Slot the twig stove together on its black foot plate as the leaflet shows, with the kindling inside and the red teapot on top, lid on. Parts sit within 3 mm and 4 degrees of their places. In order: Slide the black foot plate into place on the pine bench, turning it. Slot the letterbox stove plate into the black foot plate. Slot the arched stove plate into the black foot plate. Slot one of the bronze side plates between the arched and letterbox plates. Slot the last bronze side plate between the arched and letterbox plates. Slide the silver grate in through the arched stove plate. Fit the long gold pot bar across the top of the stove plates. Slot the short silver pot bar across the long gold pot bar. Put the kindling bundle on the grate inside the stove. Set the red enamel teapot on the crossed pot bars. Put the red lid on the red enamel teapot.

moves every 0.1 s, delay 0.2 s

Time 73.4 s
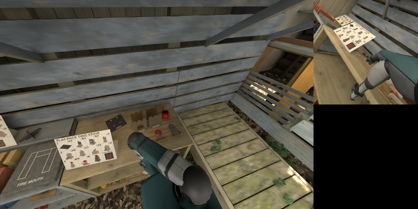C544 R477732313461588528435453559096t515488623i521606624m504606625e470636324

hold
Rm500498500
Ri498500500m500481499
Ri496500500m500456485
Ri495500500m501445462
Rm502459456
Ri498500500m502482469
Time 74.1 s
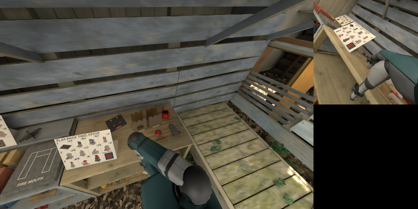C544 R477732313461588528435453559086t515488623i518605624m504572617e470636324

Rm501496487
Rm500499494
Rt500501500i499499500m500500495
R499497504500501500500t500511501i499489501m500500497
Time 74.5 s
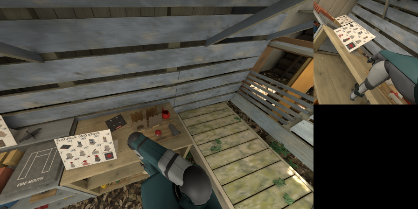C544 R477732313461588528435453559071t515488623i516605624m506544578e470636324

R498491510499503500500t500509503i500491503m500500498
R496483519499505500500t500508501i500493501
R494474529499507500500t500509501i500492501m500500499
R493468536498509500500t501520501i501480501m500500497
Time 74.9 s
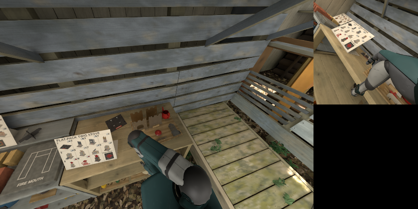C544 R476729316462588528436453561060t515495625i515597626m506543574e471633326

R493466538497509500500t501528499i502474498m500500497
R494465537497508500500t501523498i502478497m500500497
R495463537497508500500t499485498i499519498m500500503
R498462536495509501500t499497499i498506499m500500502
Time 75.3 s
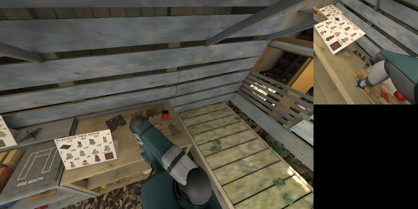C544 R473715332466589530445455570023t516519626i516571627m506543571e475611334

R500461535493510501500t499486499i499514499m500500503
R503460533492510501500t500487499i500512499
R505458532491511501500
R507457531490511502500
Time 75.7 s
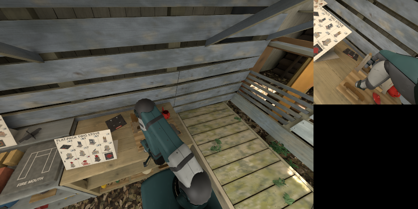C544 R472699347469591526456462581036t515512625i515582626m506543574e486582335

R509457530490512502500
R510457530490512502500
R509457530490512502500
R509457529490511502500
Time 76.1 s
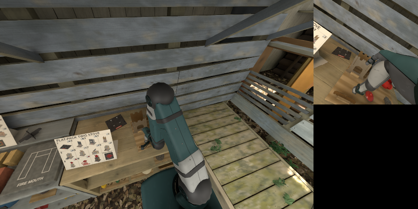C544 R474680360469594517472474592054t515499625i515594626m506543574e502554324

R509457529490512502500
R510457530490512502500
R509458531491511502500
R507462529492509502500
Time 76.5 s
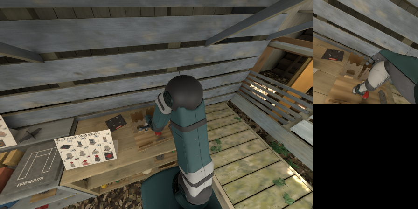C544 R478661373468594508490488599054t515499625i515594626m506543574e517538307

R505467527494507501500
R503474522496505500500
R502484514498503500500
R502492507
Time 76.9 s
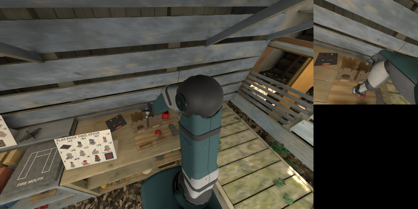C544 R480645385466594502503499600054t515499625i515594626m506543574e523534298

R501497503500501500500
hold
hold
hold
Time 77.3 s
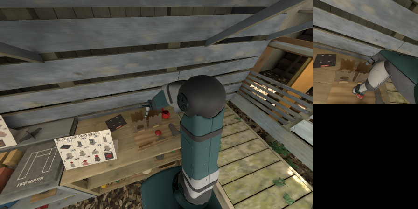C544 R480642387466594502505500600054t515499625i515594626m506543574e524533298

B500500502
B500500507
B501500514
B502500522
B502500528
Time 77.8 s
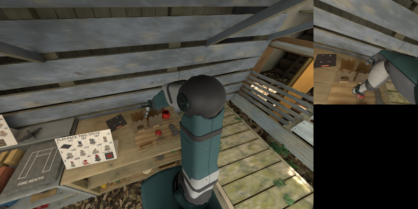C544 R480642387466594502505500600054t515499625i515594626m506543574e524533298

R499500500 B502500535
B503500541
B503500547
R500500500 B503500553
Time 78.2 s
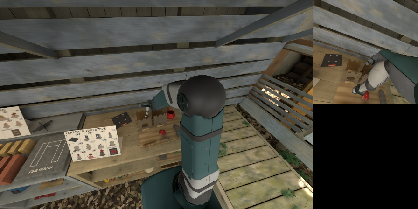C544 R480642387466594502505500600054t515499625i515594626m506543574e523533298

B504500558
B504500562
R499500500500499500500 B504500567
B505500571
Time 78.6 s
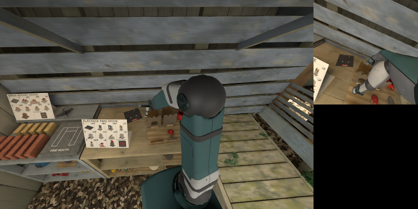C544 R480642387466594502505500600054t515499625i515594626m506543574e524533298

R500500499500500500500 B505500575
R500500500 B505500578
B506500580
B506500582
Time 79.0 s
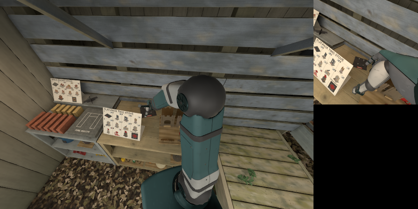C544 R480642387466594502505500600054t515499625i515594626m506543574e524533298

B505500583
B505500583
B506500584
B506500583
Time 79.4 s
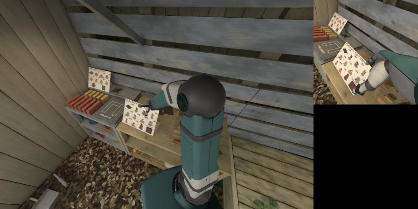C544 R480642387466594501505500600054t515499625i515594626m506543574e524533297

B505500582
B505500580
B506500578
B505500574
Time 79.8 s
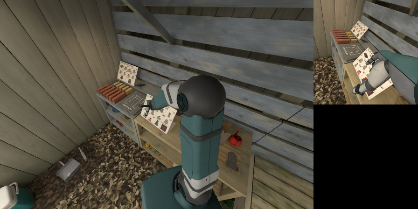C544 R480642387466594501505500600054t515499625i515594626m506543574e524533297

B505500571
B505500566
B504500563
B504500557
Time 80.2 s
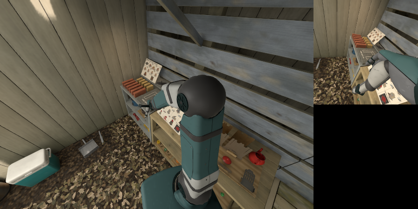C544 R480642387466594501505500600054t515499625i515594626m506543574e523533297

B504500551
B503500546
B502500540
B502500533
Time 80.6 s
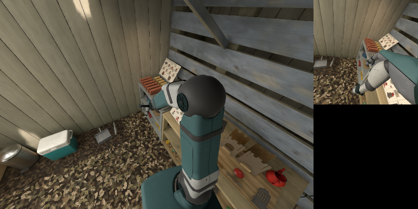C544 R480642387466594502505500600054t515499625i515594626m506543574e524533298

R501500500 B502500526
B502500519
B501500512
R501500500 B501500506
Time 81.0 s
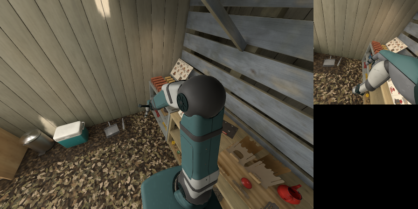C544 R480642387466594502505500600054t515499625i515594626m506543574e524533298

B506500501
B518500499
B532500500
B544500502
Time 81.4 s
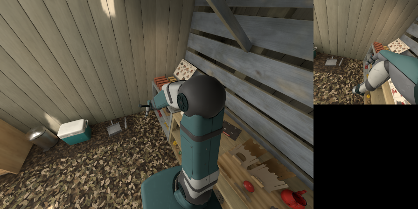C544 R480642387466594502505500600054t515499625i515594626m506543574e524533299

B552500502
B558500501
B559500501
B556500501
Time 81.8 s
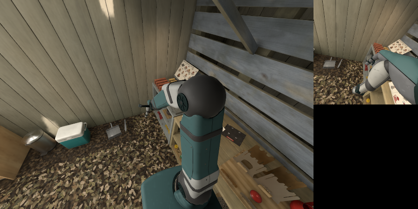C544 R480642387466594502505500600054t515499625i515594626m506543574e524533298

B549500501
B540500500
B527500500
B512500500
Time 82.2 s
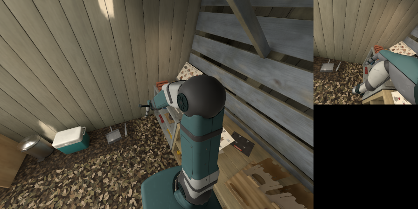C544 R480642387466594501505500600054t515499625i515594626m506543574e524533297

B503500497
B500500489
B500500481
B501500475
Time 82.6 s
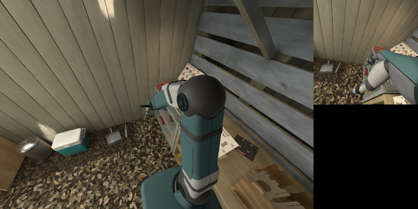C544 R480642387466594502505500600054t515499625i515594626m506543574e524533298

B502500469
R501499500 B503500462
B503500456
B503500451
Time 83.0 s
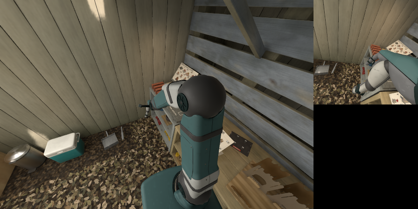C544 R480642387466594502505500600054t515499625i515594626m506543574e524533298

B503500445
B504500440
R501500500 B505500435
B505500430
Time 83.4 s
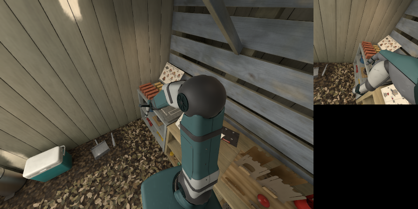C544 R481642387466594502505500600054t515499625i515594626m506543574e524533298

B505500426
B505500424
B505500422
B505500420
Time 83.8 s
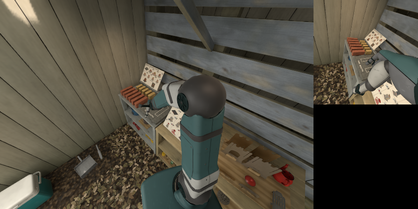C544 R481642387466594502505500600054t515499625i515594626m506543574e524533298

B505500418
R501500501500501500500 B506500417
B506500417
R501500500500500500500 B506500417
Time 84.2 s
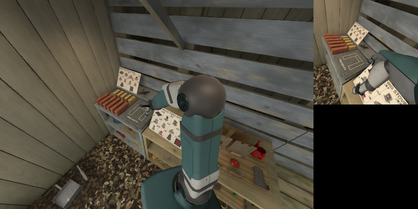C544 R481642387466594502505500600054t515499625i515594626m506543574e524533298

B505500418
B505500421
B505500424
B505500426
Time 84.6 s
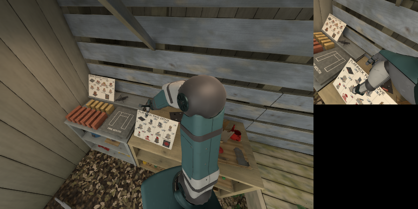C544 R481642387466594502505500600054t515499625i515594626m506543574e525533298

B505500429
R500500500 B505500434
B505500438
B504500444
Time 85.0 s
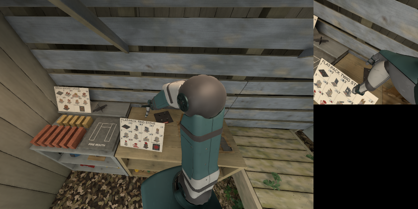C544 R481642387466594502505500600054t515499625i515594626m506543574e524533298

B503500450
B503500456
B503500462
R500500500 B502500469
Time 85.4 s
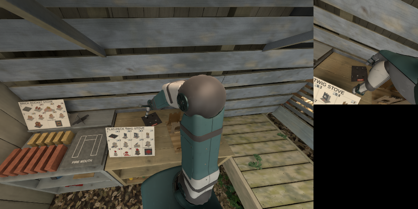C544 R481642387466594502505500600054t515499625i515594626m506543574e524533298

B502500476
B501500483
R499500499 B501500490
hold
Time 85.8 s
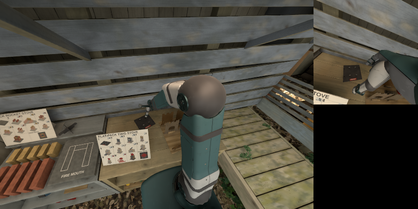C544 R481642387466594502505500600054t515499625i515594626m506543574e524533298

hold
hold
hold
hold
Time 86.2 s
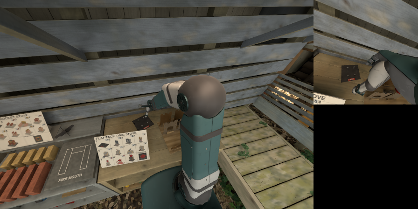C544 R480642387466594502505500600054t515499625i515594626m506543574e524533298

hold
R500499500e501503497
Re502506494
Re503507493
Re503510491
Re504512490
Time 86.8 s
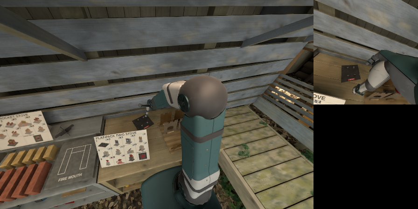C544 R480641387466594502505500600054t515499625i515594626m506543574e524533297

Re504512490
Re504512490
R501500500e502507494
Re505514488
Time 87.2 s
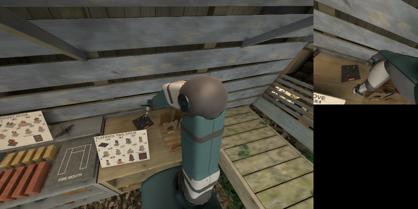C544 R480641387466594502505500600054t515499625i515594626m506543574e524533297

R500499500e506517486
Re506518486
Re504514489
Re503511492
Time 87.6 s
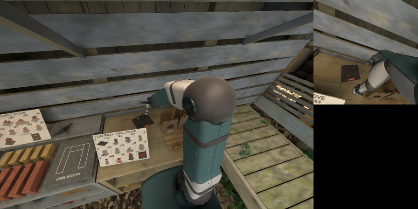C544 R481634387466594502505500600054t515499625i515594626m506543574e526531293

Re503512492
Re503513491
Re503513491
Re503513491
Re503513491
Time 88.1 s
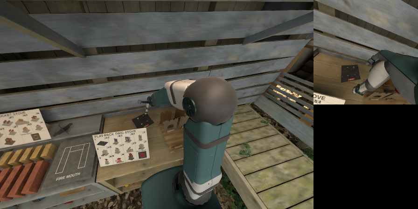C544 R480634387466594502505500600054t515499625i515594626m506543574e526531293

Re503513491
Re503513491
Re503513491
Re503513491
Re503513491
Re504513491
Re503513491
Re503513491
Re503513491
Re503513491
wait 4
R500499500e501503497
Re502506495
Re502508494
Re503512492
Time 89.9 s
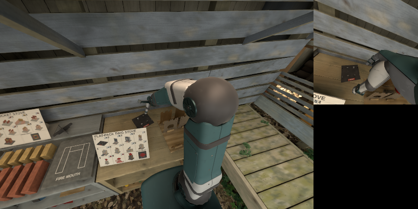C544 R480633387466594502505500600054t515499625i515594626m506543574e526531292

Re503513491
Re503513491
Re503513491
Re504513491
Re504513491
Re504513491
Re504513491
Re504513491
Re504513491
Re504513491
Re504513491
Re504513491
Re504513491
Re504513491
Re504513491
Re504513491
Re504513491
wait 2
R498507504t500495500i500505500
R496516510500501501500
R494528518501503503500
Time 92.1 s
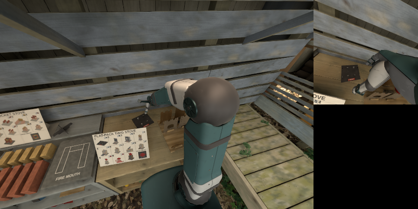C544 R480633387466594502505500600054t515499625i515594626m506543574e526531292

R492538523501503503500
R491543526501503503500
R491544526501504504500
R491544526501504504500
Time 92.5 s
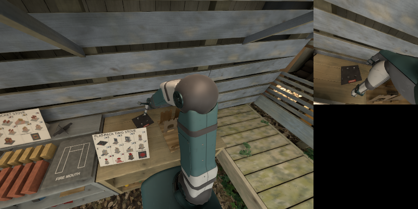C544 R478642393464593503508500600062t515494625i515599626m506543574e521536304

R491543526501503504500
R491543526502503504500
R491544527502504504500
R492544527501504504500
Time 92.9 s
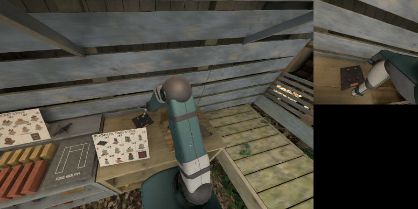C544 R473663406459591505513500599062t515494625i515599626m506543574e514548323

R492544527501503504500
R492544526502503504500
R492544526501503504500
R492543527501503504500
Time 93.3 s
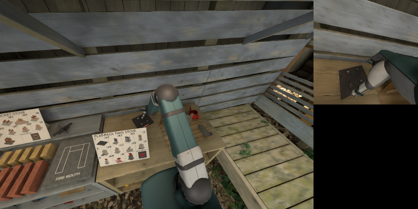C544 R469680416455589508518500598062t515494625i515599626m506543574e508565337

R492543527502504504500
R492543527502503504500
R492543526501503504500
R493540524501503504500
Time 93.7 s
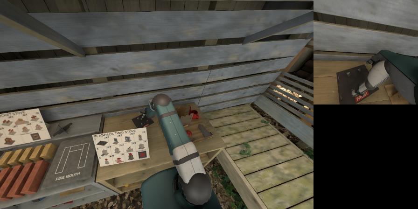C544 R464699427450586511522500598062t515494625i515599626m506543574e505586347

R494534521501503504500
R496524516
R498514510501501502500
R501506505
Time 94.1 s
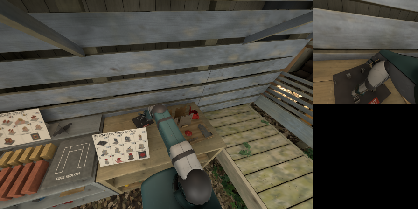C544 R460719439446583514527501596062t515494625i515599626m506543574e503609351

hold
hold
hold
R500500500
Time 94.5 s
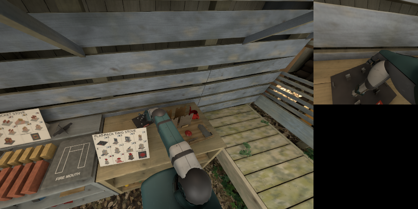C544 R459723442445582516528500596062t515494625i515599626m506543574e503615351

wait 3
R499509500
R499520499500500501500
R499529498
R499532499
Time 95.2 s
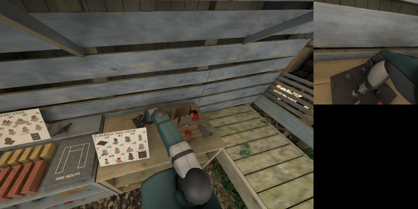C544 R459723442445582516528500596062t515494625i515599626m506543574e503617351

R499526499500498498500
R499516500500496495500
R498511500498493491500t498501500i499502499
R496510500495490487500t496507501i499498500m500500499
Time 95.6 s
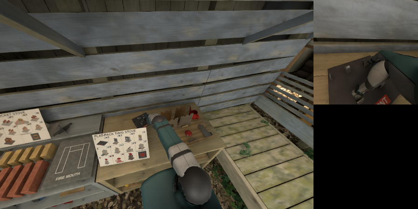C544 R458736442445582516527500596062t517494625i516599626m506543574e503629350

R495510498495487485500t494511501i499493501m500500497
R494511493495486485500t495509501i499493501
R493511491495486486500t496502500i500496501m500500497
R496499492498486487500t497485498i500507499m500500503
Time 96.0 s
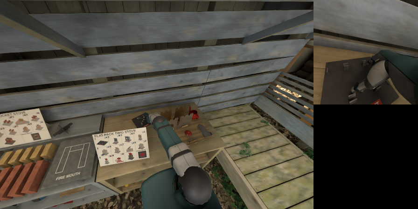C544 R459736444455589510516497599055t520499626i516596626m506543574e503630351

R501497490499486488500t497481497m500500503
R503498489500486488500t497477496
R503499491501485488500t499485496
R505500492502485488500t501496499
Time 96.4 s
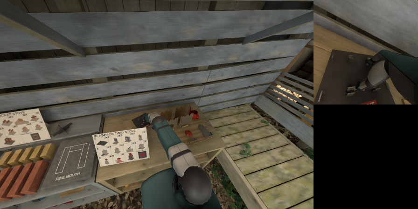C544 R460739439476597499493499600055t514500626i515597626m506543574e503630350

R506499493503486489500t501505501
R506499493503487490500t501507502
R505499495502490493500
R503500496501493495500t500503501
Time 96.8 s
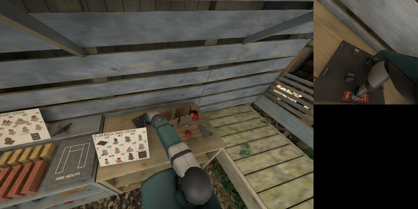C544 R463739435492600498473499596068t514487623i515599626m506543574e502626350

R502500498
Rt500501500
R500500500500500500500
R500500500
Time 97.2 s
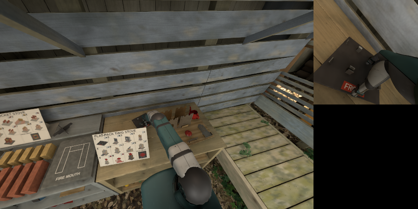C544 R465739433502600501460500592062t515494625i515599626m506543574e502623350

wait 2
R500491500
R500482500
R500474501500503502500
R499472502500506505500
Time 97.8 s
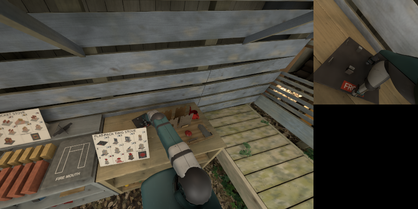C544 R465737433502600501460500592061t515495624i515599626m506543574e502622351

R498480503500509508500
R498492503499512510500
R497497504499513511500
R497498504499513511500
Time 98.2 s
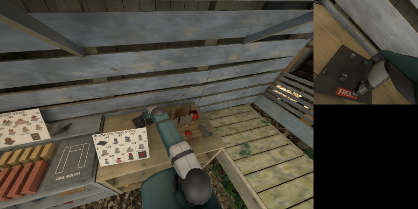C544 R464727434495600502468497595061t515495624i515599626m506543574e502611351

R498497504499513511500
R498497504500513512500
R497497504500512512500
R497498503500512512500
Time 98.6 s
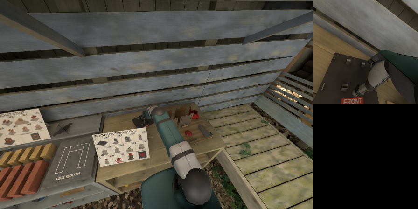C544 R463725436479598502488495599061t515495624i515599626m506543574e503611351

R497498503499512512500
R498498503499512512500
R498497504500511512500
R498498503500511512500
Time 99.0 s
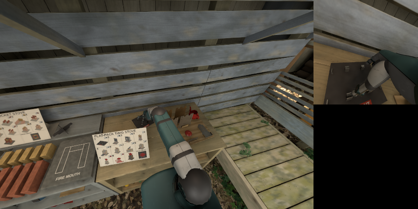C544 R461724438462592507508495600061t515495624i515599626m506543574e503612351

R498498503499508510500
R498499502499505506500
R499499501500502503500
hold
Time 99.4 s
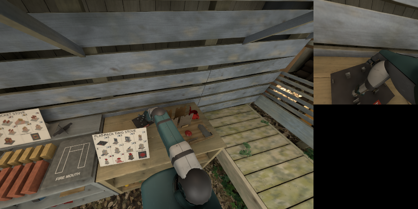C544 R459723439448584514524499597061t515495624i515599626m506543574e503613351

hold
R501500500500500500500
hold
R500500500
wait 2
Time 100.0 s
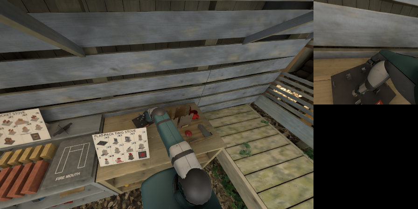C544 R459723440446583515526500597061t515495624i515599626m506543574e503613351

R500509500
R500519500
R500529500
R500533500
R500527500500499498500
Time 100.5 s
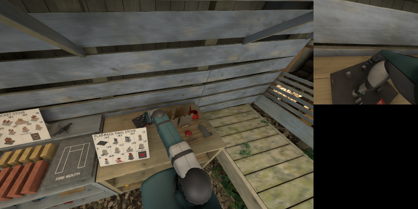C544 R459728440446583514526500597061t515495624i515599626m506543574e503617351

R500517500499497496500
R500511500498493492500
R497510500496490488500i498501499
R496510498496488486500t495498499i498502498
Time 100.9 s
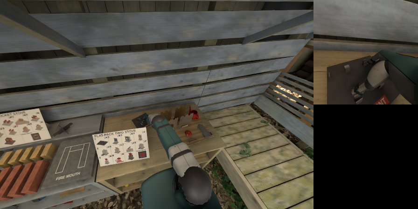C544 R459736441449585513523498597060t519496625i517598626m506543574e503628351

R495510495496487486500t492496499i498504498
R496511492495486486500t489495499i498506497
R496511490496485485500t486492498i499506496
R497512487497485486500t485489497i501507496
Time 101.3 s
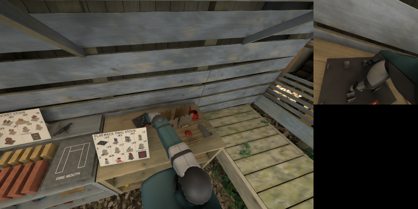C544 R460736441464593506506496600053t525501626i514595627m506543574e503628351

R498512486497485487500t492490497i501506496
R499509489497485487500t501499500
R499508489498485487500t504502501i502494502
R500507489499485488500i502489505
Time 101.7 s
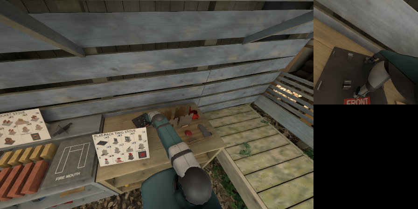C544 R463737438482598501485496599070t510492623i513610620m506543574e503626351

R501506489499486488500i503485506
R501501494500489491500i501491504
R502498496500493495500i500497502
R501499498500497498500
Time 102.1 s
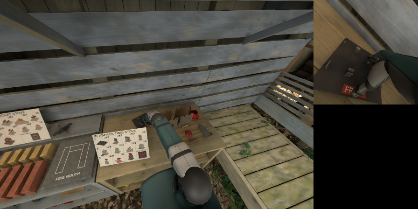C544 R465739434499600501464499593063t515494624i515600624m506543574e503624350

R500500500500499499500
hold
hold
hold
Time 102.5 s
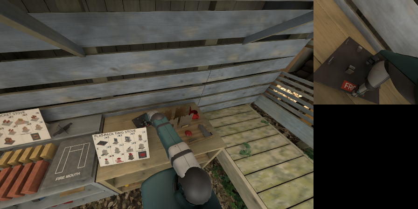C544 R465739433502600501460500592062t515494624i515599626m506543574e502623351

R500491499
R500482500
R500475500500503502500
R500473501500506505500
R500481501499509507500
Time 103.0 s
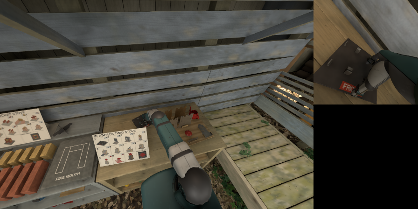C544 R465735433502600501460500592062t515494624i515599626m506543574e502619351

R500493501499512510500
R500499502499513511500
R500500502500513511500
R500499501500513512500
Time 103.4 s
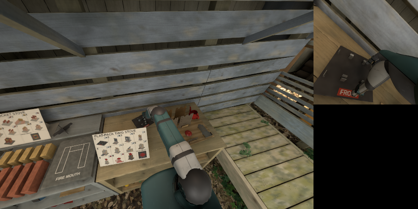C544 R465727434491600501473497596062t515494624i515599626m506543574e503611351

R500499501499513512500
R499499502499512512500
R499499503499512512500
R497498505499512512500
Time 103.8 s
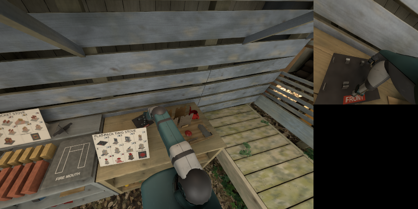C544 R464726434474597504494494600062t515494624i515599626m506543574e503610351

R496496506500512512500
R494495507500511512500
R493495508499510512500
R493496507499508509500
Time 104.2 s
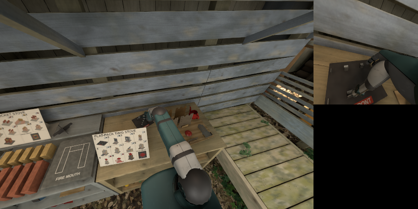C544 R462725436460591508511496599062t515494624i515599626m506543574e503611351

R496497505500505506500
R498498502
hold
R500500500
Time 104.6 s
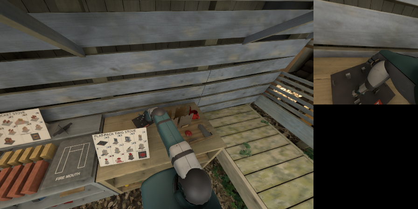C544 R459723440447584514525500597062t515494624i515599626m506543574e503613351

hold
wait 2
R500509500
R500519500
R500528500
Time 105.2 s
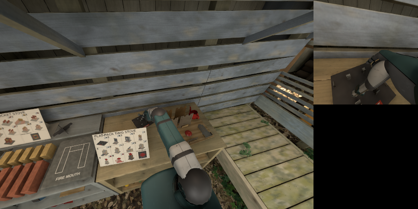C544 R459723440447584514525500597062t515494624i515599626m506543574e503613351

R500532500
R501528499500499499500
R500518500500497496500
R500508501499493492500i500501500
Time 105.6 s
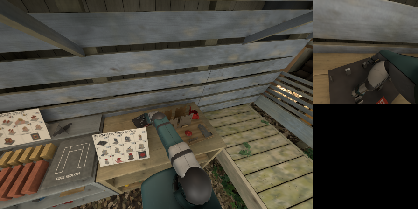C544 R459732440447584514525500597062t515494624i515599626m506543574e503625351

R499503500498490489500
R499501498498488487500t494498499i501503499
R499500496499487487500t491496499i502504499
R499500494499486487500t488494498
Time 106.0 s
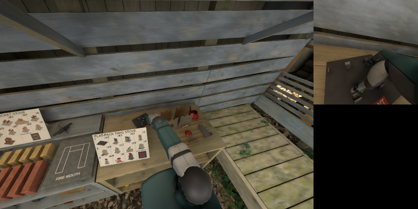C544 R459738440455589508517500599057t521497625i514596626m506543574e503630350

R499501492500485487500t486492498i503506499
R499501491501485488500t485490497
R499501491501485488500t485489496i504508498
R500501491502484488500t485489495
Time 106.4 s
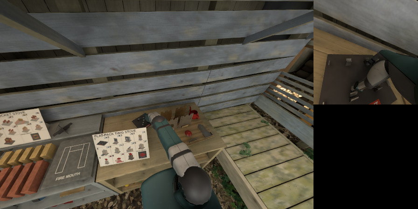C544 R461738439472596499498500600054t522501626i513595626m506543574e503629350

R500501490503484488500t486487495i505509498
R500501490503484489500t487486495i505510498
R500501491503485489500t488485495i505511498
R499501493502488492500t489484495i505512498
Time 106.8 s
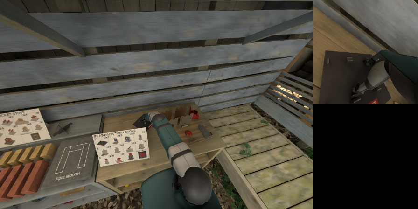C544 R464738436487599498480499598053t517500625i514595626m506543574e503626351

R498501494501491494500t489483495i504513497
Rt490482495i504514497
Rt490481494i505514496
Rt491481493
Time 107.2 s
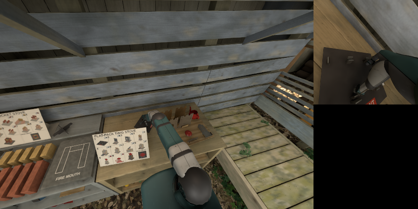C544 R466739434501600501462499592054t514500625i515595627m506543574e503623351

Rt491481493i505516495
Rt491480493i505517495
Rt491480492
Rt491479492i505519494
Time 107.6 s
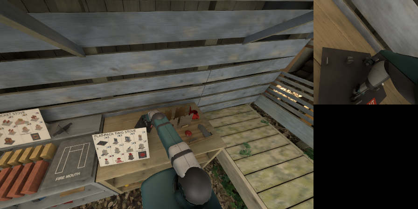C544 R466739434501600501461499592055t514498625i515595627m506543574e503623351

R497500498499501501500t492478492
R499499497499503502500t493478492i506520494
R499495497499504503500t491480492i505519494
R498488497499503503500
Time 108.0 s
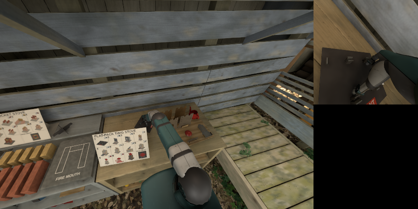C544 R467739434500600500463500593058t515496625i515596626m506543574e503623351

R498480498499501501500t494494496i500499500
R498475500t501507503i496488505
R499480500t507515507i496486505
R499486499500500500500t508515506i497490503
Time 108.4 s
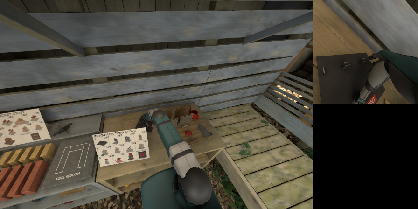C544 R467735433497600499468500595086t508477618i520614620m506543574e503617351

Rt505510503
Rt502505501i499501499
R500500501
hold
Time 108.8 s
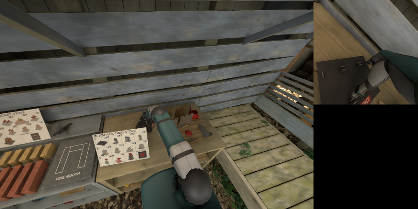C544 R467727433497600499468500595062t514493624i516596627m506543574e503610351

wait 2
Rt500499500i500506498m500500501
Rt500491498i501514495m499504512
Rt499482493i503524489m498527535
Rt500475487i505528485m498565538
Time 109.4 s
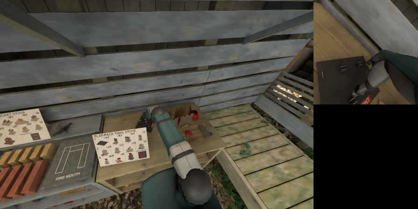C544 R467727433497600499468500595059t515495624i515595627m506543574e503611351

Rt501479486i504521486m499578520
Rt499487489i503511491m500556500
Rt498494493i502507494m500525493
Rt500498497m500511495
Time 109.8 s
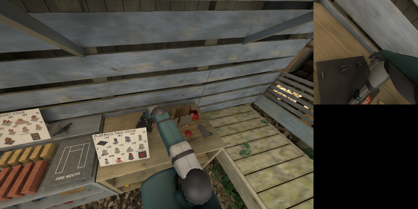C544 R467727433497600499468500595096t515473616i519620615m504586616e503611351

hold
R502496498500501500500t501507507i500487510m500491509
R505489494500502501500t500512509
R511479489500505503500t500512509i500486510m500487509
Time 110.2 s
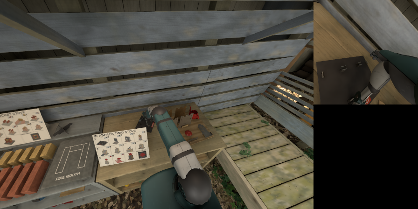C544 R467727433497600499468500595096t515464607i521630607m504629609e503611351

R517469482499507504500t500509505i500487508m500487508
R521461478499509505500t500505503i500488507m500488507
R523458477499509505500t500503502i500488506m500488505
R523458476499509505500t500503502i500487503m500488502
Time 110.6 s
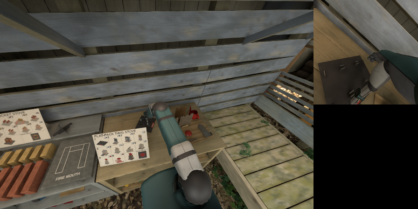C544 R471719428493600499474499597096t515477617i521614620m504615621e505598350

R523458476499510505500t500505502i500489501m500489500
R523458477498510505500t500508504i500488500m500488500
R523458477498510505500t500511505i500489500m500488500
R523458476499510506500t500510504i500488500m500488500
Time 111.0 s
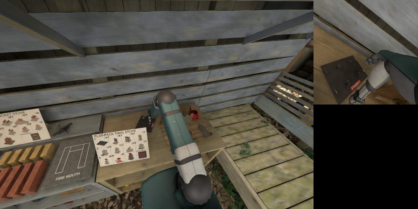C544 R481700418484599501489497599096t515482620i521597626m504599625e511575344

R523458476499510506500t500510502i500489500m500488500
R522458477499510505500t500509501i500489500m500488500
R523458477499510505500t500511500i500488500m500488500
R522461478499509505500t500510500i500495500m500495500
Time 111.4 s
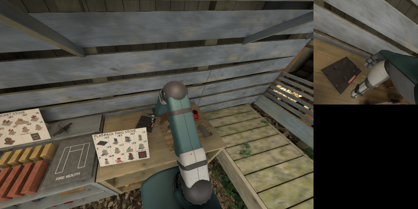C544 R490682407476597503504498600074t515494625i521582626m504584625e517557333

R519465480499509505500t500509500i500495500m500495500
R514473484499507504500t500509500m500497500
R510482490500504502500t500509500m500497500
R506491496500502501500t500510500
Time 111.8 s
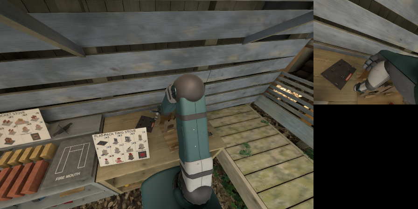C544 R498666399469595506517499598053t515505625i521573626m504574625e524543318

R502497499t500511500
Rt501506499i500496499m500497499
R500500500t500505499i500500499m500499500
Ri500501500
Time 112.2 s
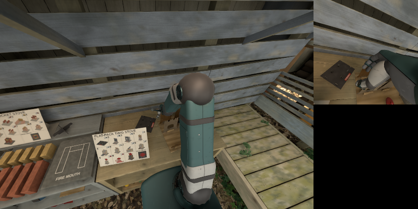C544 R502659395467594508523499597039t515516625i521570626m504571625e526539312

Rm500501500 B497500500
Rm500501500 B487500500
B474500500
B461500500
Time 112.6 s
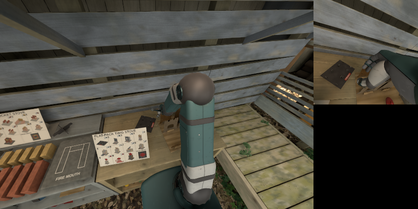C544 R502659395467594508523500597032t515522624i521570625m504570625e526539312

B451500500
B444500500
B440500500
B440500500
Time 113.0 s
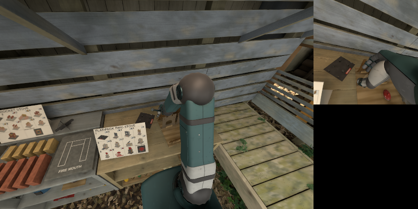C544 R502659395467594508523500597033t515523624i521571625m504570625e526539312

B444500500
B450500500
B460500500
B472500500
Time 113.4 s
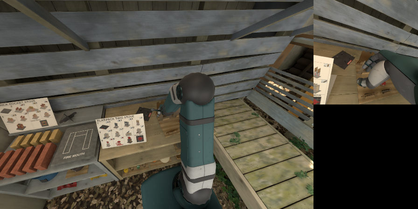C544 R502659395467594508523500597033t515523624i521571625m504570625e526539313

B486500500
B497500497
B503500489
B506500478
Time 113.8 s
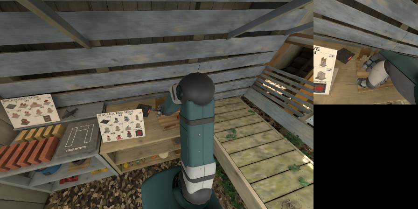C544 R502659395467594508523499597033t515523624i521571625m504570625e526539313

B508500467
R501500500 B510500458
R501500501 B513499449
R501500501 B515499440
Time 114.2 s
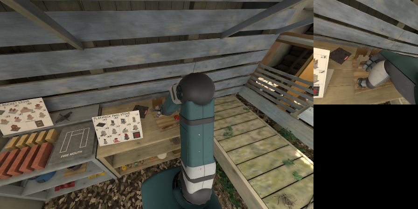C544 R502659395467594508523500597033t515523624i521571625m504570625e527539313

B516499434
R501500500 B518499429
B519499426
B519499423
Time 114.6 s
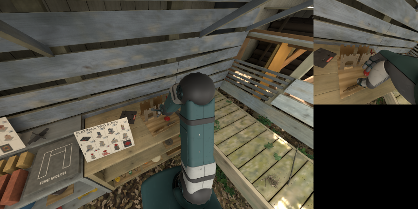C544 R503659395467594508523500597033t515523624i521571625m504570625e526539312

B519498422
B520498422
B519499426
B518499430
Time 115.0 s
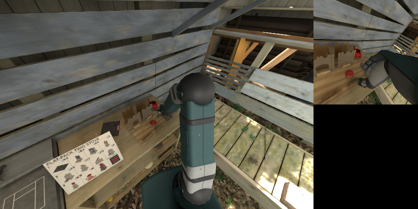C544 R503659395467594508523500597033t515523624i521571625m504570625e526539312

R501500500500500500500 B516499433
B515499439
B513499448
R499499499 B511499457
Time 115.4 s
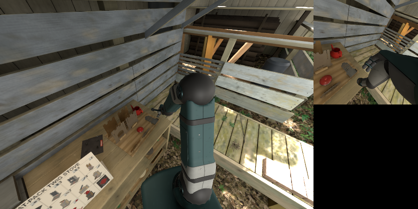C544 R503659395467594508523500597033t515523624i521571625m504570625e526539312

B509499467
B506499477
B503500487
R499500499 B501500498
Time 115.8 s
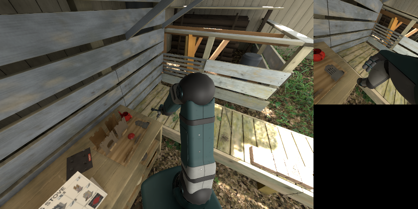C544 R502659395467594508523500597033t515523624i521571625m504570625e526539312

R499500499 B502500508
B505500520
B508500532
B510500542
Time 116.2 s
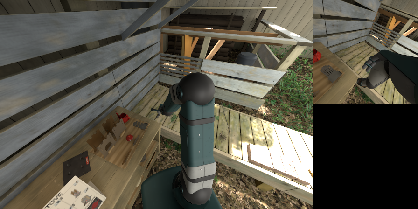C544 R502659395467594508523500597033t515523624i521571625m504570625e525539312

R499500500 B513500550
R499500499500500500500 B515500558
R499500500 B516501566
B518501572
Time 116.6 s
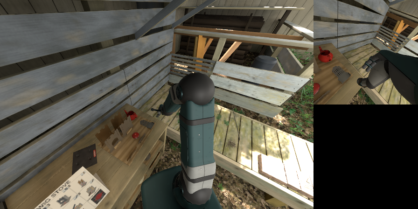C544 R502659395467594508523500597033t515523624i521571625m504570625e526539312

B519501575
B519501578
B520501580
B520501579
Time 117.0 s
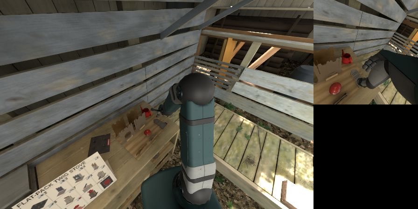C544 R502659395467594508523500597033t515523624i521571625m504570625e526539312

R499500500 B520501578
B518501574
B517501569
B515501562
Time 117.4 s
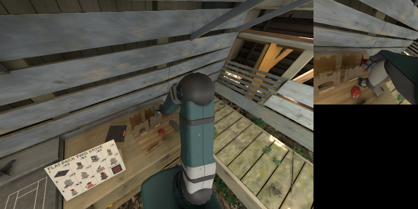C544 R502659395467594508523500597033t515523624i521571625m504570625e524539313

B514501554
R501500500 B511501544
B509500533
B506500522
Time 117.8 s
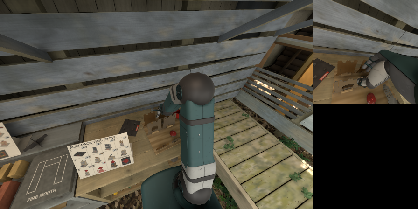C544 R502659395467594508523500597033t515523624i521571625m504570625e526539312

R501500500 B503500512
hold
hold
hold
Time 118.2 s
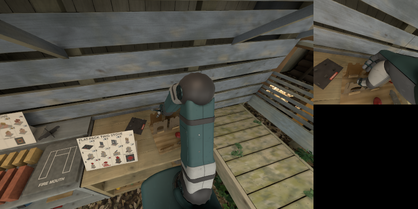C544 R502659395467594508523500597033t515523624i521571625m504570625e526539312

hold
hold
R505503502501498498500t500502500i500498500 B500500500
R511506505501496495500t500506499i500496499m500498499
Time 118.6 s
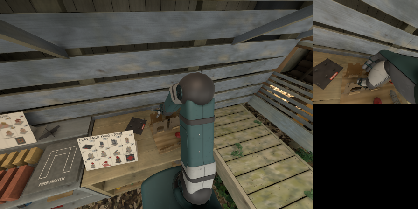C544 R502659395467594508523500597033t515523624i521571625m504570625e526539312

R518511510501494491500t500501500i500499500m500499500
R525515513502492488500t500504500i500497500m500498500
R528517514503490487500t500498501i500501501m500500501
R528517513503490486500i500501500
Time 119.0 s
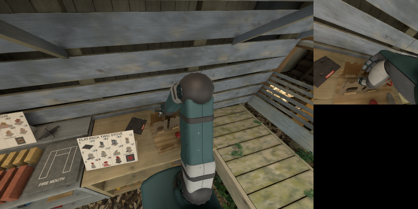C544 R507662397474596508517497598027t515526624i521568625m504569625e527541315

R528517513502490486500
R529517514501490486500
R529517514501490486500
R528517513502490486500
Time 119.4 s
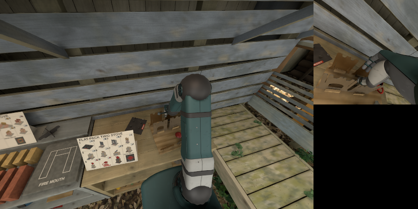C544 R517669402490599508503492600029t515525624i521568625m504569625e530546323

R528517513501490486500
R528517513501489486500
R528517513501489486500
R527516512500490486500
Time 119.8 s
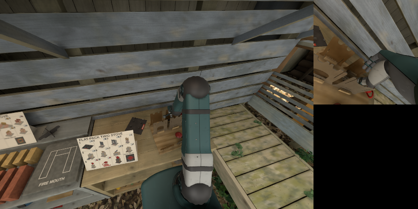C544 R530677409510599510486491599030t515524625i521569625m504569626e534552331

R525515511500491488500
R522514510500492489500
R516510507500494492500
R510506504500496495500
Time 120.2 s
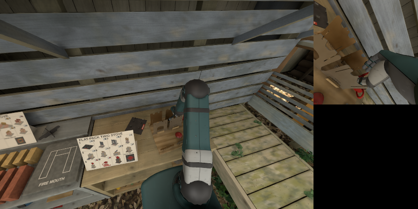C544 R544685415530594514467497594030t515524625i521569625m504569626e538559337

R505502502
R502500501
R501500500500500500500
hold
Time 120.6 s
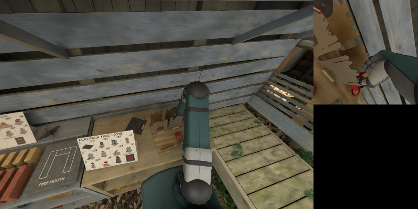C544 R549688417537591516461500592030t515524625i521569625m504569626e540562339

hold
R500505500
R500512500
R500519501
R500524501
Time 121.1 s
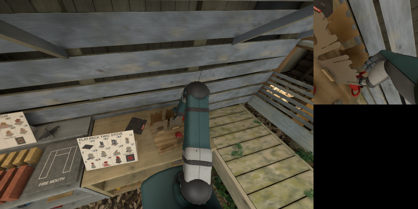C544 R549689417537591516461500592030t515524625i521569625m504569626e540563340

R500525500
R500523500
R500517499
R500510500
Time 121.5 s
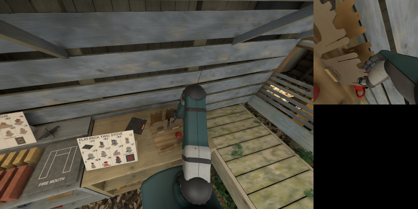C544 R549697418537591516461500592030t515524625i521569625m504569626e541570345

R500505500
hold
hold
Rt500506500i500495500m500495500
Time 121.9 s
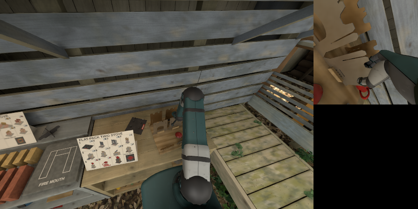C544 R549704418537591516461500592030t515524625i521569625m504569626e541574347

hold
Rt500506500i500495500m500494500
Rt500505500i500495500m500494500
Rt500505500i500495500m500494500
Rt500505500i500495500m500494500
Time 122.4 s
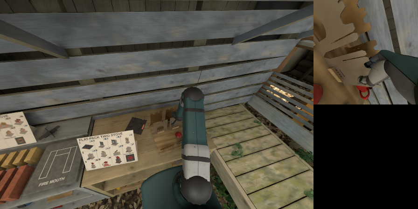C544 R549704418537591516461500592020t515529625i521565625m504565626e541574347

Rt500505500i500495500m500494500
Rt500505500i500495500m500494500
Rt500505500i500495500m500494500
Rt500505500i500494500
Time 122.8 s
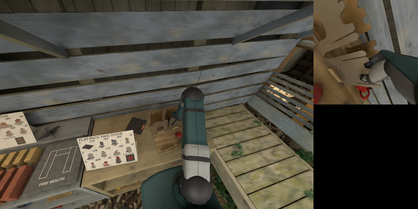C544 R549704418537591516461500592008t515535625i521559625m504558626e541574347

Rt500502499i500499499m500499499
Rt500506497i500497498m500498498
Rt501511495i499495497m500496497
R500500500t501512496i499494498
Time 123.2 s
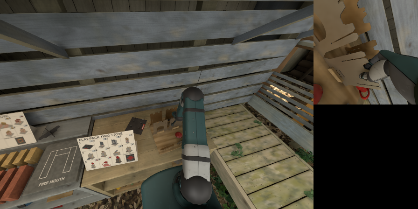C544 R549703418537591516461500592000t515539625i521553626m504553626e541574347

hold
R500498500i500494498
R500490500
R499480500t501510496
R497467503501498499500
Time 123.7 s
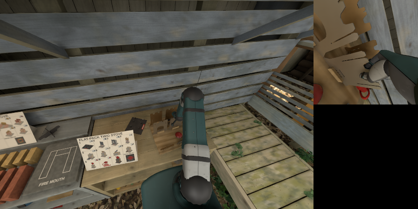C544 R549704418537591516461500592000t515540624i521553625m504553625e541574347

R493457507501497499500
R488452512501496498500
R485451517501494498500
R483451519502494497500
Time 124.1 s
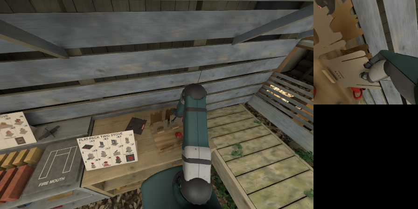C544 R548693419538591517459500591000t516540624i521553625m504553625e539565341

R482451518502494497500
R482450518502494498500
R482450518502494498500
R482451518502494497500
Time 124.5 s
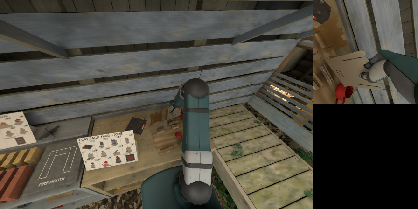C544 R541670427540589523450499587000t516540624i521553625m504552625e536555333

R480452518502494497500
R475454517502493497500
R469459516503492497500
R461467514504490496500
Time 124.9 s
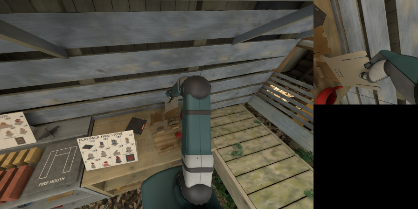C544 R533648435541586530443499582000t516540624i521553625m504552625e532549327

R454475511504488495500
R449484508504487495500
R446492505505487496500
R445498503505487496500t499510496
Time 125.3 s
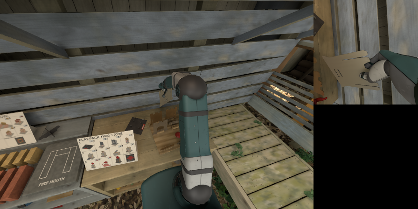C544 R516634442540582540431499572000t516540624i521553625m504552625e527548325

R444499503505487496500
R444499503505487496500
R444500502505487496500
R445501501506488496500
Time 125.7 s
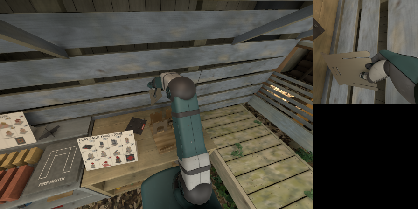C544 R493632445537576553418500557000t516540624i521553625m504552625e519550326

R445505500506488496500
R447512497506488496500
R450520493506489497500
R456529489505490497500
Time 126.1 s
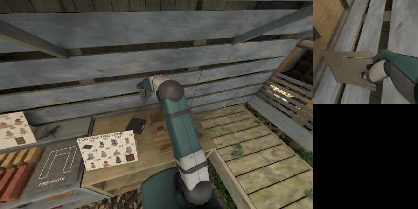C544 R472632446531570564409501542000t516540624i521553625m504552625e510555329

R462537485505491497500
R469542483505492498500
R475545482504493498500
R477545481504493498500
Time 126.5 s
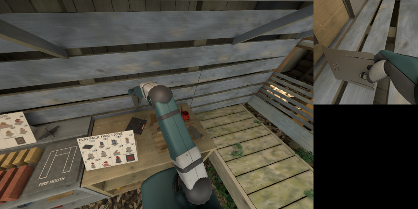C544 R449645443522563575403504526000t516541624i521553625m504552625e502563332

R477546480504494498500
R478546480503494499500
R478546481503494499500t498509497
R479544483501495499500
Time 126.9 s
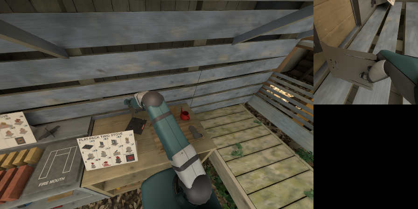C544 R438666435516558580401506516000t516541624i521553625m504552625e494573335

R482539485498497499500
R489527491492500499500
R494515497487504499500
R497507499488505500500
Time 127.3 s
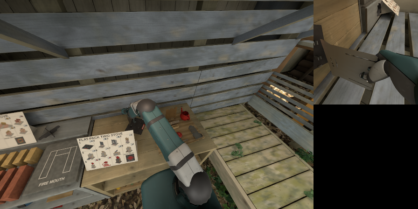C544 R430685428511557582401507509000t516540624i521553625m504552625e487585337

R499504499491504500500
hold
hold
hold
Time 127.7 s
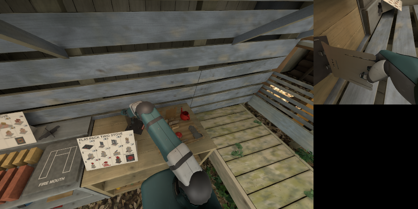C544 R428691427516570570401510513000t516540624i521554625m504552625e486589338

hold
hold
R501500500
R501502501
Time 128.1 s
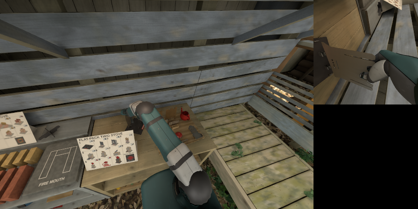C544 R428691428516570569401510513000t516540624i521554625m504552625e486589338

R501504503
R501506504
R501507503500501500500
R500505503
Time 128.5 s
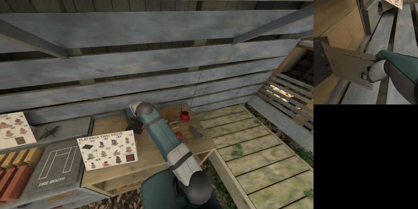C544 R428692428517570570401510514000t516540624i521554625m504552625e486590338

R500503502
hold
R501499500
hold
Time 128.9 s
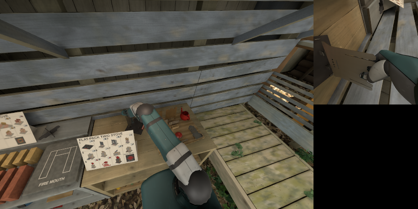C544 R428696430517570569402510514000t516540624i521554625m504552625e486594339

R500499500
hold
hold
hold
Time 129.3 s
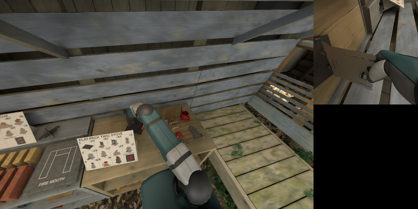C544 R428696430517570569402510514000t516540624i521554625m504552625e486594339

Ri499493497
hold
R501498499
hold
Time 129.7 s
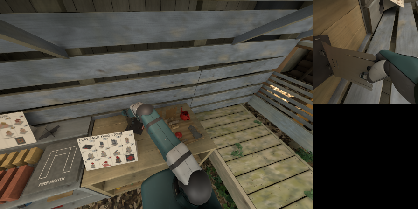C544 R428696430517570569402510514000t516540624i521553625m504552625e486594339

R500498499
hold
hold
hold
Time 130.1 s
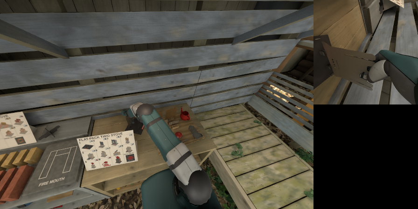C544 R428696430517570569402510514000t516540624i521553625m504552625e486594339

R501499499
R501500498500500500500
R500500497
R500502497
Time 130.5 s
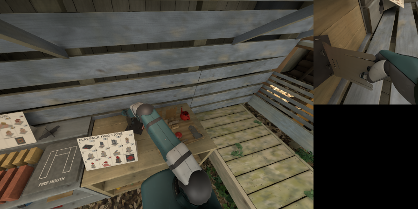C544 R428696430517570569402510514000t516540624i521553625m504552625e486594339

R500503498
R500506499
R500507499
R501510499t497509497
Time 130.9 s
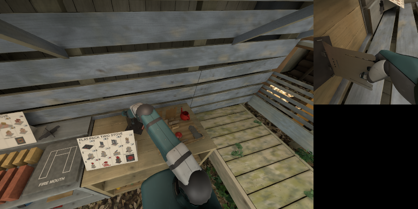C544 R428697429517570569401510514000t516540624i521553625m504552625e486594339

R501511499
R500510499
R500508498
R500504498
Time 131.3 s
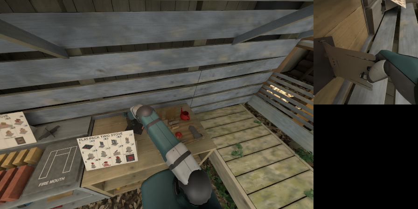C544 R428701429517570569401510514000t515540624i521553625m504552625e485598340

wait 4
R500500499t499505498i500496498m500499499
Rt501500500i500499500m500499500
Rt500498500i500502500m500502500
Rt500496500i500504500m500504500
Rt500490500i500511500m500512501
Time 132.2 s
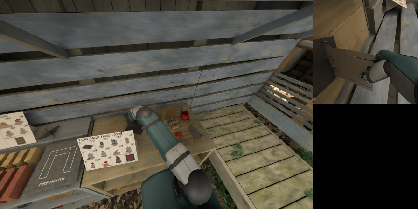C544 R428704428517570569401510514000t515539624i521554625m504552625e485600340

Rt500488500i500512500m500513500
R500500500500500500500t500491500m500510500
hold
hold
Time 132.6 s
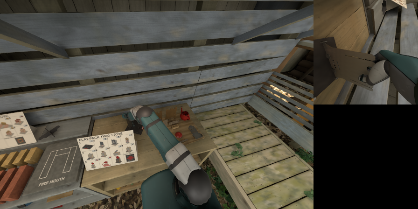C544 R428704428517570569401510514017t515531624i521563625m504562625e485600340

hold
R501500500
hold
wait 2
R499490498
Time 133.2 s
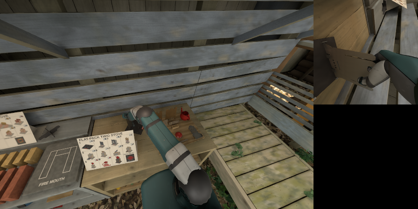C544 R428704428517570569401510514026t515526624i521567625m504567625e485600340

R499479496t500498500i500502500m500502500
R499467495499500500500
R500460494498501501500
R508464494494506504500
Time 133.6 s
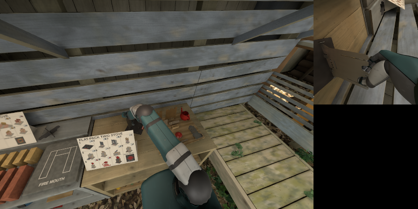C544 R428698427516570569401510514028t515525624i521568625m504568625e485595339

R519474494491511506500
R530486494490513507500
R538495492490514507500
R542499491491515506500
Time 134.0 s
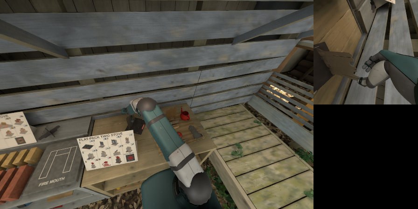C544 R432685424518576562402506521030t515524624i521569625m504569625e488581336

R542499490491515506500
R541499490491515506500
R541499491492515506500
R540500491492515506500
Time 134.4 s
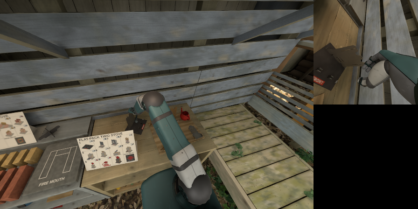C544 R449684419521586546409500542030t515524624i521569625m504569625e496572335

R540500492492516506500
R540499492492516506500
R540499491493516506500
R543500490494516506500
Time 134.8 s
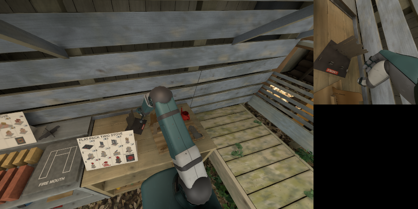C544 R468684414521594528424498565030t515524624i521569625m504569625e503565335

R546502489494516505500
R549504488495515504500
R551505488496515504500
R548505488497513503500
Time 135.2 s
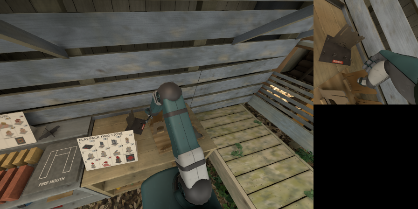C544 R487685408518597515442498581030t515524624i521569625m504569625e511560334

R541504490498511502500
R530504493499507501500
R519503496499504500500
R510501499
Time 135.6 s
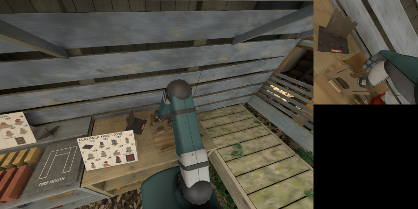C544 R503687404516598508457499590030t515524624i521569625m504569625e520557334

hold
R501500500500500500500
hold
hold
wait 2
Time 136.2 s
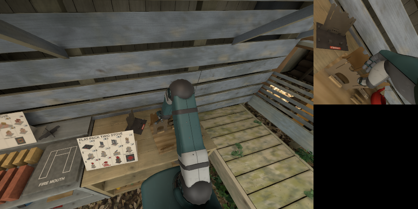C544 R508687402516598507460500592030t515524624i521569625m504569625e522557334

hold
R500500501
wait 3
R500506500
R500513500
R500519500
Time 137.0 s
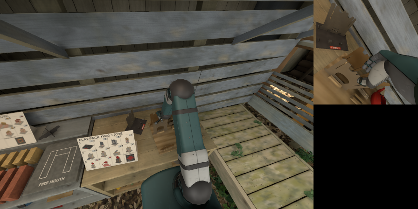C544 R508688403516598507460500592030t515524624i521569625m504569625e522557334

R500523500
R500525500
R500524500
R500517500
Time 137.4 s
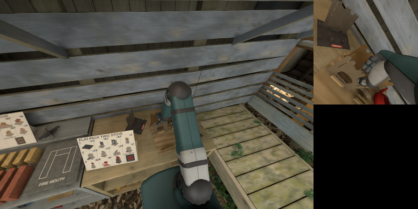C544 R508694403516598507460500592030t515524624i521569625m504569625e522562339

R500511499
R500505499
hold
hold
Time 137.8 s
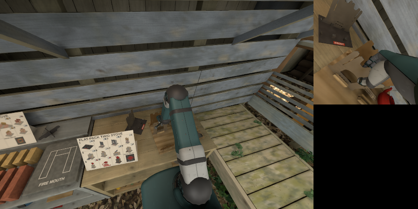C544 R508703403516598507460500592030t515524624i521569625m504569625e521569343

Rt500505500i500496500m500495500
hold
Rt500505500m500495500
Rt500504500i500496500m500495500
Rt500504500m500495500
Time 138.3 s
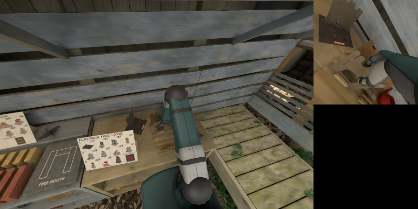C544 R508704403516598507460500592023t515528624i521566625m504565625e521569343

Ri500496500m500495500
Rt500504500i500496500m500495500
Rt500504500i500496500m500495500
Rt500504500i500496500m500495500
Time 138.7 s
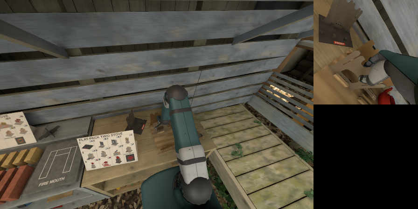C544 R508704403516598507460500592014t515532624i521562625m504560625e521569343

Rt500504500i500496500m500495500
Rt500504500i500496500m500495500
Rt500504500i500496500
Rt500499500i500495500m500499500
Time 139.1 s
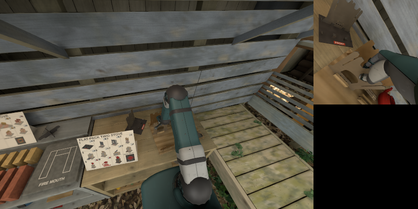C544 R508704403516598507460500592004t515537624i521558625m504553625e521569343

Rt500499500i500495500
Rt500505498i500499499m501497498
Rt501511497i500498498m501496498
Rt501514495i500496497m501495498
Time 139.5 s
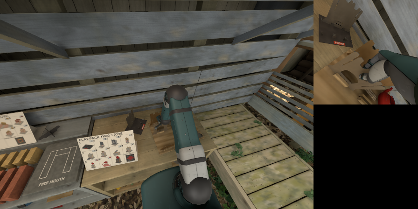C544 R508704403516598507460500592001t515537625i521553626m504552626e521569343

Rt501512496m500495498
Ri499495498
Rm500494497
hold
R501498500
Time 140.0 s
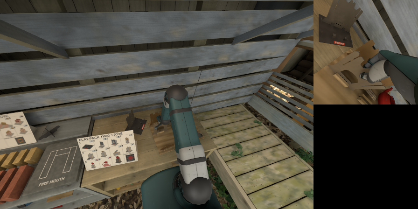C544 R508704402516598507460500592000t515540624i521553624m504551626e521569343

R501491500
R499482500
R495474495501497499500
R490470490502494498500
R482473483504490496500
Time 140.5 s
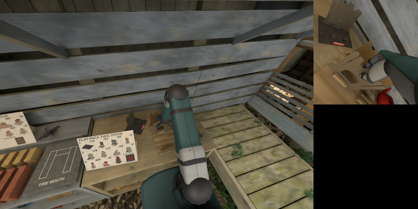C544 R508700402516598507460500592000t515540624i521553624m504551626e521566341

R476479477505486495500
R473483476506484494500
R472485478506484494500
R472487482506484494500
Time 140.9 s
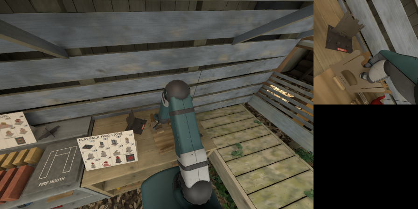C544 R503690397519597514449498586000t516540624i520553625m504550625e518556333

R472489487506485494500
R471492492507485495500
R471494497508485494500
R471497501508485494500
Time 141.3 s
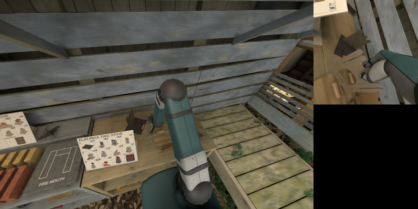C544 R491684389523593528430496571000t516539624i520553625m504550625e513552327

R470498505509486494500
R470499507509486494500
R470500507509486494500
R470501508510486494500
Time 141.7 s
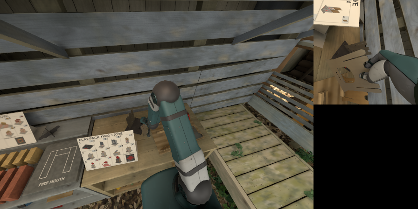C544 R477682390522586546414495550000t516540624i520553625m504550625e507554326

R470501510511487494500t498511497
R471502514511488493500
R474503520512488493500
R478506529513490492500
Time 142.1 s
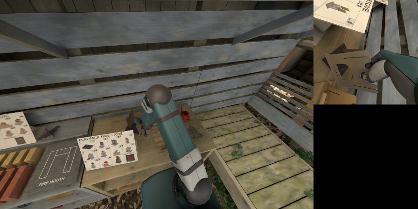C544 R464682395519575563405499530000t517540624i521553625m504550625e500559327

R482509538513492492500
R487511543512494493500
R491512542509496493500
R495512530499499495500
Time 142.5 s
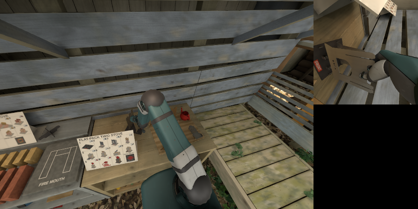C544 R454684408516560578401506516000t517540625i521553625m504550625e495569333

R498511516490503497500
R499507506490503499500
R500504501493503499500t497510496i500494498
R500501500496502500500
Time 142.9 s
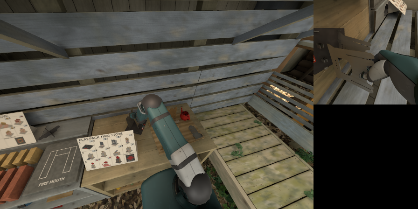C544 R451690422520559578402514514000t517540625i521554625m504550625e494578338

hold
R500498500500500500500
hold
hold
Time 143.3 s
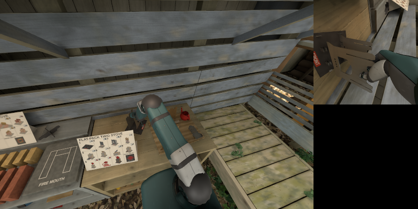C544 R451692422522564574402516516000t516540624i521554625m504550625e494579338

hold
R500500499
R499501498500499499500
R498503496500498498500
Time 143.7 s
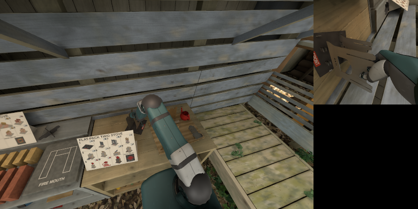C544 R451692422522564574402516515000t516540624i521553625m504550625e494578338

R498504495499498498500
R497505495499498498500
R496504495500498498500
R497503495500498498500t496511496
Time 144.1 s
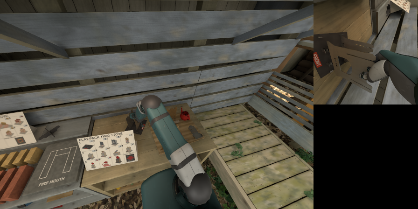C544 R450693421522564574403518513000t516540624i521553625m504550625e493579338

R498503496500498498500
R499502497
hold
R499499499
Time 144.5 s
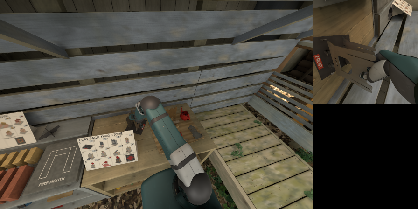C544 R449695419521563574403521510000t516540624i521554625m504550625e492580338

hold
hold
R501499500
hold
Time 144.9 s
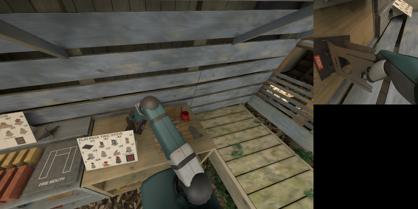C544 R448696419521563574403521510000t516540624i521554625m504550625e492580338

hold
hold
R501500500
R501500501
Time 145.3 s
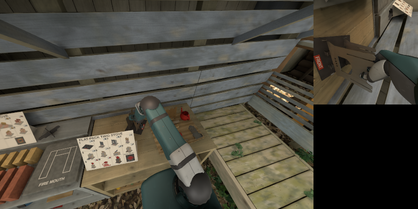C544 R449696419521563574403521510000t516540624i521554625m504550625e492580338

R501500502
R501501502
R501503502
R501504502
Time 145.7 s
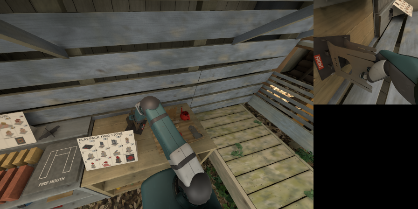C544 R449696419521563574403521510000t516540624i521554625m504550625e492581338

R501506501
R501508500
R501510499500500500500
R501510500
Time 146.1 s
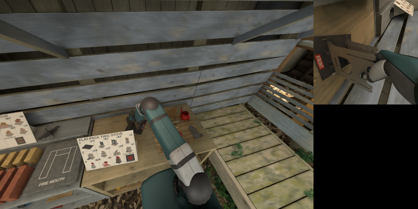C544 R449698420522563574403521510000t516540624i521554625m504550625e492583339

R503509502
R505507503500501500500
R505505504
R505504504499501500500
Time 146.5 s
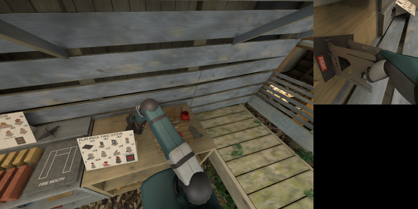C544 R450703420522563574403521510000t516540624i521554625m504550625e491587340

R504502502
hold
R501501500500500500500
R501501500
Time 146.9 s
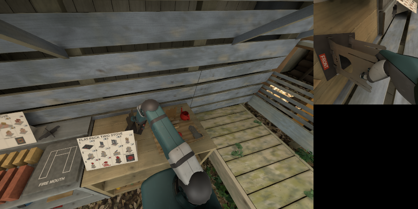C544 R451704422523564574403521512000t515540624i521554625m504550625e492588342

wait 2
R501502501t499506498i500497499m500498499
Rt499500500i500499500m500499500
Rt500498500i500502500m500502500
Rt500496500i500504500m500505500
R500500500t500490500i500513501m500514500
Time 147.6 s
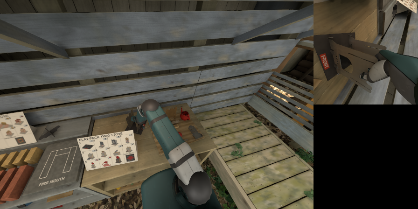C544 R451705422523564574403521512000t514538625i521554625m504550625e492588342

Rt500487500i500515500m500512500
Rt500491500i500508500m500511500
hold
Rt501500500
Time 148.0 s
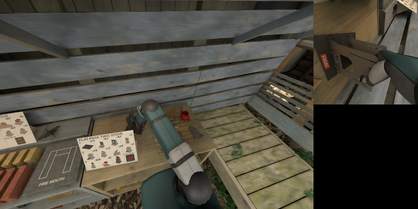C544 R452705422523564574403521512022t514528625i521567626m504563625e492588342

hold
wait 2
R500492499
R499481497t500498500i500502500m500502500
R498470494
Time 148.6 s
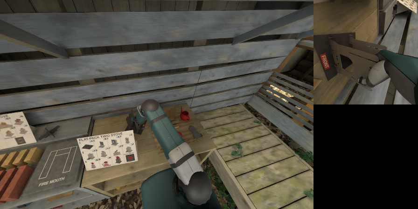C544 R451705422523564574403521512026t515526625i521567625m504567625e492588342

R499463494499500501500m500502500
R505463498496505503500
R514469503494509506500
R526482509493513506500
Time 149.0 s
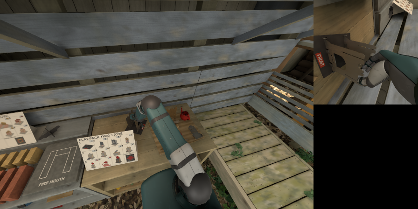C544 R451693420523564573403521512029t515525625i521569625m504569625e493578338

R536494513493514506500
R540498515494515506500
R541500514495515506500
R541499513495515507500
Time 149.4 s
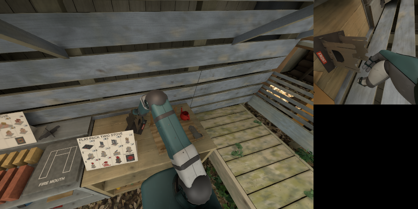C544 R461685423528573562405514527030t515525625i521569625m504569625e500570337

R541499513495516507500
R541499514495515506500
R541499514495515506500
R541499514496515507500
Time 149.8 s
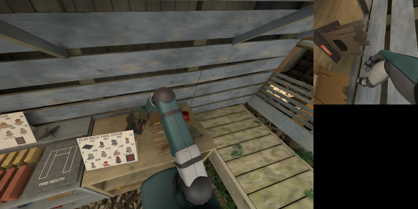C544 R477685427533580550411508545030t515525625i521569625m504569625e508569340

R541499513496515507500
R542500513496516507500
R543500514496515506500
R546501515497515506500
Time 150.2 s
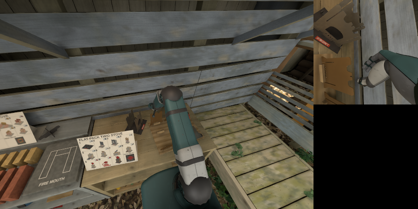C544 R496685433535587534426503567030t515525625i521569625m504569625e516569342

R548502515498515505500
R550504515498514504500
R550504515499513503500
R545505513499511502500
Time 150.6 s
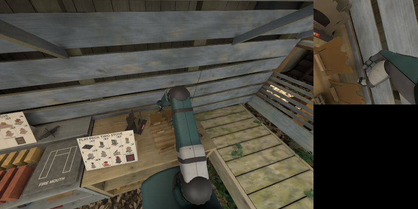C544 R516685439533592522443501582030t515525625i521569625m504569625e525572345

R538504511500508502500
R526503507500506501500
R517501505
R508500502500501500500
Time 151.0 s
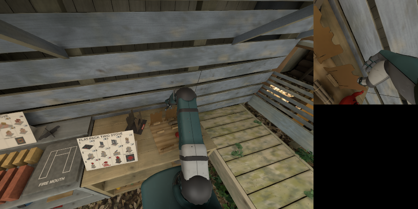C544 R534687445532594515457500590030t515525625i521569625m504569625e533576348

R503500500
hold
hold
hold
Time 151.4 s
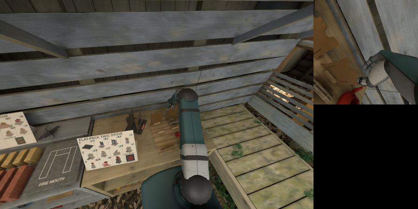C544 R539688446532594514460500592030t515525625i521569625m504569625e536577349

R500506500
R500513500
R500519500
R500523500
R500525500
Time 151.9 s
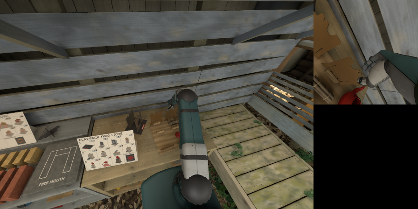C544 R539691446532594514460500592030t515525625i521569625m504569625e536579350

R500523500
R500517500
R500511500
R500505500
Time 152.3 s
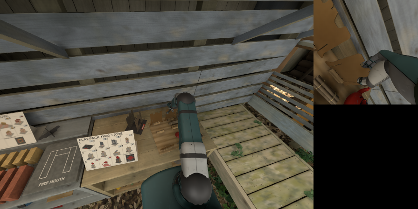C544 R539702446532594513460500592030t515525625i521569625m504569625e536587353

hold
hold
Rt500507500i500495500m500495500
hold
Ri500494500m500495500
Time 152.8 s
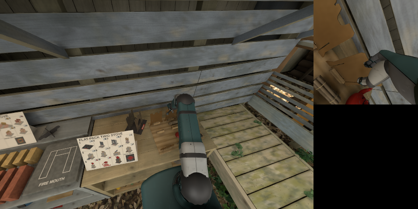C544 R539704446532594514460500592030t515525625i521569625m504569625e536589353

Rt500506500i500494500m500495500
Rt500505500i500494500m500495500
Rt500505500i500494500m500495500
Rt500505500i500494500m500495500
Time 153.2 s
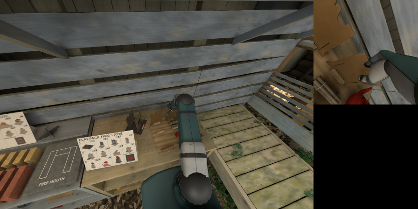C544 R539704446532594514460500592014t515533625i521561626m504562625e536589353

Rt500505500i500494500m500495500
Rt500506500i500494500m500495500
Rt500505500i500495500m500495500
Rt500503499i500497499m500499500
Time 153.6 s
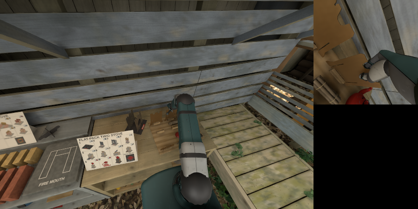C544 R539704446532594514460500592002t515539625i521555626m504556625e536589353

Rt500507497i499494497m500499499
Rt501512495i499493496m500498498
Rt501516494i499493497
hold
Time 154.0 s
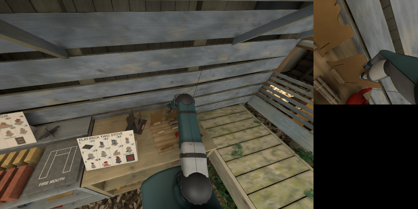C544 R539704446532594514460500592000t515538625i521552626m504554625e536589353

R500495500i500490496m500497499
R500486500t501513496
R497476503501501501500
R492470507501503503500
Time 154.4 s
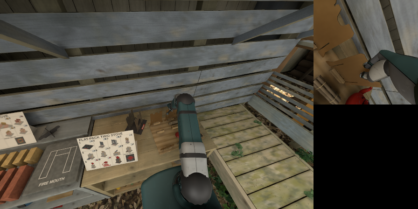C544 R539703446532594514460500592000t515541624i521553626m504553625e536588353

R485471516502505507500
R476474527504508511500
R470477532505510514500
R467478530505510515500
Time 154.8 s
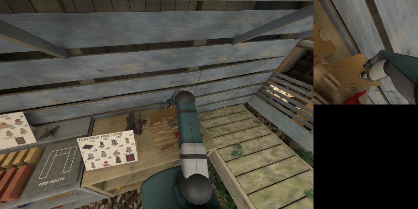C544 R534691451526596514466495594000t515540625i522552626m504554625e534583351

R465478525504510515500
R462477519504509515500
R459477511505509516500
R457478504504509517500
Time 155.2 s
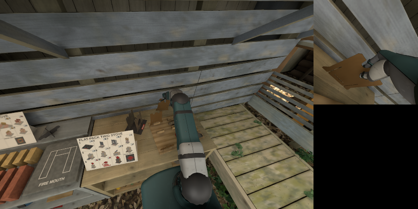C544 R519682464506598518484484597000t515540625i522552626m504554625e529587352

R456477500503508517500
R455477498503507517500
R454478496503506517500
R455478496503506517500
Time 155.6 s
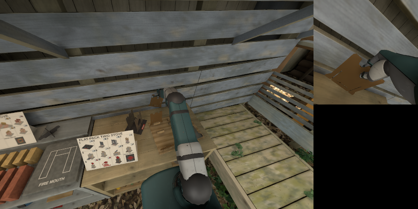C544 R502674466487597523499477597000t515540625i522552626m504554625e523585351

R455479495501506518500
R456479495501506518500t503514495m501496498
R457479492501505518500
R460480487500505518500
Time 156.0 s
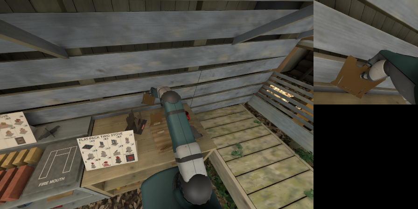C544 R479663464462588528517476596000t514540625i522552626m504554625e516581348

R464482480500505518500
R466483474499504518500
R469484470499504518500t505514495
R472485466498504518500
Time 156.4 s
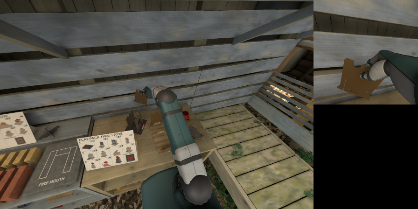C544 R461655458442575532530483594000t514540625i522552626m504554625e510576344

R474488465497502514500
R476491469496499508500
R483497480495497500500
R491503492494495491500
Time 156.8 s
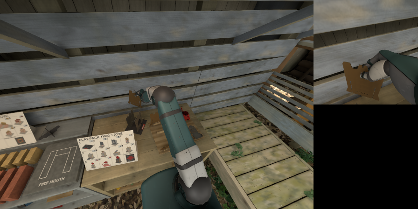C544 R450649445429562533537493593000t515541625i522552626m504554625e506567337

R496504499495494488500
R498503500497495490500
R499501499498497494500
hold
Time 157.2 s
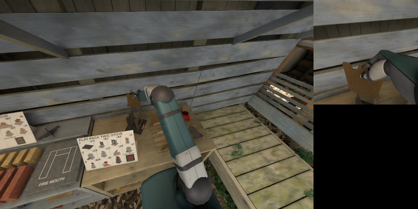C544 R446650440434571523530497595000t515541625i522552626m504554625e505565335

hold
R500499500500500500500t505514495i498491497m500495497
hold
hold
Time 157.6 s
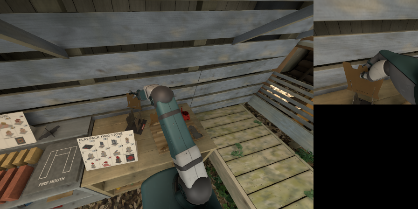C544 R446651440436574521528498596000t515541625i522552626m504554625e505565335

hold
hold
R502499499
R503500499499501501500
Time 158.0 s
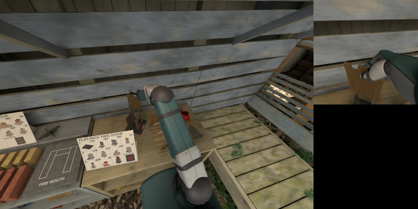C544 R446651440436574520528498596000t515541625i521553626m504553624e504565335

R505502500499502501500
R506503500498502501500
R506503499498502501500
R505503499498502501500
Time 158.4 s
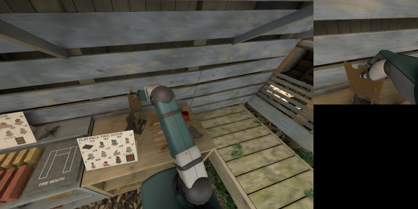C544 R447652440435574521529499596000t515541625i521553626m504553624e505565335

R504502499
R503501499
hold
hold
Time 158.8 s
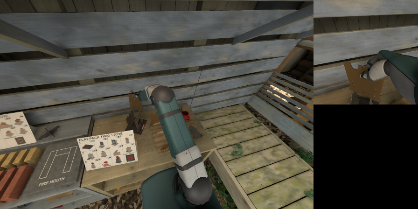C544 R449654440435573520532502595000t515541625i521553626m504553624e505565336

hold
hold
hold
hold
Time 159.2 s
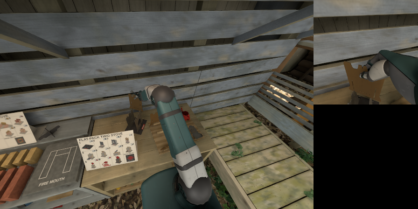C544 R449654440435573520532502595000t515541625i521553626m504553624e505565336

hold
R500498499
R500498499500500501500
hold
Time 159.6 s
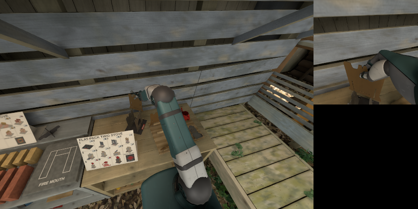C544 R449654440435573520532502595000t515541625i521553626m504553624e505565336

hold
hold
R499499500
R497499500500499499500
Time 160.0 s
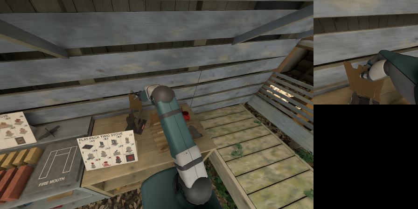C544 R449653440435573520532502595000t515541625i521553626m504553624e505565336

R496499499501498499500
R495500499501498499500
R495500499501498499500
R496500499501498499500
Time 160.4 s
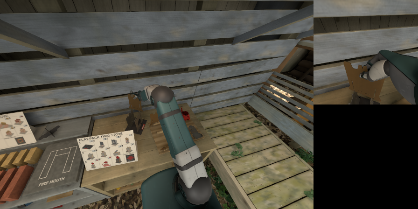C544 R448654440435574520530501595000t515541625i521553626m504553624e505565336

R497499499
R498499500501499500500
R499499500
R499499499
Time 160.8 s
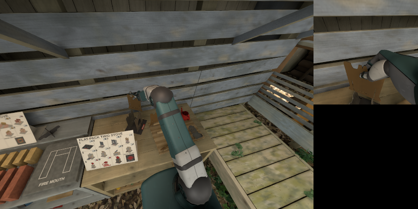C544 R446654439436574519528499596000t515541625i521553626m504553624e504566336

hold
hold
hold
hold
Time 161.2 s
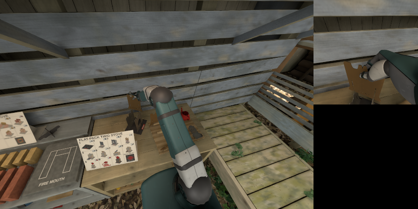C544 R445654439436574520528499596000t516541625i521553626m504553624e504566336

hold
R501499500
hold
hold
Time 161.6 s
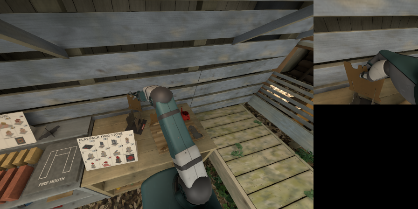C544 R445654439436574520528499596000t516541625i521553626m504553624e504566336

R501501499
R501503499
R501505500
R501507500i499490496m500497499
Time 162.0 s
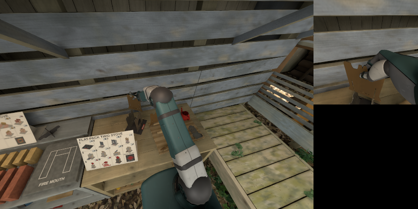C544 R446655439436574520528499596000t516541625i521553626m504553624e504567336

R501508500
R500509499
R500508499
R500506500
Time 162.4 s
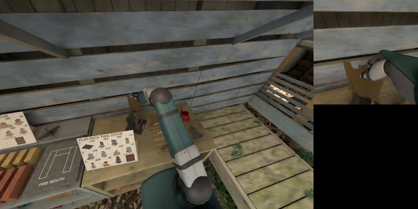C544 R446658440436574520528499596000t515541625i521552626m504553625e504568337

R501502500500500500500
R501500499
hold
hold
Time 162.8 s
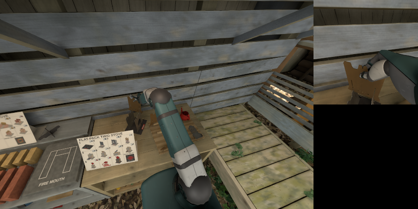C544 R446661440436574520528499596000t515541625i521552626m504553625e503570338

hold
R500506499
R500515499
R500523499
R499526499
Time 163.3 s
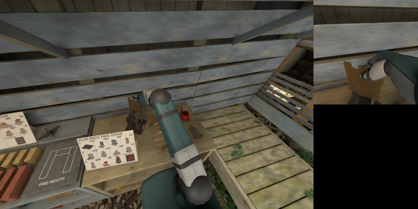C544 R446663439436574520528499596000t515541625i521552626m504553625e503571339

R500526499
R500523499t504514495m501496498
R500517499
R500512499
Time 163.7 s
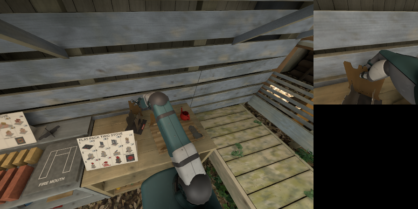C544 R446675439436574519528499596000t515541625i521552626m504553625e501578342

R501510499
R501510500
R501510500
R500512499
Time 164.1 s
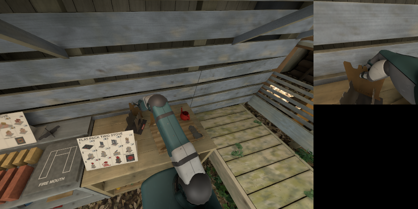C544 R445680439436574520528499596000t516541625i521552626m504553625e500582344

Rt501513495
hold
hold
Rt498513495i499491496
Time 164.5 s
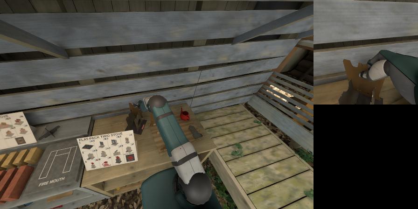C544 R445682440436574520528498596000t519541625i521552626m505553624e500584345

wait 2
R499499499
R499491499
R500480500
R501471500
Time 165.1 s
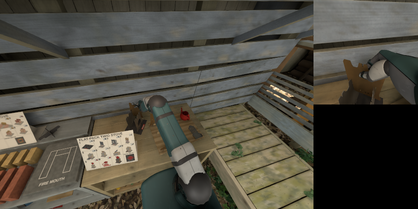C544 R445682439436574520528499596000t518541625i520553626m505553625e500584344

R501469499
R500470500t499513496i500491497
R499470500
R500470499
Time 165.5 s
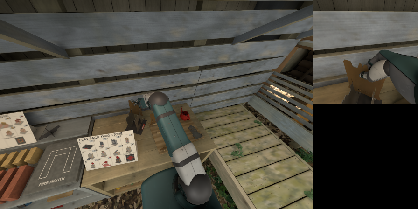C544 R446672439436574520528499596000t517541624i520553626m505553625e501577341

R500470499
R500472500
R500478500
R500485499
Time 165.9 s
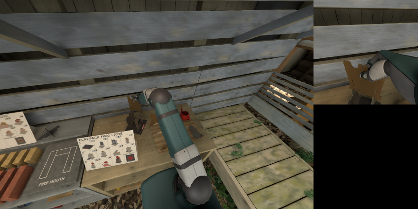C544 R446659439436574520528499596000t516541625i521553626m505553625e503569338

hold
R500497499
R500499500
hold
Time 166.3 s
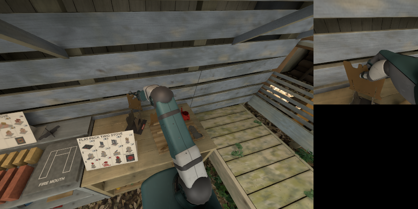C544 R446653439436574520528499596000t516541625i521552626m505553625e504565335

hold
hold
hold
R501500500
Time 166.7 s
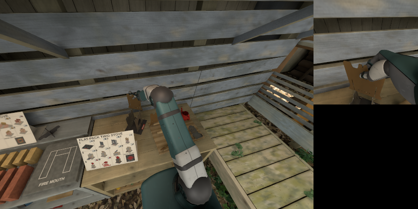C544 R446653439436574519528499596000t516541625i521552626m505553625e504565335

R501502500500501501500
R502502500
R502502500500501501500
R502501500500501501500
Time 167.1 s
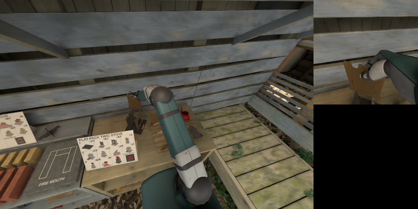C544 R446654439436574520528499596000t516541625i521552626m505553625e504566336

R501501500499501501500
hold
hold
R501499500
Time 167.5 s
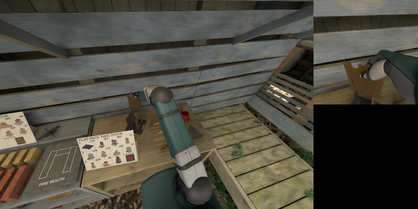C544 R446655440435573520530500595000t516540625i521552626m505553625e504566336

hold
hold
hold
hold
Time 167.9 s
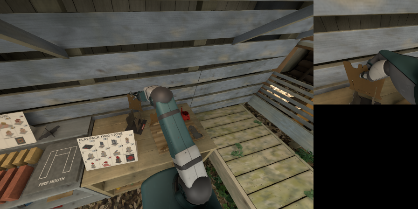C544 R446655440435573520530501595000t516540625i521552626m505553625e504567336

R500499499
hold
R500500499
R500501499
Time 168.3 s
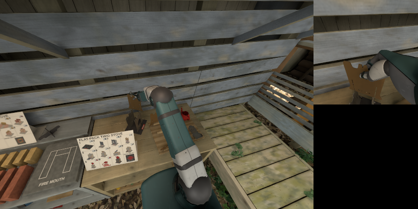C544 R446655440435573520530500595000t516540625i521552626m505553625e504567336

R500503498
R500505499
R500508499
R501509499
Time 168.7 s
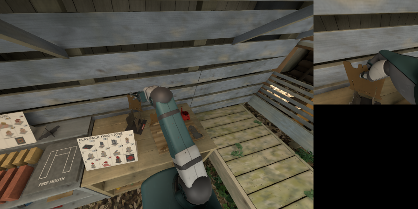C544 R446656439435573520530500595000t516540625i521552626m505553625e504567336

R501510499
R500508500
R500506500
hold
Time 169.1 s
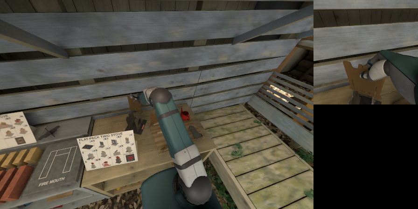C544 R446661439435573520530501595000t516540625i521552626m505553625e503569338

hold
hold
hold
hold
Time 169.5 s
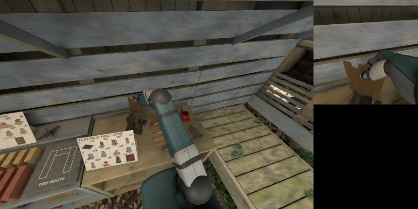C544 R446662439435573520530501595000t516540625i521552626m505553625e503570338

R500507500
R500515499
R499522499
R499526500
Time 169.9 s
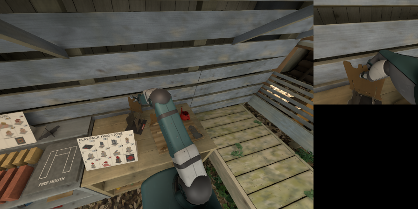C544 R446663439435573520530500595000t516540625i521552626m505553625e503571339

R499527500
R499524499
R500518499
R501512499
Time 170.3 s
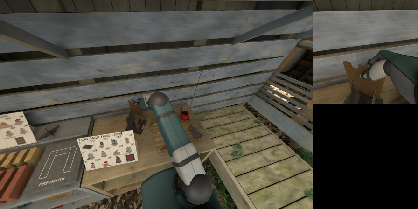C544 R445675439435573520530501595000t516540625i521552626m505553625e501579342

R501509500
R500510500
R500509500
R501507499
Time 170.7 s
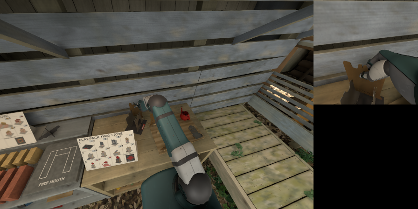C544 R445681439435573520530501596000t516540625i521552626m505553625e500583344

R501503499
hold
Ri499492497m500495497
hold
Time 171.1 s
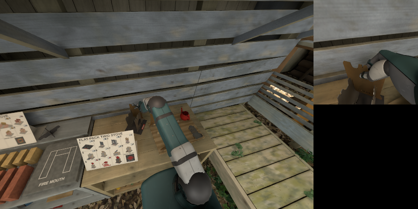C544 R445685439435573520530501596000t516540625i521552626m505553625e500586345

hold
R500503500498499497500
R499508500494498494500
R499514501490497491500
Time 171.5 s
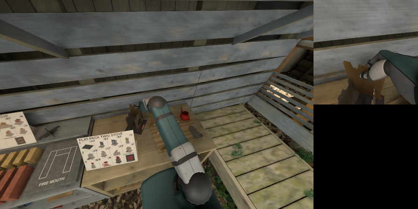C544 R445685439435573520530501596000t515540625i521552626m504553624e500586345

R499518502488496489500
R500519502487495489500
R500519502488495490500
R500519501491496493500
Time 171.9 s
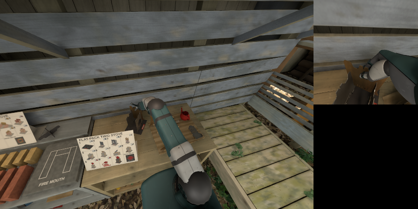C544 R445693439445584504525512596000t515540625i521552626m504554624e499591346

R501519500495498496500
R501517499
R501513499
R500506499
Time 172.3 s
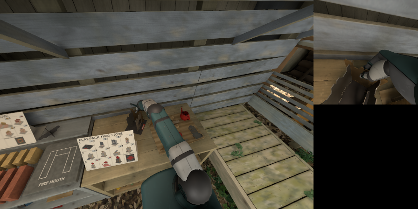C544 R445702439454588491522521595000t515540625i521552626m504554624e498602348

R500502499
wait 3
Rt501507498i500496499m500498499
Rt499500500i500499500m500499500
Rt500498500i500502500m500502500
Rt500496500i500507501m500504500
R500502499t500489499i500511499m500512500
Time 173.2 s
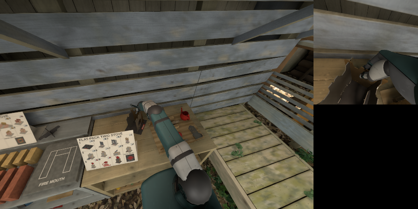C544 R445704440453588492522520595000t515540625i521553626m504554624e498605349

Rt500489499i500515500m500514501
Ri500507499m500507501
Rt500497500
Rm500498500
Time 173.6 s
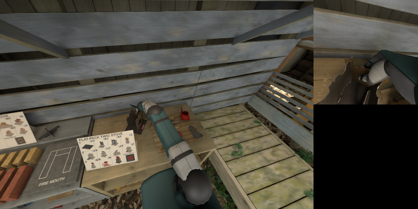C544 R445705439454588492522521595013t515533625i521561626m504562624e498605349

hold
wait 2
R501490500
R503479501t500497500i500503500m500504500
R506468500501497498500
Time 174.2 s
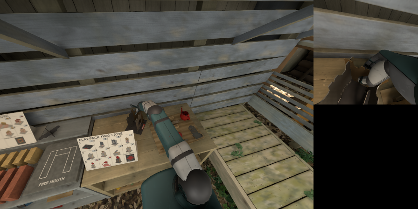C544 R445705439453588492522521595023t515528625i521566626m504565625e498605349

R508463499502494496500i500503500
R510470499503491494500
R512481498505487491500
R517488497505485490500
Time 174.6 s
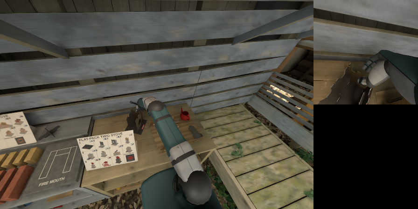C544 R448693439456590492519518597029t514525625i521569626m504569625e499594347

R524491496505486489500
R535494493506487489500
R544496491506487488500
R549498490505488488500
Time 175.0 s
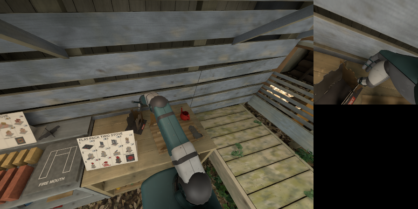C544 R456686438472596491500509600029t514525625i521569626m504569625e503586346

R550500490505488487500
R547502491505488487500
R543503492505488487500
R537503493504488488500
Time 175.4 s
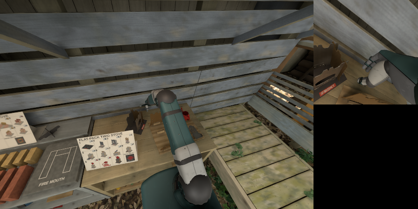C544 R477686434491600497482501598029t514525625i521569626m504569625e511575344

R531504494503489489500
R523503496502492492500
R515502497501495495500
R507501499
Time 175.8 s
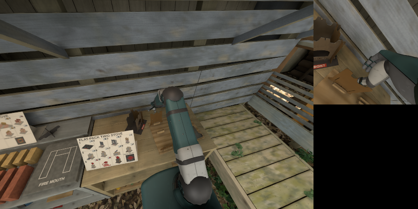C544 R494687431509599504465499593029t514525625i521569626m504569625e517571344

hold
R501500500500500500500
hold
hold
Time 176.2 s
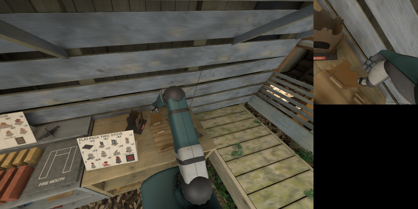C544 R498688430514599506461500592029t514525625i521569626m504569625e518571344

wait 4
R500501501
hold
R500500500
hold
R500500500
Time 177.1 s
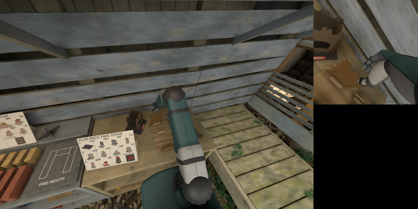C544 R498688431514599506461500592029t514525625i521569626m504569625e518571344

R499506500
R499512500
R500518500
R500523500
R500525500
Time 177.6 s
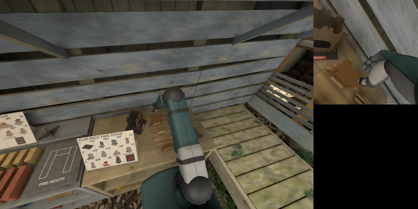C544 R498690430514599506461500592029t514525625i521569626m504569625e518572345

R500524500
R500517500
R500510499
R500505499
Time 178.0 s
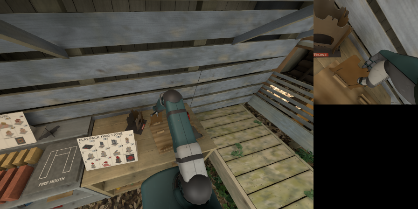C544 R498701430514599505461500592029t514525625i521569626m504569625e517580348

hold
hold
Rt501507500i500494500m500495500
hold
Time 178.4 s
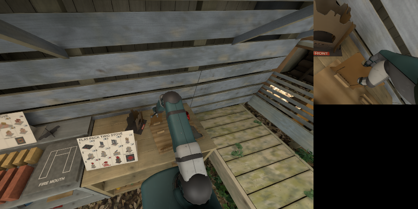C544 R498704430514599506461500592029t514525625i521569626m504569625e517582349

Rt500507500i500494500m500495500
Rt500505500i500494500m500495500
Rt500505500i500494500m500495500
Rt500505500i500494500m500495500
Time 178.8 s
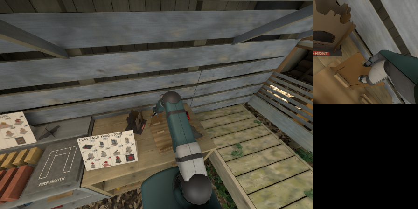C544 R498704430514599506461500592017t515532625i521563626m504564625e517582349

Rt500505500i500493500m500495500
Rt500505500i500493500m500495500
Rt500506500i500494500m500495500
Ri500497499m500495500
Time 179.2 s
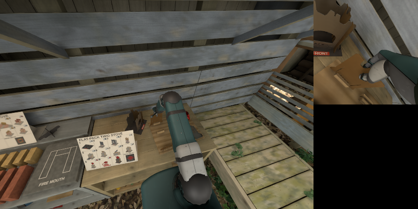C544 R498704430514599506461500592004t515538625i521555626m504558625e517582349

Rt500503499i500495499m500499500
Rt500508497i499493498m500500499
Rt501513495i499492497m500499498
Rt501515494i499489496m500498498
Rt501514495
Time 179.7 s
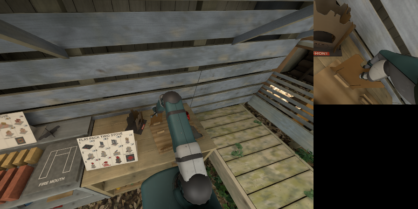C544 R498704430514599506461500592000t515540625i521553626m504554625e517582349

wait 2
R500491500
R500480500
R500467500501502502500
R500457500502505504500
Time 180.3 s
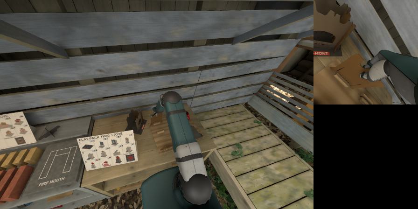C544 R498704430514599506461500592000t516540625i522553626m504553624e517581349

R501450500502509507500
R502448499503512510500
R502447499503513512500
R501447499503513512500
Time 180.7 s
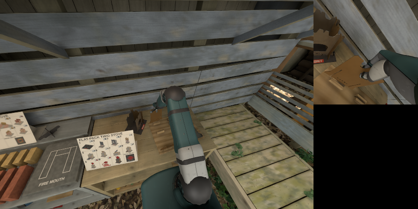C544 R498686430508599507468496595000t515540625i522551626m504555625e519569343

R497450498504512513500
R490454496504511514500
R478461492503509515500
R468470489503507515500
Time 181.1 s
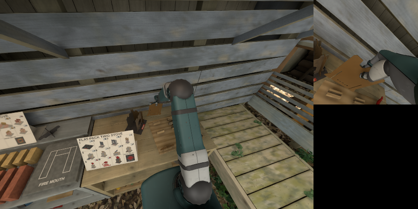C544 R497663430491599513489486598000t515540625i522551626m504555624e522555332

R458482487503505515500
R452491485502503515500
R450495485502501515500t504513495i498491496m500496498
R449497484501500514500
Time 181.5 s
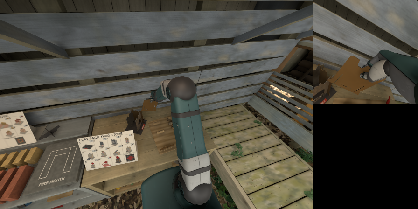C544 R484650426471594520504480598000t514540625i522551626m504555624e519549325

R449497484500500514500
R450497484500500515500
R453497485500501516500
R458498487499502518500
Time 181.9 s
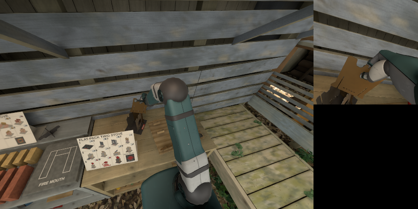C544 R461648420452585522509480598000t514540624i521552626m504554624e512549323

R469499490498504518500
R480499492498505517500
R490500494498506517500
R496501497498506517500
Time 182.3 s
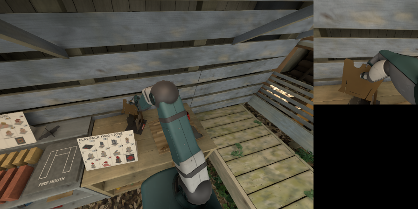C544 R443647415433570523517485597000t514540624i521552626m504554624e505552323

R499501498498506517500
R500502499497506516500
R500503500495504508500
R500505500493500498500
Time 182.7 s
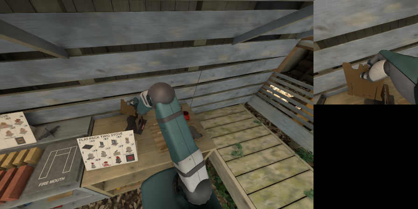C544 R440647413419552528529495596000t514540624i521552626m504554624e503554324

R499505500493498490500
R499504501494496487500
R500502501496496488500
R501501500497497492500
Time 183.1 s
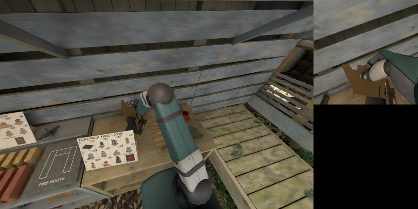C544 R439650413420555524531504595000t514540624i521552626m504554624e503555325

R500500500498498496500
hold
hold
hold
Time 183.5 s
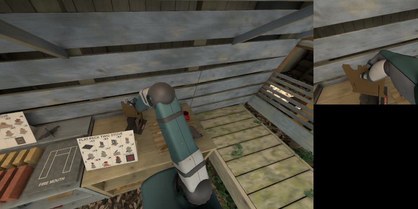C544 R439651413426565518527505596000t514540624i521552626m504554624e503554324

hold
R502499500500501501500
R503500500499502502500
R505502501498503503500t505513496
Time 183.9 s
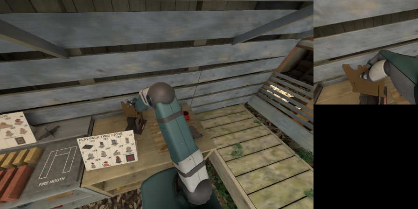C544 R439651413427566517527505596000t514540624i521552626m504554624e503554324

R507503501498504504500
R508504501498505505500
R509504501498505505500
R508503501498504504500
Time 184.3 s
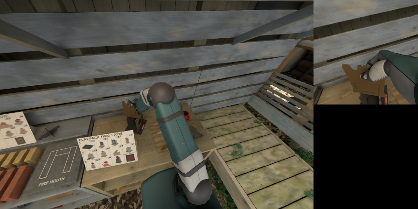C544 R441652414425563519531508595000t514540624i521552626m504554624e503554325

R506502501498504504500
R504501501
R502500501499501501500
hold
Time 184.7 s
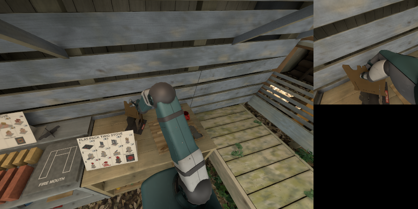C544 R444654415422558522536513592000t514540625i521552626m504554624e504555326

hold
hold
hold
hold
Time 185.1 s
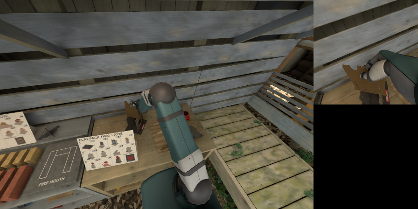C544 R444654415421558523537515592000t514540625i521552626m504554624e504555326

hold
hold
R500499499
hold
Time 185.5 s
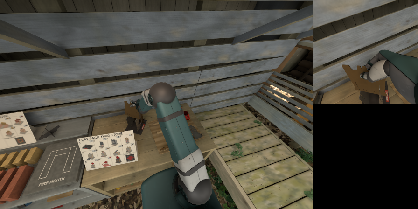C544 R444654415422558523537515592000t514540625i521552626m504554624e504555326

hold
R500498498
hold
R499499497
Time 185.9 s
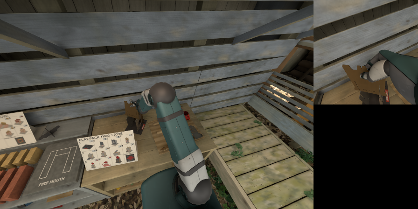C544 R444654415421558523537515592000t514540625i521552626m504554624e504555326

R497499496
R497499497500499500500
R498499497
hold
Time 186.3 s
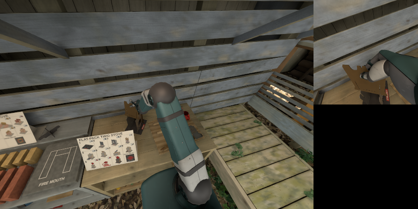C544 R444654414421557522537515592000t514540625i521552626m504554624e504555325

R500498498
hold
hold
R500499500
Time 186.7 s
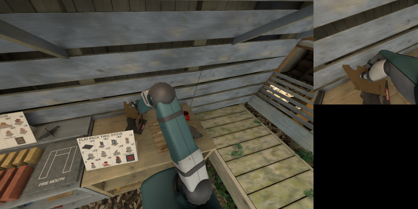C544 R443654413421558522536515592000t514540625i521552626m504554624e504555325

hold
hold
R500499499
hold
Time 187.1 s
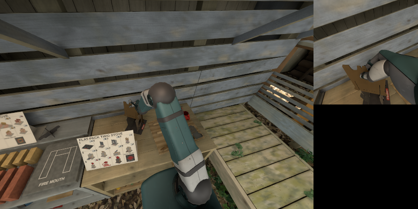C544 R443654413421558522536515592000t514540625i521552626m504554624e504555325

hold
hold
R499499500
R498499500500499499500
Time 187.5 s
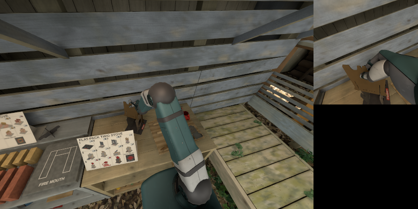C544 R443654413421558521536515592000t514540625i521552626m504554624e504555325

R498499499
R498499499501499499500
R498498499501498498500
R498499499
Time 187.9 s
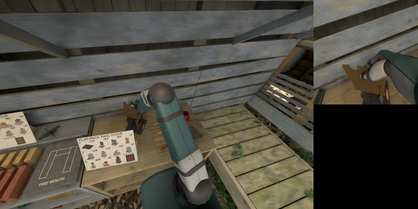C544 R442654413422558521535514592000t514540625i521552626m504554624e503555325

R498499500500499499500t506513495i500491497m501495498
hold
hold
R500499499
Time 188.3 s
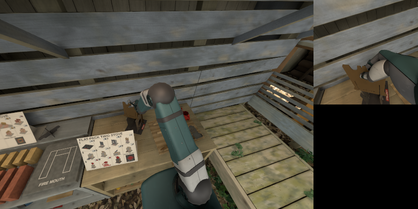C544 R441654413423560520534513593000t515540625i521552626m504554624e503555325

hold
hold
hold
hold
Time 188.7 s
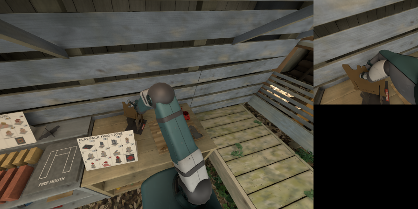C544 R441654413423560519533513593000t516540624i522552626m505554624e503555325

hold
hold
R501500500
R501501500
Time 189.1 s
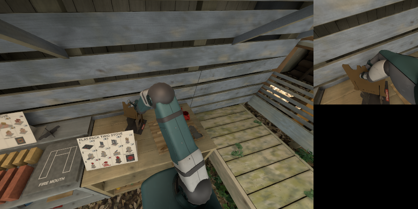C544 R441654413423560519533513593000t516540624i522552626m505554624e503555325

R501503500
R501504500
R501506500
R500508500
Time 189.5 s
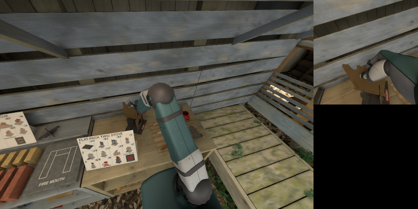C544 R441655413423560520533513593000t516540624i522552626m505554624e503555326

R500509500
R501509499
R501508499
R500506499
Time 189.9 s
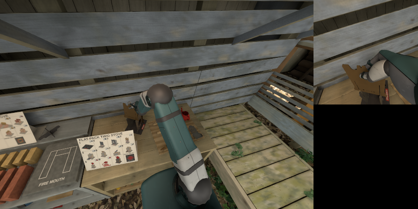C544 R441659413423560520534513593000t516540624i522552626m505554624e502558327

R500503500
hold
hold
R501499499
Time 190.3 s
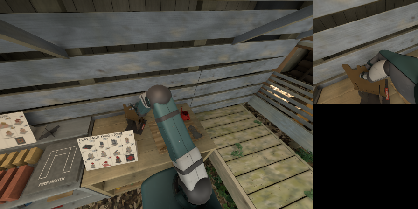C544 R441662413423560520533513593000t516540624i522552626m505554624e501560329

hold
hold
R499507499
R497515499500499500500
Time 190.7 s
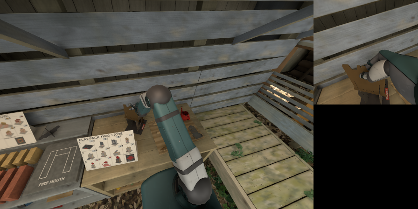C544 R441662413423560520534513593000t516540624i522551626m505554624e501560329

R496523499
R495527498500499500500
R496526498
R497522499
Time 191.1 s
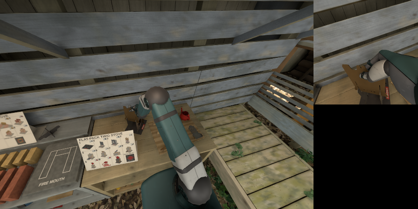C544 R440669413423561519533513594000t516540624i522552626m505554624e499564331

R499517499
R500512499
R500510499
R500510499
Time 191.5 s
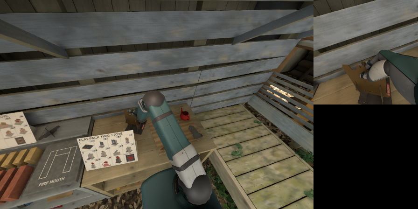C544 R439679412423561518532513594000t516540624i522552626m505554624e496571335

R500509500
R500507500
R501504499
hold
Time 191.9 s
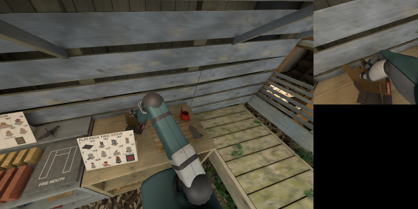C544 R439684412422560518532513594000t516540624i522551626m505554624e495575337

hold
hold
hold
R499502500498499497500
R499506500496497493500
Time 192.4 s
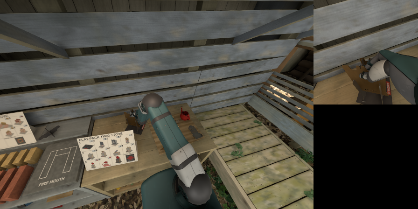C544 R439685412422561518532513594000t516540624i522551626m505554624e495576337

R499509501493495489500
R498511501491494487500
R498512502491493487500
R499512502491492486500
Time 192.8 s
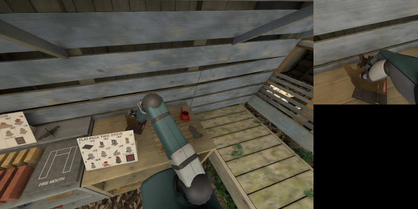C544 R438689412430571509529516594000t516540624i522551626m505554625e495576337

R499513501490492487500
R499513501490493488500
R499515501493494492500
R500518500497497496500
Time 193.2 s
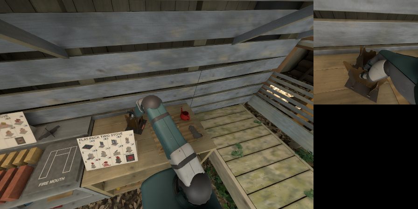C544 R438695412444582493523523594000t517540625i522552626m505554625e494580339

R500516499499499498500
R500512499
R500506499500500500500t503513496i498490496m500494497
R500503499
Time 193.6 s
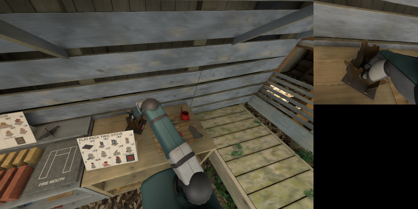C544 R438703412451586485520528594000t517540625i522552626m505554625e492586341

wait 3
Rt501507498i499496499m500498499
Rt500499500i500499500m500499500
Rt500498500i500502500m500502500
Rt500496500i500504500m500504500
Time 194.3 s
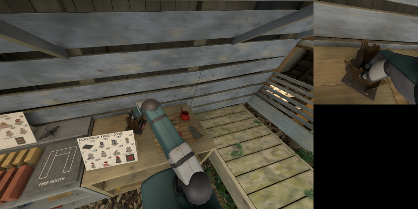C544 R438704413451586485520527594000t517539625i521552626m504553624e492588341

R499502498t500491499i500513499m500512500
Rt499490499i500517499m500512501
Rt499493500i500513498m500507501
Rt499497500i500505499
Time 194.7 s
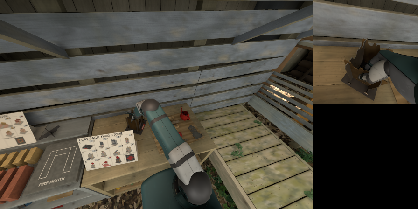C544 R438704413451586485520528594004t517536625i521553626m504556624e492588341

Rt499500500i500499500
hold
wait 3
R502490500
R503479501t500494500i500506500m500506500
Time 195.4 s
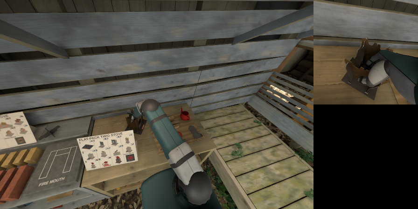C544 R438705412451586485520528594022t515528624i521566625m504565625e492588341

R503467501501500500500t500482500i500518500m500518500
R505458500502500501500t500471500i500529500m500524501
R510455499505500502500t500467499i500533499m500530501
R518458496507500503500m500524500
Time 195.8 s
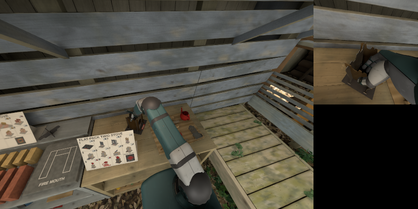C544 R439696413451586485520527594036t515522625i521573625m504572625e493581339

R533474493506502502500t500487498m500516499
R546491491503505501500
R552499490501507500500m500502499
R553501490501508500500
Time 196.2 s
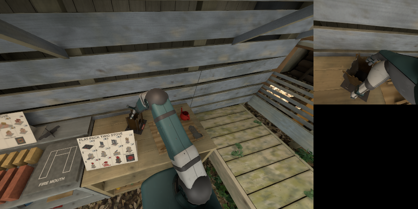C544 R448680412448585494521519596096t515489623i521605624m504604626e500566334

R553501489501508500500
R554500490502508500500
R555500490502509500500
R554501490501509500500
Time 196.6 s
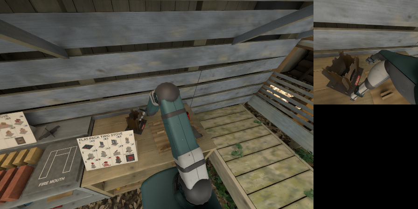C544 R471679407448585502532517593096t515488623i521606624m504606625e510558332

R554501490501510500500
R554501490501510500500
R555500490501510499500
R555500490501511499500
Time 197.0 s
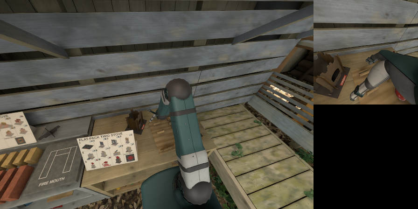C544 R491679403448585511543515589096t515488623i521606624m504606625e520554331

R555500491502511500500
R555501490502512499500
R555501490501512499500
R555501490501512499500
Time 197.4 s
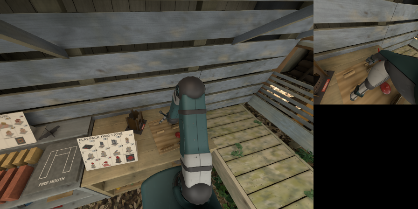C544 R518679399451584522558513580096t515488623i521606624m504606625e531551330

R555504490502512499500
R554507490502512499500
R553513490502512499500
R552518490502512499500
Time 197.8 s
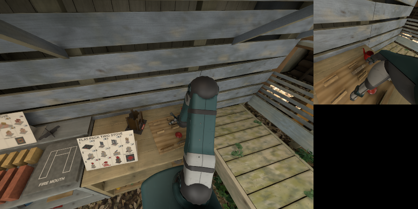C544 R538680395456584531570511570096t515488623i521606624m504606625e541551329

R550523490501511498500
R548527490501510498500
R546532491502510498500
R544534492502509498500
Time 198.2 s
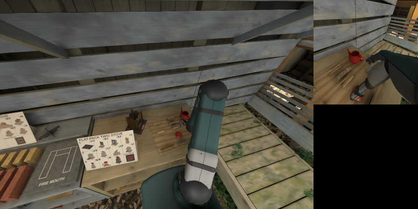C544 R560686391463583541582508557096t515488623i521606624m504606625e553557332

R542535491502509498500
R542536490502509498500
R542536491502509498500
R541535491501508498500
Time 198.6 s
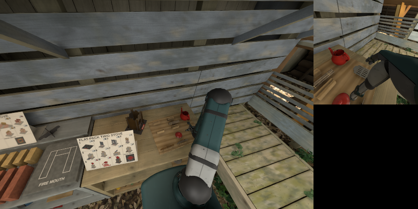C544 R581702388472583549590505543096t515488623i521606624m504606625e567571338

R538532491501508498500
R534528492501507498500
R525520494501505499500
R516512496501503499500
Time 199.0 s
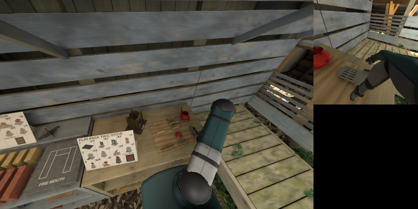C544 R599717385480582553595502532096t515488623i521606624m504606625e579587339

R508506498
hold
hold
hold
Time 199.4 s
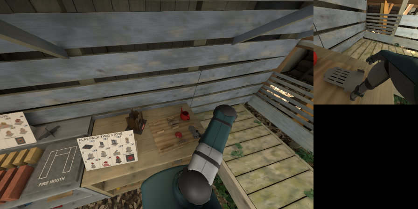C544 R606723383484582555596500527096t515488623i521606624m504606625e584594338

hold
R499508503
R497517506500499500500
R496524508500498500500
R496526509500498500500
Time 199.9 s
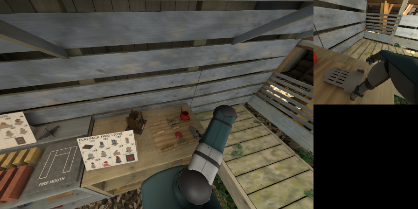C544 R606725384484582555596500528096t515488623i521606624m504606625e584596339

R497521506
R499514503500499500500
R500507501
hold
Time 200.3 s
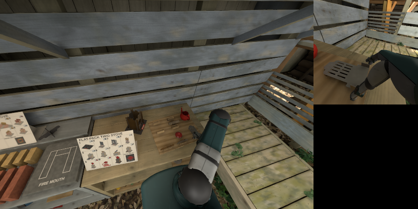C544 R605735387483582555595500530096t515488623i521606624m504606625e583606341

hold
Rt500504501i500495501m500495500
R500500500
Ri500496501m500494500
Rt500507500i500495500m500494500
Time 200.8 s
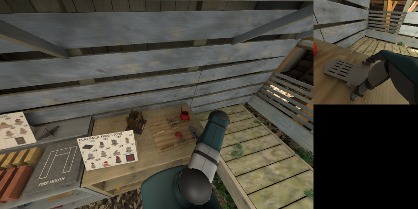C544 R605737388483582555595500530096t515489623i521604625m504605625e583608341

Ri500495500m500494500
Rt500506500m500494500
Rt500502500i500500501m500499500
Rt500513502i500493501m500496500
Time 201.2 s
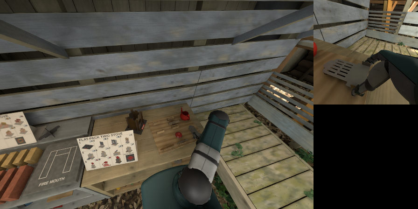C544 R605737388483582555595500530088t515495624i521598626m504598625e583608341

Rt501525501i500485501m500493500
Rt501533500i499480501m500489500
Rm500489500
Rt501532499i499480501m500487500
hold
Rt502532499
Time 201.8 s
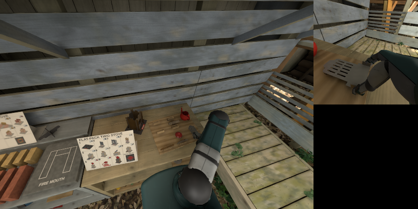C544 R604737388483582555595500530082t515498624i521595626m504596625e583608341

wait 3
R501500500
hold
R501500500
hold
hold
R500492500
R498483500
R485481503500497500500
R470483505500494500500
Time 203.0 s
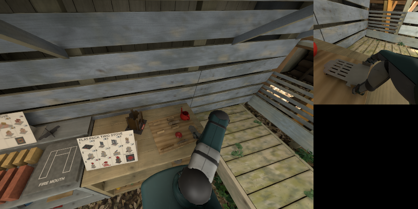C544 R605736388483582555595500530082t515499625i521595626m504596625e583607341

R457486507501492500500
R450489509501490501500
R447491510501489501500
R445492510501489501500
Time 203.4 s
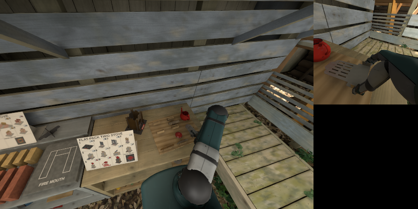C544 R593728389479582553593500538082t515499625i521595626m504596625e577599344

R445494510501489501500
R445496510501488501500
R444497510501488501500
R444498510501488501500
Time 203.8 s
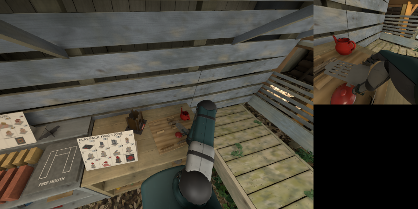C544 R570725393470581549585500552082t515499625i521595626m504596625e563596350

R445500509501488501500
R445500509501488501500
R444500509501488501500
R444501509501488501500
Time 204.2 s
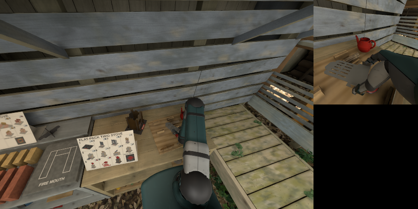C544 R547724397461581544574500567082t515499625i521595626m504596625e548596354

R445502509501489501500
R445502509500489502500
R445502510500489501500
R446503509501489501500
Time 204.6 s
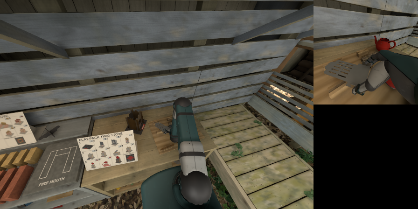C544 R523725400453580537561500579082t515499625i521595626m504596625e533597355

R452504509501491501500
R460505509500493501500t500532499
R472504508500495501500
R484503506
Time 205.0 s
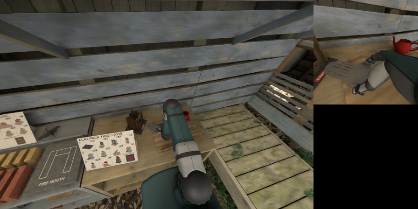C544 R501727404447580529548500588082t515499625i521595626m504596625e519599354

R492501503
hold
R499499500501500500500
Rt503532499
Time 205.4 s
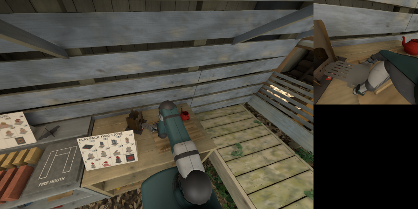C544 R492729407445579526544501590082t514499624i521595626m504596625e514602354

hold
hold
hold
hold
R499500499
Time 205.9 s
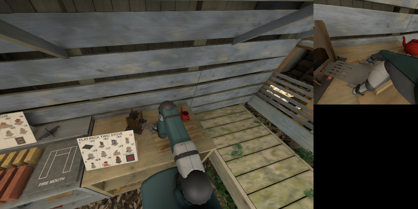C544 R492729407445579526543500590082t514499624i521595626m504596625e514602354

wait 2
R499499500
hold
R498498500500500501500
R494495502
R488493504500499501500
R482494508500497501500
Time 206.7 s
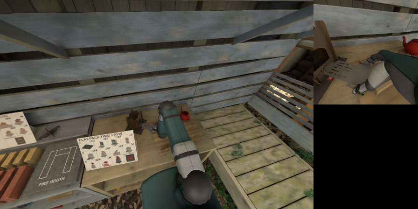C544 R492728407444579526543501590082t514499624i521595626m504596625e514602354

R477498511500497501500
R475500513500496501500
R475501513500496500500
R476501512500496500500
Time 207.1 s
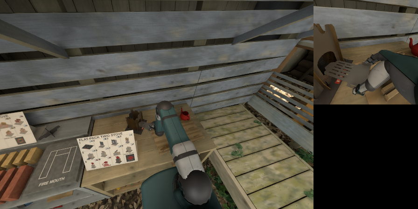C544 R484726410443578524540501591082t514499624i521595626m504596625e511601353

R476501510500497501500
R478501509500497501500t504532499
R480500509501497500500
R484500507501497500500
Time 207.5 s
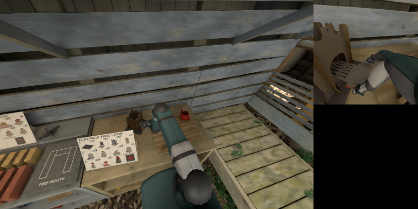C544 R472727416441578520535502594082t514499624i521595626m504596625e506604352

R488500504
R491499502500499501500
R493499502
R496501501t501532499m500488500
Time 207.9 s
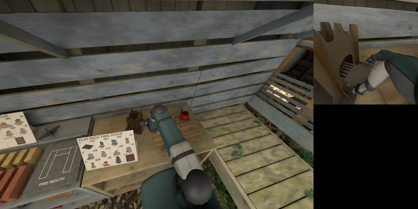C544 R466728419441578519531501595082t516499625i521595626m504596625e503606351

R499502500
R500503500
R500503500
R500503499
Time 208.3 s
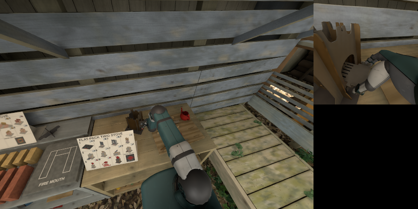C544 R465728419440578518531501595082t516499625i521595626m504596625e502607351

R500504499
R499505499
R499506499
R499506499
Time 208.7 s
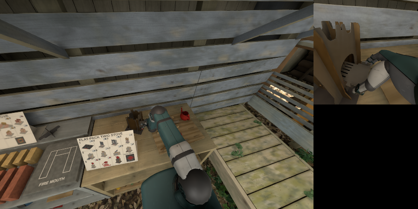C544 R465729420440578519531500595082t516498625i521595626m504596625e502609351

R499506499
R498506500
R498505500t499532499
R497503500
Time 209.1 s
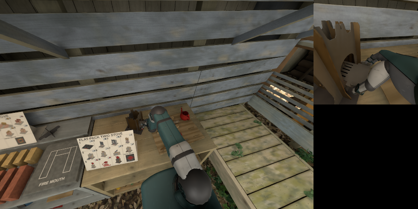C544 R464729420440578519531500595082t517499625i521595626m504596625e502609351

R496500501499499500500
R495499501
R494499501
R494498501
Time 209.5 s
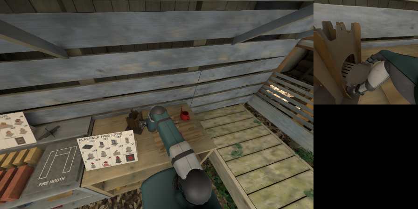C544 R464729420440578519531501595082t515499625i521595626m504596625e502609351

R495499502500499500500
hold
hold
hold
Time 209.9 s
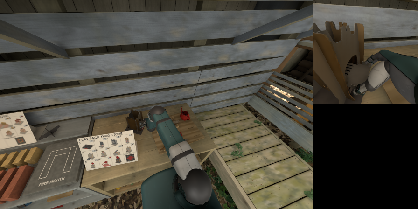C544 R462728420440578518530501596082t514499624i521595626m503596625e501609350

Rt503531499m501487500
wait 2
R498500500500500500500t501516501i500490501m500494500
Rt499500500i499500500m499500500
Rt500498500i500502500m500502500
Rt500496500i500503500m500504500
Rt501494499i501506499m501507500
Rt502494499i501507499
Ri501504499
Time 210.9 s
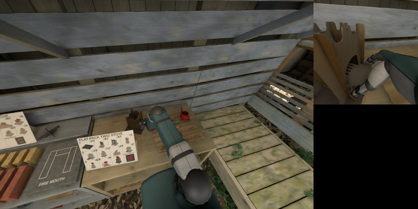C544 R461728420440578518529501596090t513494624i520599626m503600625e501609350

Rt501498500i500501500
hold
hold
hold
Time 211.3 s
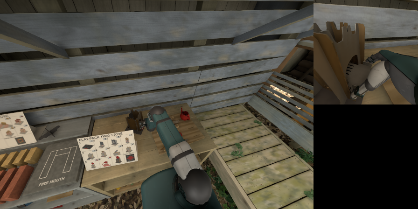C544 R461728420440578517529501596096t515489623i521605625m504605625e501609350

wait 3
R507494498500501500500
R515488496500502500500t500509501i500495501m500494500
R522481493500503499500t500515501i500488501m500488500
R527477489500502498500i500488500m500487500
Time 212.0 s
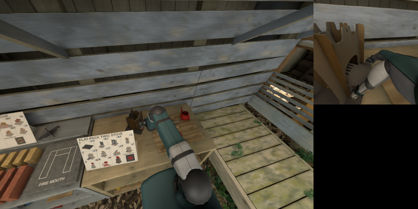C544 R463728420440578518530501595096t515489623i521604625m504605625e501607350

R528483481500499494500t500510499i500491499m500488500
R527493473501494489500t500511499i500490499m500488500
R524499469501491486500t500513500i500488500m500488500
R524502468501490485500t500513500i500487500m500488500
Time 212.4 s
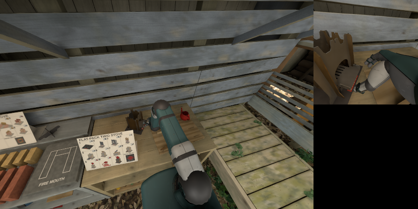C544 R474719415444580519532500595071t515505624i521590625m504591625e506596350

R524503468500490485500t500511500i500488500m500488500
R523503467500490486500t500509500i500488500m500488500
R523503467500489486500t500499500i500499500m500499500
R523502468500489486500t501509498i500493499m500497499
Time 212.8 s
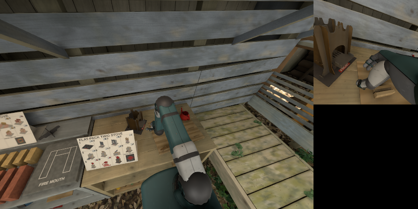C544 R484720403458590515519493598044t515518624i521577625m504577625e510589350

R523503467500489486500t500503500i500497500m500497500
R524503466499489486500
R524503466499489486500t500502500i500498500m500499500
R524504466499489486500t501513497i500491498m500496499
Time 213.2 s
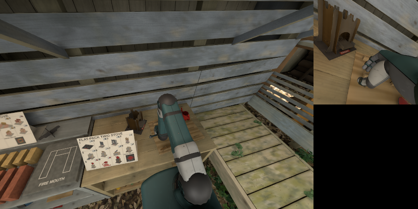C544 R497721386478597509498490599027t516527623i521567625m504569625e513586350

R525504466499489486500t500502500i500498500m500499500
R525504466499489487500t499497501i500503501m500500501
R522503469498490488500t499493502m500502501
R519503474498492490500
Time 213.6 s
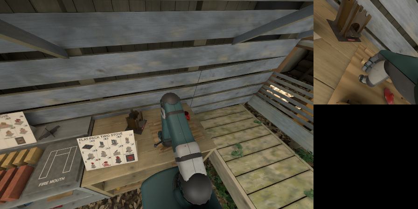C544 R507723373496600507482493598016t516533623i521562624m504566625e517585350

R514502481499494493500
R509501489499497496500
R505501495499499498500
hold
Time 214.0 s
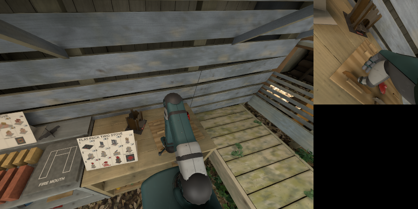C544 R517724359512599506466499594025t515527624i521567626m504567626e520586351

R500500500
hold
hold
R500506500
R500513500
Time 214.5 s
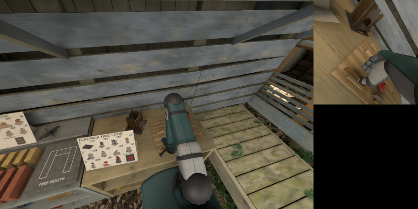C544 R518724358514599505465500594026t515527625i521567626m504567626e521586351

R499519500
R499521501
R500517500
R500511499
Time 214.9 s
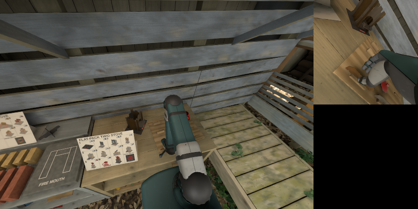C544 R518728358514599505465500594026t515527625i521567626m504567626e520592353

R500505500
hold
hold
Rt500506500i500494500m500494500
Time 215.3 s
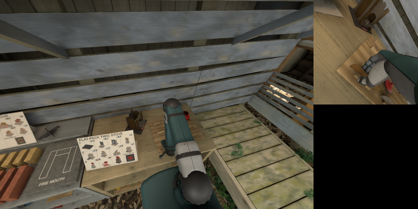C544 R518735358514599505465500594026t515527625i521567626m504568626e520597354

hold
Rt500506500i500494500m500494500
Rt500505500i500494500m500494500
Rt500505500i500494500m500494500
Rt500505500i500493500m500494500
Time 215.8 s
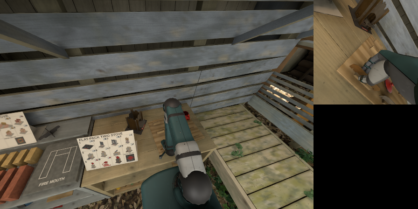C544 R518735358514599505465500594014t515532625i521562626m504562626e520597354

Rt500505500i500493500m500494500
Rt500505500m500494500
Rt500505500i500496499m500496499
Rt500504498i500495498m500498498
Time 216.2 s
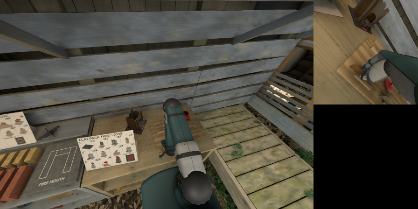C544 R518735358514599505465500594002t515538625i521554626m504555626e520597354

Rt501510496i500492497m500497498
Rt502515494i499489496m500496498
Rm500496498
R500499499t501515495i499489496m501495498
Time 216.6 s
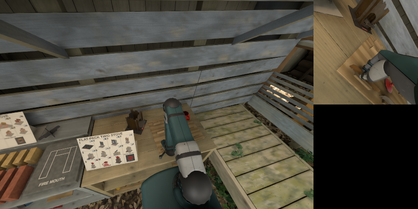C544 R518735358514599505465500594000t515539625i521552626m504552625e520597354

R500492499
R499483501
R496477507500499500500m500495497
R492478513
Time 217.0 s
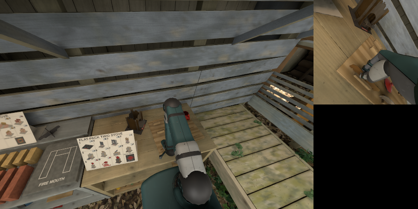C544 R518733358514599505465500594000t515540624i522552626m504552626e520596354

R490494517500498500500
R490513517500498500500
R494522511
R497521505501498499500
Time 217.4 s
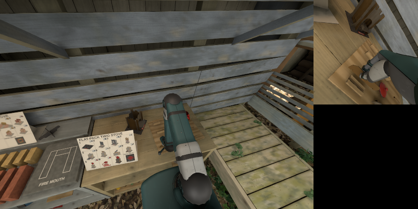C544 R515726363513599505464500593000t515539625i522551626m504553626e519587352

R497512503502494496500
R497504503504489493500t502515494
R496502503505487492500
R496501503505486491500
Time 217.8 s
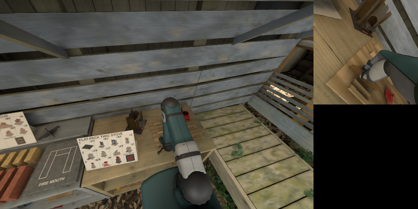C544 R513735366515599507459500591000t515539625i522551626m504553625e517595353

R496501503506485490500
R496501502507485491500
R496501502508486491500
R496501502509486491500
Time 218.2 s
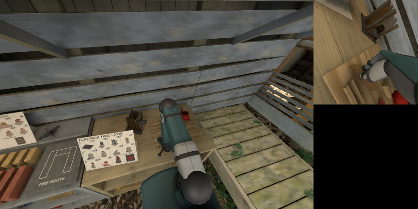C544 R512735368526595519440500580000t515540624i522551626m504553626e514597353

R496501501510487491500
R496502501510488492500
R496502501511488492500
R496502500512488491500
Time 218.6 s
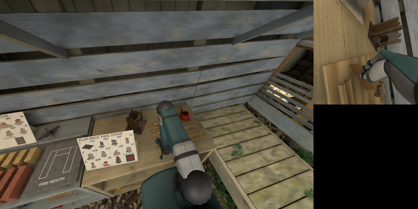C544 R510735369533587538425500566000t515540624i522551626m504553626e511602353

R497502499513489492500
R498503499513490492500
R498503500514491492500
R498502500514492493500t504515495m501493497
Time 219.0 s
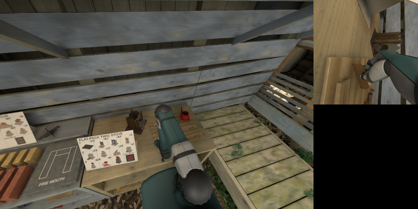C544 R508735370534574558414500551000t515540624i522551626m504553626e509610353

R499502499509496496500
R500501499502499499500
R501500500496502502500
R501499501491505505500
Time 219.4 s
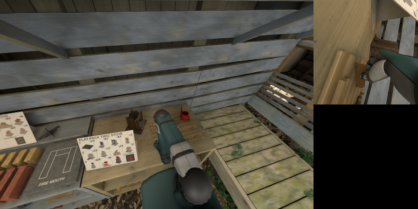C544 R508736371534559574409500542000t515540624i522550626m505553626e507619353

R502499501491506505500
R502499500492505504500
R501496500
R500491500
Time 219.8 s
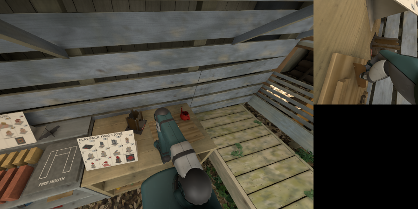C544 R508735371534567566412499547000t515539624i522551626m505552626e508614353

R500487500
R500487500
R500492501
R500497501
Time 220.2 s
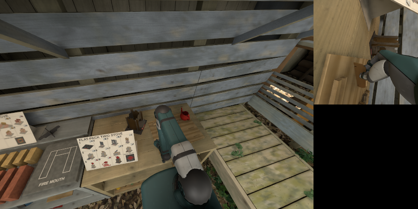C544 R508733370534570562413500549000t516539625i522551626m505552626e508608353

hold
hold
hold
R497491502500499500500
R492480505
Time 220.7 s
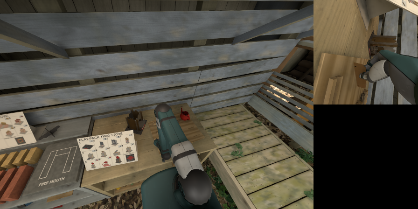C544 R508730370534570562413500549000t516539625i522551626m505552626e508606353

R487467509500497500500
R483456513500496500500
R481451514500496500500
R480450514500496500500t504516494i497489495m499495497
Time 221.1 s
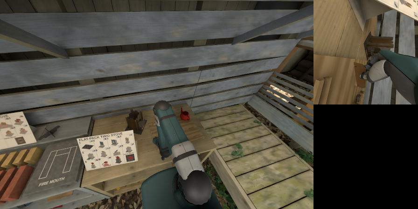C544 R505722373533570563411500546000t516539625i522551626m505552626e507596351

R480451514500497500500
R479452514500497500500
R476455517500496500500i500490496
R471460520501496501500
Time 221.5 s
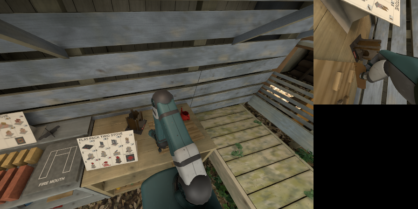C544 R496700379529570565409500541000t515539624i520551626m504552625e506572341

R465470524501496502500
R459479528502495502500
R456489530502495502500
R455496530502496503500
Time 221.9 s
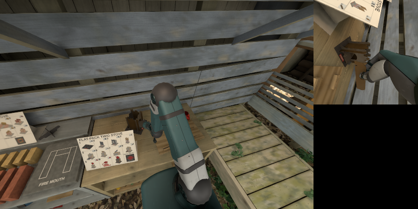C544 R483683388524570567407498536000t516540624i521551626m504552625e506557329

R455500530503496504500
R454502530504497505500
R454503529504497506500
R455504529505498507500
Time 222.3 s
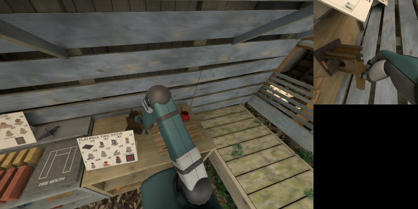C544 R466680400518569570405494530000t516540624i521551626m504552625e500561330

R461505525505499508500
R469505519504499507500
R481509510t502515494i499489496
R492512503
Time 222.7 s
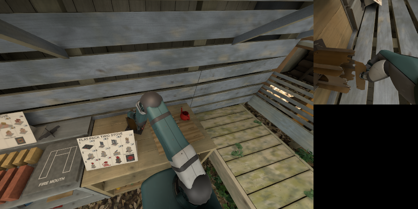C544 R445681415509565575405483526000t516540624i521551626m504552625e493572334

R498509500
R499503499
hold
hold
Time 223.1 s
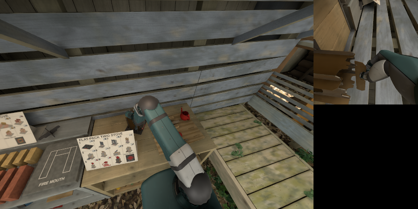C544 R440685418506565576405479525000t516540624i521552626m504552625e490578336

hold
R500501500500498496500
R499502500499497492500
R498502501498495488500
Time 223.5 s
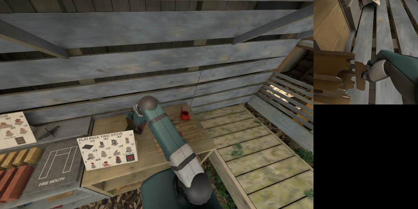C544 R439685418506564576405480525000t516540624i521551626m504552625e490579336

R498503501497494486500
R498502501497495488500
R499502500498496492500
R499501500499498496500t501515494m501496498
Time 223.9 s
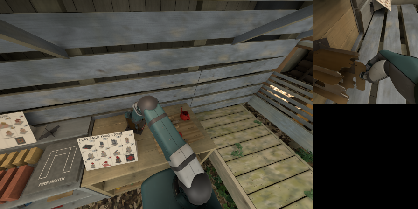C544 R439687418512565575402498518000t516540624i521551626m504552625e490578335

R500500500
hold
hold
hold
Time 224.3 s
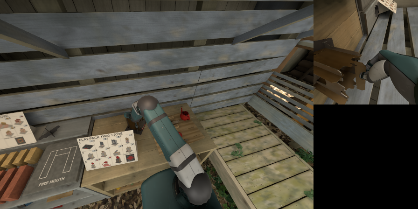C544 R438687418514565575401504515000t516540624i521551626m504552625e490577335

hold
R501503500501501501500
R501506500501501503500
R501507500
R500508500
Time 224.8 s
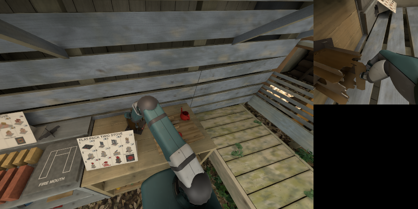C544 R439688418514565575401503516000t516540624i521551626m504552625e490578335

R500508500
R500508500
R501507500
R501507500
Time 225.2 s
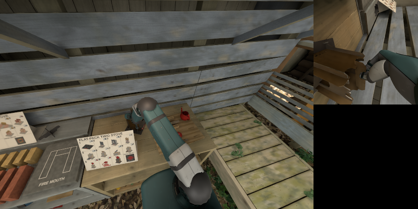C544 R439691418513565575401501516000t516540624i521551626m504552625e489581336

hold
hold
hold
hold
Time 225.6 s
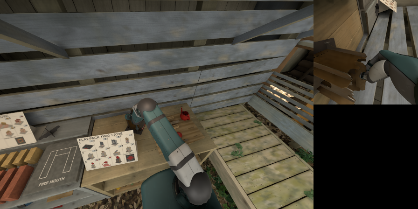C544 R439693418513565575401501516000t515540624i521551626m504552625e488583337

hold
Rt501508498i499494498m500498499
Rt500501500i500499500m500499500
Rt500498500i500502500m500502500
Rt500496500i500505501m500505500
Rt500491499i500513500m500511500
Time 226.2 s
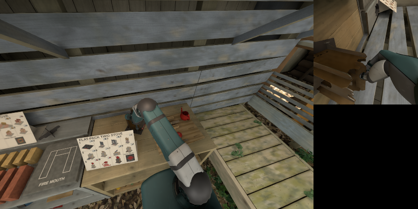C544 R439693418513565575401501516000t515538625i521552626m504552625e488583337

Rt501491499i500514499m500509500
Rt500496500i500509498
Rt500500501i500503499
Ri500499500
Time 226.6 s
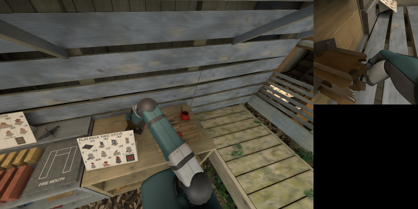C544 R439694418513565575401501516015t515531624i521560626m504561625e488583337

R500500500t500502500
hold
hold
R500491498
R500481495t500495500i500505500m500505500
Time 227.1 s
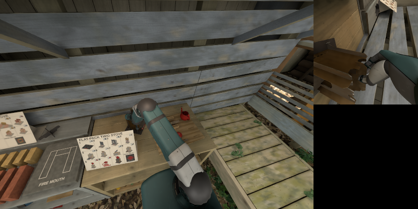C544 R439694418513565575401501516017t515531625i521563625m504563625e488583337

R502472494498501501500
R507468495497502501500
R521478493496504501500t500498500
R535492490496506501500
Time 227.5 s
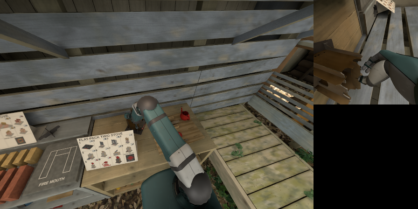C544 R439688417513565575401501516020t515529624i521565625m504565625e490576334

R545498487497507501500
R549499486497508501500
R551500486496509501500
R552500486496509501500
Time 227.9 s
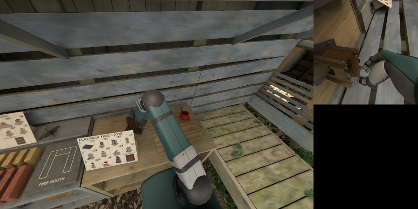C544 R452681411518570569403500525026t515527624i521568625m504568625e496566332

R552500486497510501500
R552500486497510502500
R552500487497511502500
R552500487497511501500
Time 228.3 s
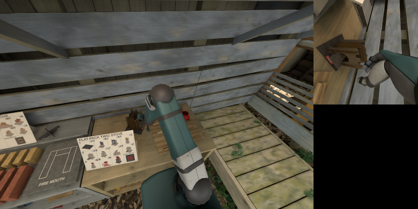C544 R474681404525574563407500538026t515527624i521568625m504568625e505559331

R553500486496511501500
R553500486497512502500
R552501486497513502500
R552503487497513502500
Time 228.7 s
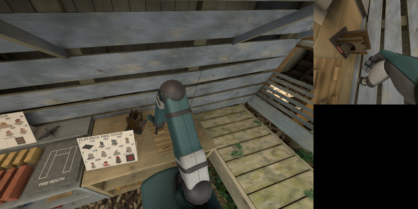C544 R497681397533577554415499552026t515527624i521568625m504568625e515554330

R552508487497513501500
R551513487498513501500
R549519487498513501500
R547525487498512501500
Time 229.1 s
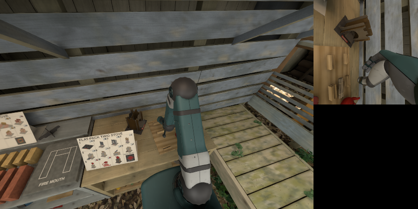C544 R516682392539580545425499566026t515527624i521568625m504568625e524552330

R543530489499511500500
R540535489500511500500
R538537489500510500500
R537538490499510500500
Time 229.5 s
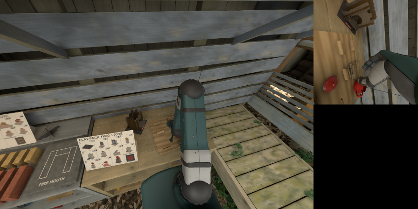C544 R538693385545582534440500580026t515527624i521568625m504568625e534560338

R536538490499510500500
R535538489500510500500
R532535490500509500500
R527529492500508500500
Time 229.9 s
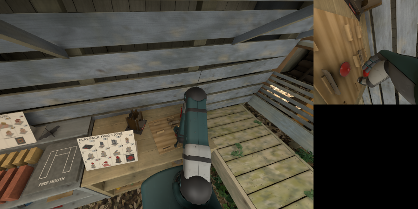C544 R554710380549583526453500588026t515527624i521568625m504568625e545576347

R520520494500506500500
R512512496
R506506498500501500500
hold
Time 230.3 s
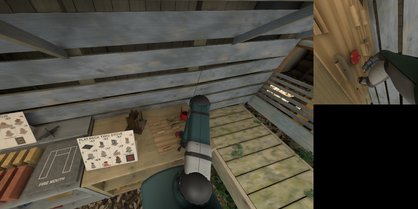C544 R566723376551583520464500593026t515527624i521568625m504568625e555590351

hold
R500500500500500500500
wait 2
R500505500
R499512500500499499500
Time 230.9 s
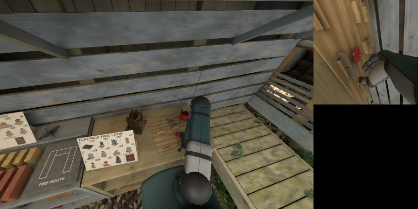C544 R567725376552583519465500594026t515527624i521568625m504568625e556591351

R499518500
R499521500
R500518500
R500511500
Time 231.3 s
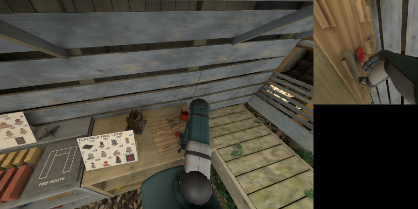C544 R567730376552583520464500593026t515527624i521568625m504568625e556596352

R499505500
hold
R500500500
Rt500506500i500496500m500495500
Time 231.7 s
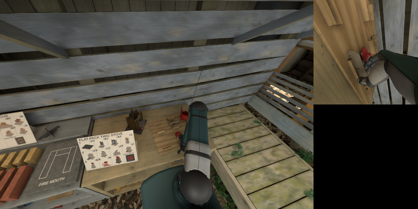C544 R567735376552583520464500593026t515527624i521568625m504568625e557602353

hold
Ri500496500m500495500
Rt500505500i500495500m500495500
Rt500504500m500495500
Rt500504500i500495500m500495500
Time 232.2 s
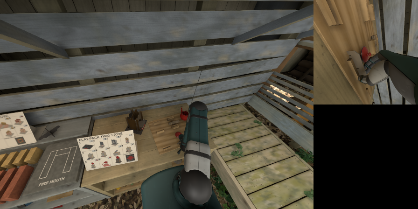C544 R567735376552583520464500593017t515531624i521564625m504563625e557602353

Rt500505500i500495500m500495500
Rt500505500i500495500m500495500
Rt500505500i500495500m500495500
Rt500505500i500495500m500495500
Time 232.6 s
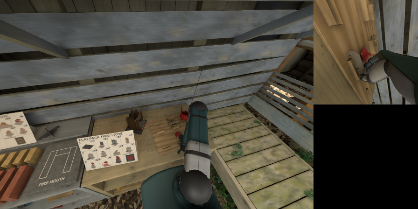C544 R567735376552583520464500593007t515536624i521559625m504557625e557602353

Rt500503499i500499499m500499499
Rt501509497i500496498m500498498
Rt501514494i499493496m500497497
Rt501515494i499491496m500495497
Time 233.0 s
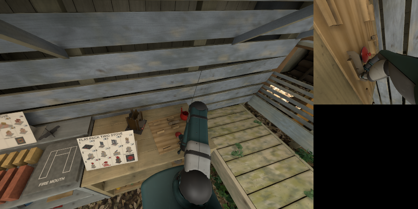C544 R567735376552583520464500593000t515539625i521554626m504553626e557602353

Ri499491497m501494498
hold
hold
hold
R500492500
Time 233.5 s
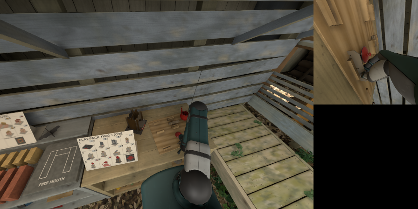C544 R567735376552583520464500593000t515541624i521554625m505553626e557602353

R497485499500499500500
R486486497500496500500
R473490496500493500500
R459492494500490500500
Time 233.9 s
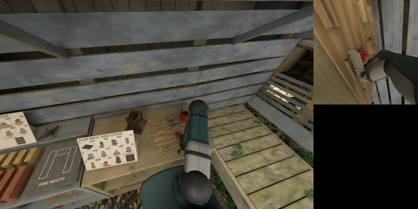C544 R566731376552583521463500593000t515541624i521554625m505553626e556599353

R451494493500487500500
R447496492500486500500
R446497492500485500500
R446498492500485500500
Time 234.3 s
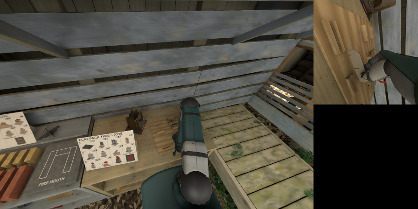C544 R550728374549583528450500587000t515541624i521554625m505553626e544596355

R446499492500485501500
R446500492500485501500
R445501492500484501500
R445504492500484501500
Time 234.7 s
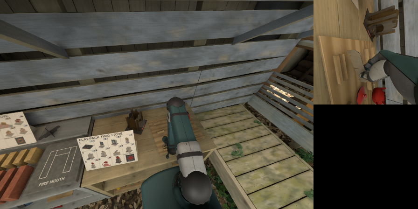C544 R524727370540583539430500571000t515541624i521554625m505553626e525596355

R445506492500485501500
R446509492500485501500
R449511491500486500500
R455511492499488500500
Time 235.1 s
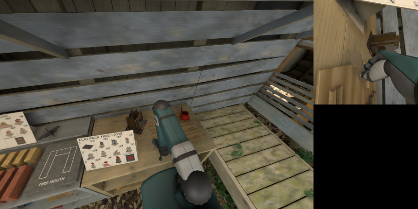C544 R501729367530583547415500553000t515541624i521554625m505553626e506597351

R464511494499491501500
R478513496
R490513499498500502500
R495507502493506504500
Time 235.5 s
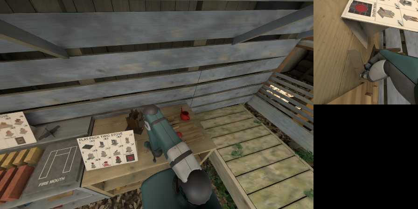C544 R485734365523583551408500540000t515541624i521554625m505553626e492601345

R496501503490510506500
R496498503489512506500
R496498504488512507500
R496499505489513507500
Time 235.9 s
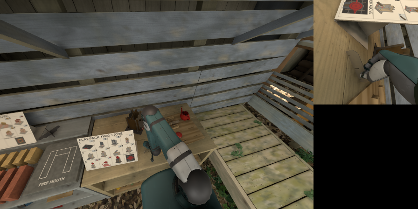C544 R482737365521589540413499549000t515541624i521554625m505553625e491602345

R496499506490514508500
R496499505491514508500
R497500505492514508500
R497500506492514508500
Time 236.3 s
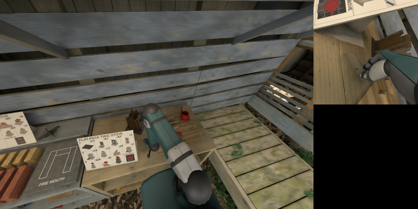C544 R480737367518596523423499564000t515542624i520554625m505553625e492598345

R498499506492515508500
R498499505494515509500
R498499505495515509500
R499500506495515509500
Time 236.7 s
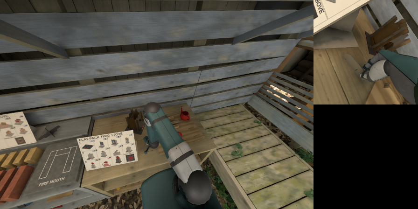C544 R478737369508600506441500581000t515542624i520554625m505553626e494596345

R499500506495515509500
R499500505496515509500t502513495m500494496
R500500505496515510500
R500500505497515510500
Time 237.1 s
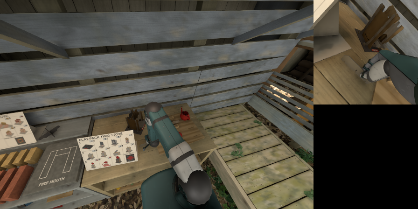C544 R477737371494600498461500592000t515542624i520554625m505553625e495597346

R501500505498514511500
R501501505498514511500t501513495m500495498
R501501505498514511500
R502501505499514511500
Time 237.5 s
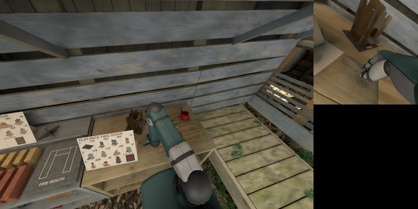C544 R477737373478597497483499599000t516541624i520554625m505552624e497598347

R503501504500514512500
R503501503501513513500
R502501503502512513500
R502501503502512513500
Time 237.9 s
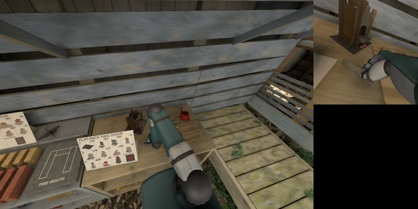C544 R477737375460592502505500600000t516541624i520554625m505552624e498601348

R503502502502512514500
R503502502503511514500
R503502502504510515500
R503502502505510515500
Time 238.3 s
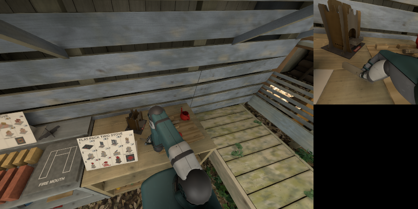C544 R477737377444582513523500597000t516541624i520554625m505552624e499607349

R503502501505509515500t500513495i500491496m500496499
R503503501506508515500
R503503501506507514500
R502502500504504510500
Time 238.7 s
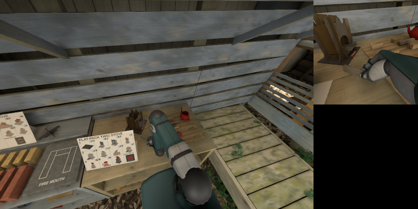C544 R478737378430566528537500593000t516541624i521554625m505552625e500617350

hold
R499499500499498496500
R499498500496496491500
R498498500496496490500
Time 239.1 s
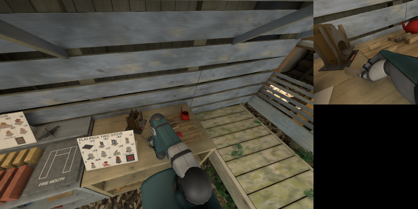C544 R478738379425557534541500591000t516541624i521554625m504552625e501624350

R498498500497496492500
R499495499498498496500
R500491500
R500488500
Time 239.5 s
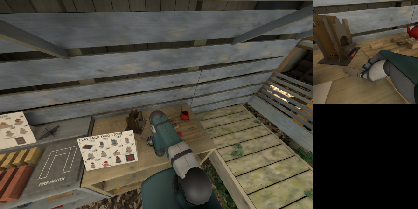C544 R478737378431568527536500593000t516541624i521554625m504553626e500617350

R500487500
R500491500
hold
hold
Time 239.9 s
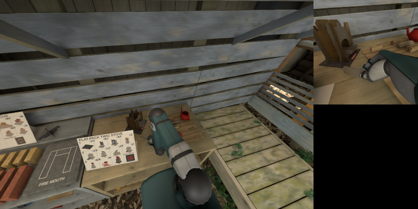C544 R478733378431568526536500593000t516541624i521554625m504553626e500612350

hold
hold
R498491502
R496480504500499500500
R494466508501499499500t499513495m500495497
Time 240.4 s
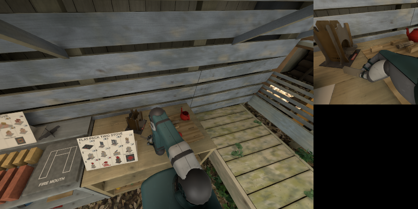C544 R478732378431568526536500593000t516541624i521554625m504553626e500611350

R493455511
R492450512501499500500
R491449512
R490449512501499500500
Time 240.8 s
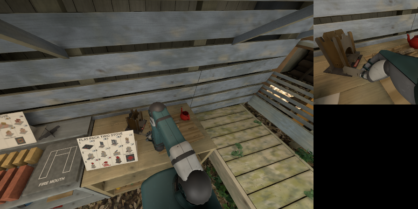C544 R476721381432568526535499594000t516542624i521554625m504553625e501597348

R490449512501498499500
R491449513
R490451516501499500500
R484459523501498500500
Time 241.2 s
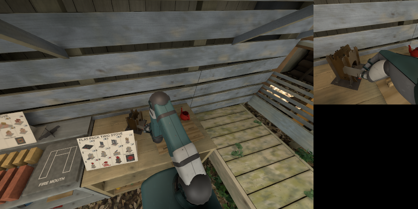C544 R472695387432568526533498594000t516542624i521554625m504553625e503575341

R478469531502497499500
R473482538503497499500
R471494543503497499500
R471502544503497499500
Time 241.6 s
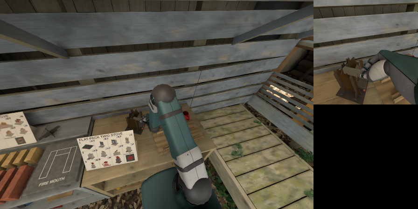C544 R466679395432568525531496595000t516542624i521554625m504553625e505561333

R472506542503497499500
R477508536503498499500
R482509529503498499500
R490511517
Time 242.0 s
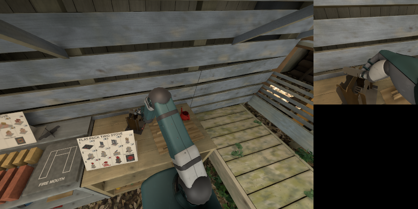C544 R452677416432569525526491596000t516542624i521554625m504553625e502569336

R497513506
R501509501
hold
hold
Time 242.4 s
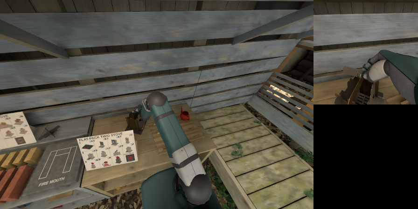C544 R447681424432569525524489596000t516542624i521554625m504553625e499577340

hold
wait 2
R501504500501500501500
R501509500502500501500
R500511500
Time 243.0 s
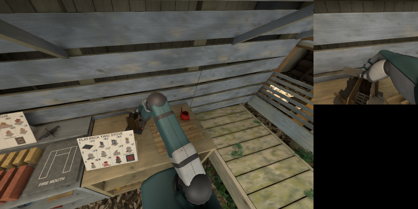C544 R447682424432569526524488596000t516542624i521554625m504553625e499577341

R500510501501500501500
R500510500
R501509499
R501509499t499512495
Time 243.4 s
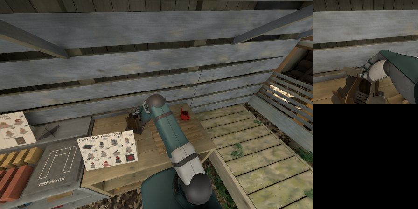C544 R447686424431568527525487596000t516542624i521554625m504553625e498582342

R500510500
R500510500
R500509500
R500508500
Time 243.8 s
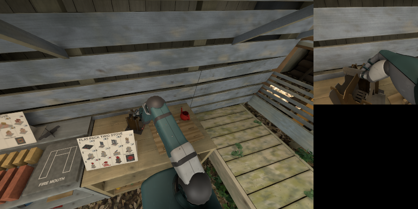C544 R447691424431567527525486596000t515541624i521554625m504553625e498585344

R500507500
R501504500
hold
R500504500
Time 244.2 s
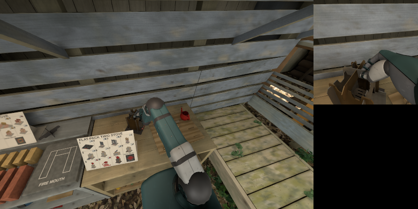C544 R447694424431567527525486596000t516541624i521554625m504553625e497588345

hold
hold
Rt498509497i499493497m500496498
Rt499503499i500498499m500499499
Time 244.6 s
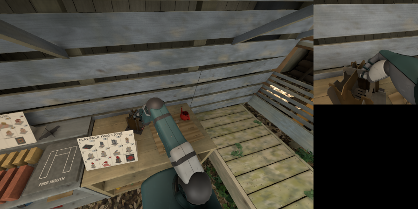C544 R447694424431567528525486596000t516542624i521554625m504553625e497588345

Rt500499500i500501500m500501500
Rt500497500i500503500m500503500
Rt500495500i500505500m500505500
Rt499491500i500508500m500509500
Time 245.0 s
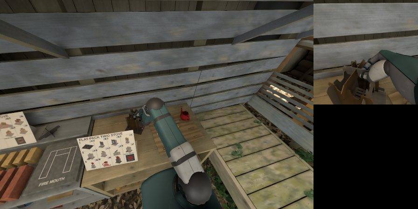C544 R447695424431567527525486596000t516540624i521555625m504554625e497588345

Rt499493500i500505500m500507500
hold
hold
hold
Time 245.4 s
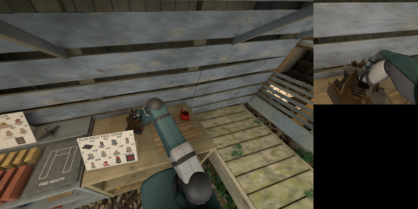C544 R447695424431567527525486596015t515532624i521562625m504562625e497589345

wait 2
R502490499
R506480499500500499500t500493500i500507500m500507500
R518473499501500494500t500484500i500516500m500514500
R530470500501499490500m500514500
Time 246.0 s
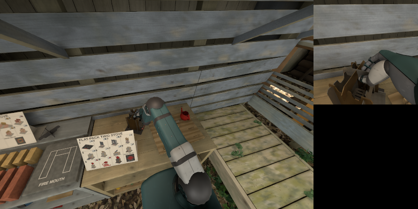C544 R448692424431567527525486596016t515531624i521562625m504563625e498587344

R539471502501499486500t500490500
R544474503501498483500
R546478503501497481500
R548481504500497481500
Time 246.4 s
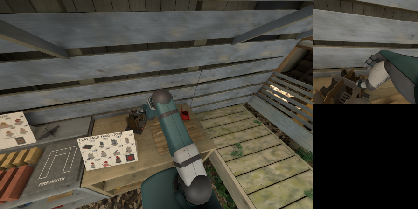C544 R462680424443577528521480596046t515516624i521578625m504578625e504573341

R549485504499497481500
R550490504498496481500
R550494505498496482500
R550498505498496482500
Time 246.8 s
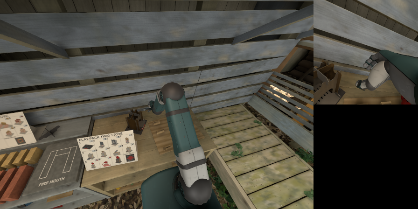C544 R484673426466590526509476597048t515515624i521578625m504578625e515562337

R551503505497495482500
R551507505496495483500
R549517505496495484500
R545527504496495486500
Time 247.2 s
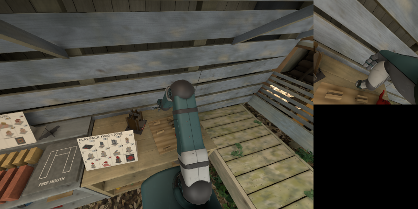C544 R506673428490597520496479598048t515515624i521578625m504578625e523558336

R539536503496495488500
R534542503497496490500
R531545503497496491500
R529546502497496492500
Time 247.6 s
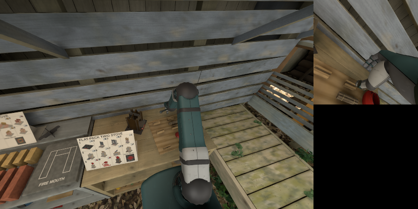C544 R523684429506599515486486598048t515515624i521578625m504578625e530565341

R528546502497496492500
R527546502497496493500
R525542502498496493500
R522537502498497494500
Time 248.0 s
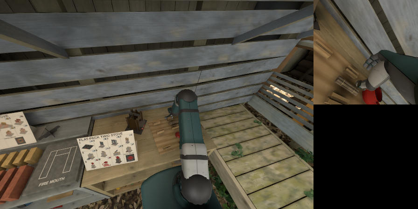C544 R536704430518598510478494597048t515515624i521578625m504578625e535580350

R516526501498498496500
R509515500
R505507500500499499500
hold
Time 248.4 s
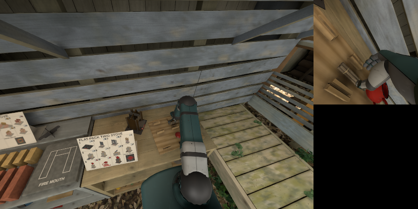C544 R546721431526596508473500596048t515515624i521578625m504578625e540593354

hold
R500500500500500500500
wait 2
R500506500500499499500
R499514501
R499522503501498498500
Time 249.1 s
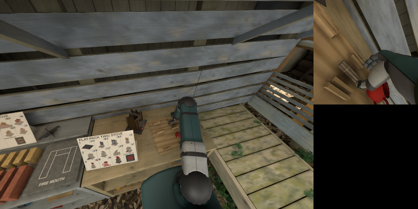C544 R547722431527596508473500596048t515515624i521578625m504578625e541595355

R499527503501497498500
R499525502
R500520500
R501515500
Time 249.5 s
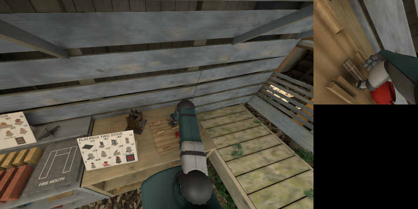C544 R547729431529595509470500595048t515515624i521578625m504578625e540604356

R501511500
R500507499
Rt501505500i500495500m500497501
R500506499500500500500
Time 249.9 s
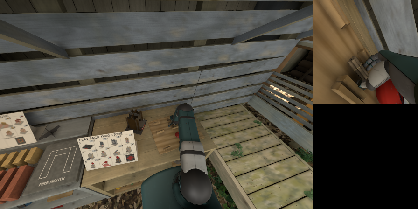C544 R547737433529595510469500595044t514517624i521578625m504575624e540610357

Rm500496500
Rt500503500i500496500m500495500
Ri500496500m500495500
Ri500496500
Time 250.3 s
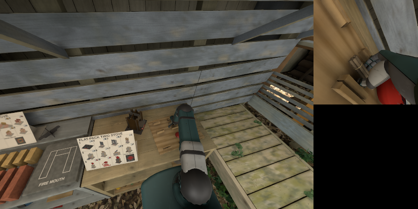C544 R547738432529595509469500595035t515523624i521574625m504572625e541611357

Rt500498500i500496500m500501500
Ri500496500
Ri500496500
Ri500496500
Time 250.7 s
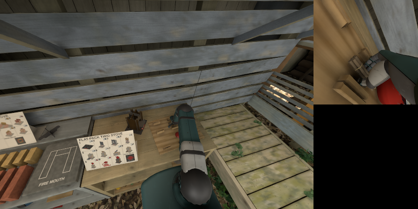C544 R547738432529595510469500595031t515523624i521570625m504569626e540611357

Ri500495500
Ri500495500
Rt501502500i500499499m500499499
Rt501509499i500496498m500497499
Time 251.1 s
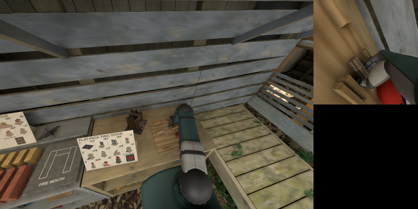C544 R547738432529595510469500595031t515522624i521566626m504571625e540611357

Rt502514497i500492497m500495498
Rt501514497i500490498
Rt500506499i500495499m500497500
Rt499497501i500500501
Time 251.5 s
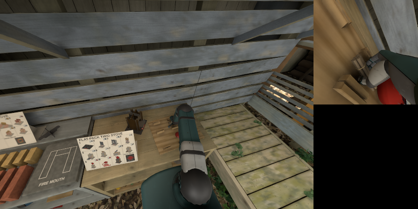C544 R547739432529595509469500595018t516531623i521561624m504567624e540611357

Rt500497501i500501501
Rt500499501i500500501m500498501
Rt500502500i500498500m500498500
R500498500m500498500
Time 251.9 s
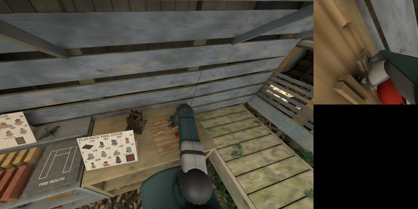C544 R547739432529595510469500595016t516531623i521559624m504565624e540611357

R500491500t500503500i500497500m500497500
R500482500t500504499i500497499
R500474500t500506499i499496499m500497499
R498470497t500503499i500498499
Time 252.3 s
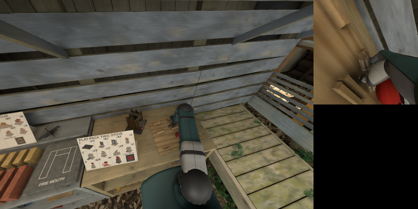C544 R547737432529595509469500595013t516532623i521558625m504564625e540609357

R492474485500499500500t500502500i500499500
R485481471500497500500m500498500
R479490461499496500500i500499500
R475497455499496500500t500504499i500497500m500497500
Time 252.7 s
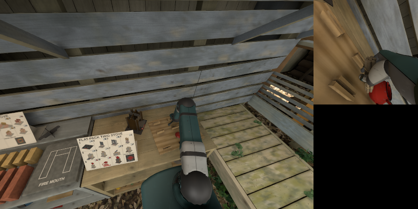C544 R545725429529595510469499595008t516535623i521555624m504562624e539597355

R475501453500495500500t500506498i500496499
R475501452500495500500t500507498i500495499m500497499
R474501453499494500500t500507498i499495498m501497499
R474501453499494500500t501507498i499495498m501497499
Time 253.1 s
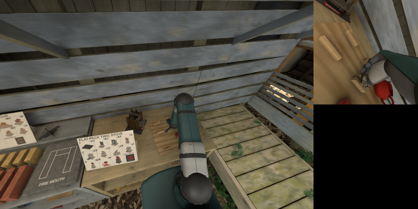C544 R534723408529595513461499592001t516540622i521552624m504559624e534588353

R475503455499494500500t499496503i500500502m500498502
R479506461499494500500t500497503m500498502
R488506478t500499502i501499501m500497501
Rt500503501m500495500
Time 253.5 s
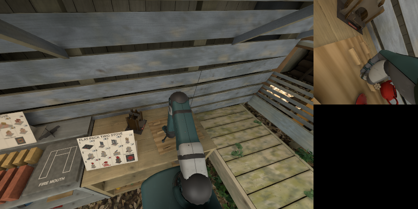C544 R524723390528595515454500589000t515541622i521552624m505556624e527584352

Rt500505500i500499500
R499500500500500500500t500506498i499495498m500498499
Rt501512496i499491497m500497498
R500500500t502514495i499490496m500496498
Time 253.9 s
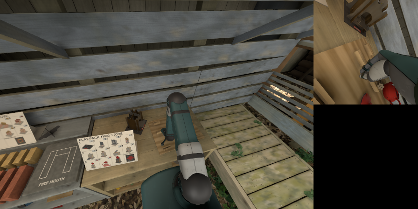C544 R521725384527595515451500587000t515541625i521552626m504551626e524585352

Rt501508498i499494498m500498500
R502498502501503502500t501500500i499501500m500505501
R504496504501507505500t500483501i501520503m500515502
R507495507502510507500t501475501i502530501m500527502
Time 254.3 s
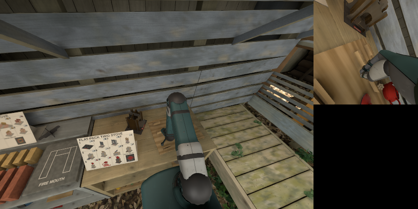C544 R521725384527595515452500588000t514542624i521551626m504550625e524585352

R510493510503513509500t501474500i500528499m500527500
R511492511503515510500t500481499
R511493511503515511500t500489499m500509498
R512493511503514511500m500503499
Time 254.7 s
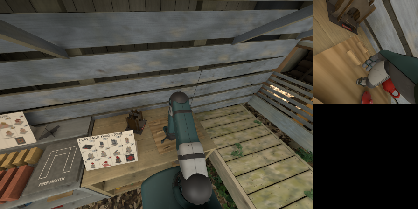C544 R524722388518597514468492594046t515518625i522579627m504578626e527584352

R513493512504514510500
R514494513504514511500
R515495514504514511500
R516495515504514511500
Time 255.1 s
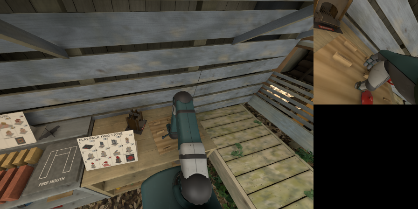C544 R529719393505598517492484598058t515510624i521583626m504583625e532584352

R517495515504514511500
R518496516505514511500
R518497517505513511500
R518497517505513511500
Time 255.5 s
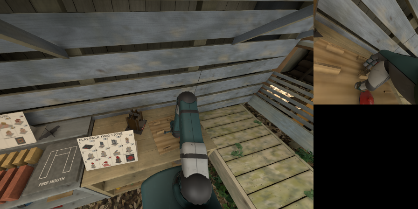C544 R535717400492597523516478596058t515510624i521583626m504583625e537584352

R518496517505513511500
R517496515505513512500
R514498513506513512500
R512499510506512512500
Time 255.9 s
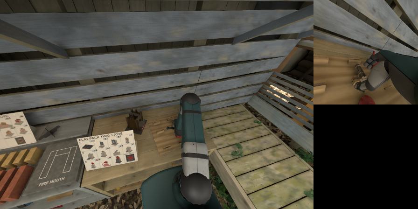C544 R542715408481593533539477589058t515510624i521583626m504583625e542587352

R510499507506511513500
R507499504507511513500
R504501501507510513500
R503501499507510514500
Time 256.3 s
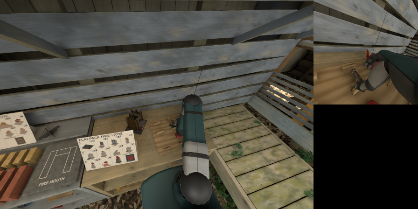C544 R546714413471584545559479578058t515510624i521583626m504583625e545590353

R502501499507509514500
R501502499505507511500
R501501499504505508500
hold
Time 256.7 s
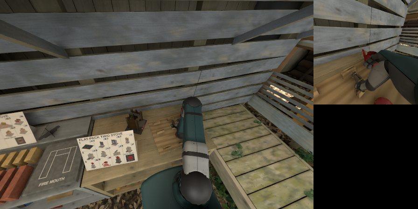C544 R547714413462572558573485567058t515510624i521583626m504583625e547594354

hold
R500500500500500500500
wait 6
R501506503502501501500
R501513506504501502500
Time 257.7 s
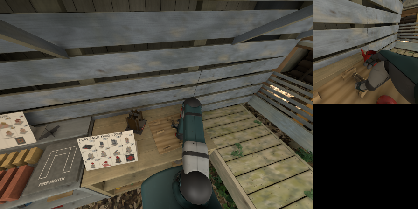C544 R547714413460569561576488564058t515510624i521583626m504583625e547596354

R500520508506502503500
R500525510507502503500
R500524508505501502500
R500519504
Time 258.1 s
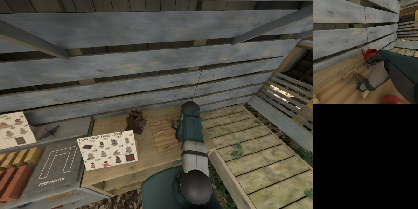C544 R547719415459564565577487562058t515510624i521583626m504583625e547604356

R500514502501500500500
R500511501
hold
R500502500
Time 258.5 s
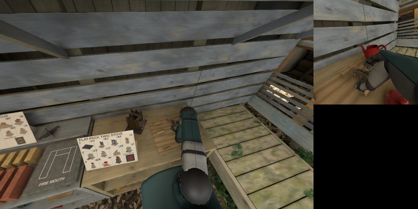C544 R547729418458560568578485561058t515510624i521583626m504583625e547616356

Rt500506500i500495500m500495500
hold
Rt500506500m500495500
Rt500504500i500495500m500495500
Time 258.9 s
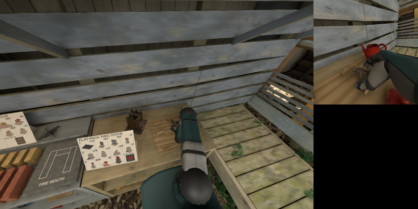C544 R547730418458560568578485561056t515511624i521582626m504582625e546617356

Rt500504500i500494500m500495500
Rt500504500i500494500m500495500
Rt500504500i500494500m500495500
Rt500504500i500494500m500495500
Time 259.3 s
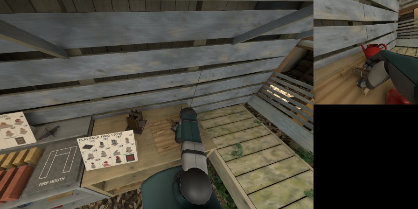C544 R547730418458560568578485561041t515518624i521574626m504574625e547617356

Rt500504500i500494500m500495500
Rt500504500i500493500m500495500
Rt500504500i500499499m500495500
Rt499500500m500495500
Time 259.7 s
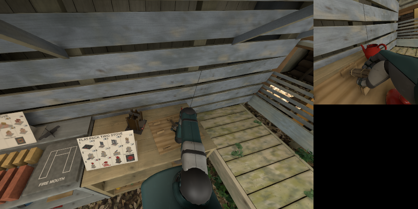C544 R547730418458560568578485561032t515522624i521568626m504569625e547617356

Rm500495500
Rt500508498i500493499m500499499
Rt501515496i500490498m500499498
Rt501511498i500493499m500500499
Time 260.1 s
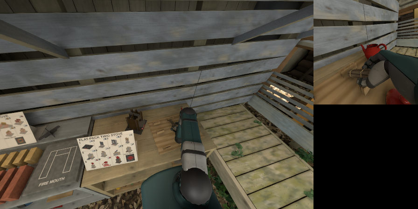C544 R547730418458560568578485561028t515522625i521567625m504563626e547617356

Rt502510498i499492498m500498499
Rt502511498i499490498
Rt502512497i499489497m500497499
hold
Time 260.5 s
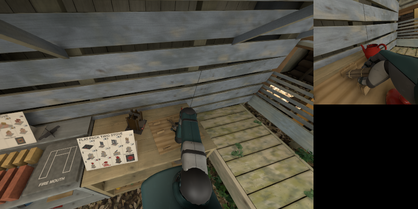C544 R547730418458560568578485561023t515526624i521566625m504564624e547617356

hold
R500492500t502513497i499489497
R500484500
R500479499
R499477498
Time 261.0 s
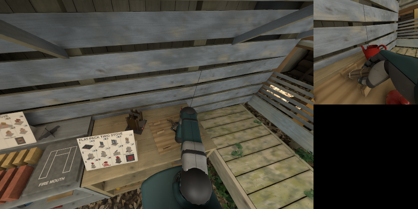C544 R547727418458560568578485561023t515526624i521565626m504564624e547616356

R494478490500499500500
R489482480
R485489471500498500500t502514496i500487496m500497499
R482496465500497500500t502516496i500486496
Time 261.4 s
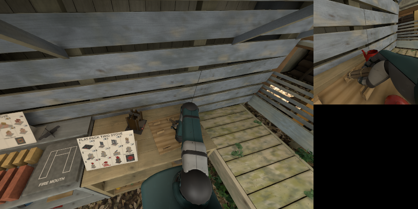C544 R545718415458560568578485561023t515527624i521565626m504564624e546606356

R481499463501497500500t503518495i499485495m500496499
R480499463501497501500t503519495i499484495
R480499463500496501500
R480500463500496500500
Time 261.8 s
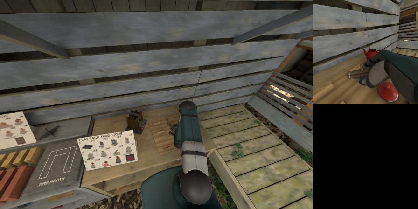C544 R538716399455560567575485564022t515527624i521565626m504563624e543603356

R481502465500496500500
R483506469500496500500
R488514479
R494521490
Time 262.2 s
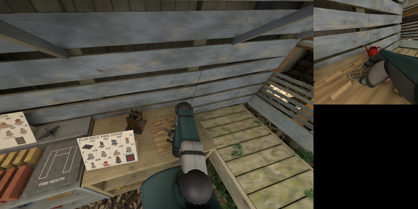C544 R530716383452560564571485568022t515527624i522565626m504563624e539606357

R497523497500499501500i498483494
R499523500
R502519500498499498500
R504515500495499495500
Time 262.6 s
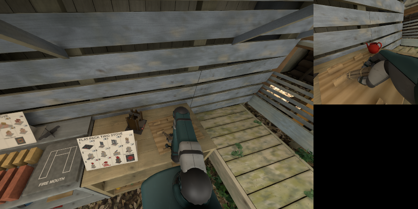C544 R528725379450560563570485570022t515527624i522565626m504563624e536617357

R504513500493498494500
R504513501492498494500
R504513502492497493500
R504512502492497493500
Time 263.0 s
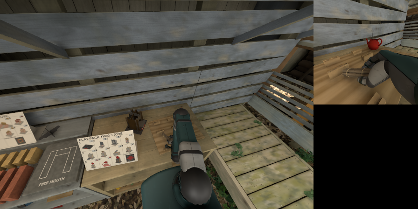C544 R529732379453568557568486572022t515527624i521565625m504563625e537620357

R503510502494497495500
R502508502495498496500
hold
hold
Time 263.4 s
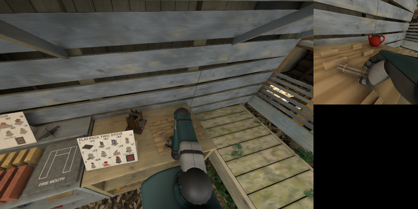C544 R530738379457577548563487576022t516527624i521565625m503563625e538619357

R501501500
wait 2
R500493500
R501485500
R501478500t500513497i499488496m501498499
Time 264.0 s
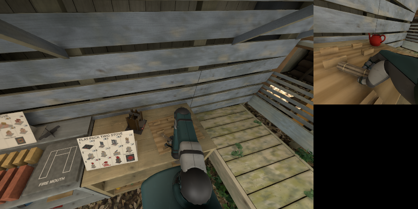C544 R531738380458578547563488577022t516527624i521564625m504563625e538618357

R499474501
R493469506501499501500t501513497
R485468512503498502500
R474477521503495503500
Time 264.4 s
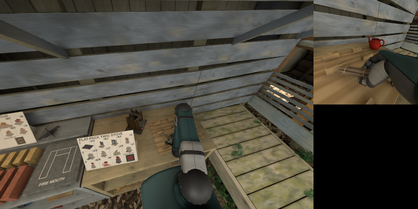C544 R530727380458578547563488577022t514526624i521564625m504563625e538609357

R464487529503493503500t503516496i500487496
R458494533503492503500
R457499534503492503500t503519495i500485495m500497499
R457501534503493503500t503520494m500496499
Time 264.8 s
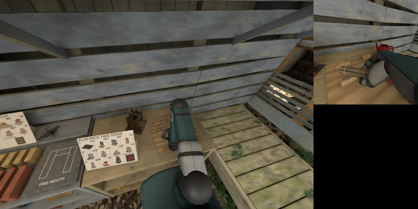C544 R520719389452574546558487581022t514526624i521564625m504563625e530599356

R459503534502494503500
R462505531502495503500i498484495
R466506527502496503500
R475505519502497503500t504519494
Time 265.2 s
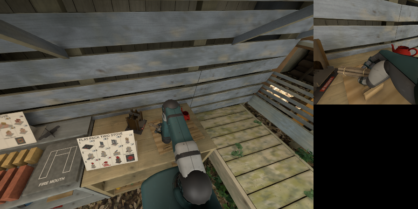C544 R501719404444570543549486586022t514527624i522564625m504563625e519600355

R485503512
R494502505
R499500501500500500500
hold
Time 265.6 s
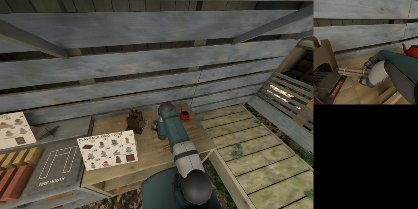C544 R489721413439567542545486588022t515527624i521565626m504563625e514605354

R500500500
Rt504518495i499483494
hold
hold
R494501501500499499500
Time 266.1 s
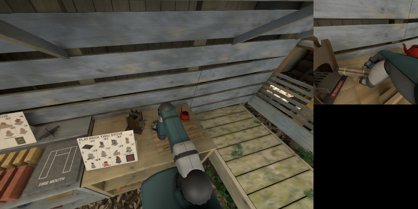C544 R489721413439567542545486588022t515527624i521565626m504563625e513605354

R486502502500497499500
R480502504500496499500
R477502505500495498500
R475501506500495499500
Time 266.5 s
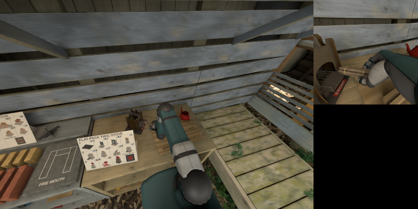C544 R485722414438568540542486589022t516527624i520565625m504563625e512606354

R474501508500496500500
R475501508500496500500
R476501508500496500500
R477500508500496500500
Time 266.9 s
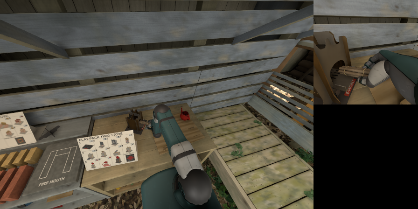C544 R475723416437568536537485592022t516527624i520565625m504563625e507607352

R477500507500497500500
R477501507500497500500
R478501507500497500500
R481501506500497500500
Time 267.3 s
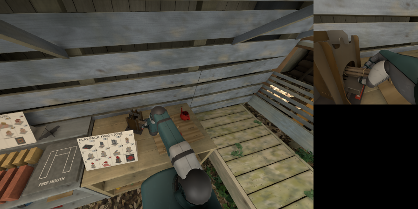C544 R464723420435569532531485594022t516527624i520565625m504563625e502609351

R485502504
R491504503500499500500t502518495i500483494m500497499
R495506503
R498508501
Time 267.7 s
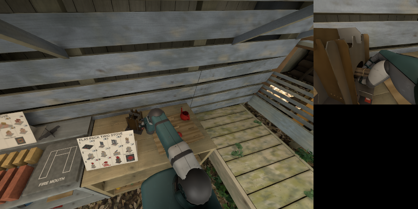C544 R456724422434569530527485595022t516527624i520565625m504563625e499612350

R500507500t502515496i500485495m501498499
R501504500t502512497i500488496m501499499
hold
hold
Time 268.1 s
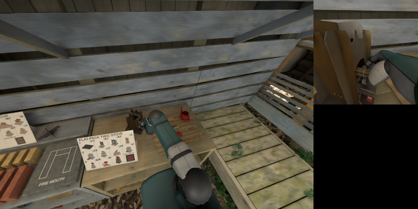C544 R455727423433569529527485595022t515527624i522564625m504563625e498616349

R500500500
Rt501508499i499493498m500499500
Rt500501500i500499500m500499500
Rt500499500i500502500m500502500
Rt500497500i500504500m500504500
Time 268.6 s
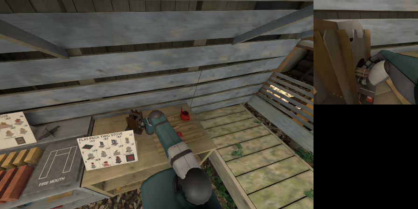C544 R455727423433569529527485595023t515525624i522564625m505563625e499616349

Rt500497500i500504500m500505500
hold
hold
Rt500498499m500503500
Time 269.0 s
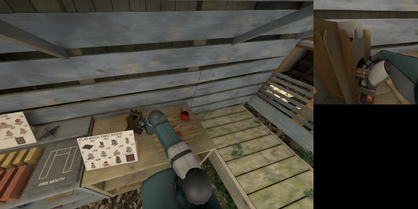C544 R455727423434569529527485595030t515523625i522568625m505566625e499616349

hold
hold
Rt500497500m500504501
Rm500505501
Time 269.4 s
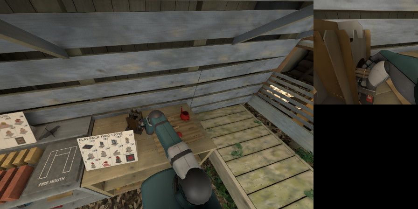C544 R455727423434569529527485595030t515523624i522569625m505566624e499616349

hold
R500499500t500493501i500504500m500511501
R502494500i499504500m499512501
R507490499500501500500t500493501m499512501
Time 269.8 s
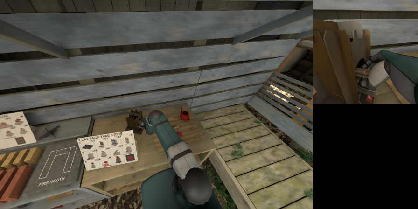C544 R455727423434569529527485595030t515523623i522569625m505567624e499616350

R517488496500502500500t500499500m499508501
R522488493500503500500t500503500m500498500
R518491494500503500500t500504500m500495500
R511495497
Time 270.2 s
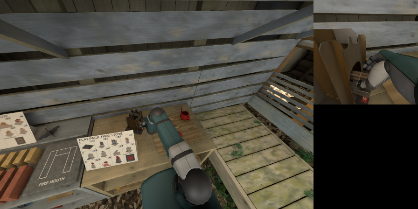C544 R461723421434569531529485594044t515517624i521573625m504579626e500611350

R505498499500501500500m500497500
hold
hold
R506493498500501500500
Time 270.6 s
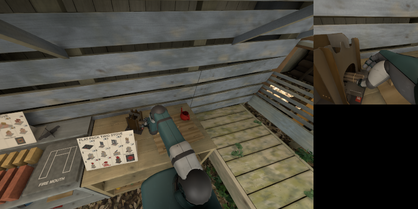C544 R465721420435569533532485594038t515520624i521573625m504574625e502607351

R514487497500502500500t500494500i500506500m500506500
R526483497500504500500t500489500i500511500m500511500
R538482498500506500500
R546485501499508499500
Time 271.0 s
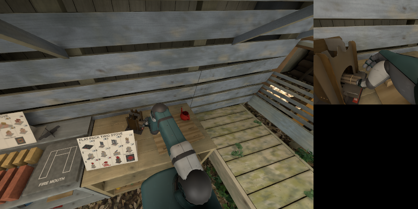C544 R469717419436569534534485593044t515517625i521576626m504576626e504604351

R550489504499509499500
R550492504499509499500
R551492504498509499500
R552493504498509498500
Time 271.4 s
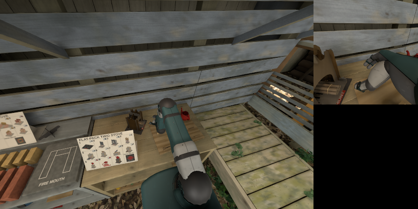C544 R490711420441570541545486588059t515509624i521584625m504584625e513596353

R552495504498509498500
R553497504497509498500
R553497505496509498500
R553499505496509498500
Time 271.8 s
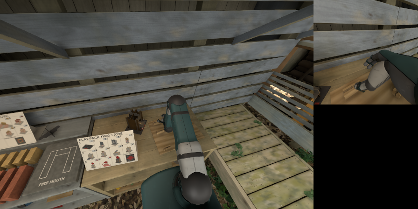C544 R512708422449572546556488582060t515509624i521584625m504584625e525591354

R553499504496509498500
R553499504496508498500
R553499504496508498500
R553500504495508498500
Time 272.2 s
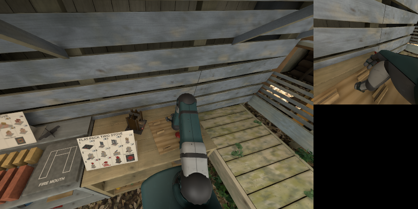C544 R535708424457576548566491574060t515509624i521584625m504584625e538588353

R554500505495508498500
R554499504495508499500
R554499504496508499500
R554499504496507499500
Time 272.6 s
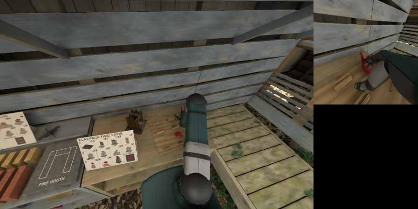C544 R555708426464580547574494567060t515509624i521584625m504584625e549587351

R552500504495507499500
R545501503496505499500
R536503502496504499500
R522507501496502500500
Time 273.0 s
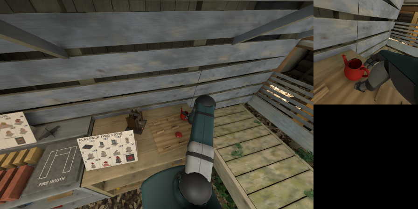C544 R580708429470584545581498558060t515509624i521584625m504584625e560588349

R509509500497500500500
R502507499
R501502499
hold
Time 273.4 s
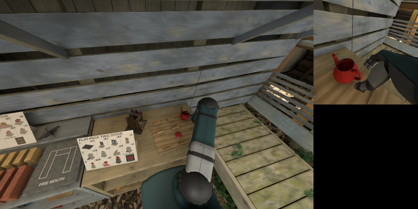C544 R588711429471587541583500556060t515509624i521584625m504584625e564591348

hold
hold
R499509499
R498518499
R498526499
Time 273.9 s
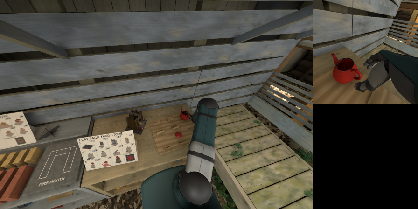C544 R588712429472587541583500556060t515509624i521584625m504584625e565591348

R499529499
R497525498500499500500
R493517497
R487509494500498500500
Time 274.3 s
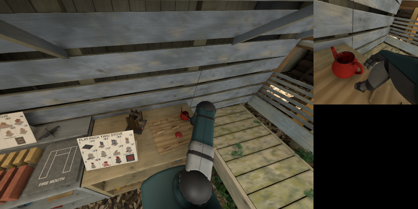C544 R587722428471587541582500557060t515509624i521584625m504584625e565600350

R482503491500497500500
R479500491500497500500
R477500491500497500500
R475500494500496500500
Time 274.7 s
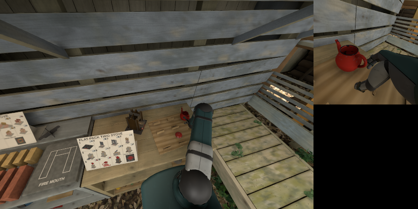C544 R583727426471587540581500559060t515509624i521584625m504584625e563603351

R475500497500496500500
R474500499500496500500
R474500501500495500500
R474500505500495500500
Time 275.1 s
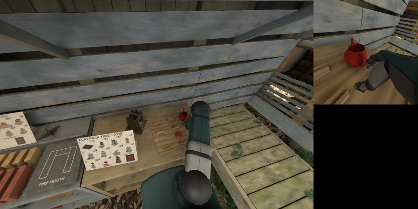C544 R572727423468587539577500563060t515509624i521584625m504584625e559601352

R475500508500495500500
R476500511500495500500
R478500513500496500500
R482500511500497501500
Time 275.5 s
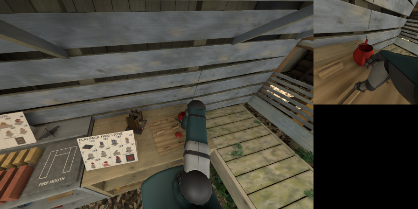C544 R561727425466587536572500569060t515509624i521584625m504584625e553600354

R487500508500498500500
R493499505
hold
R499500500500500500500
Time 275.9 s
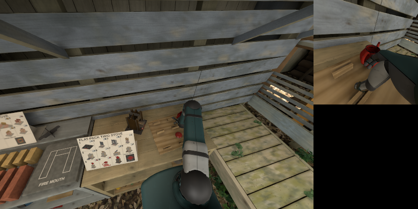C544 R554727429464587535569500572060t515509624i521584625m504584625e549602355

R499500500
hold
hold
R504496495500501500500
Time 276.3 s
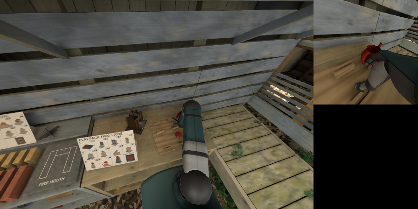C544 R552727429464587534568500573060t515509624i521584625m504584625e548602355

R506489491
R504475492
R502465496500499499500t500495500i500505500m500505500
R500469499499495495500t500483500i500517500m500517500
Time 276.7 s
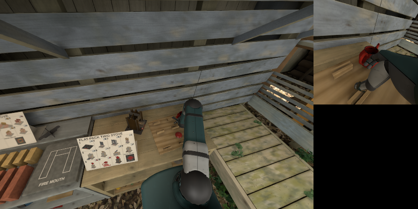C544 R554723427464587535569500572060t515509624i521584625m504584625e549599354

R499479501497491491500t500475496i500525496m500528496
R498489501497488489500t500475492i500524492m500527493
R498496501497487488500t497483492i500517492m500517493
R498499501497487488500m500508496
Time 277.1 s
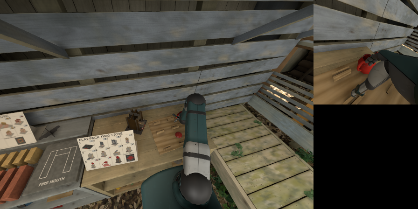C544 R554711427470591530562495578096t515489623i521605624m504606624e549587351

R498500501497487488500t501496497
R498500502497487488500t502498499
R498499501497487488500
R498499500497486488500
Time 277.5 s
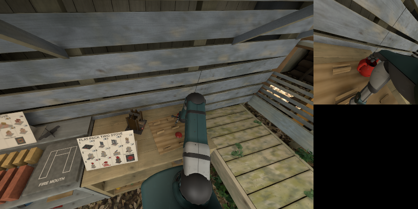C544 R554711427483596521543489589096t514477616i521617617m504618618e548585351

R498500500497486487500
R499500502497487488500
R499500503497487488500
R501500505498487488500
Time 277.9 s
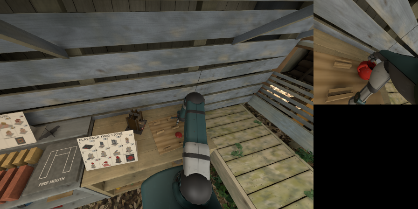C544 R554711427498599514521487597096t515476616i521617617m504618618e547585351

R503501508498487488500
R505502513497487488500
R507501518497487488500
R511501523497487487500
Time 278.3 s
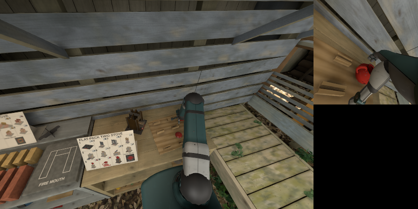C544 R555712430514598511499489599096t515476616i521617617m504618618e546586352

R514502527498487487500
R514502529498488488500
R513503527498490490500
R510502520499493493500
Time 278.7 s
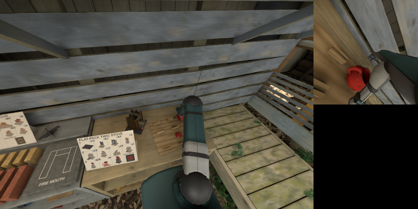C544 R561712440530595512478495597096t515476616i521617617m504618618e547592353

R506500512500495495500
R503500505
hold
R500500500500500500500
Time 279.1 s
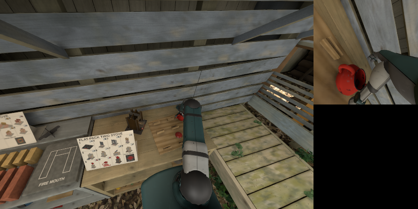C544 R565713448539591513467500595096t515476616i521617617m504618618e548599355

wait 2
R502508501
R505517502500501500500
R509527502
R511533503500502500500
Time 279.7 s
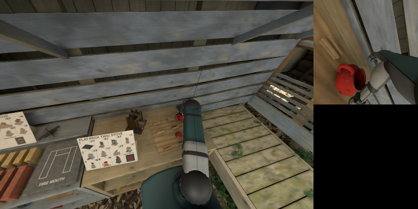C544 R566714448539591513467500595096t515476616i521617617m504618618e548601355

R510532503
R507525503501501500500
R505518501
R504513501
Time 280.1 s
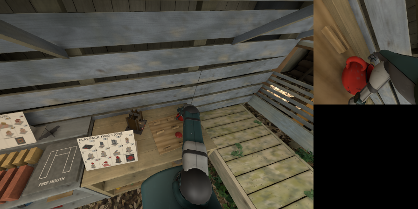C544 R569726449539591512470501595096t515476616i521617617m504618618e550615356

R502507500500500500500
hold
hold
Rt500502501i500494503m500495503
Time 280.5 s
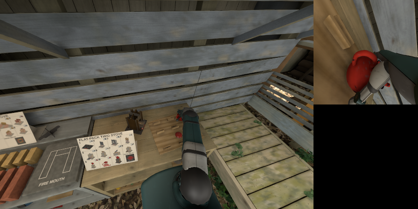C544 R572733450539591512470500596096t515476616i521617617m504618618e551622355

Rt500505503
Ri500495503m500495503
Ri500497502m500495503
Rt500502501i500497502m500495503
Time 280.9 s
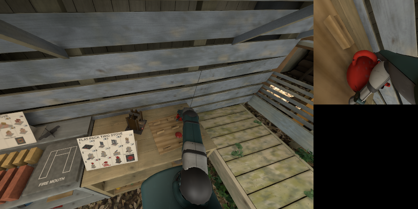C544 R572733450539591512470500596096t515478617i521613619m504615621e551622355

Ri500496503m500495503
Rt500499499m500495502
Rt500496498i500500499m500495501
Rm500495500
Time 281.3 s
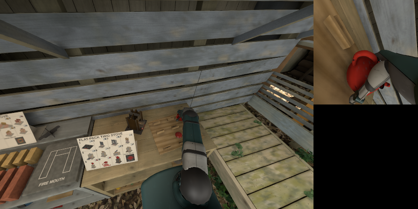C544 R572733450539591512470500596096t515482620i521610622m504608625e551622355

Rm500495500
Rm500495500
Rm500494500
Rm500494500
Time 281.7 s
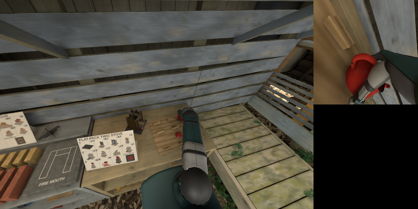C544 R571733450539591512470500596096t515478618i521608623m504602625e551622355

Rt500501500i500501499m500499500
Rt500507503i500495502m500499501
Rt500511504i500493503m500498501
Rt500514504i500491502m500496500
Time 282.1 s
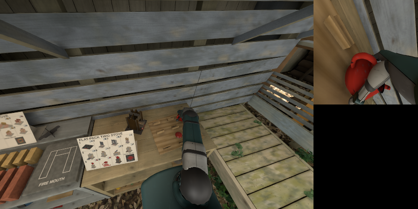C544 R571733450539591512470500596096t515478618i521606624m504598625e550622355

Rt500511503m500495500
Rt500508502i500493502m500493500
Rm500491500
Rt500506501
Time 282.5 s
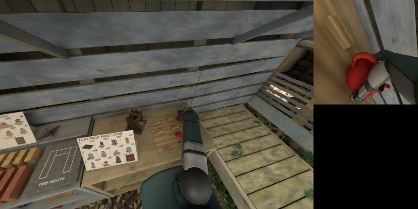C544 R572733450539591512470501596096t515485621i521604625m504600625e551622355

R500500501
R499494501
R499486501
R495476500t497506501i500491502m501492500
R489469498500499500500
R480463496500497500500
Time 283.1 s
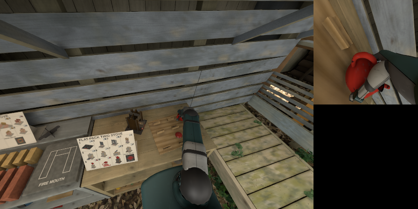C544 R572730450539591512470500596096t516485620i521604625m504599625e551619355

R472460495500496500500
R469458494500495500500i499495502
R468458493499495500500
R469458494499495500500
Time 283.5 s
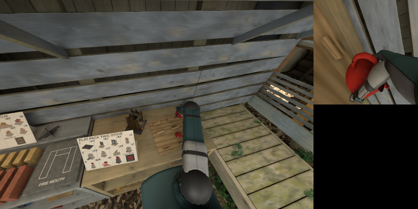C544 R563715448538591514467500594096t515485620i522602625m505599625e547602355

R468459494500495500500t498505501i499490503
R467460494500494500500
R465460493499494500500
R462464493499494500500
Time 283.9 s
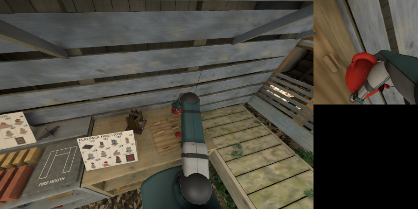C544 R551699446538591517460500592096t515484620i521606624m505599625e540584351

R459469492500493500500t499506502m500494501
R455475491500492500500
R452481491499492500500
R450487491499491500500
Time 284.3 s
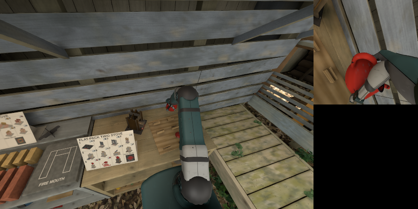C544 R535683443536591520452500588096t515483620i521604625m505598625e533571345

R449493490500491500500
R448497490500491500500
R448499489500491500500
R448499490500491500500
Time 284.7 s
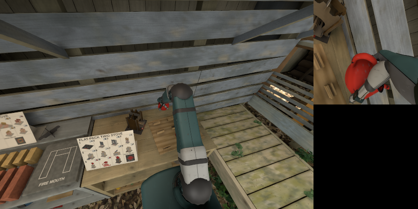C544 R514676439534591524441500581096t515483620i521604625m504598626e524566341

R448500490500491500500
R448500489500491500500
R448500489500491500500
R448499489500491500500
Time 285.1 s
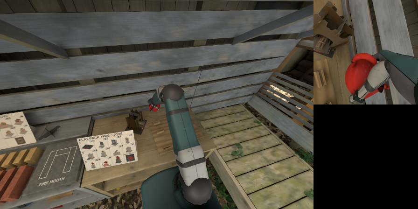C544 R492676435530591529430501572096t515483620i521604625m504598626e514566339

R448500489500492500500
R448500490500492501500
R448500489500492500500
R452499490500492500500
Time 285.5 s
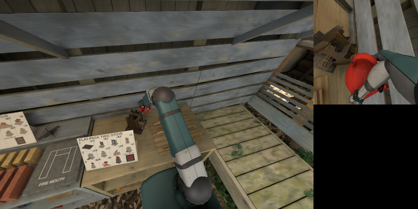C544 R467676430526591533420501560096t515483620i521604625m504598626e505568338

R459499491501493500500
R472500493
R483499496500498501500
R491499497
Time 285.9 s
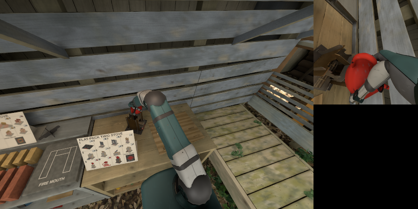C544 R446676426522591536414501550096t515483620i521604625m504598626e497572336

R497499499500499500500
hold
hold
hold
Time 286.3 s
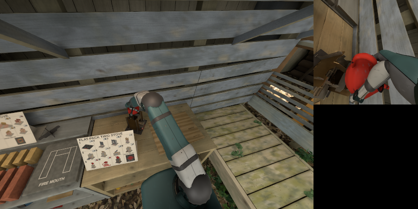C544 R442676425521591536413501548096t515483620i521604625m504598626e495573335

R499503501
R497507503
R496509504
R496508503499499499500
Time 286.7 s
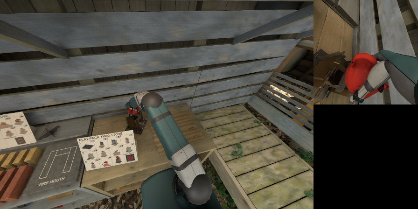C544 R441677426521591536412501548096t515483620i521604625m504598626e494574336

R498507501
R500506500
R500505499
R500503499
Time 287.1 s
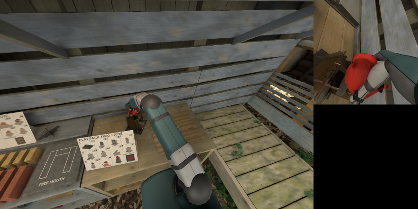C544 R440681427522591535412502548096t515483620i521604625m504598626e493578337

hold
hold
hold
hold
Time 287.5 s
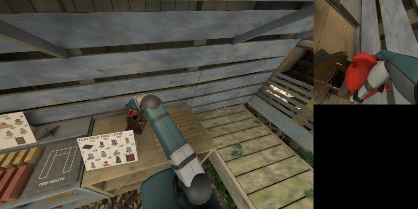C544 R439682426521591536412502548096t515483620i521604625m504598626e493578338

hold
Rt499503501i500496501m500497500
Rt501500500i500499500m500499500
Rt500498498i500502499m500502500
Rt499497498i500506497m500505500
Rt499494496i500512493m500518494
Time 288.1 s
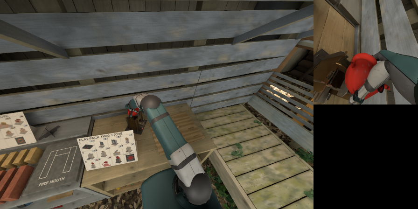C544 R439682426521591536412502548096t515481620i521605624m504598626e493578338

R501501500t500490493i501515491m500514494
Rm500513493
Rt497495495i501507494
Rt499498497i500500499
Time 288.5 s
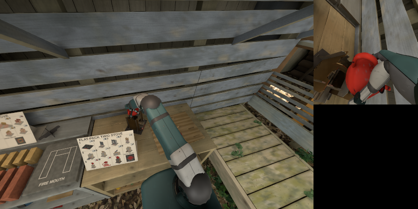C544 R440682426521591536412502548096t515471614i521616619m504613621e493579338

hold
hold
hold
Rt500501501
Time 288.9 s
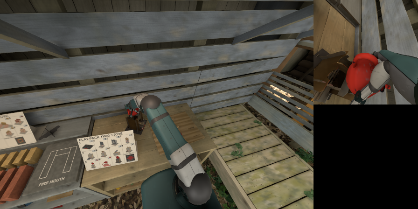C544 R440682426521591536412502548096t515468609i521618616m504618618e493579338

hold
Rt500501501
Rt500501501
Rt500501500
Rt500500499
Rt500499499
Rt500498499
hold
Rt499498499
Rt499498499
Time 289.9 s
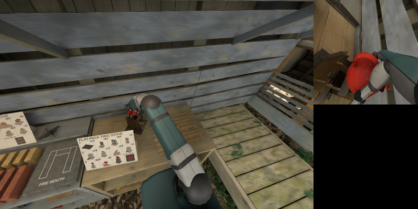C544 R440682426521591536412502548096t515468609i521618616m504618618e493579338

Rt499498498
Rt500501502
Rt501504504
hold
Rt501506504
Rt500506504
hold
Rt500503502
hold
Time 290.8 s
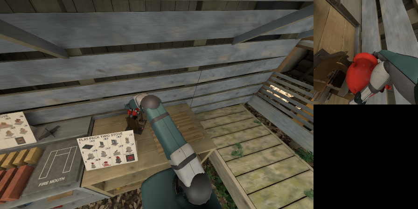C544 R440682426521591536412502548096t515473615i521618616m504618618e493579338

hold
hold
Rt500501500m500499501
Rt500504502i500496503m500495503
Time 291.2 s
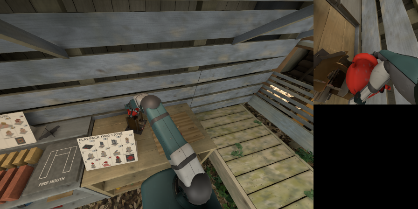C544 R440682426521591536412502548096t515475616i521618616m504618618e493579338

Rt500504502m500495503
Rt500504502i500495503m500495503
Rt500503502i500494503m500496503
Ri500495503m500496503
Rt500500501m500495503
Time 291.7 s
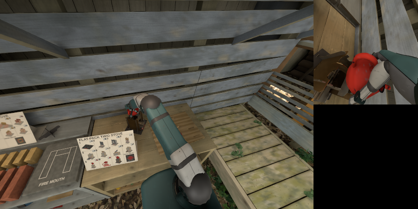C544 R440682426521591536412502548096t515480618i521613620m504612622e493579338

Rt500496498i500496503m500494502
Ri500495503m500494501
Ri500495502m500495500
Ri500495502m500495500
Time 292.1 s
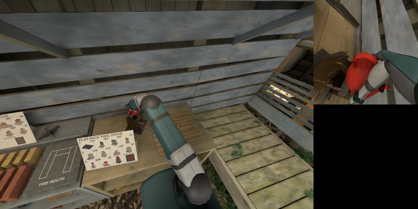C544 R440682426521591536412502548096t515479618i521608623m504606625e493579338

Ri500501500m500495500
Rm500494500
Rm500495500
Rm500495500
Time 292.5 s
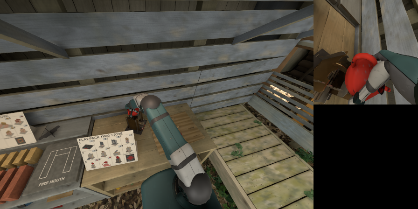C544 R439682426521591536412502548096t515477617i521604625m504600625e493579338

Rt500502500i500499500m500499500
Rt500506502i500495501m500498500
Rt500511504i500493502m500497500
Rt500512504i500492502m500495500
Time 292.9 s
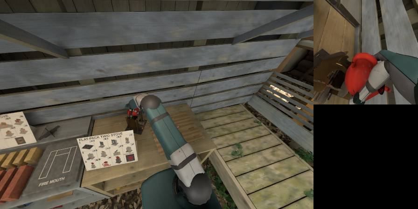C544 R439682426521591536412502548096t515478617i521604625m504597625e493579338

hold
Rt499509503
Rm500495500
hold
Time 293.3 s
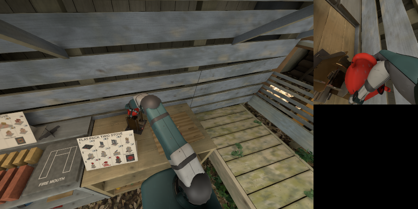C544 R439682426521591535412502548096t516481619i521603625m504596625e493578338

hold
R500500501
R500497500
hold
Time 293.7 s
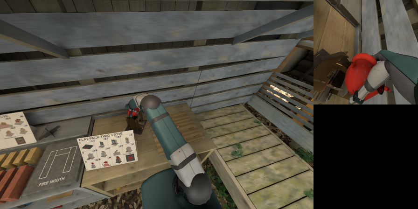C544 R440682426522591535412502548096t515481619i521603625m504596625e493578338

R500499499
R500501498
R500502499t498508502
hold
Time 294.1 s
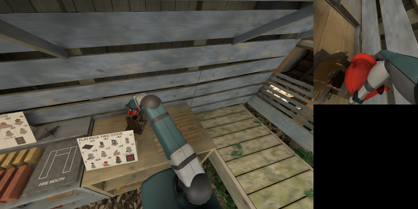C544 R440682426521591535412502548096t516481619i521603625m504596625e493578337

hold
R500501500
hold
hold
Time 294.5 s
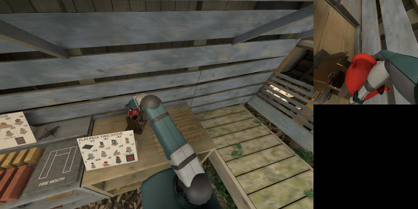C544 R439682426521591535412502548096t515480619i521603625m504596625e493578337

hold
R500498500
R500496500
R499497501
R499500501
R499502501
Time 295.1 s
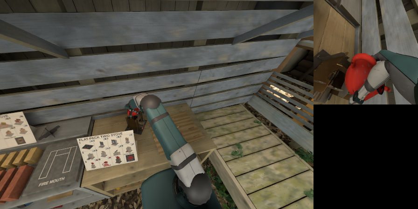C544 R439681425521591535412502547096t515480619i521603625m504596625e493578337

R500502500
Rt498507502m501494501
R501501500
hold
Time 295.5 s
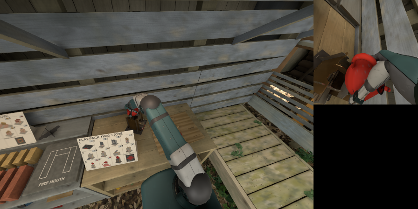C544 R439682426521591535412502547096t515480619i521603625m504596625e492578337

hold
hold
Rt499503501i499496501m500497500
Rt501500500i500501500m500499500
Rt500498498i500502499m500502500
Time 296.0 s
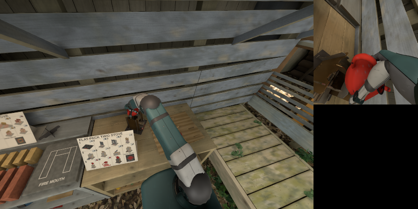C544 R439682426521591535412502547096t515480619i521603625m504596626e492578337

Rt502497498i500505498m500505500
Rt503492495i500513494m500518496
Rt499490493i500516490m500520493
Rt499492493i500516490m500514494
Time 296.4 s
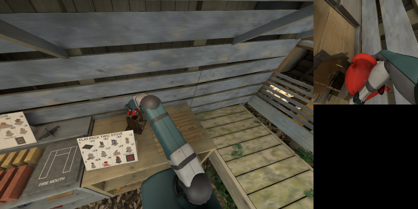C544 R439682426521591535412502547096t515477617i521604625m504598626e492579337

Rt496495495i500506495m500506496
Rt498499497i500501499m500502498
hold
Rt500501500
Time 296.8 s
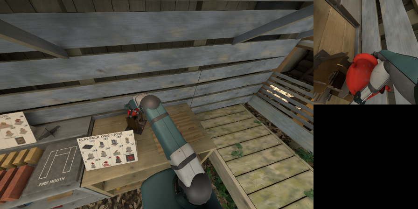C544 R439682426521591535412502547096t515466609i521620616m504617619e492579337

Rt500501501
Rt500501501
Rt500501501
Rt500501501
Rt500502501
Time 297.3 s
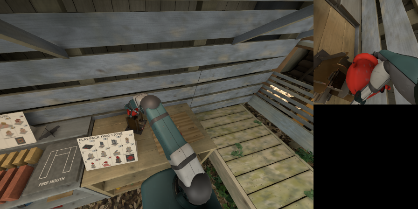C544 R439682426521591536412502547096t514467609i521618616m504618618e492579337

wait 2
Rt500499500
Rt500498499
hold
Rt500498498
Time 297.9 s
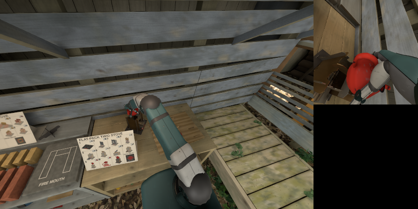C544 R439682426521591536412502547096t514469610i521618616m504618618e492578337

Rt500501501i500495503m500495503
Rt501503503
Ri500495503m500495503
Rt501504504i500496503m500496503
Rt500499500i500496502m500496503
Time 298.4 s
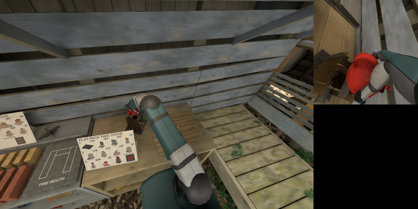C544 R439682426521591536412502547096t515468610i521615619m504615620e492579337

Rt500497498i500495503m500495503
Ri500495503m500494502
Rm500494501
Ri500495502m500495500
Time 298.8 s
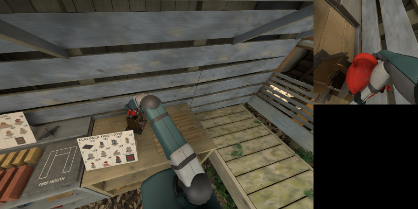C544 R439682426521591536412502547096t515469612i521610622m504610624e492579337

Ri500494502m500494501
Rm500494501
Ri500498501m500494501
Rm500496500
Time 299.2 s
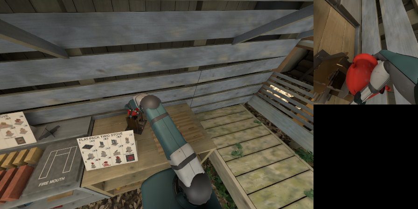C544 R439682426521591536412502547096t515467610i521604625m504602625e492579337

R500500500m500501500
Rt500504503i500495502m500500499
Rt500508505i500493502m500498500
Rt500511506i500491502m500496500
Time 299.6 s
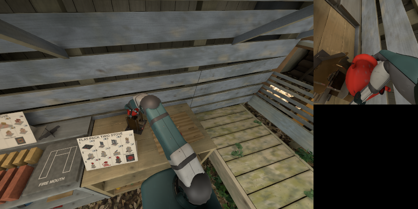C544 R439682426521591536412502547096t515467610i521603625m504598626e492579337

Rt500508504i500492502
Rt499506503i500490501m500495500
Rt499505503i500490501m500493500
Rt499504502m500493500
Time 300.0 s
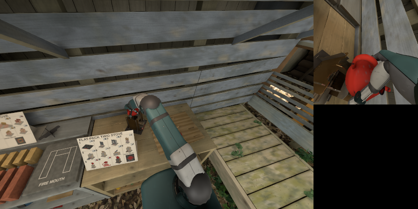C544 R438682426521591536412502547096t516475616i521598626m504596625e492579337

Rm500492500
hold
Ri500495500m500493500
R502501501
hold
Rt500506503
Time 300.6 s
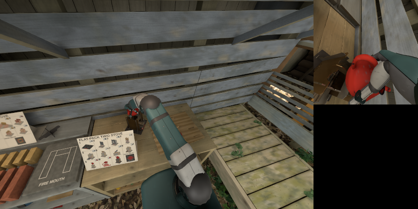C544 R438682426521591536412502547096t515473614i521595626m504596625e492578337

hold
hold
R501499500
R501497500
R502498500
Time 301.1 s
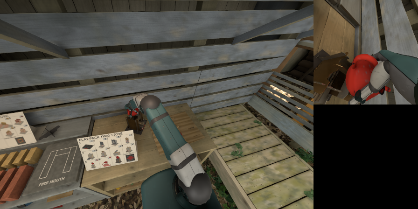C544 R439682426521591536412502547096t515473614i521595626m504596626e492578337

R502499499
R501501499
R501502500
hold
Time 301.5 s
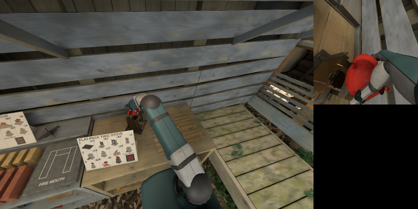C544 R439682425521591535412502547096t515473615i521595626m504596626e493578337

hold
hold
hold
hold
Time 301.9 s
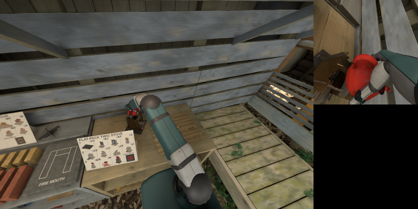C544 R439682425521591536412502548096t515473614i521595626m504596626e492578337

Rt500503501i500497500m500496500
Rt500499500i500499500m500499500
Rt500499499i500502500m500502500
Rt500497497i500501501m500504500
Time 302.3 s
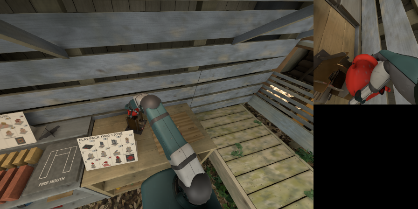C544 R439682425521591536412502548096t515473614i521595626m504596626e492578337

Rt501496496i500510498m500513498
Rt501495495i500519492m500518493
Rt500494494i500519490
Rt500495495i500513493m501509495
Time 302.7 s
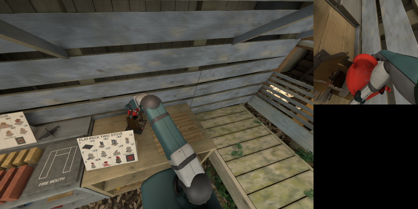C544 R439682425521591536412502547096t515468610i521600625m504603625e492578337

Rt500496496i500504497
hold
hold
hold
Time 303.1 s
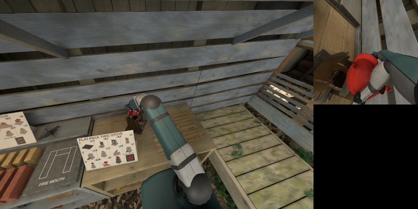C544 R439682425521591536412502547096t515463605i521618616m504618618e493578337

Rt500499499i500500501
R499500500
Rt500499500
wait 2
Rt499500500
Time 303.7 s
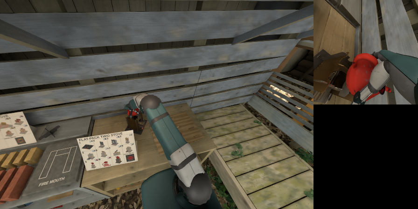C544 R439682425521591536412502547096t515463605i521618617m504618618e492578337

Rt500500499
Rt500501500
Rt499501500
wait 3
Rt500501501
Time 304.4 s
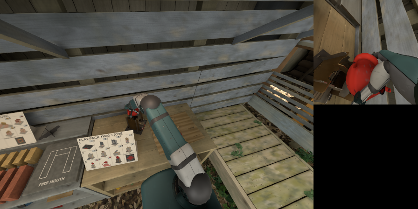C544 R439682425521591536412502547096t514463605i521618617m504618618e492578337

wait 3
R498491497500499500500
R496480494t501500501
R495469490500499500500
R494461488500498500500t501501501
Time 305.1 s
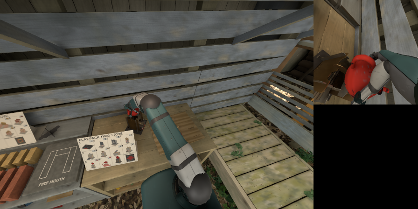C544 R439680424521591536412502547096t514464606i521618617m504618618e493577336

R494458488500498500500t500503504
R494458489500498500500t500506506
R495457491t500509507
R498460492499500500500t500506503i500492504m500494504
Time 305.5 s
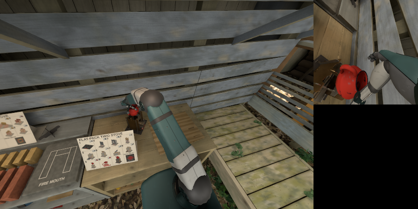C544 R436663419520591537410501544096t515466609i521618617m504618618e494566330

R512475492498503501500t500509505i500487507m500487507
R527493492497508503500t500512507i500488507m500487506
R538511492496511504500t500512507i500489504m500487503
R544523492496513504500i500489502m500489501
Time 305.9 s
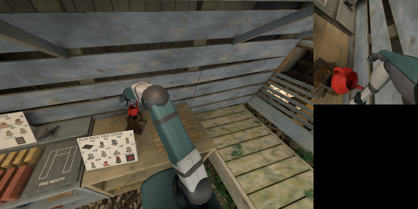C544 R439649416519592535412501547096t515476616i521609622m504610623e498557324

R546528493496514505500t500506503i500491501m500487500
R547528493496514505500t500509502i500487500m500487500
R547527493496514505500t500510502i500488500m500488500
R547528493496515505500t500509501i500489500m500488500
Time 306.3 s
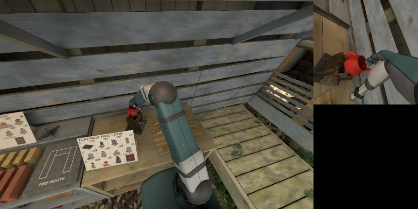C544 R457659411518595526423498563092t515487623i521596625m505594625e505552323

R547528493496515505500t500513500i500488500m500488500
R548528492497515505500t500512500i500488500m500488500
R548528492497515505500t500512500i500488500m500490500
R548527493497516505500t500512500i500495500m500495500
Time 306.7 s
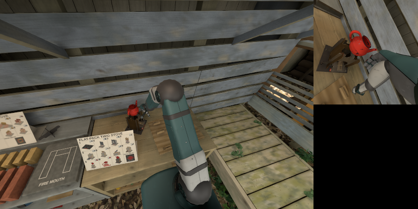C544 R477672408515598516439496579062t515502624i521579625m505579625e511552326

R548528493497516505500t500511500i500497500m500497500
R548528492498516505500t500511500
R548528492498517505500t500501500i500497500
R549528492498517506500t500504499i500495499m500497499
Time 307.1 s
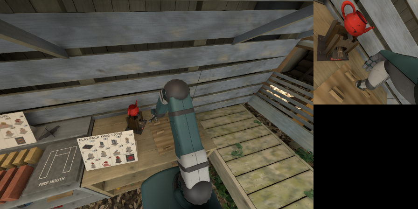C544 R495682404510599510458495591042t515515624i521572625m505572625e517555332

R548528492498517505500t500501500i500499500m499500500
R548527492498517505500t500507499i500498499m500499500
R547527492499518506500t500503500i500503500m500501500
R546526491499518506500t500503500i500499500m500499500
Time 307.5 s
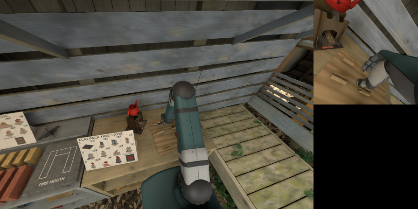C544 R517696400502600504486496599033t515520624i521568625m504570625e526561339

R546526491499517505500t500500501i500502501m500501501
R546526492500517505500
R546526492500517505500m500501500
R545525491500517505500i500501500
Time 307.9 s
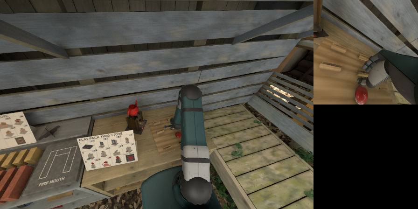C544 R536708396494600503514498599031t515523624i521569625m504570625e537570345

R541523492500515504500
R534519493501513503500
R525513495501509502500
R516508496500506501500
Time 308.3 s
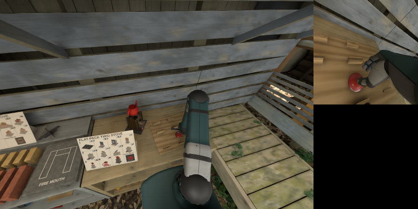C544 R554719393488599505537500593032t515523625i521570626m504571625e549579348

R508504497
R503501499500501500500
hold
hold
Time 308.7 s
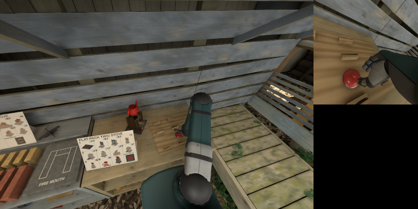C544 R559722392486599507544500590032t515523625i521570626m504571625e554583349

hold
R497507503500499500500
R494515505500498500500
R493521507500498500500
R493523506500498500500
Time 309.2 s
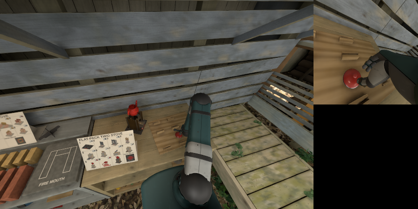C544 R559724393486599507544500590032t515523625i521570626m504571625e554585350

R495519503
R498513501
R500507500
R500502500
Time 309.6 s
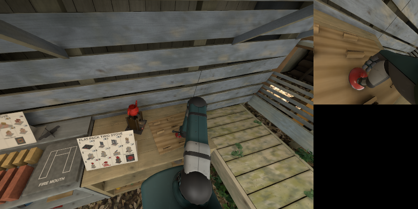C544 R556733395486599506542500591032t515523625i521570626m504571625e553593352

hold
Rt500507500i500494500m500495500
hold
Rt500506500i500494500m500495500
Rt500505500i500494500m500495500
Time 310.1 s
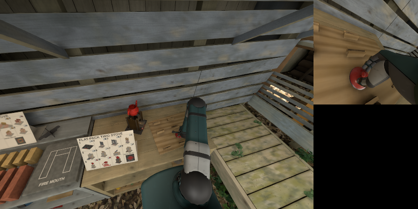C544 R556734395486599506542500591032t515523625i521570626m504570625e553595353

Rt500506500i500494500m500495500
Rt500506500i500494500m500495500
Rm500495500
Rt500501499i500499499m500495500
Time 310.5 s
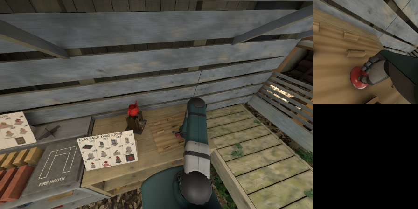C544 R556734395486599506542500591015t516532625i521561626m504563625e553595353

Rm500494500
Rm500494500
Rm500494499
Rm500493499
Rt500506499i500499500m500497499
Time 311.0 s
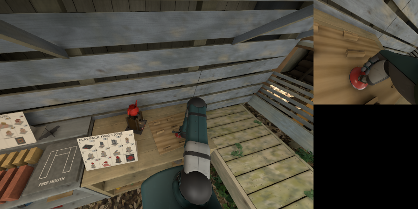C544 R556734395486599507542500591013t515531625i521559625m504558626e553595353

Rt500512497i500496499m500497498
Rt501516495i499493497m500496497
Rt501516495
hold
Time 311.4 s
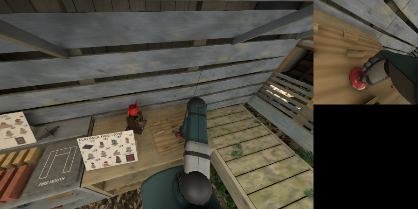C544 R556734395486599507542500591010t516532625i521558625m504556625e553595353

Rt500514496i500493498
hold
hold
R500492500
R499482500
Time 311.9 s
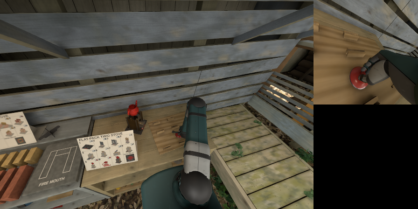C544 R556734395486599506542500591009t516533625i521558625m504556625e553595353

R495472501500499500500t499510497i499496498
R490464503500497500500t499509497m501496498
R482457506500496500500
R476454507500495500500t500510497i500495499
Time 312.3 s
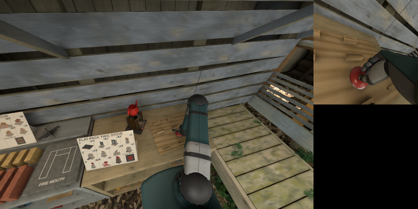C544 R555725395486599506541500591009t516533625i521559625m504556625e552588351

R474453508500494500500t500512496i500494498m500495498
R473452508500494500500t500513496i500493498m500494498
R472452508500494500500
R472452508499494500500t500513496
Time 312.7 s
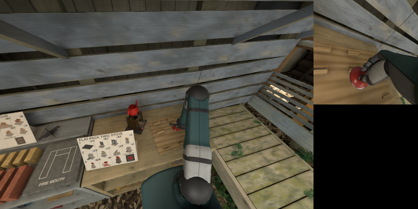C544 R545704398486599506533499594009t516533624i521558625m504557625e545570344

R472452508499494500500i499493498
R471453508500494500500
R467455509500493500500
R463459510500492500500
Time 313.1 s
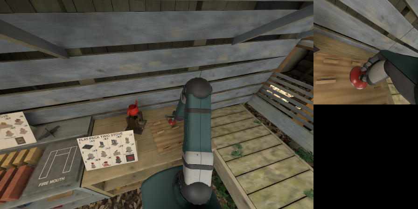C544 R535686401485599504525500597009t515534624i521558625m504557626e537554333

R459465512500492500500t500511497
R454470513499491500500t500513496m501493497
R450478514500490500500
R447484514500490500500
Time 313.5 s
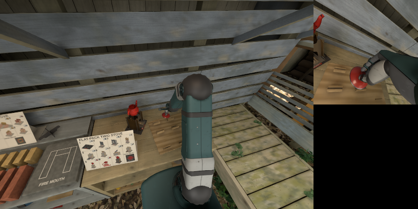C544 R517666406485599502512500599009t515533624i521558625m504556626e531545323

R446489515500491501500
R446493515500491501500
R445494515500491500500
R445494514500491500500
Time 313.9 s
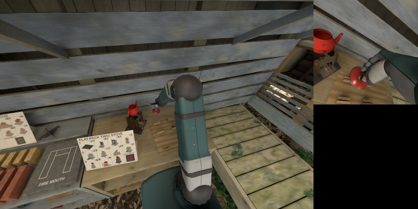C544 R498660411485599499499500600009t515533624i521558625m504556626e523546322

R445494514501492501500
R445494514501492501500
R445494514501492500500
R446494514500493500500
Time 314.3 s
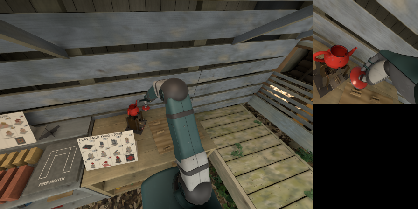C544 R471657418485599497484500599009t515533624i521558625m504556626e514551326

R450495514500494501500
R456495512501495501500
R469496508501496501500
R481498504
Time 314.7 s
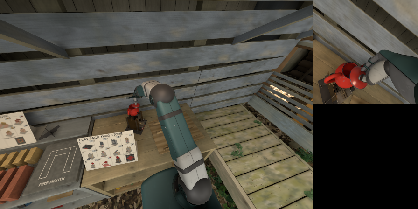C544 R449655425486599495473501596009t515533624i521558625m504556626e505560331

R491499502500499500500
hold
hold
R500499499501500501500
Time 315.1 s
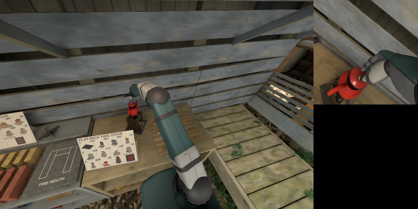C544 R442654427486599495470501595009t515533624i521558625m504556626e500565333

hold
hold
hold
R500502500501498499500
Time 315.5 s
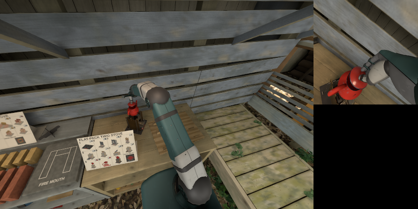C544 R442654426485599496470500595009t515533624i521558625m504556626e500564333

R500504499503496498500
R499506498504495498500
R499506498505494498500
R499505498504495498500
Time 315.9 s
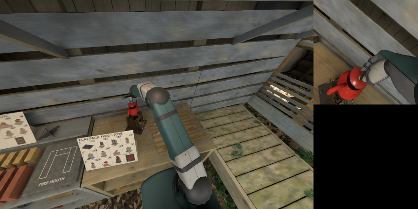C544 R442655426487599498466497594009t515533624i521558625m504556626e500564333

R500503499503497499500
hold
R500500500
hold
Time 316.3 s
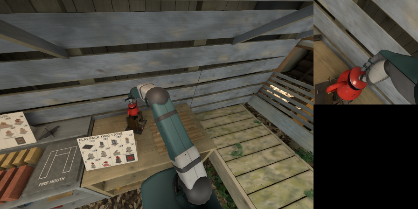C544 R441657426489599503461493592009t515533624i521558625m504556626e500564332

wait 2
R500504499501499499500
R500508498502497499500
R500509499501498499500
R500507499
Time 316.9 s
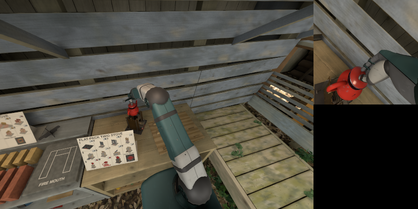C544 R441658426490599504459492591009t515533624i521558625m504556626e500564332

R500506500
R500505500
hold
hold
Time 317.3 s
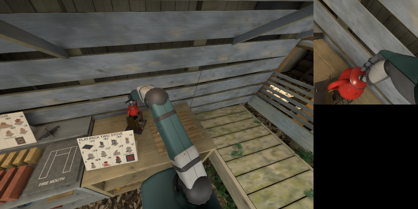C544 R441661425490599504458492591009t515533624i521558625m504556626e499566333

R501500500
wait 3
Rt500506498i500496498m500497498
Rt500499500i500499500m500499500
Rt500498500i500502500m500502500
Rt500496500i500505500m500504500
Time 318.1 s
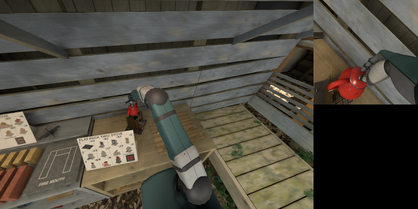C544 R441662426490599504458492591009t515533624i521558625m504557626e499566333

Rt500491500i500511500m500512500
Rm500513499
Rt500496500m500508500
hold
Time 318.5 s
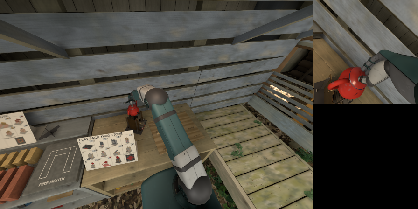C544 R441662426490599504458492591019t515528625i521564625m504562626e499566333

hold
hold
Ri500499500
Rm500500499
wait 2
R501491499
R501481499
R502470499
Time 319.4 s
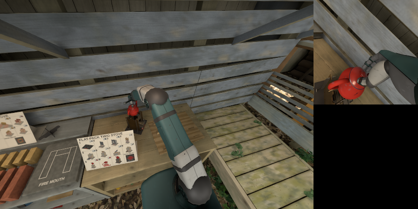C544 R441662426490599504458492591030t515524625i521569625m504570625e499566333

R503462499
R503461499500500500500
R503464499
R502472499
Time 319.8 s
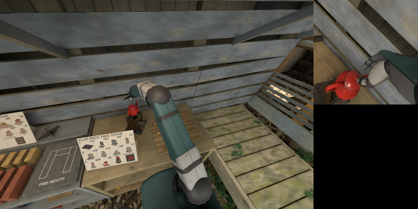C544 R442650425491599504458492591030t515524625i521569625m504570625e501560330

R501483500
R500492500
hold
R500500500
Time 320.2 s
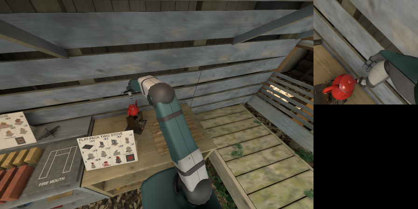C544 R443637425491599504458492591030t515524625i521569625m504570625e503555326

hold
hold
hold
hold
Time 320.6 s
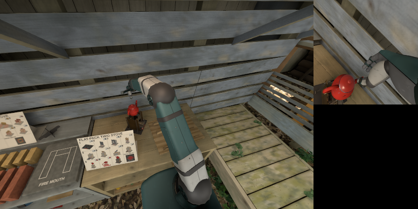C544 R443637425491599504458492591030t515524625i521569625m504570625e504555326

hold
hold
hold
hold
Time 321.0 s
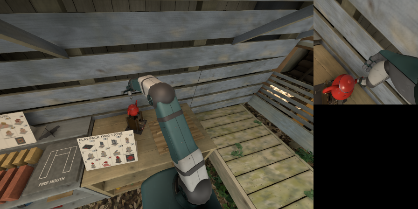C544 R443637425491599504458492591030t515524625i521569625m504570625e504555326

done
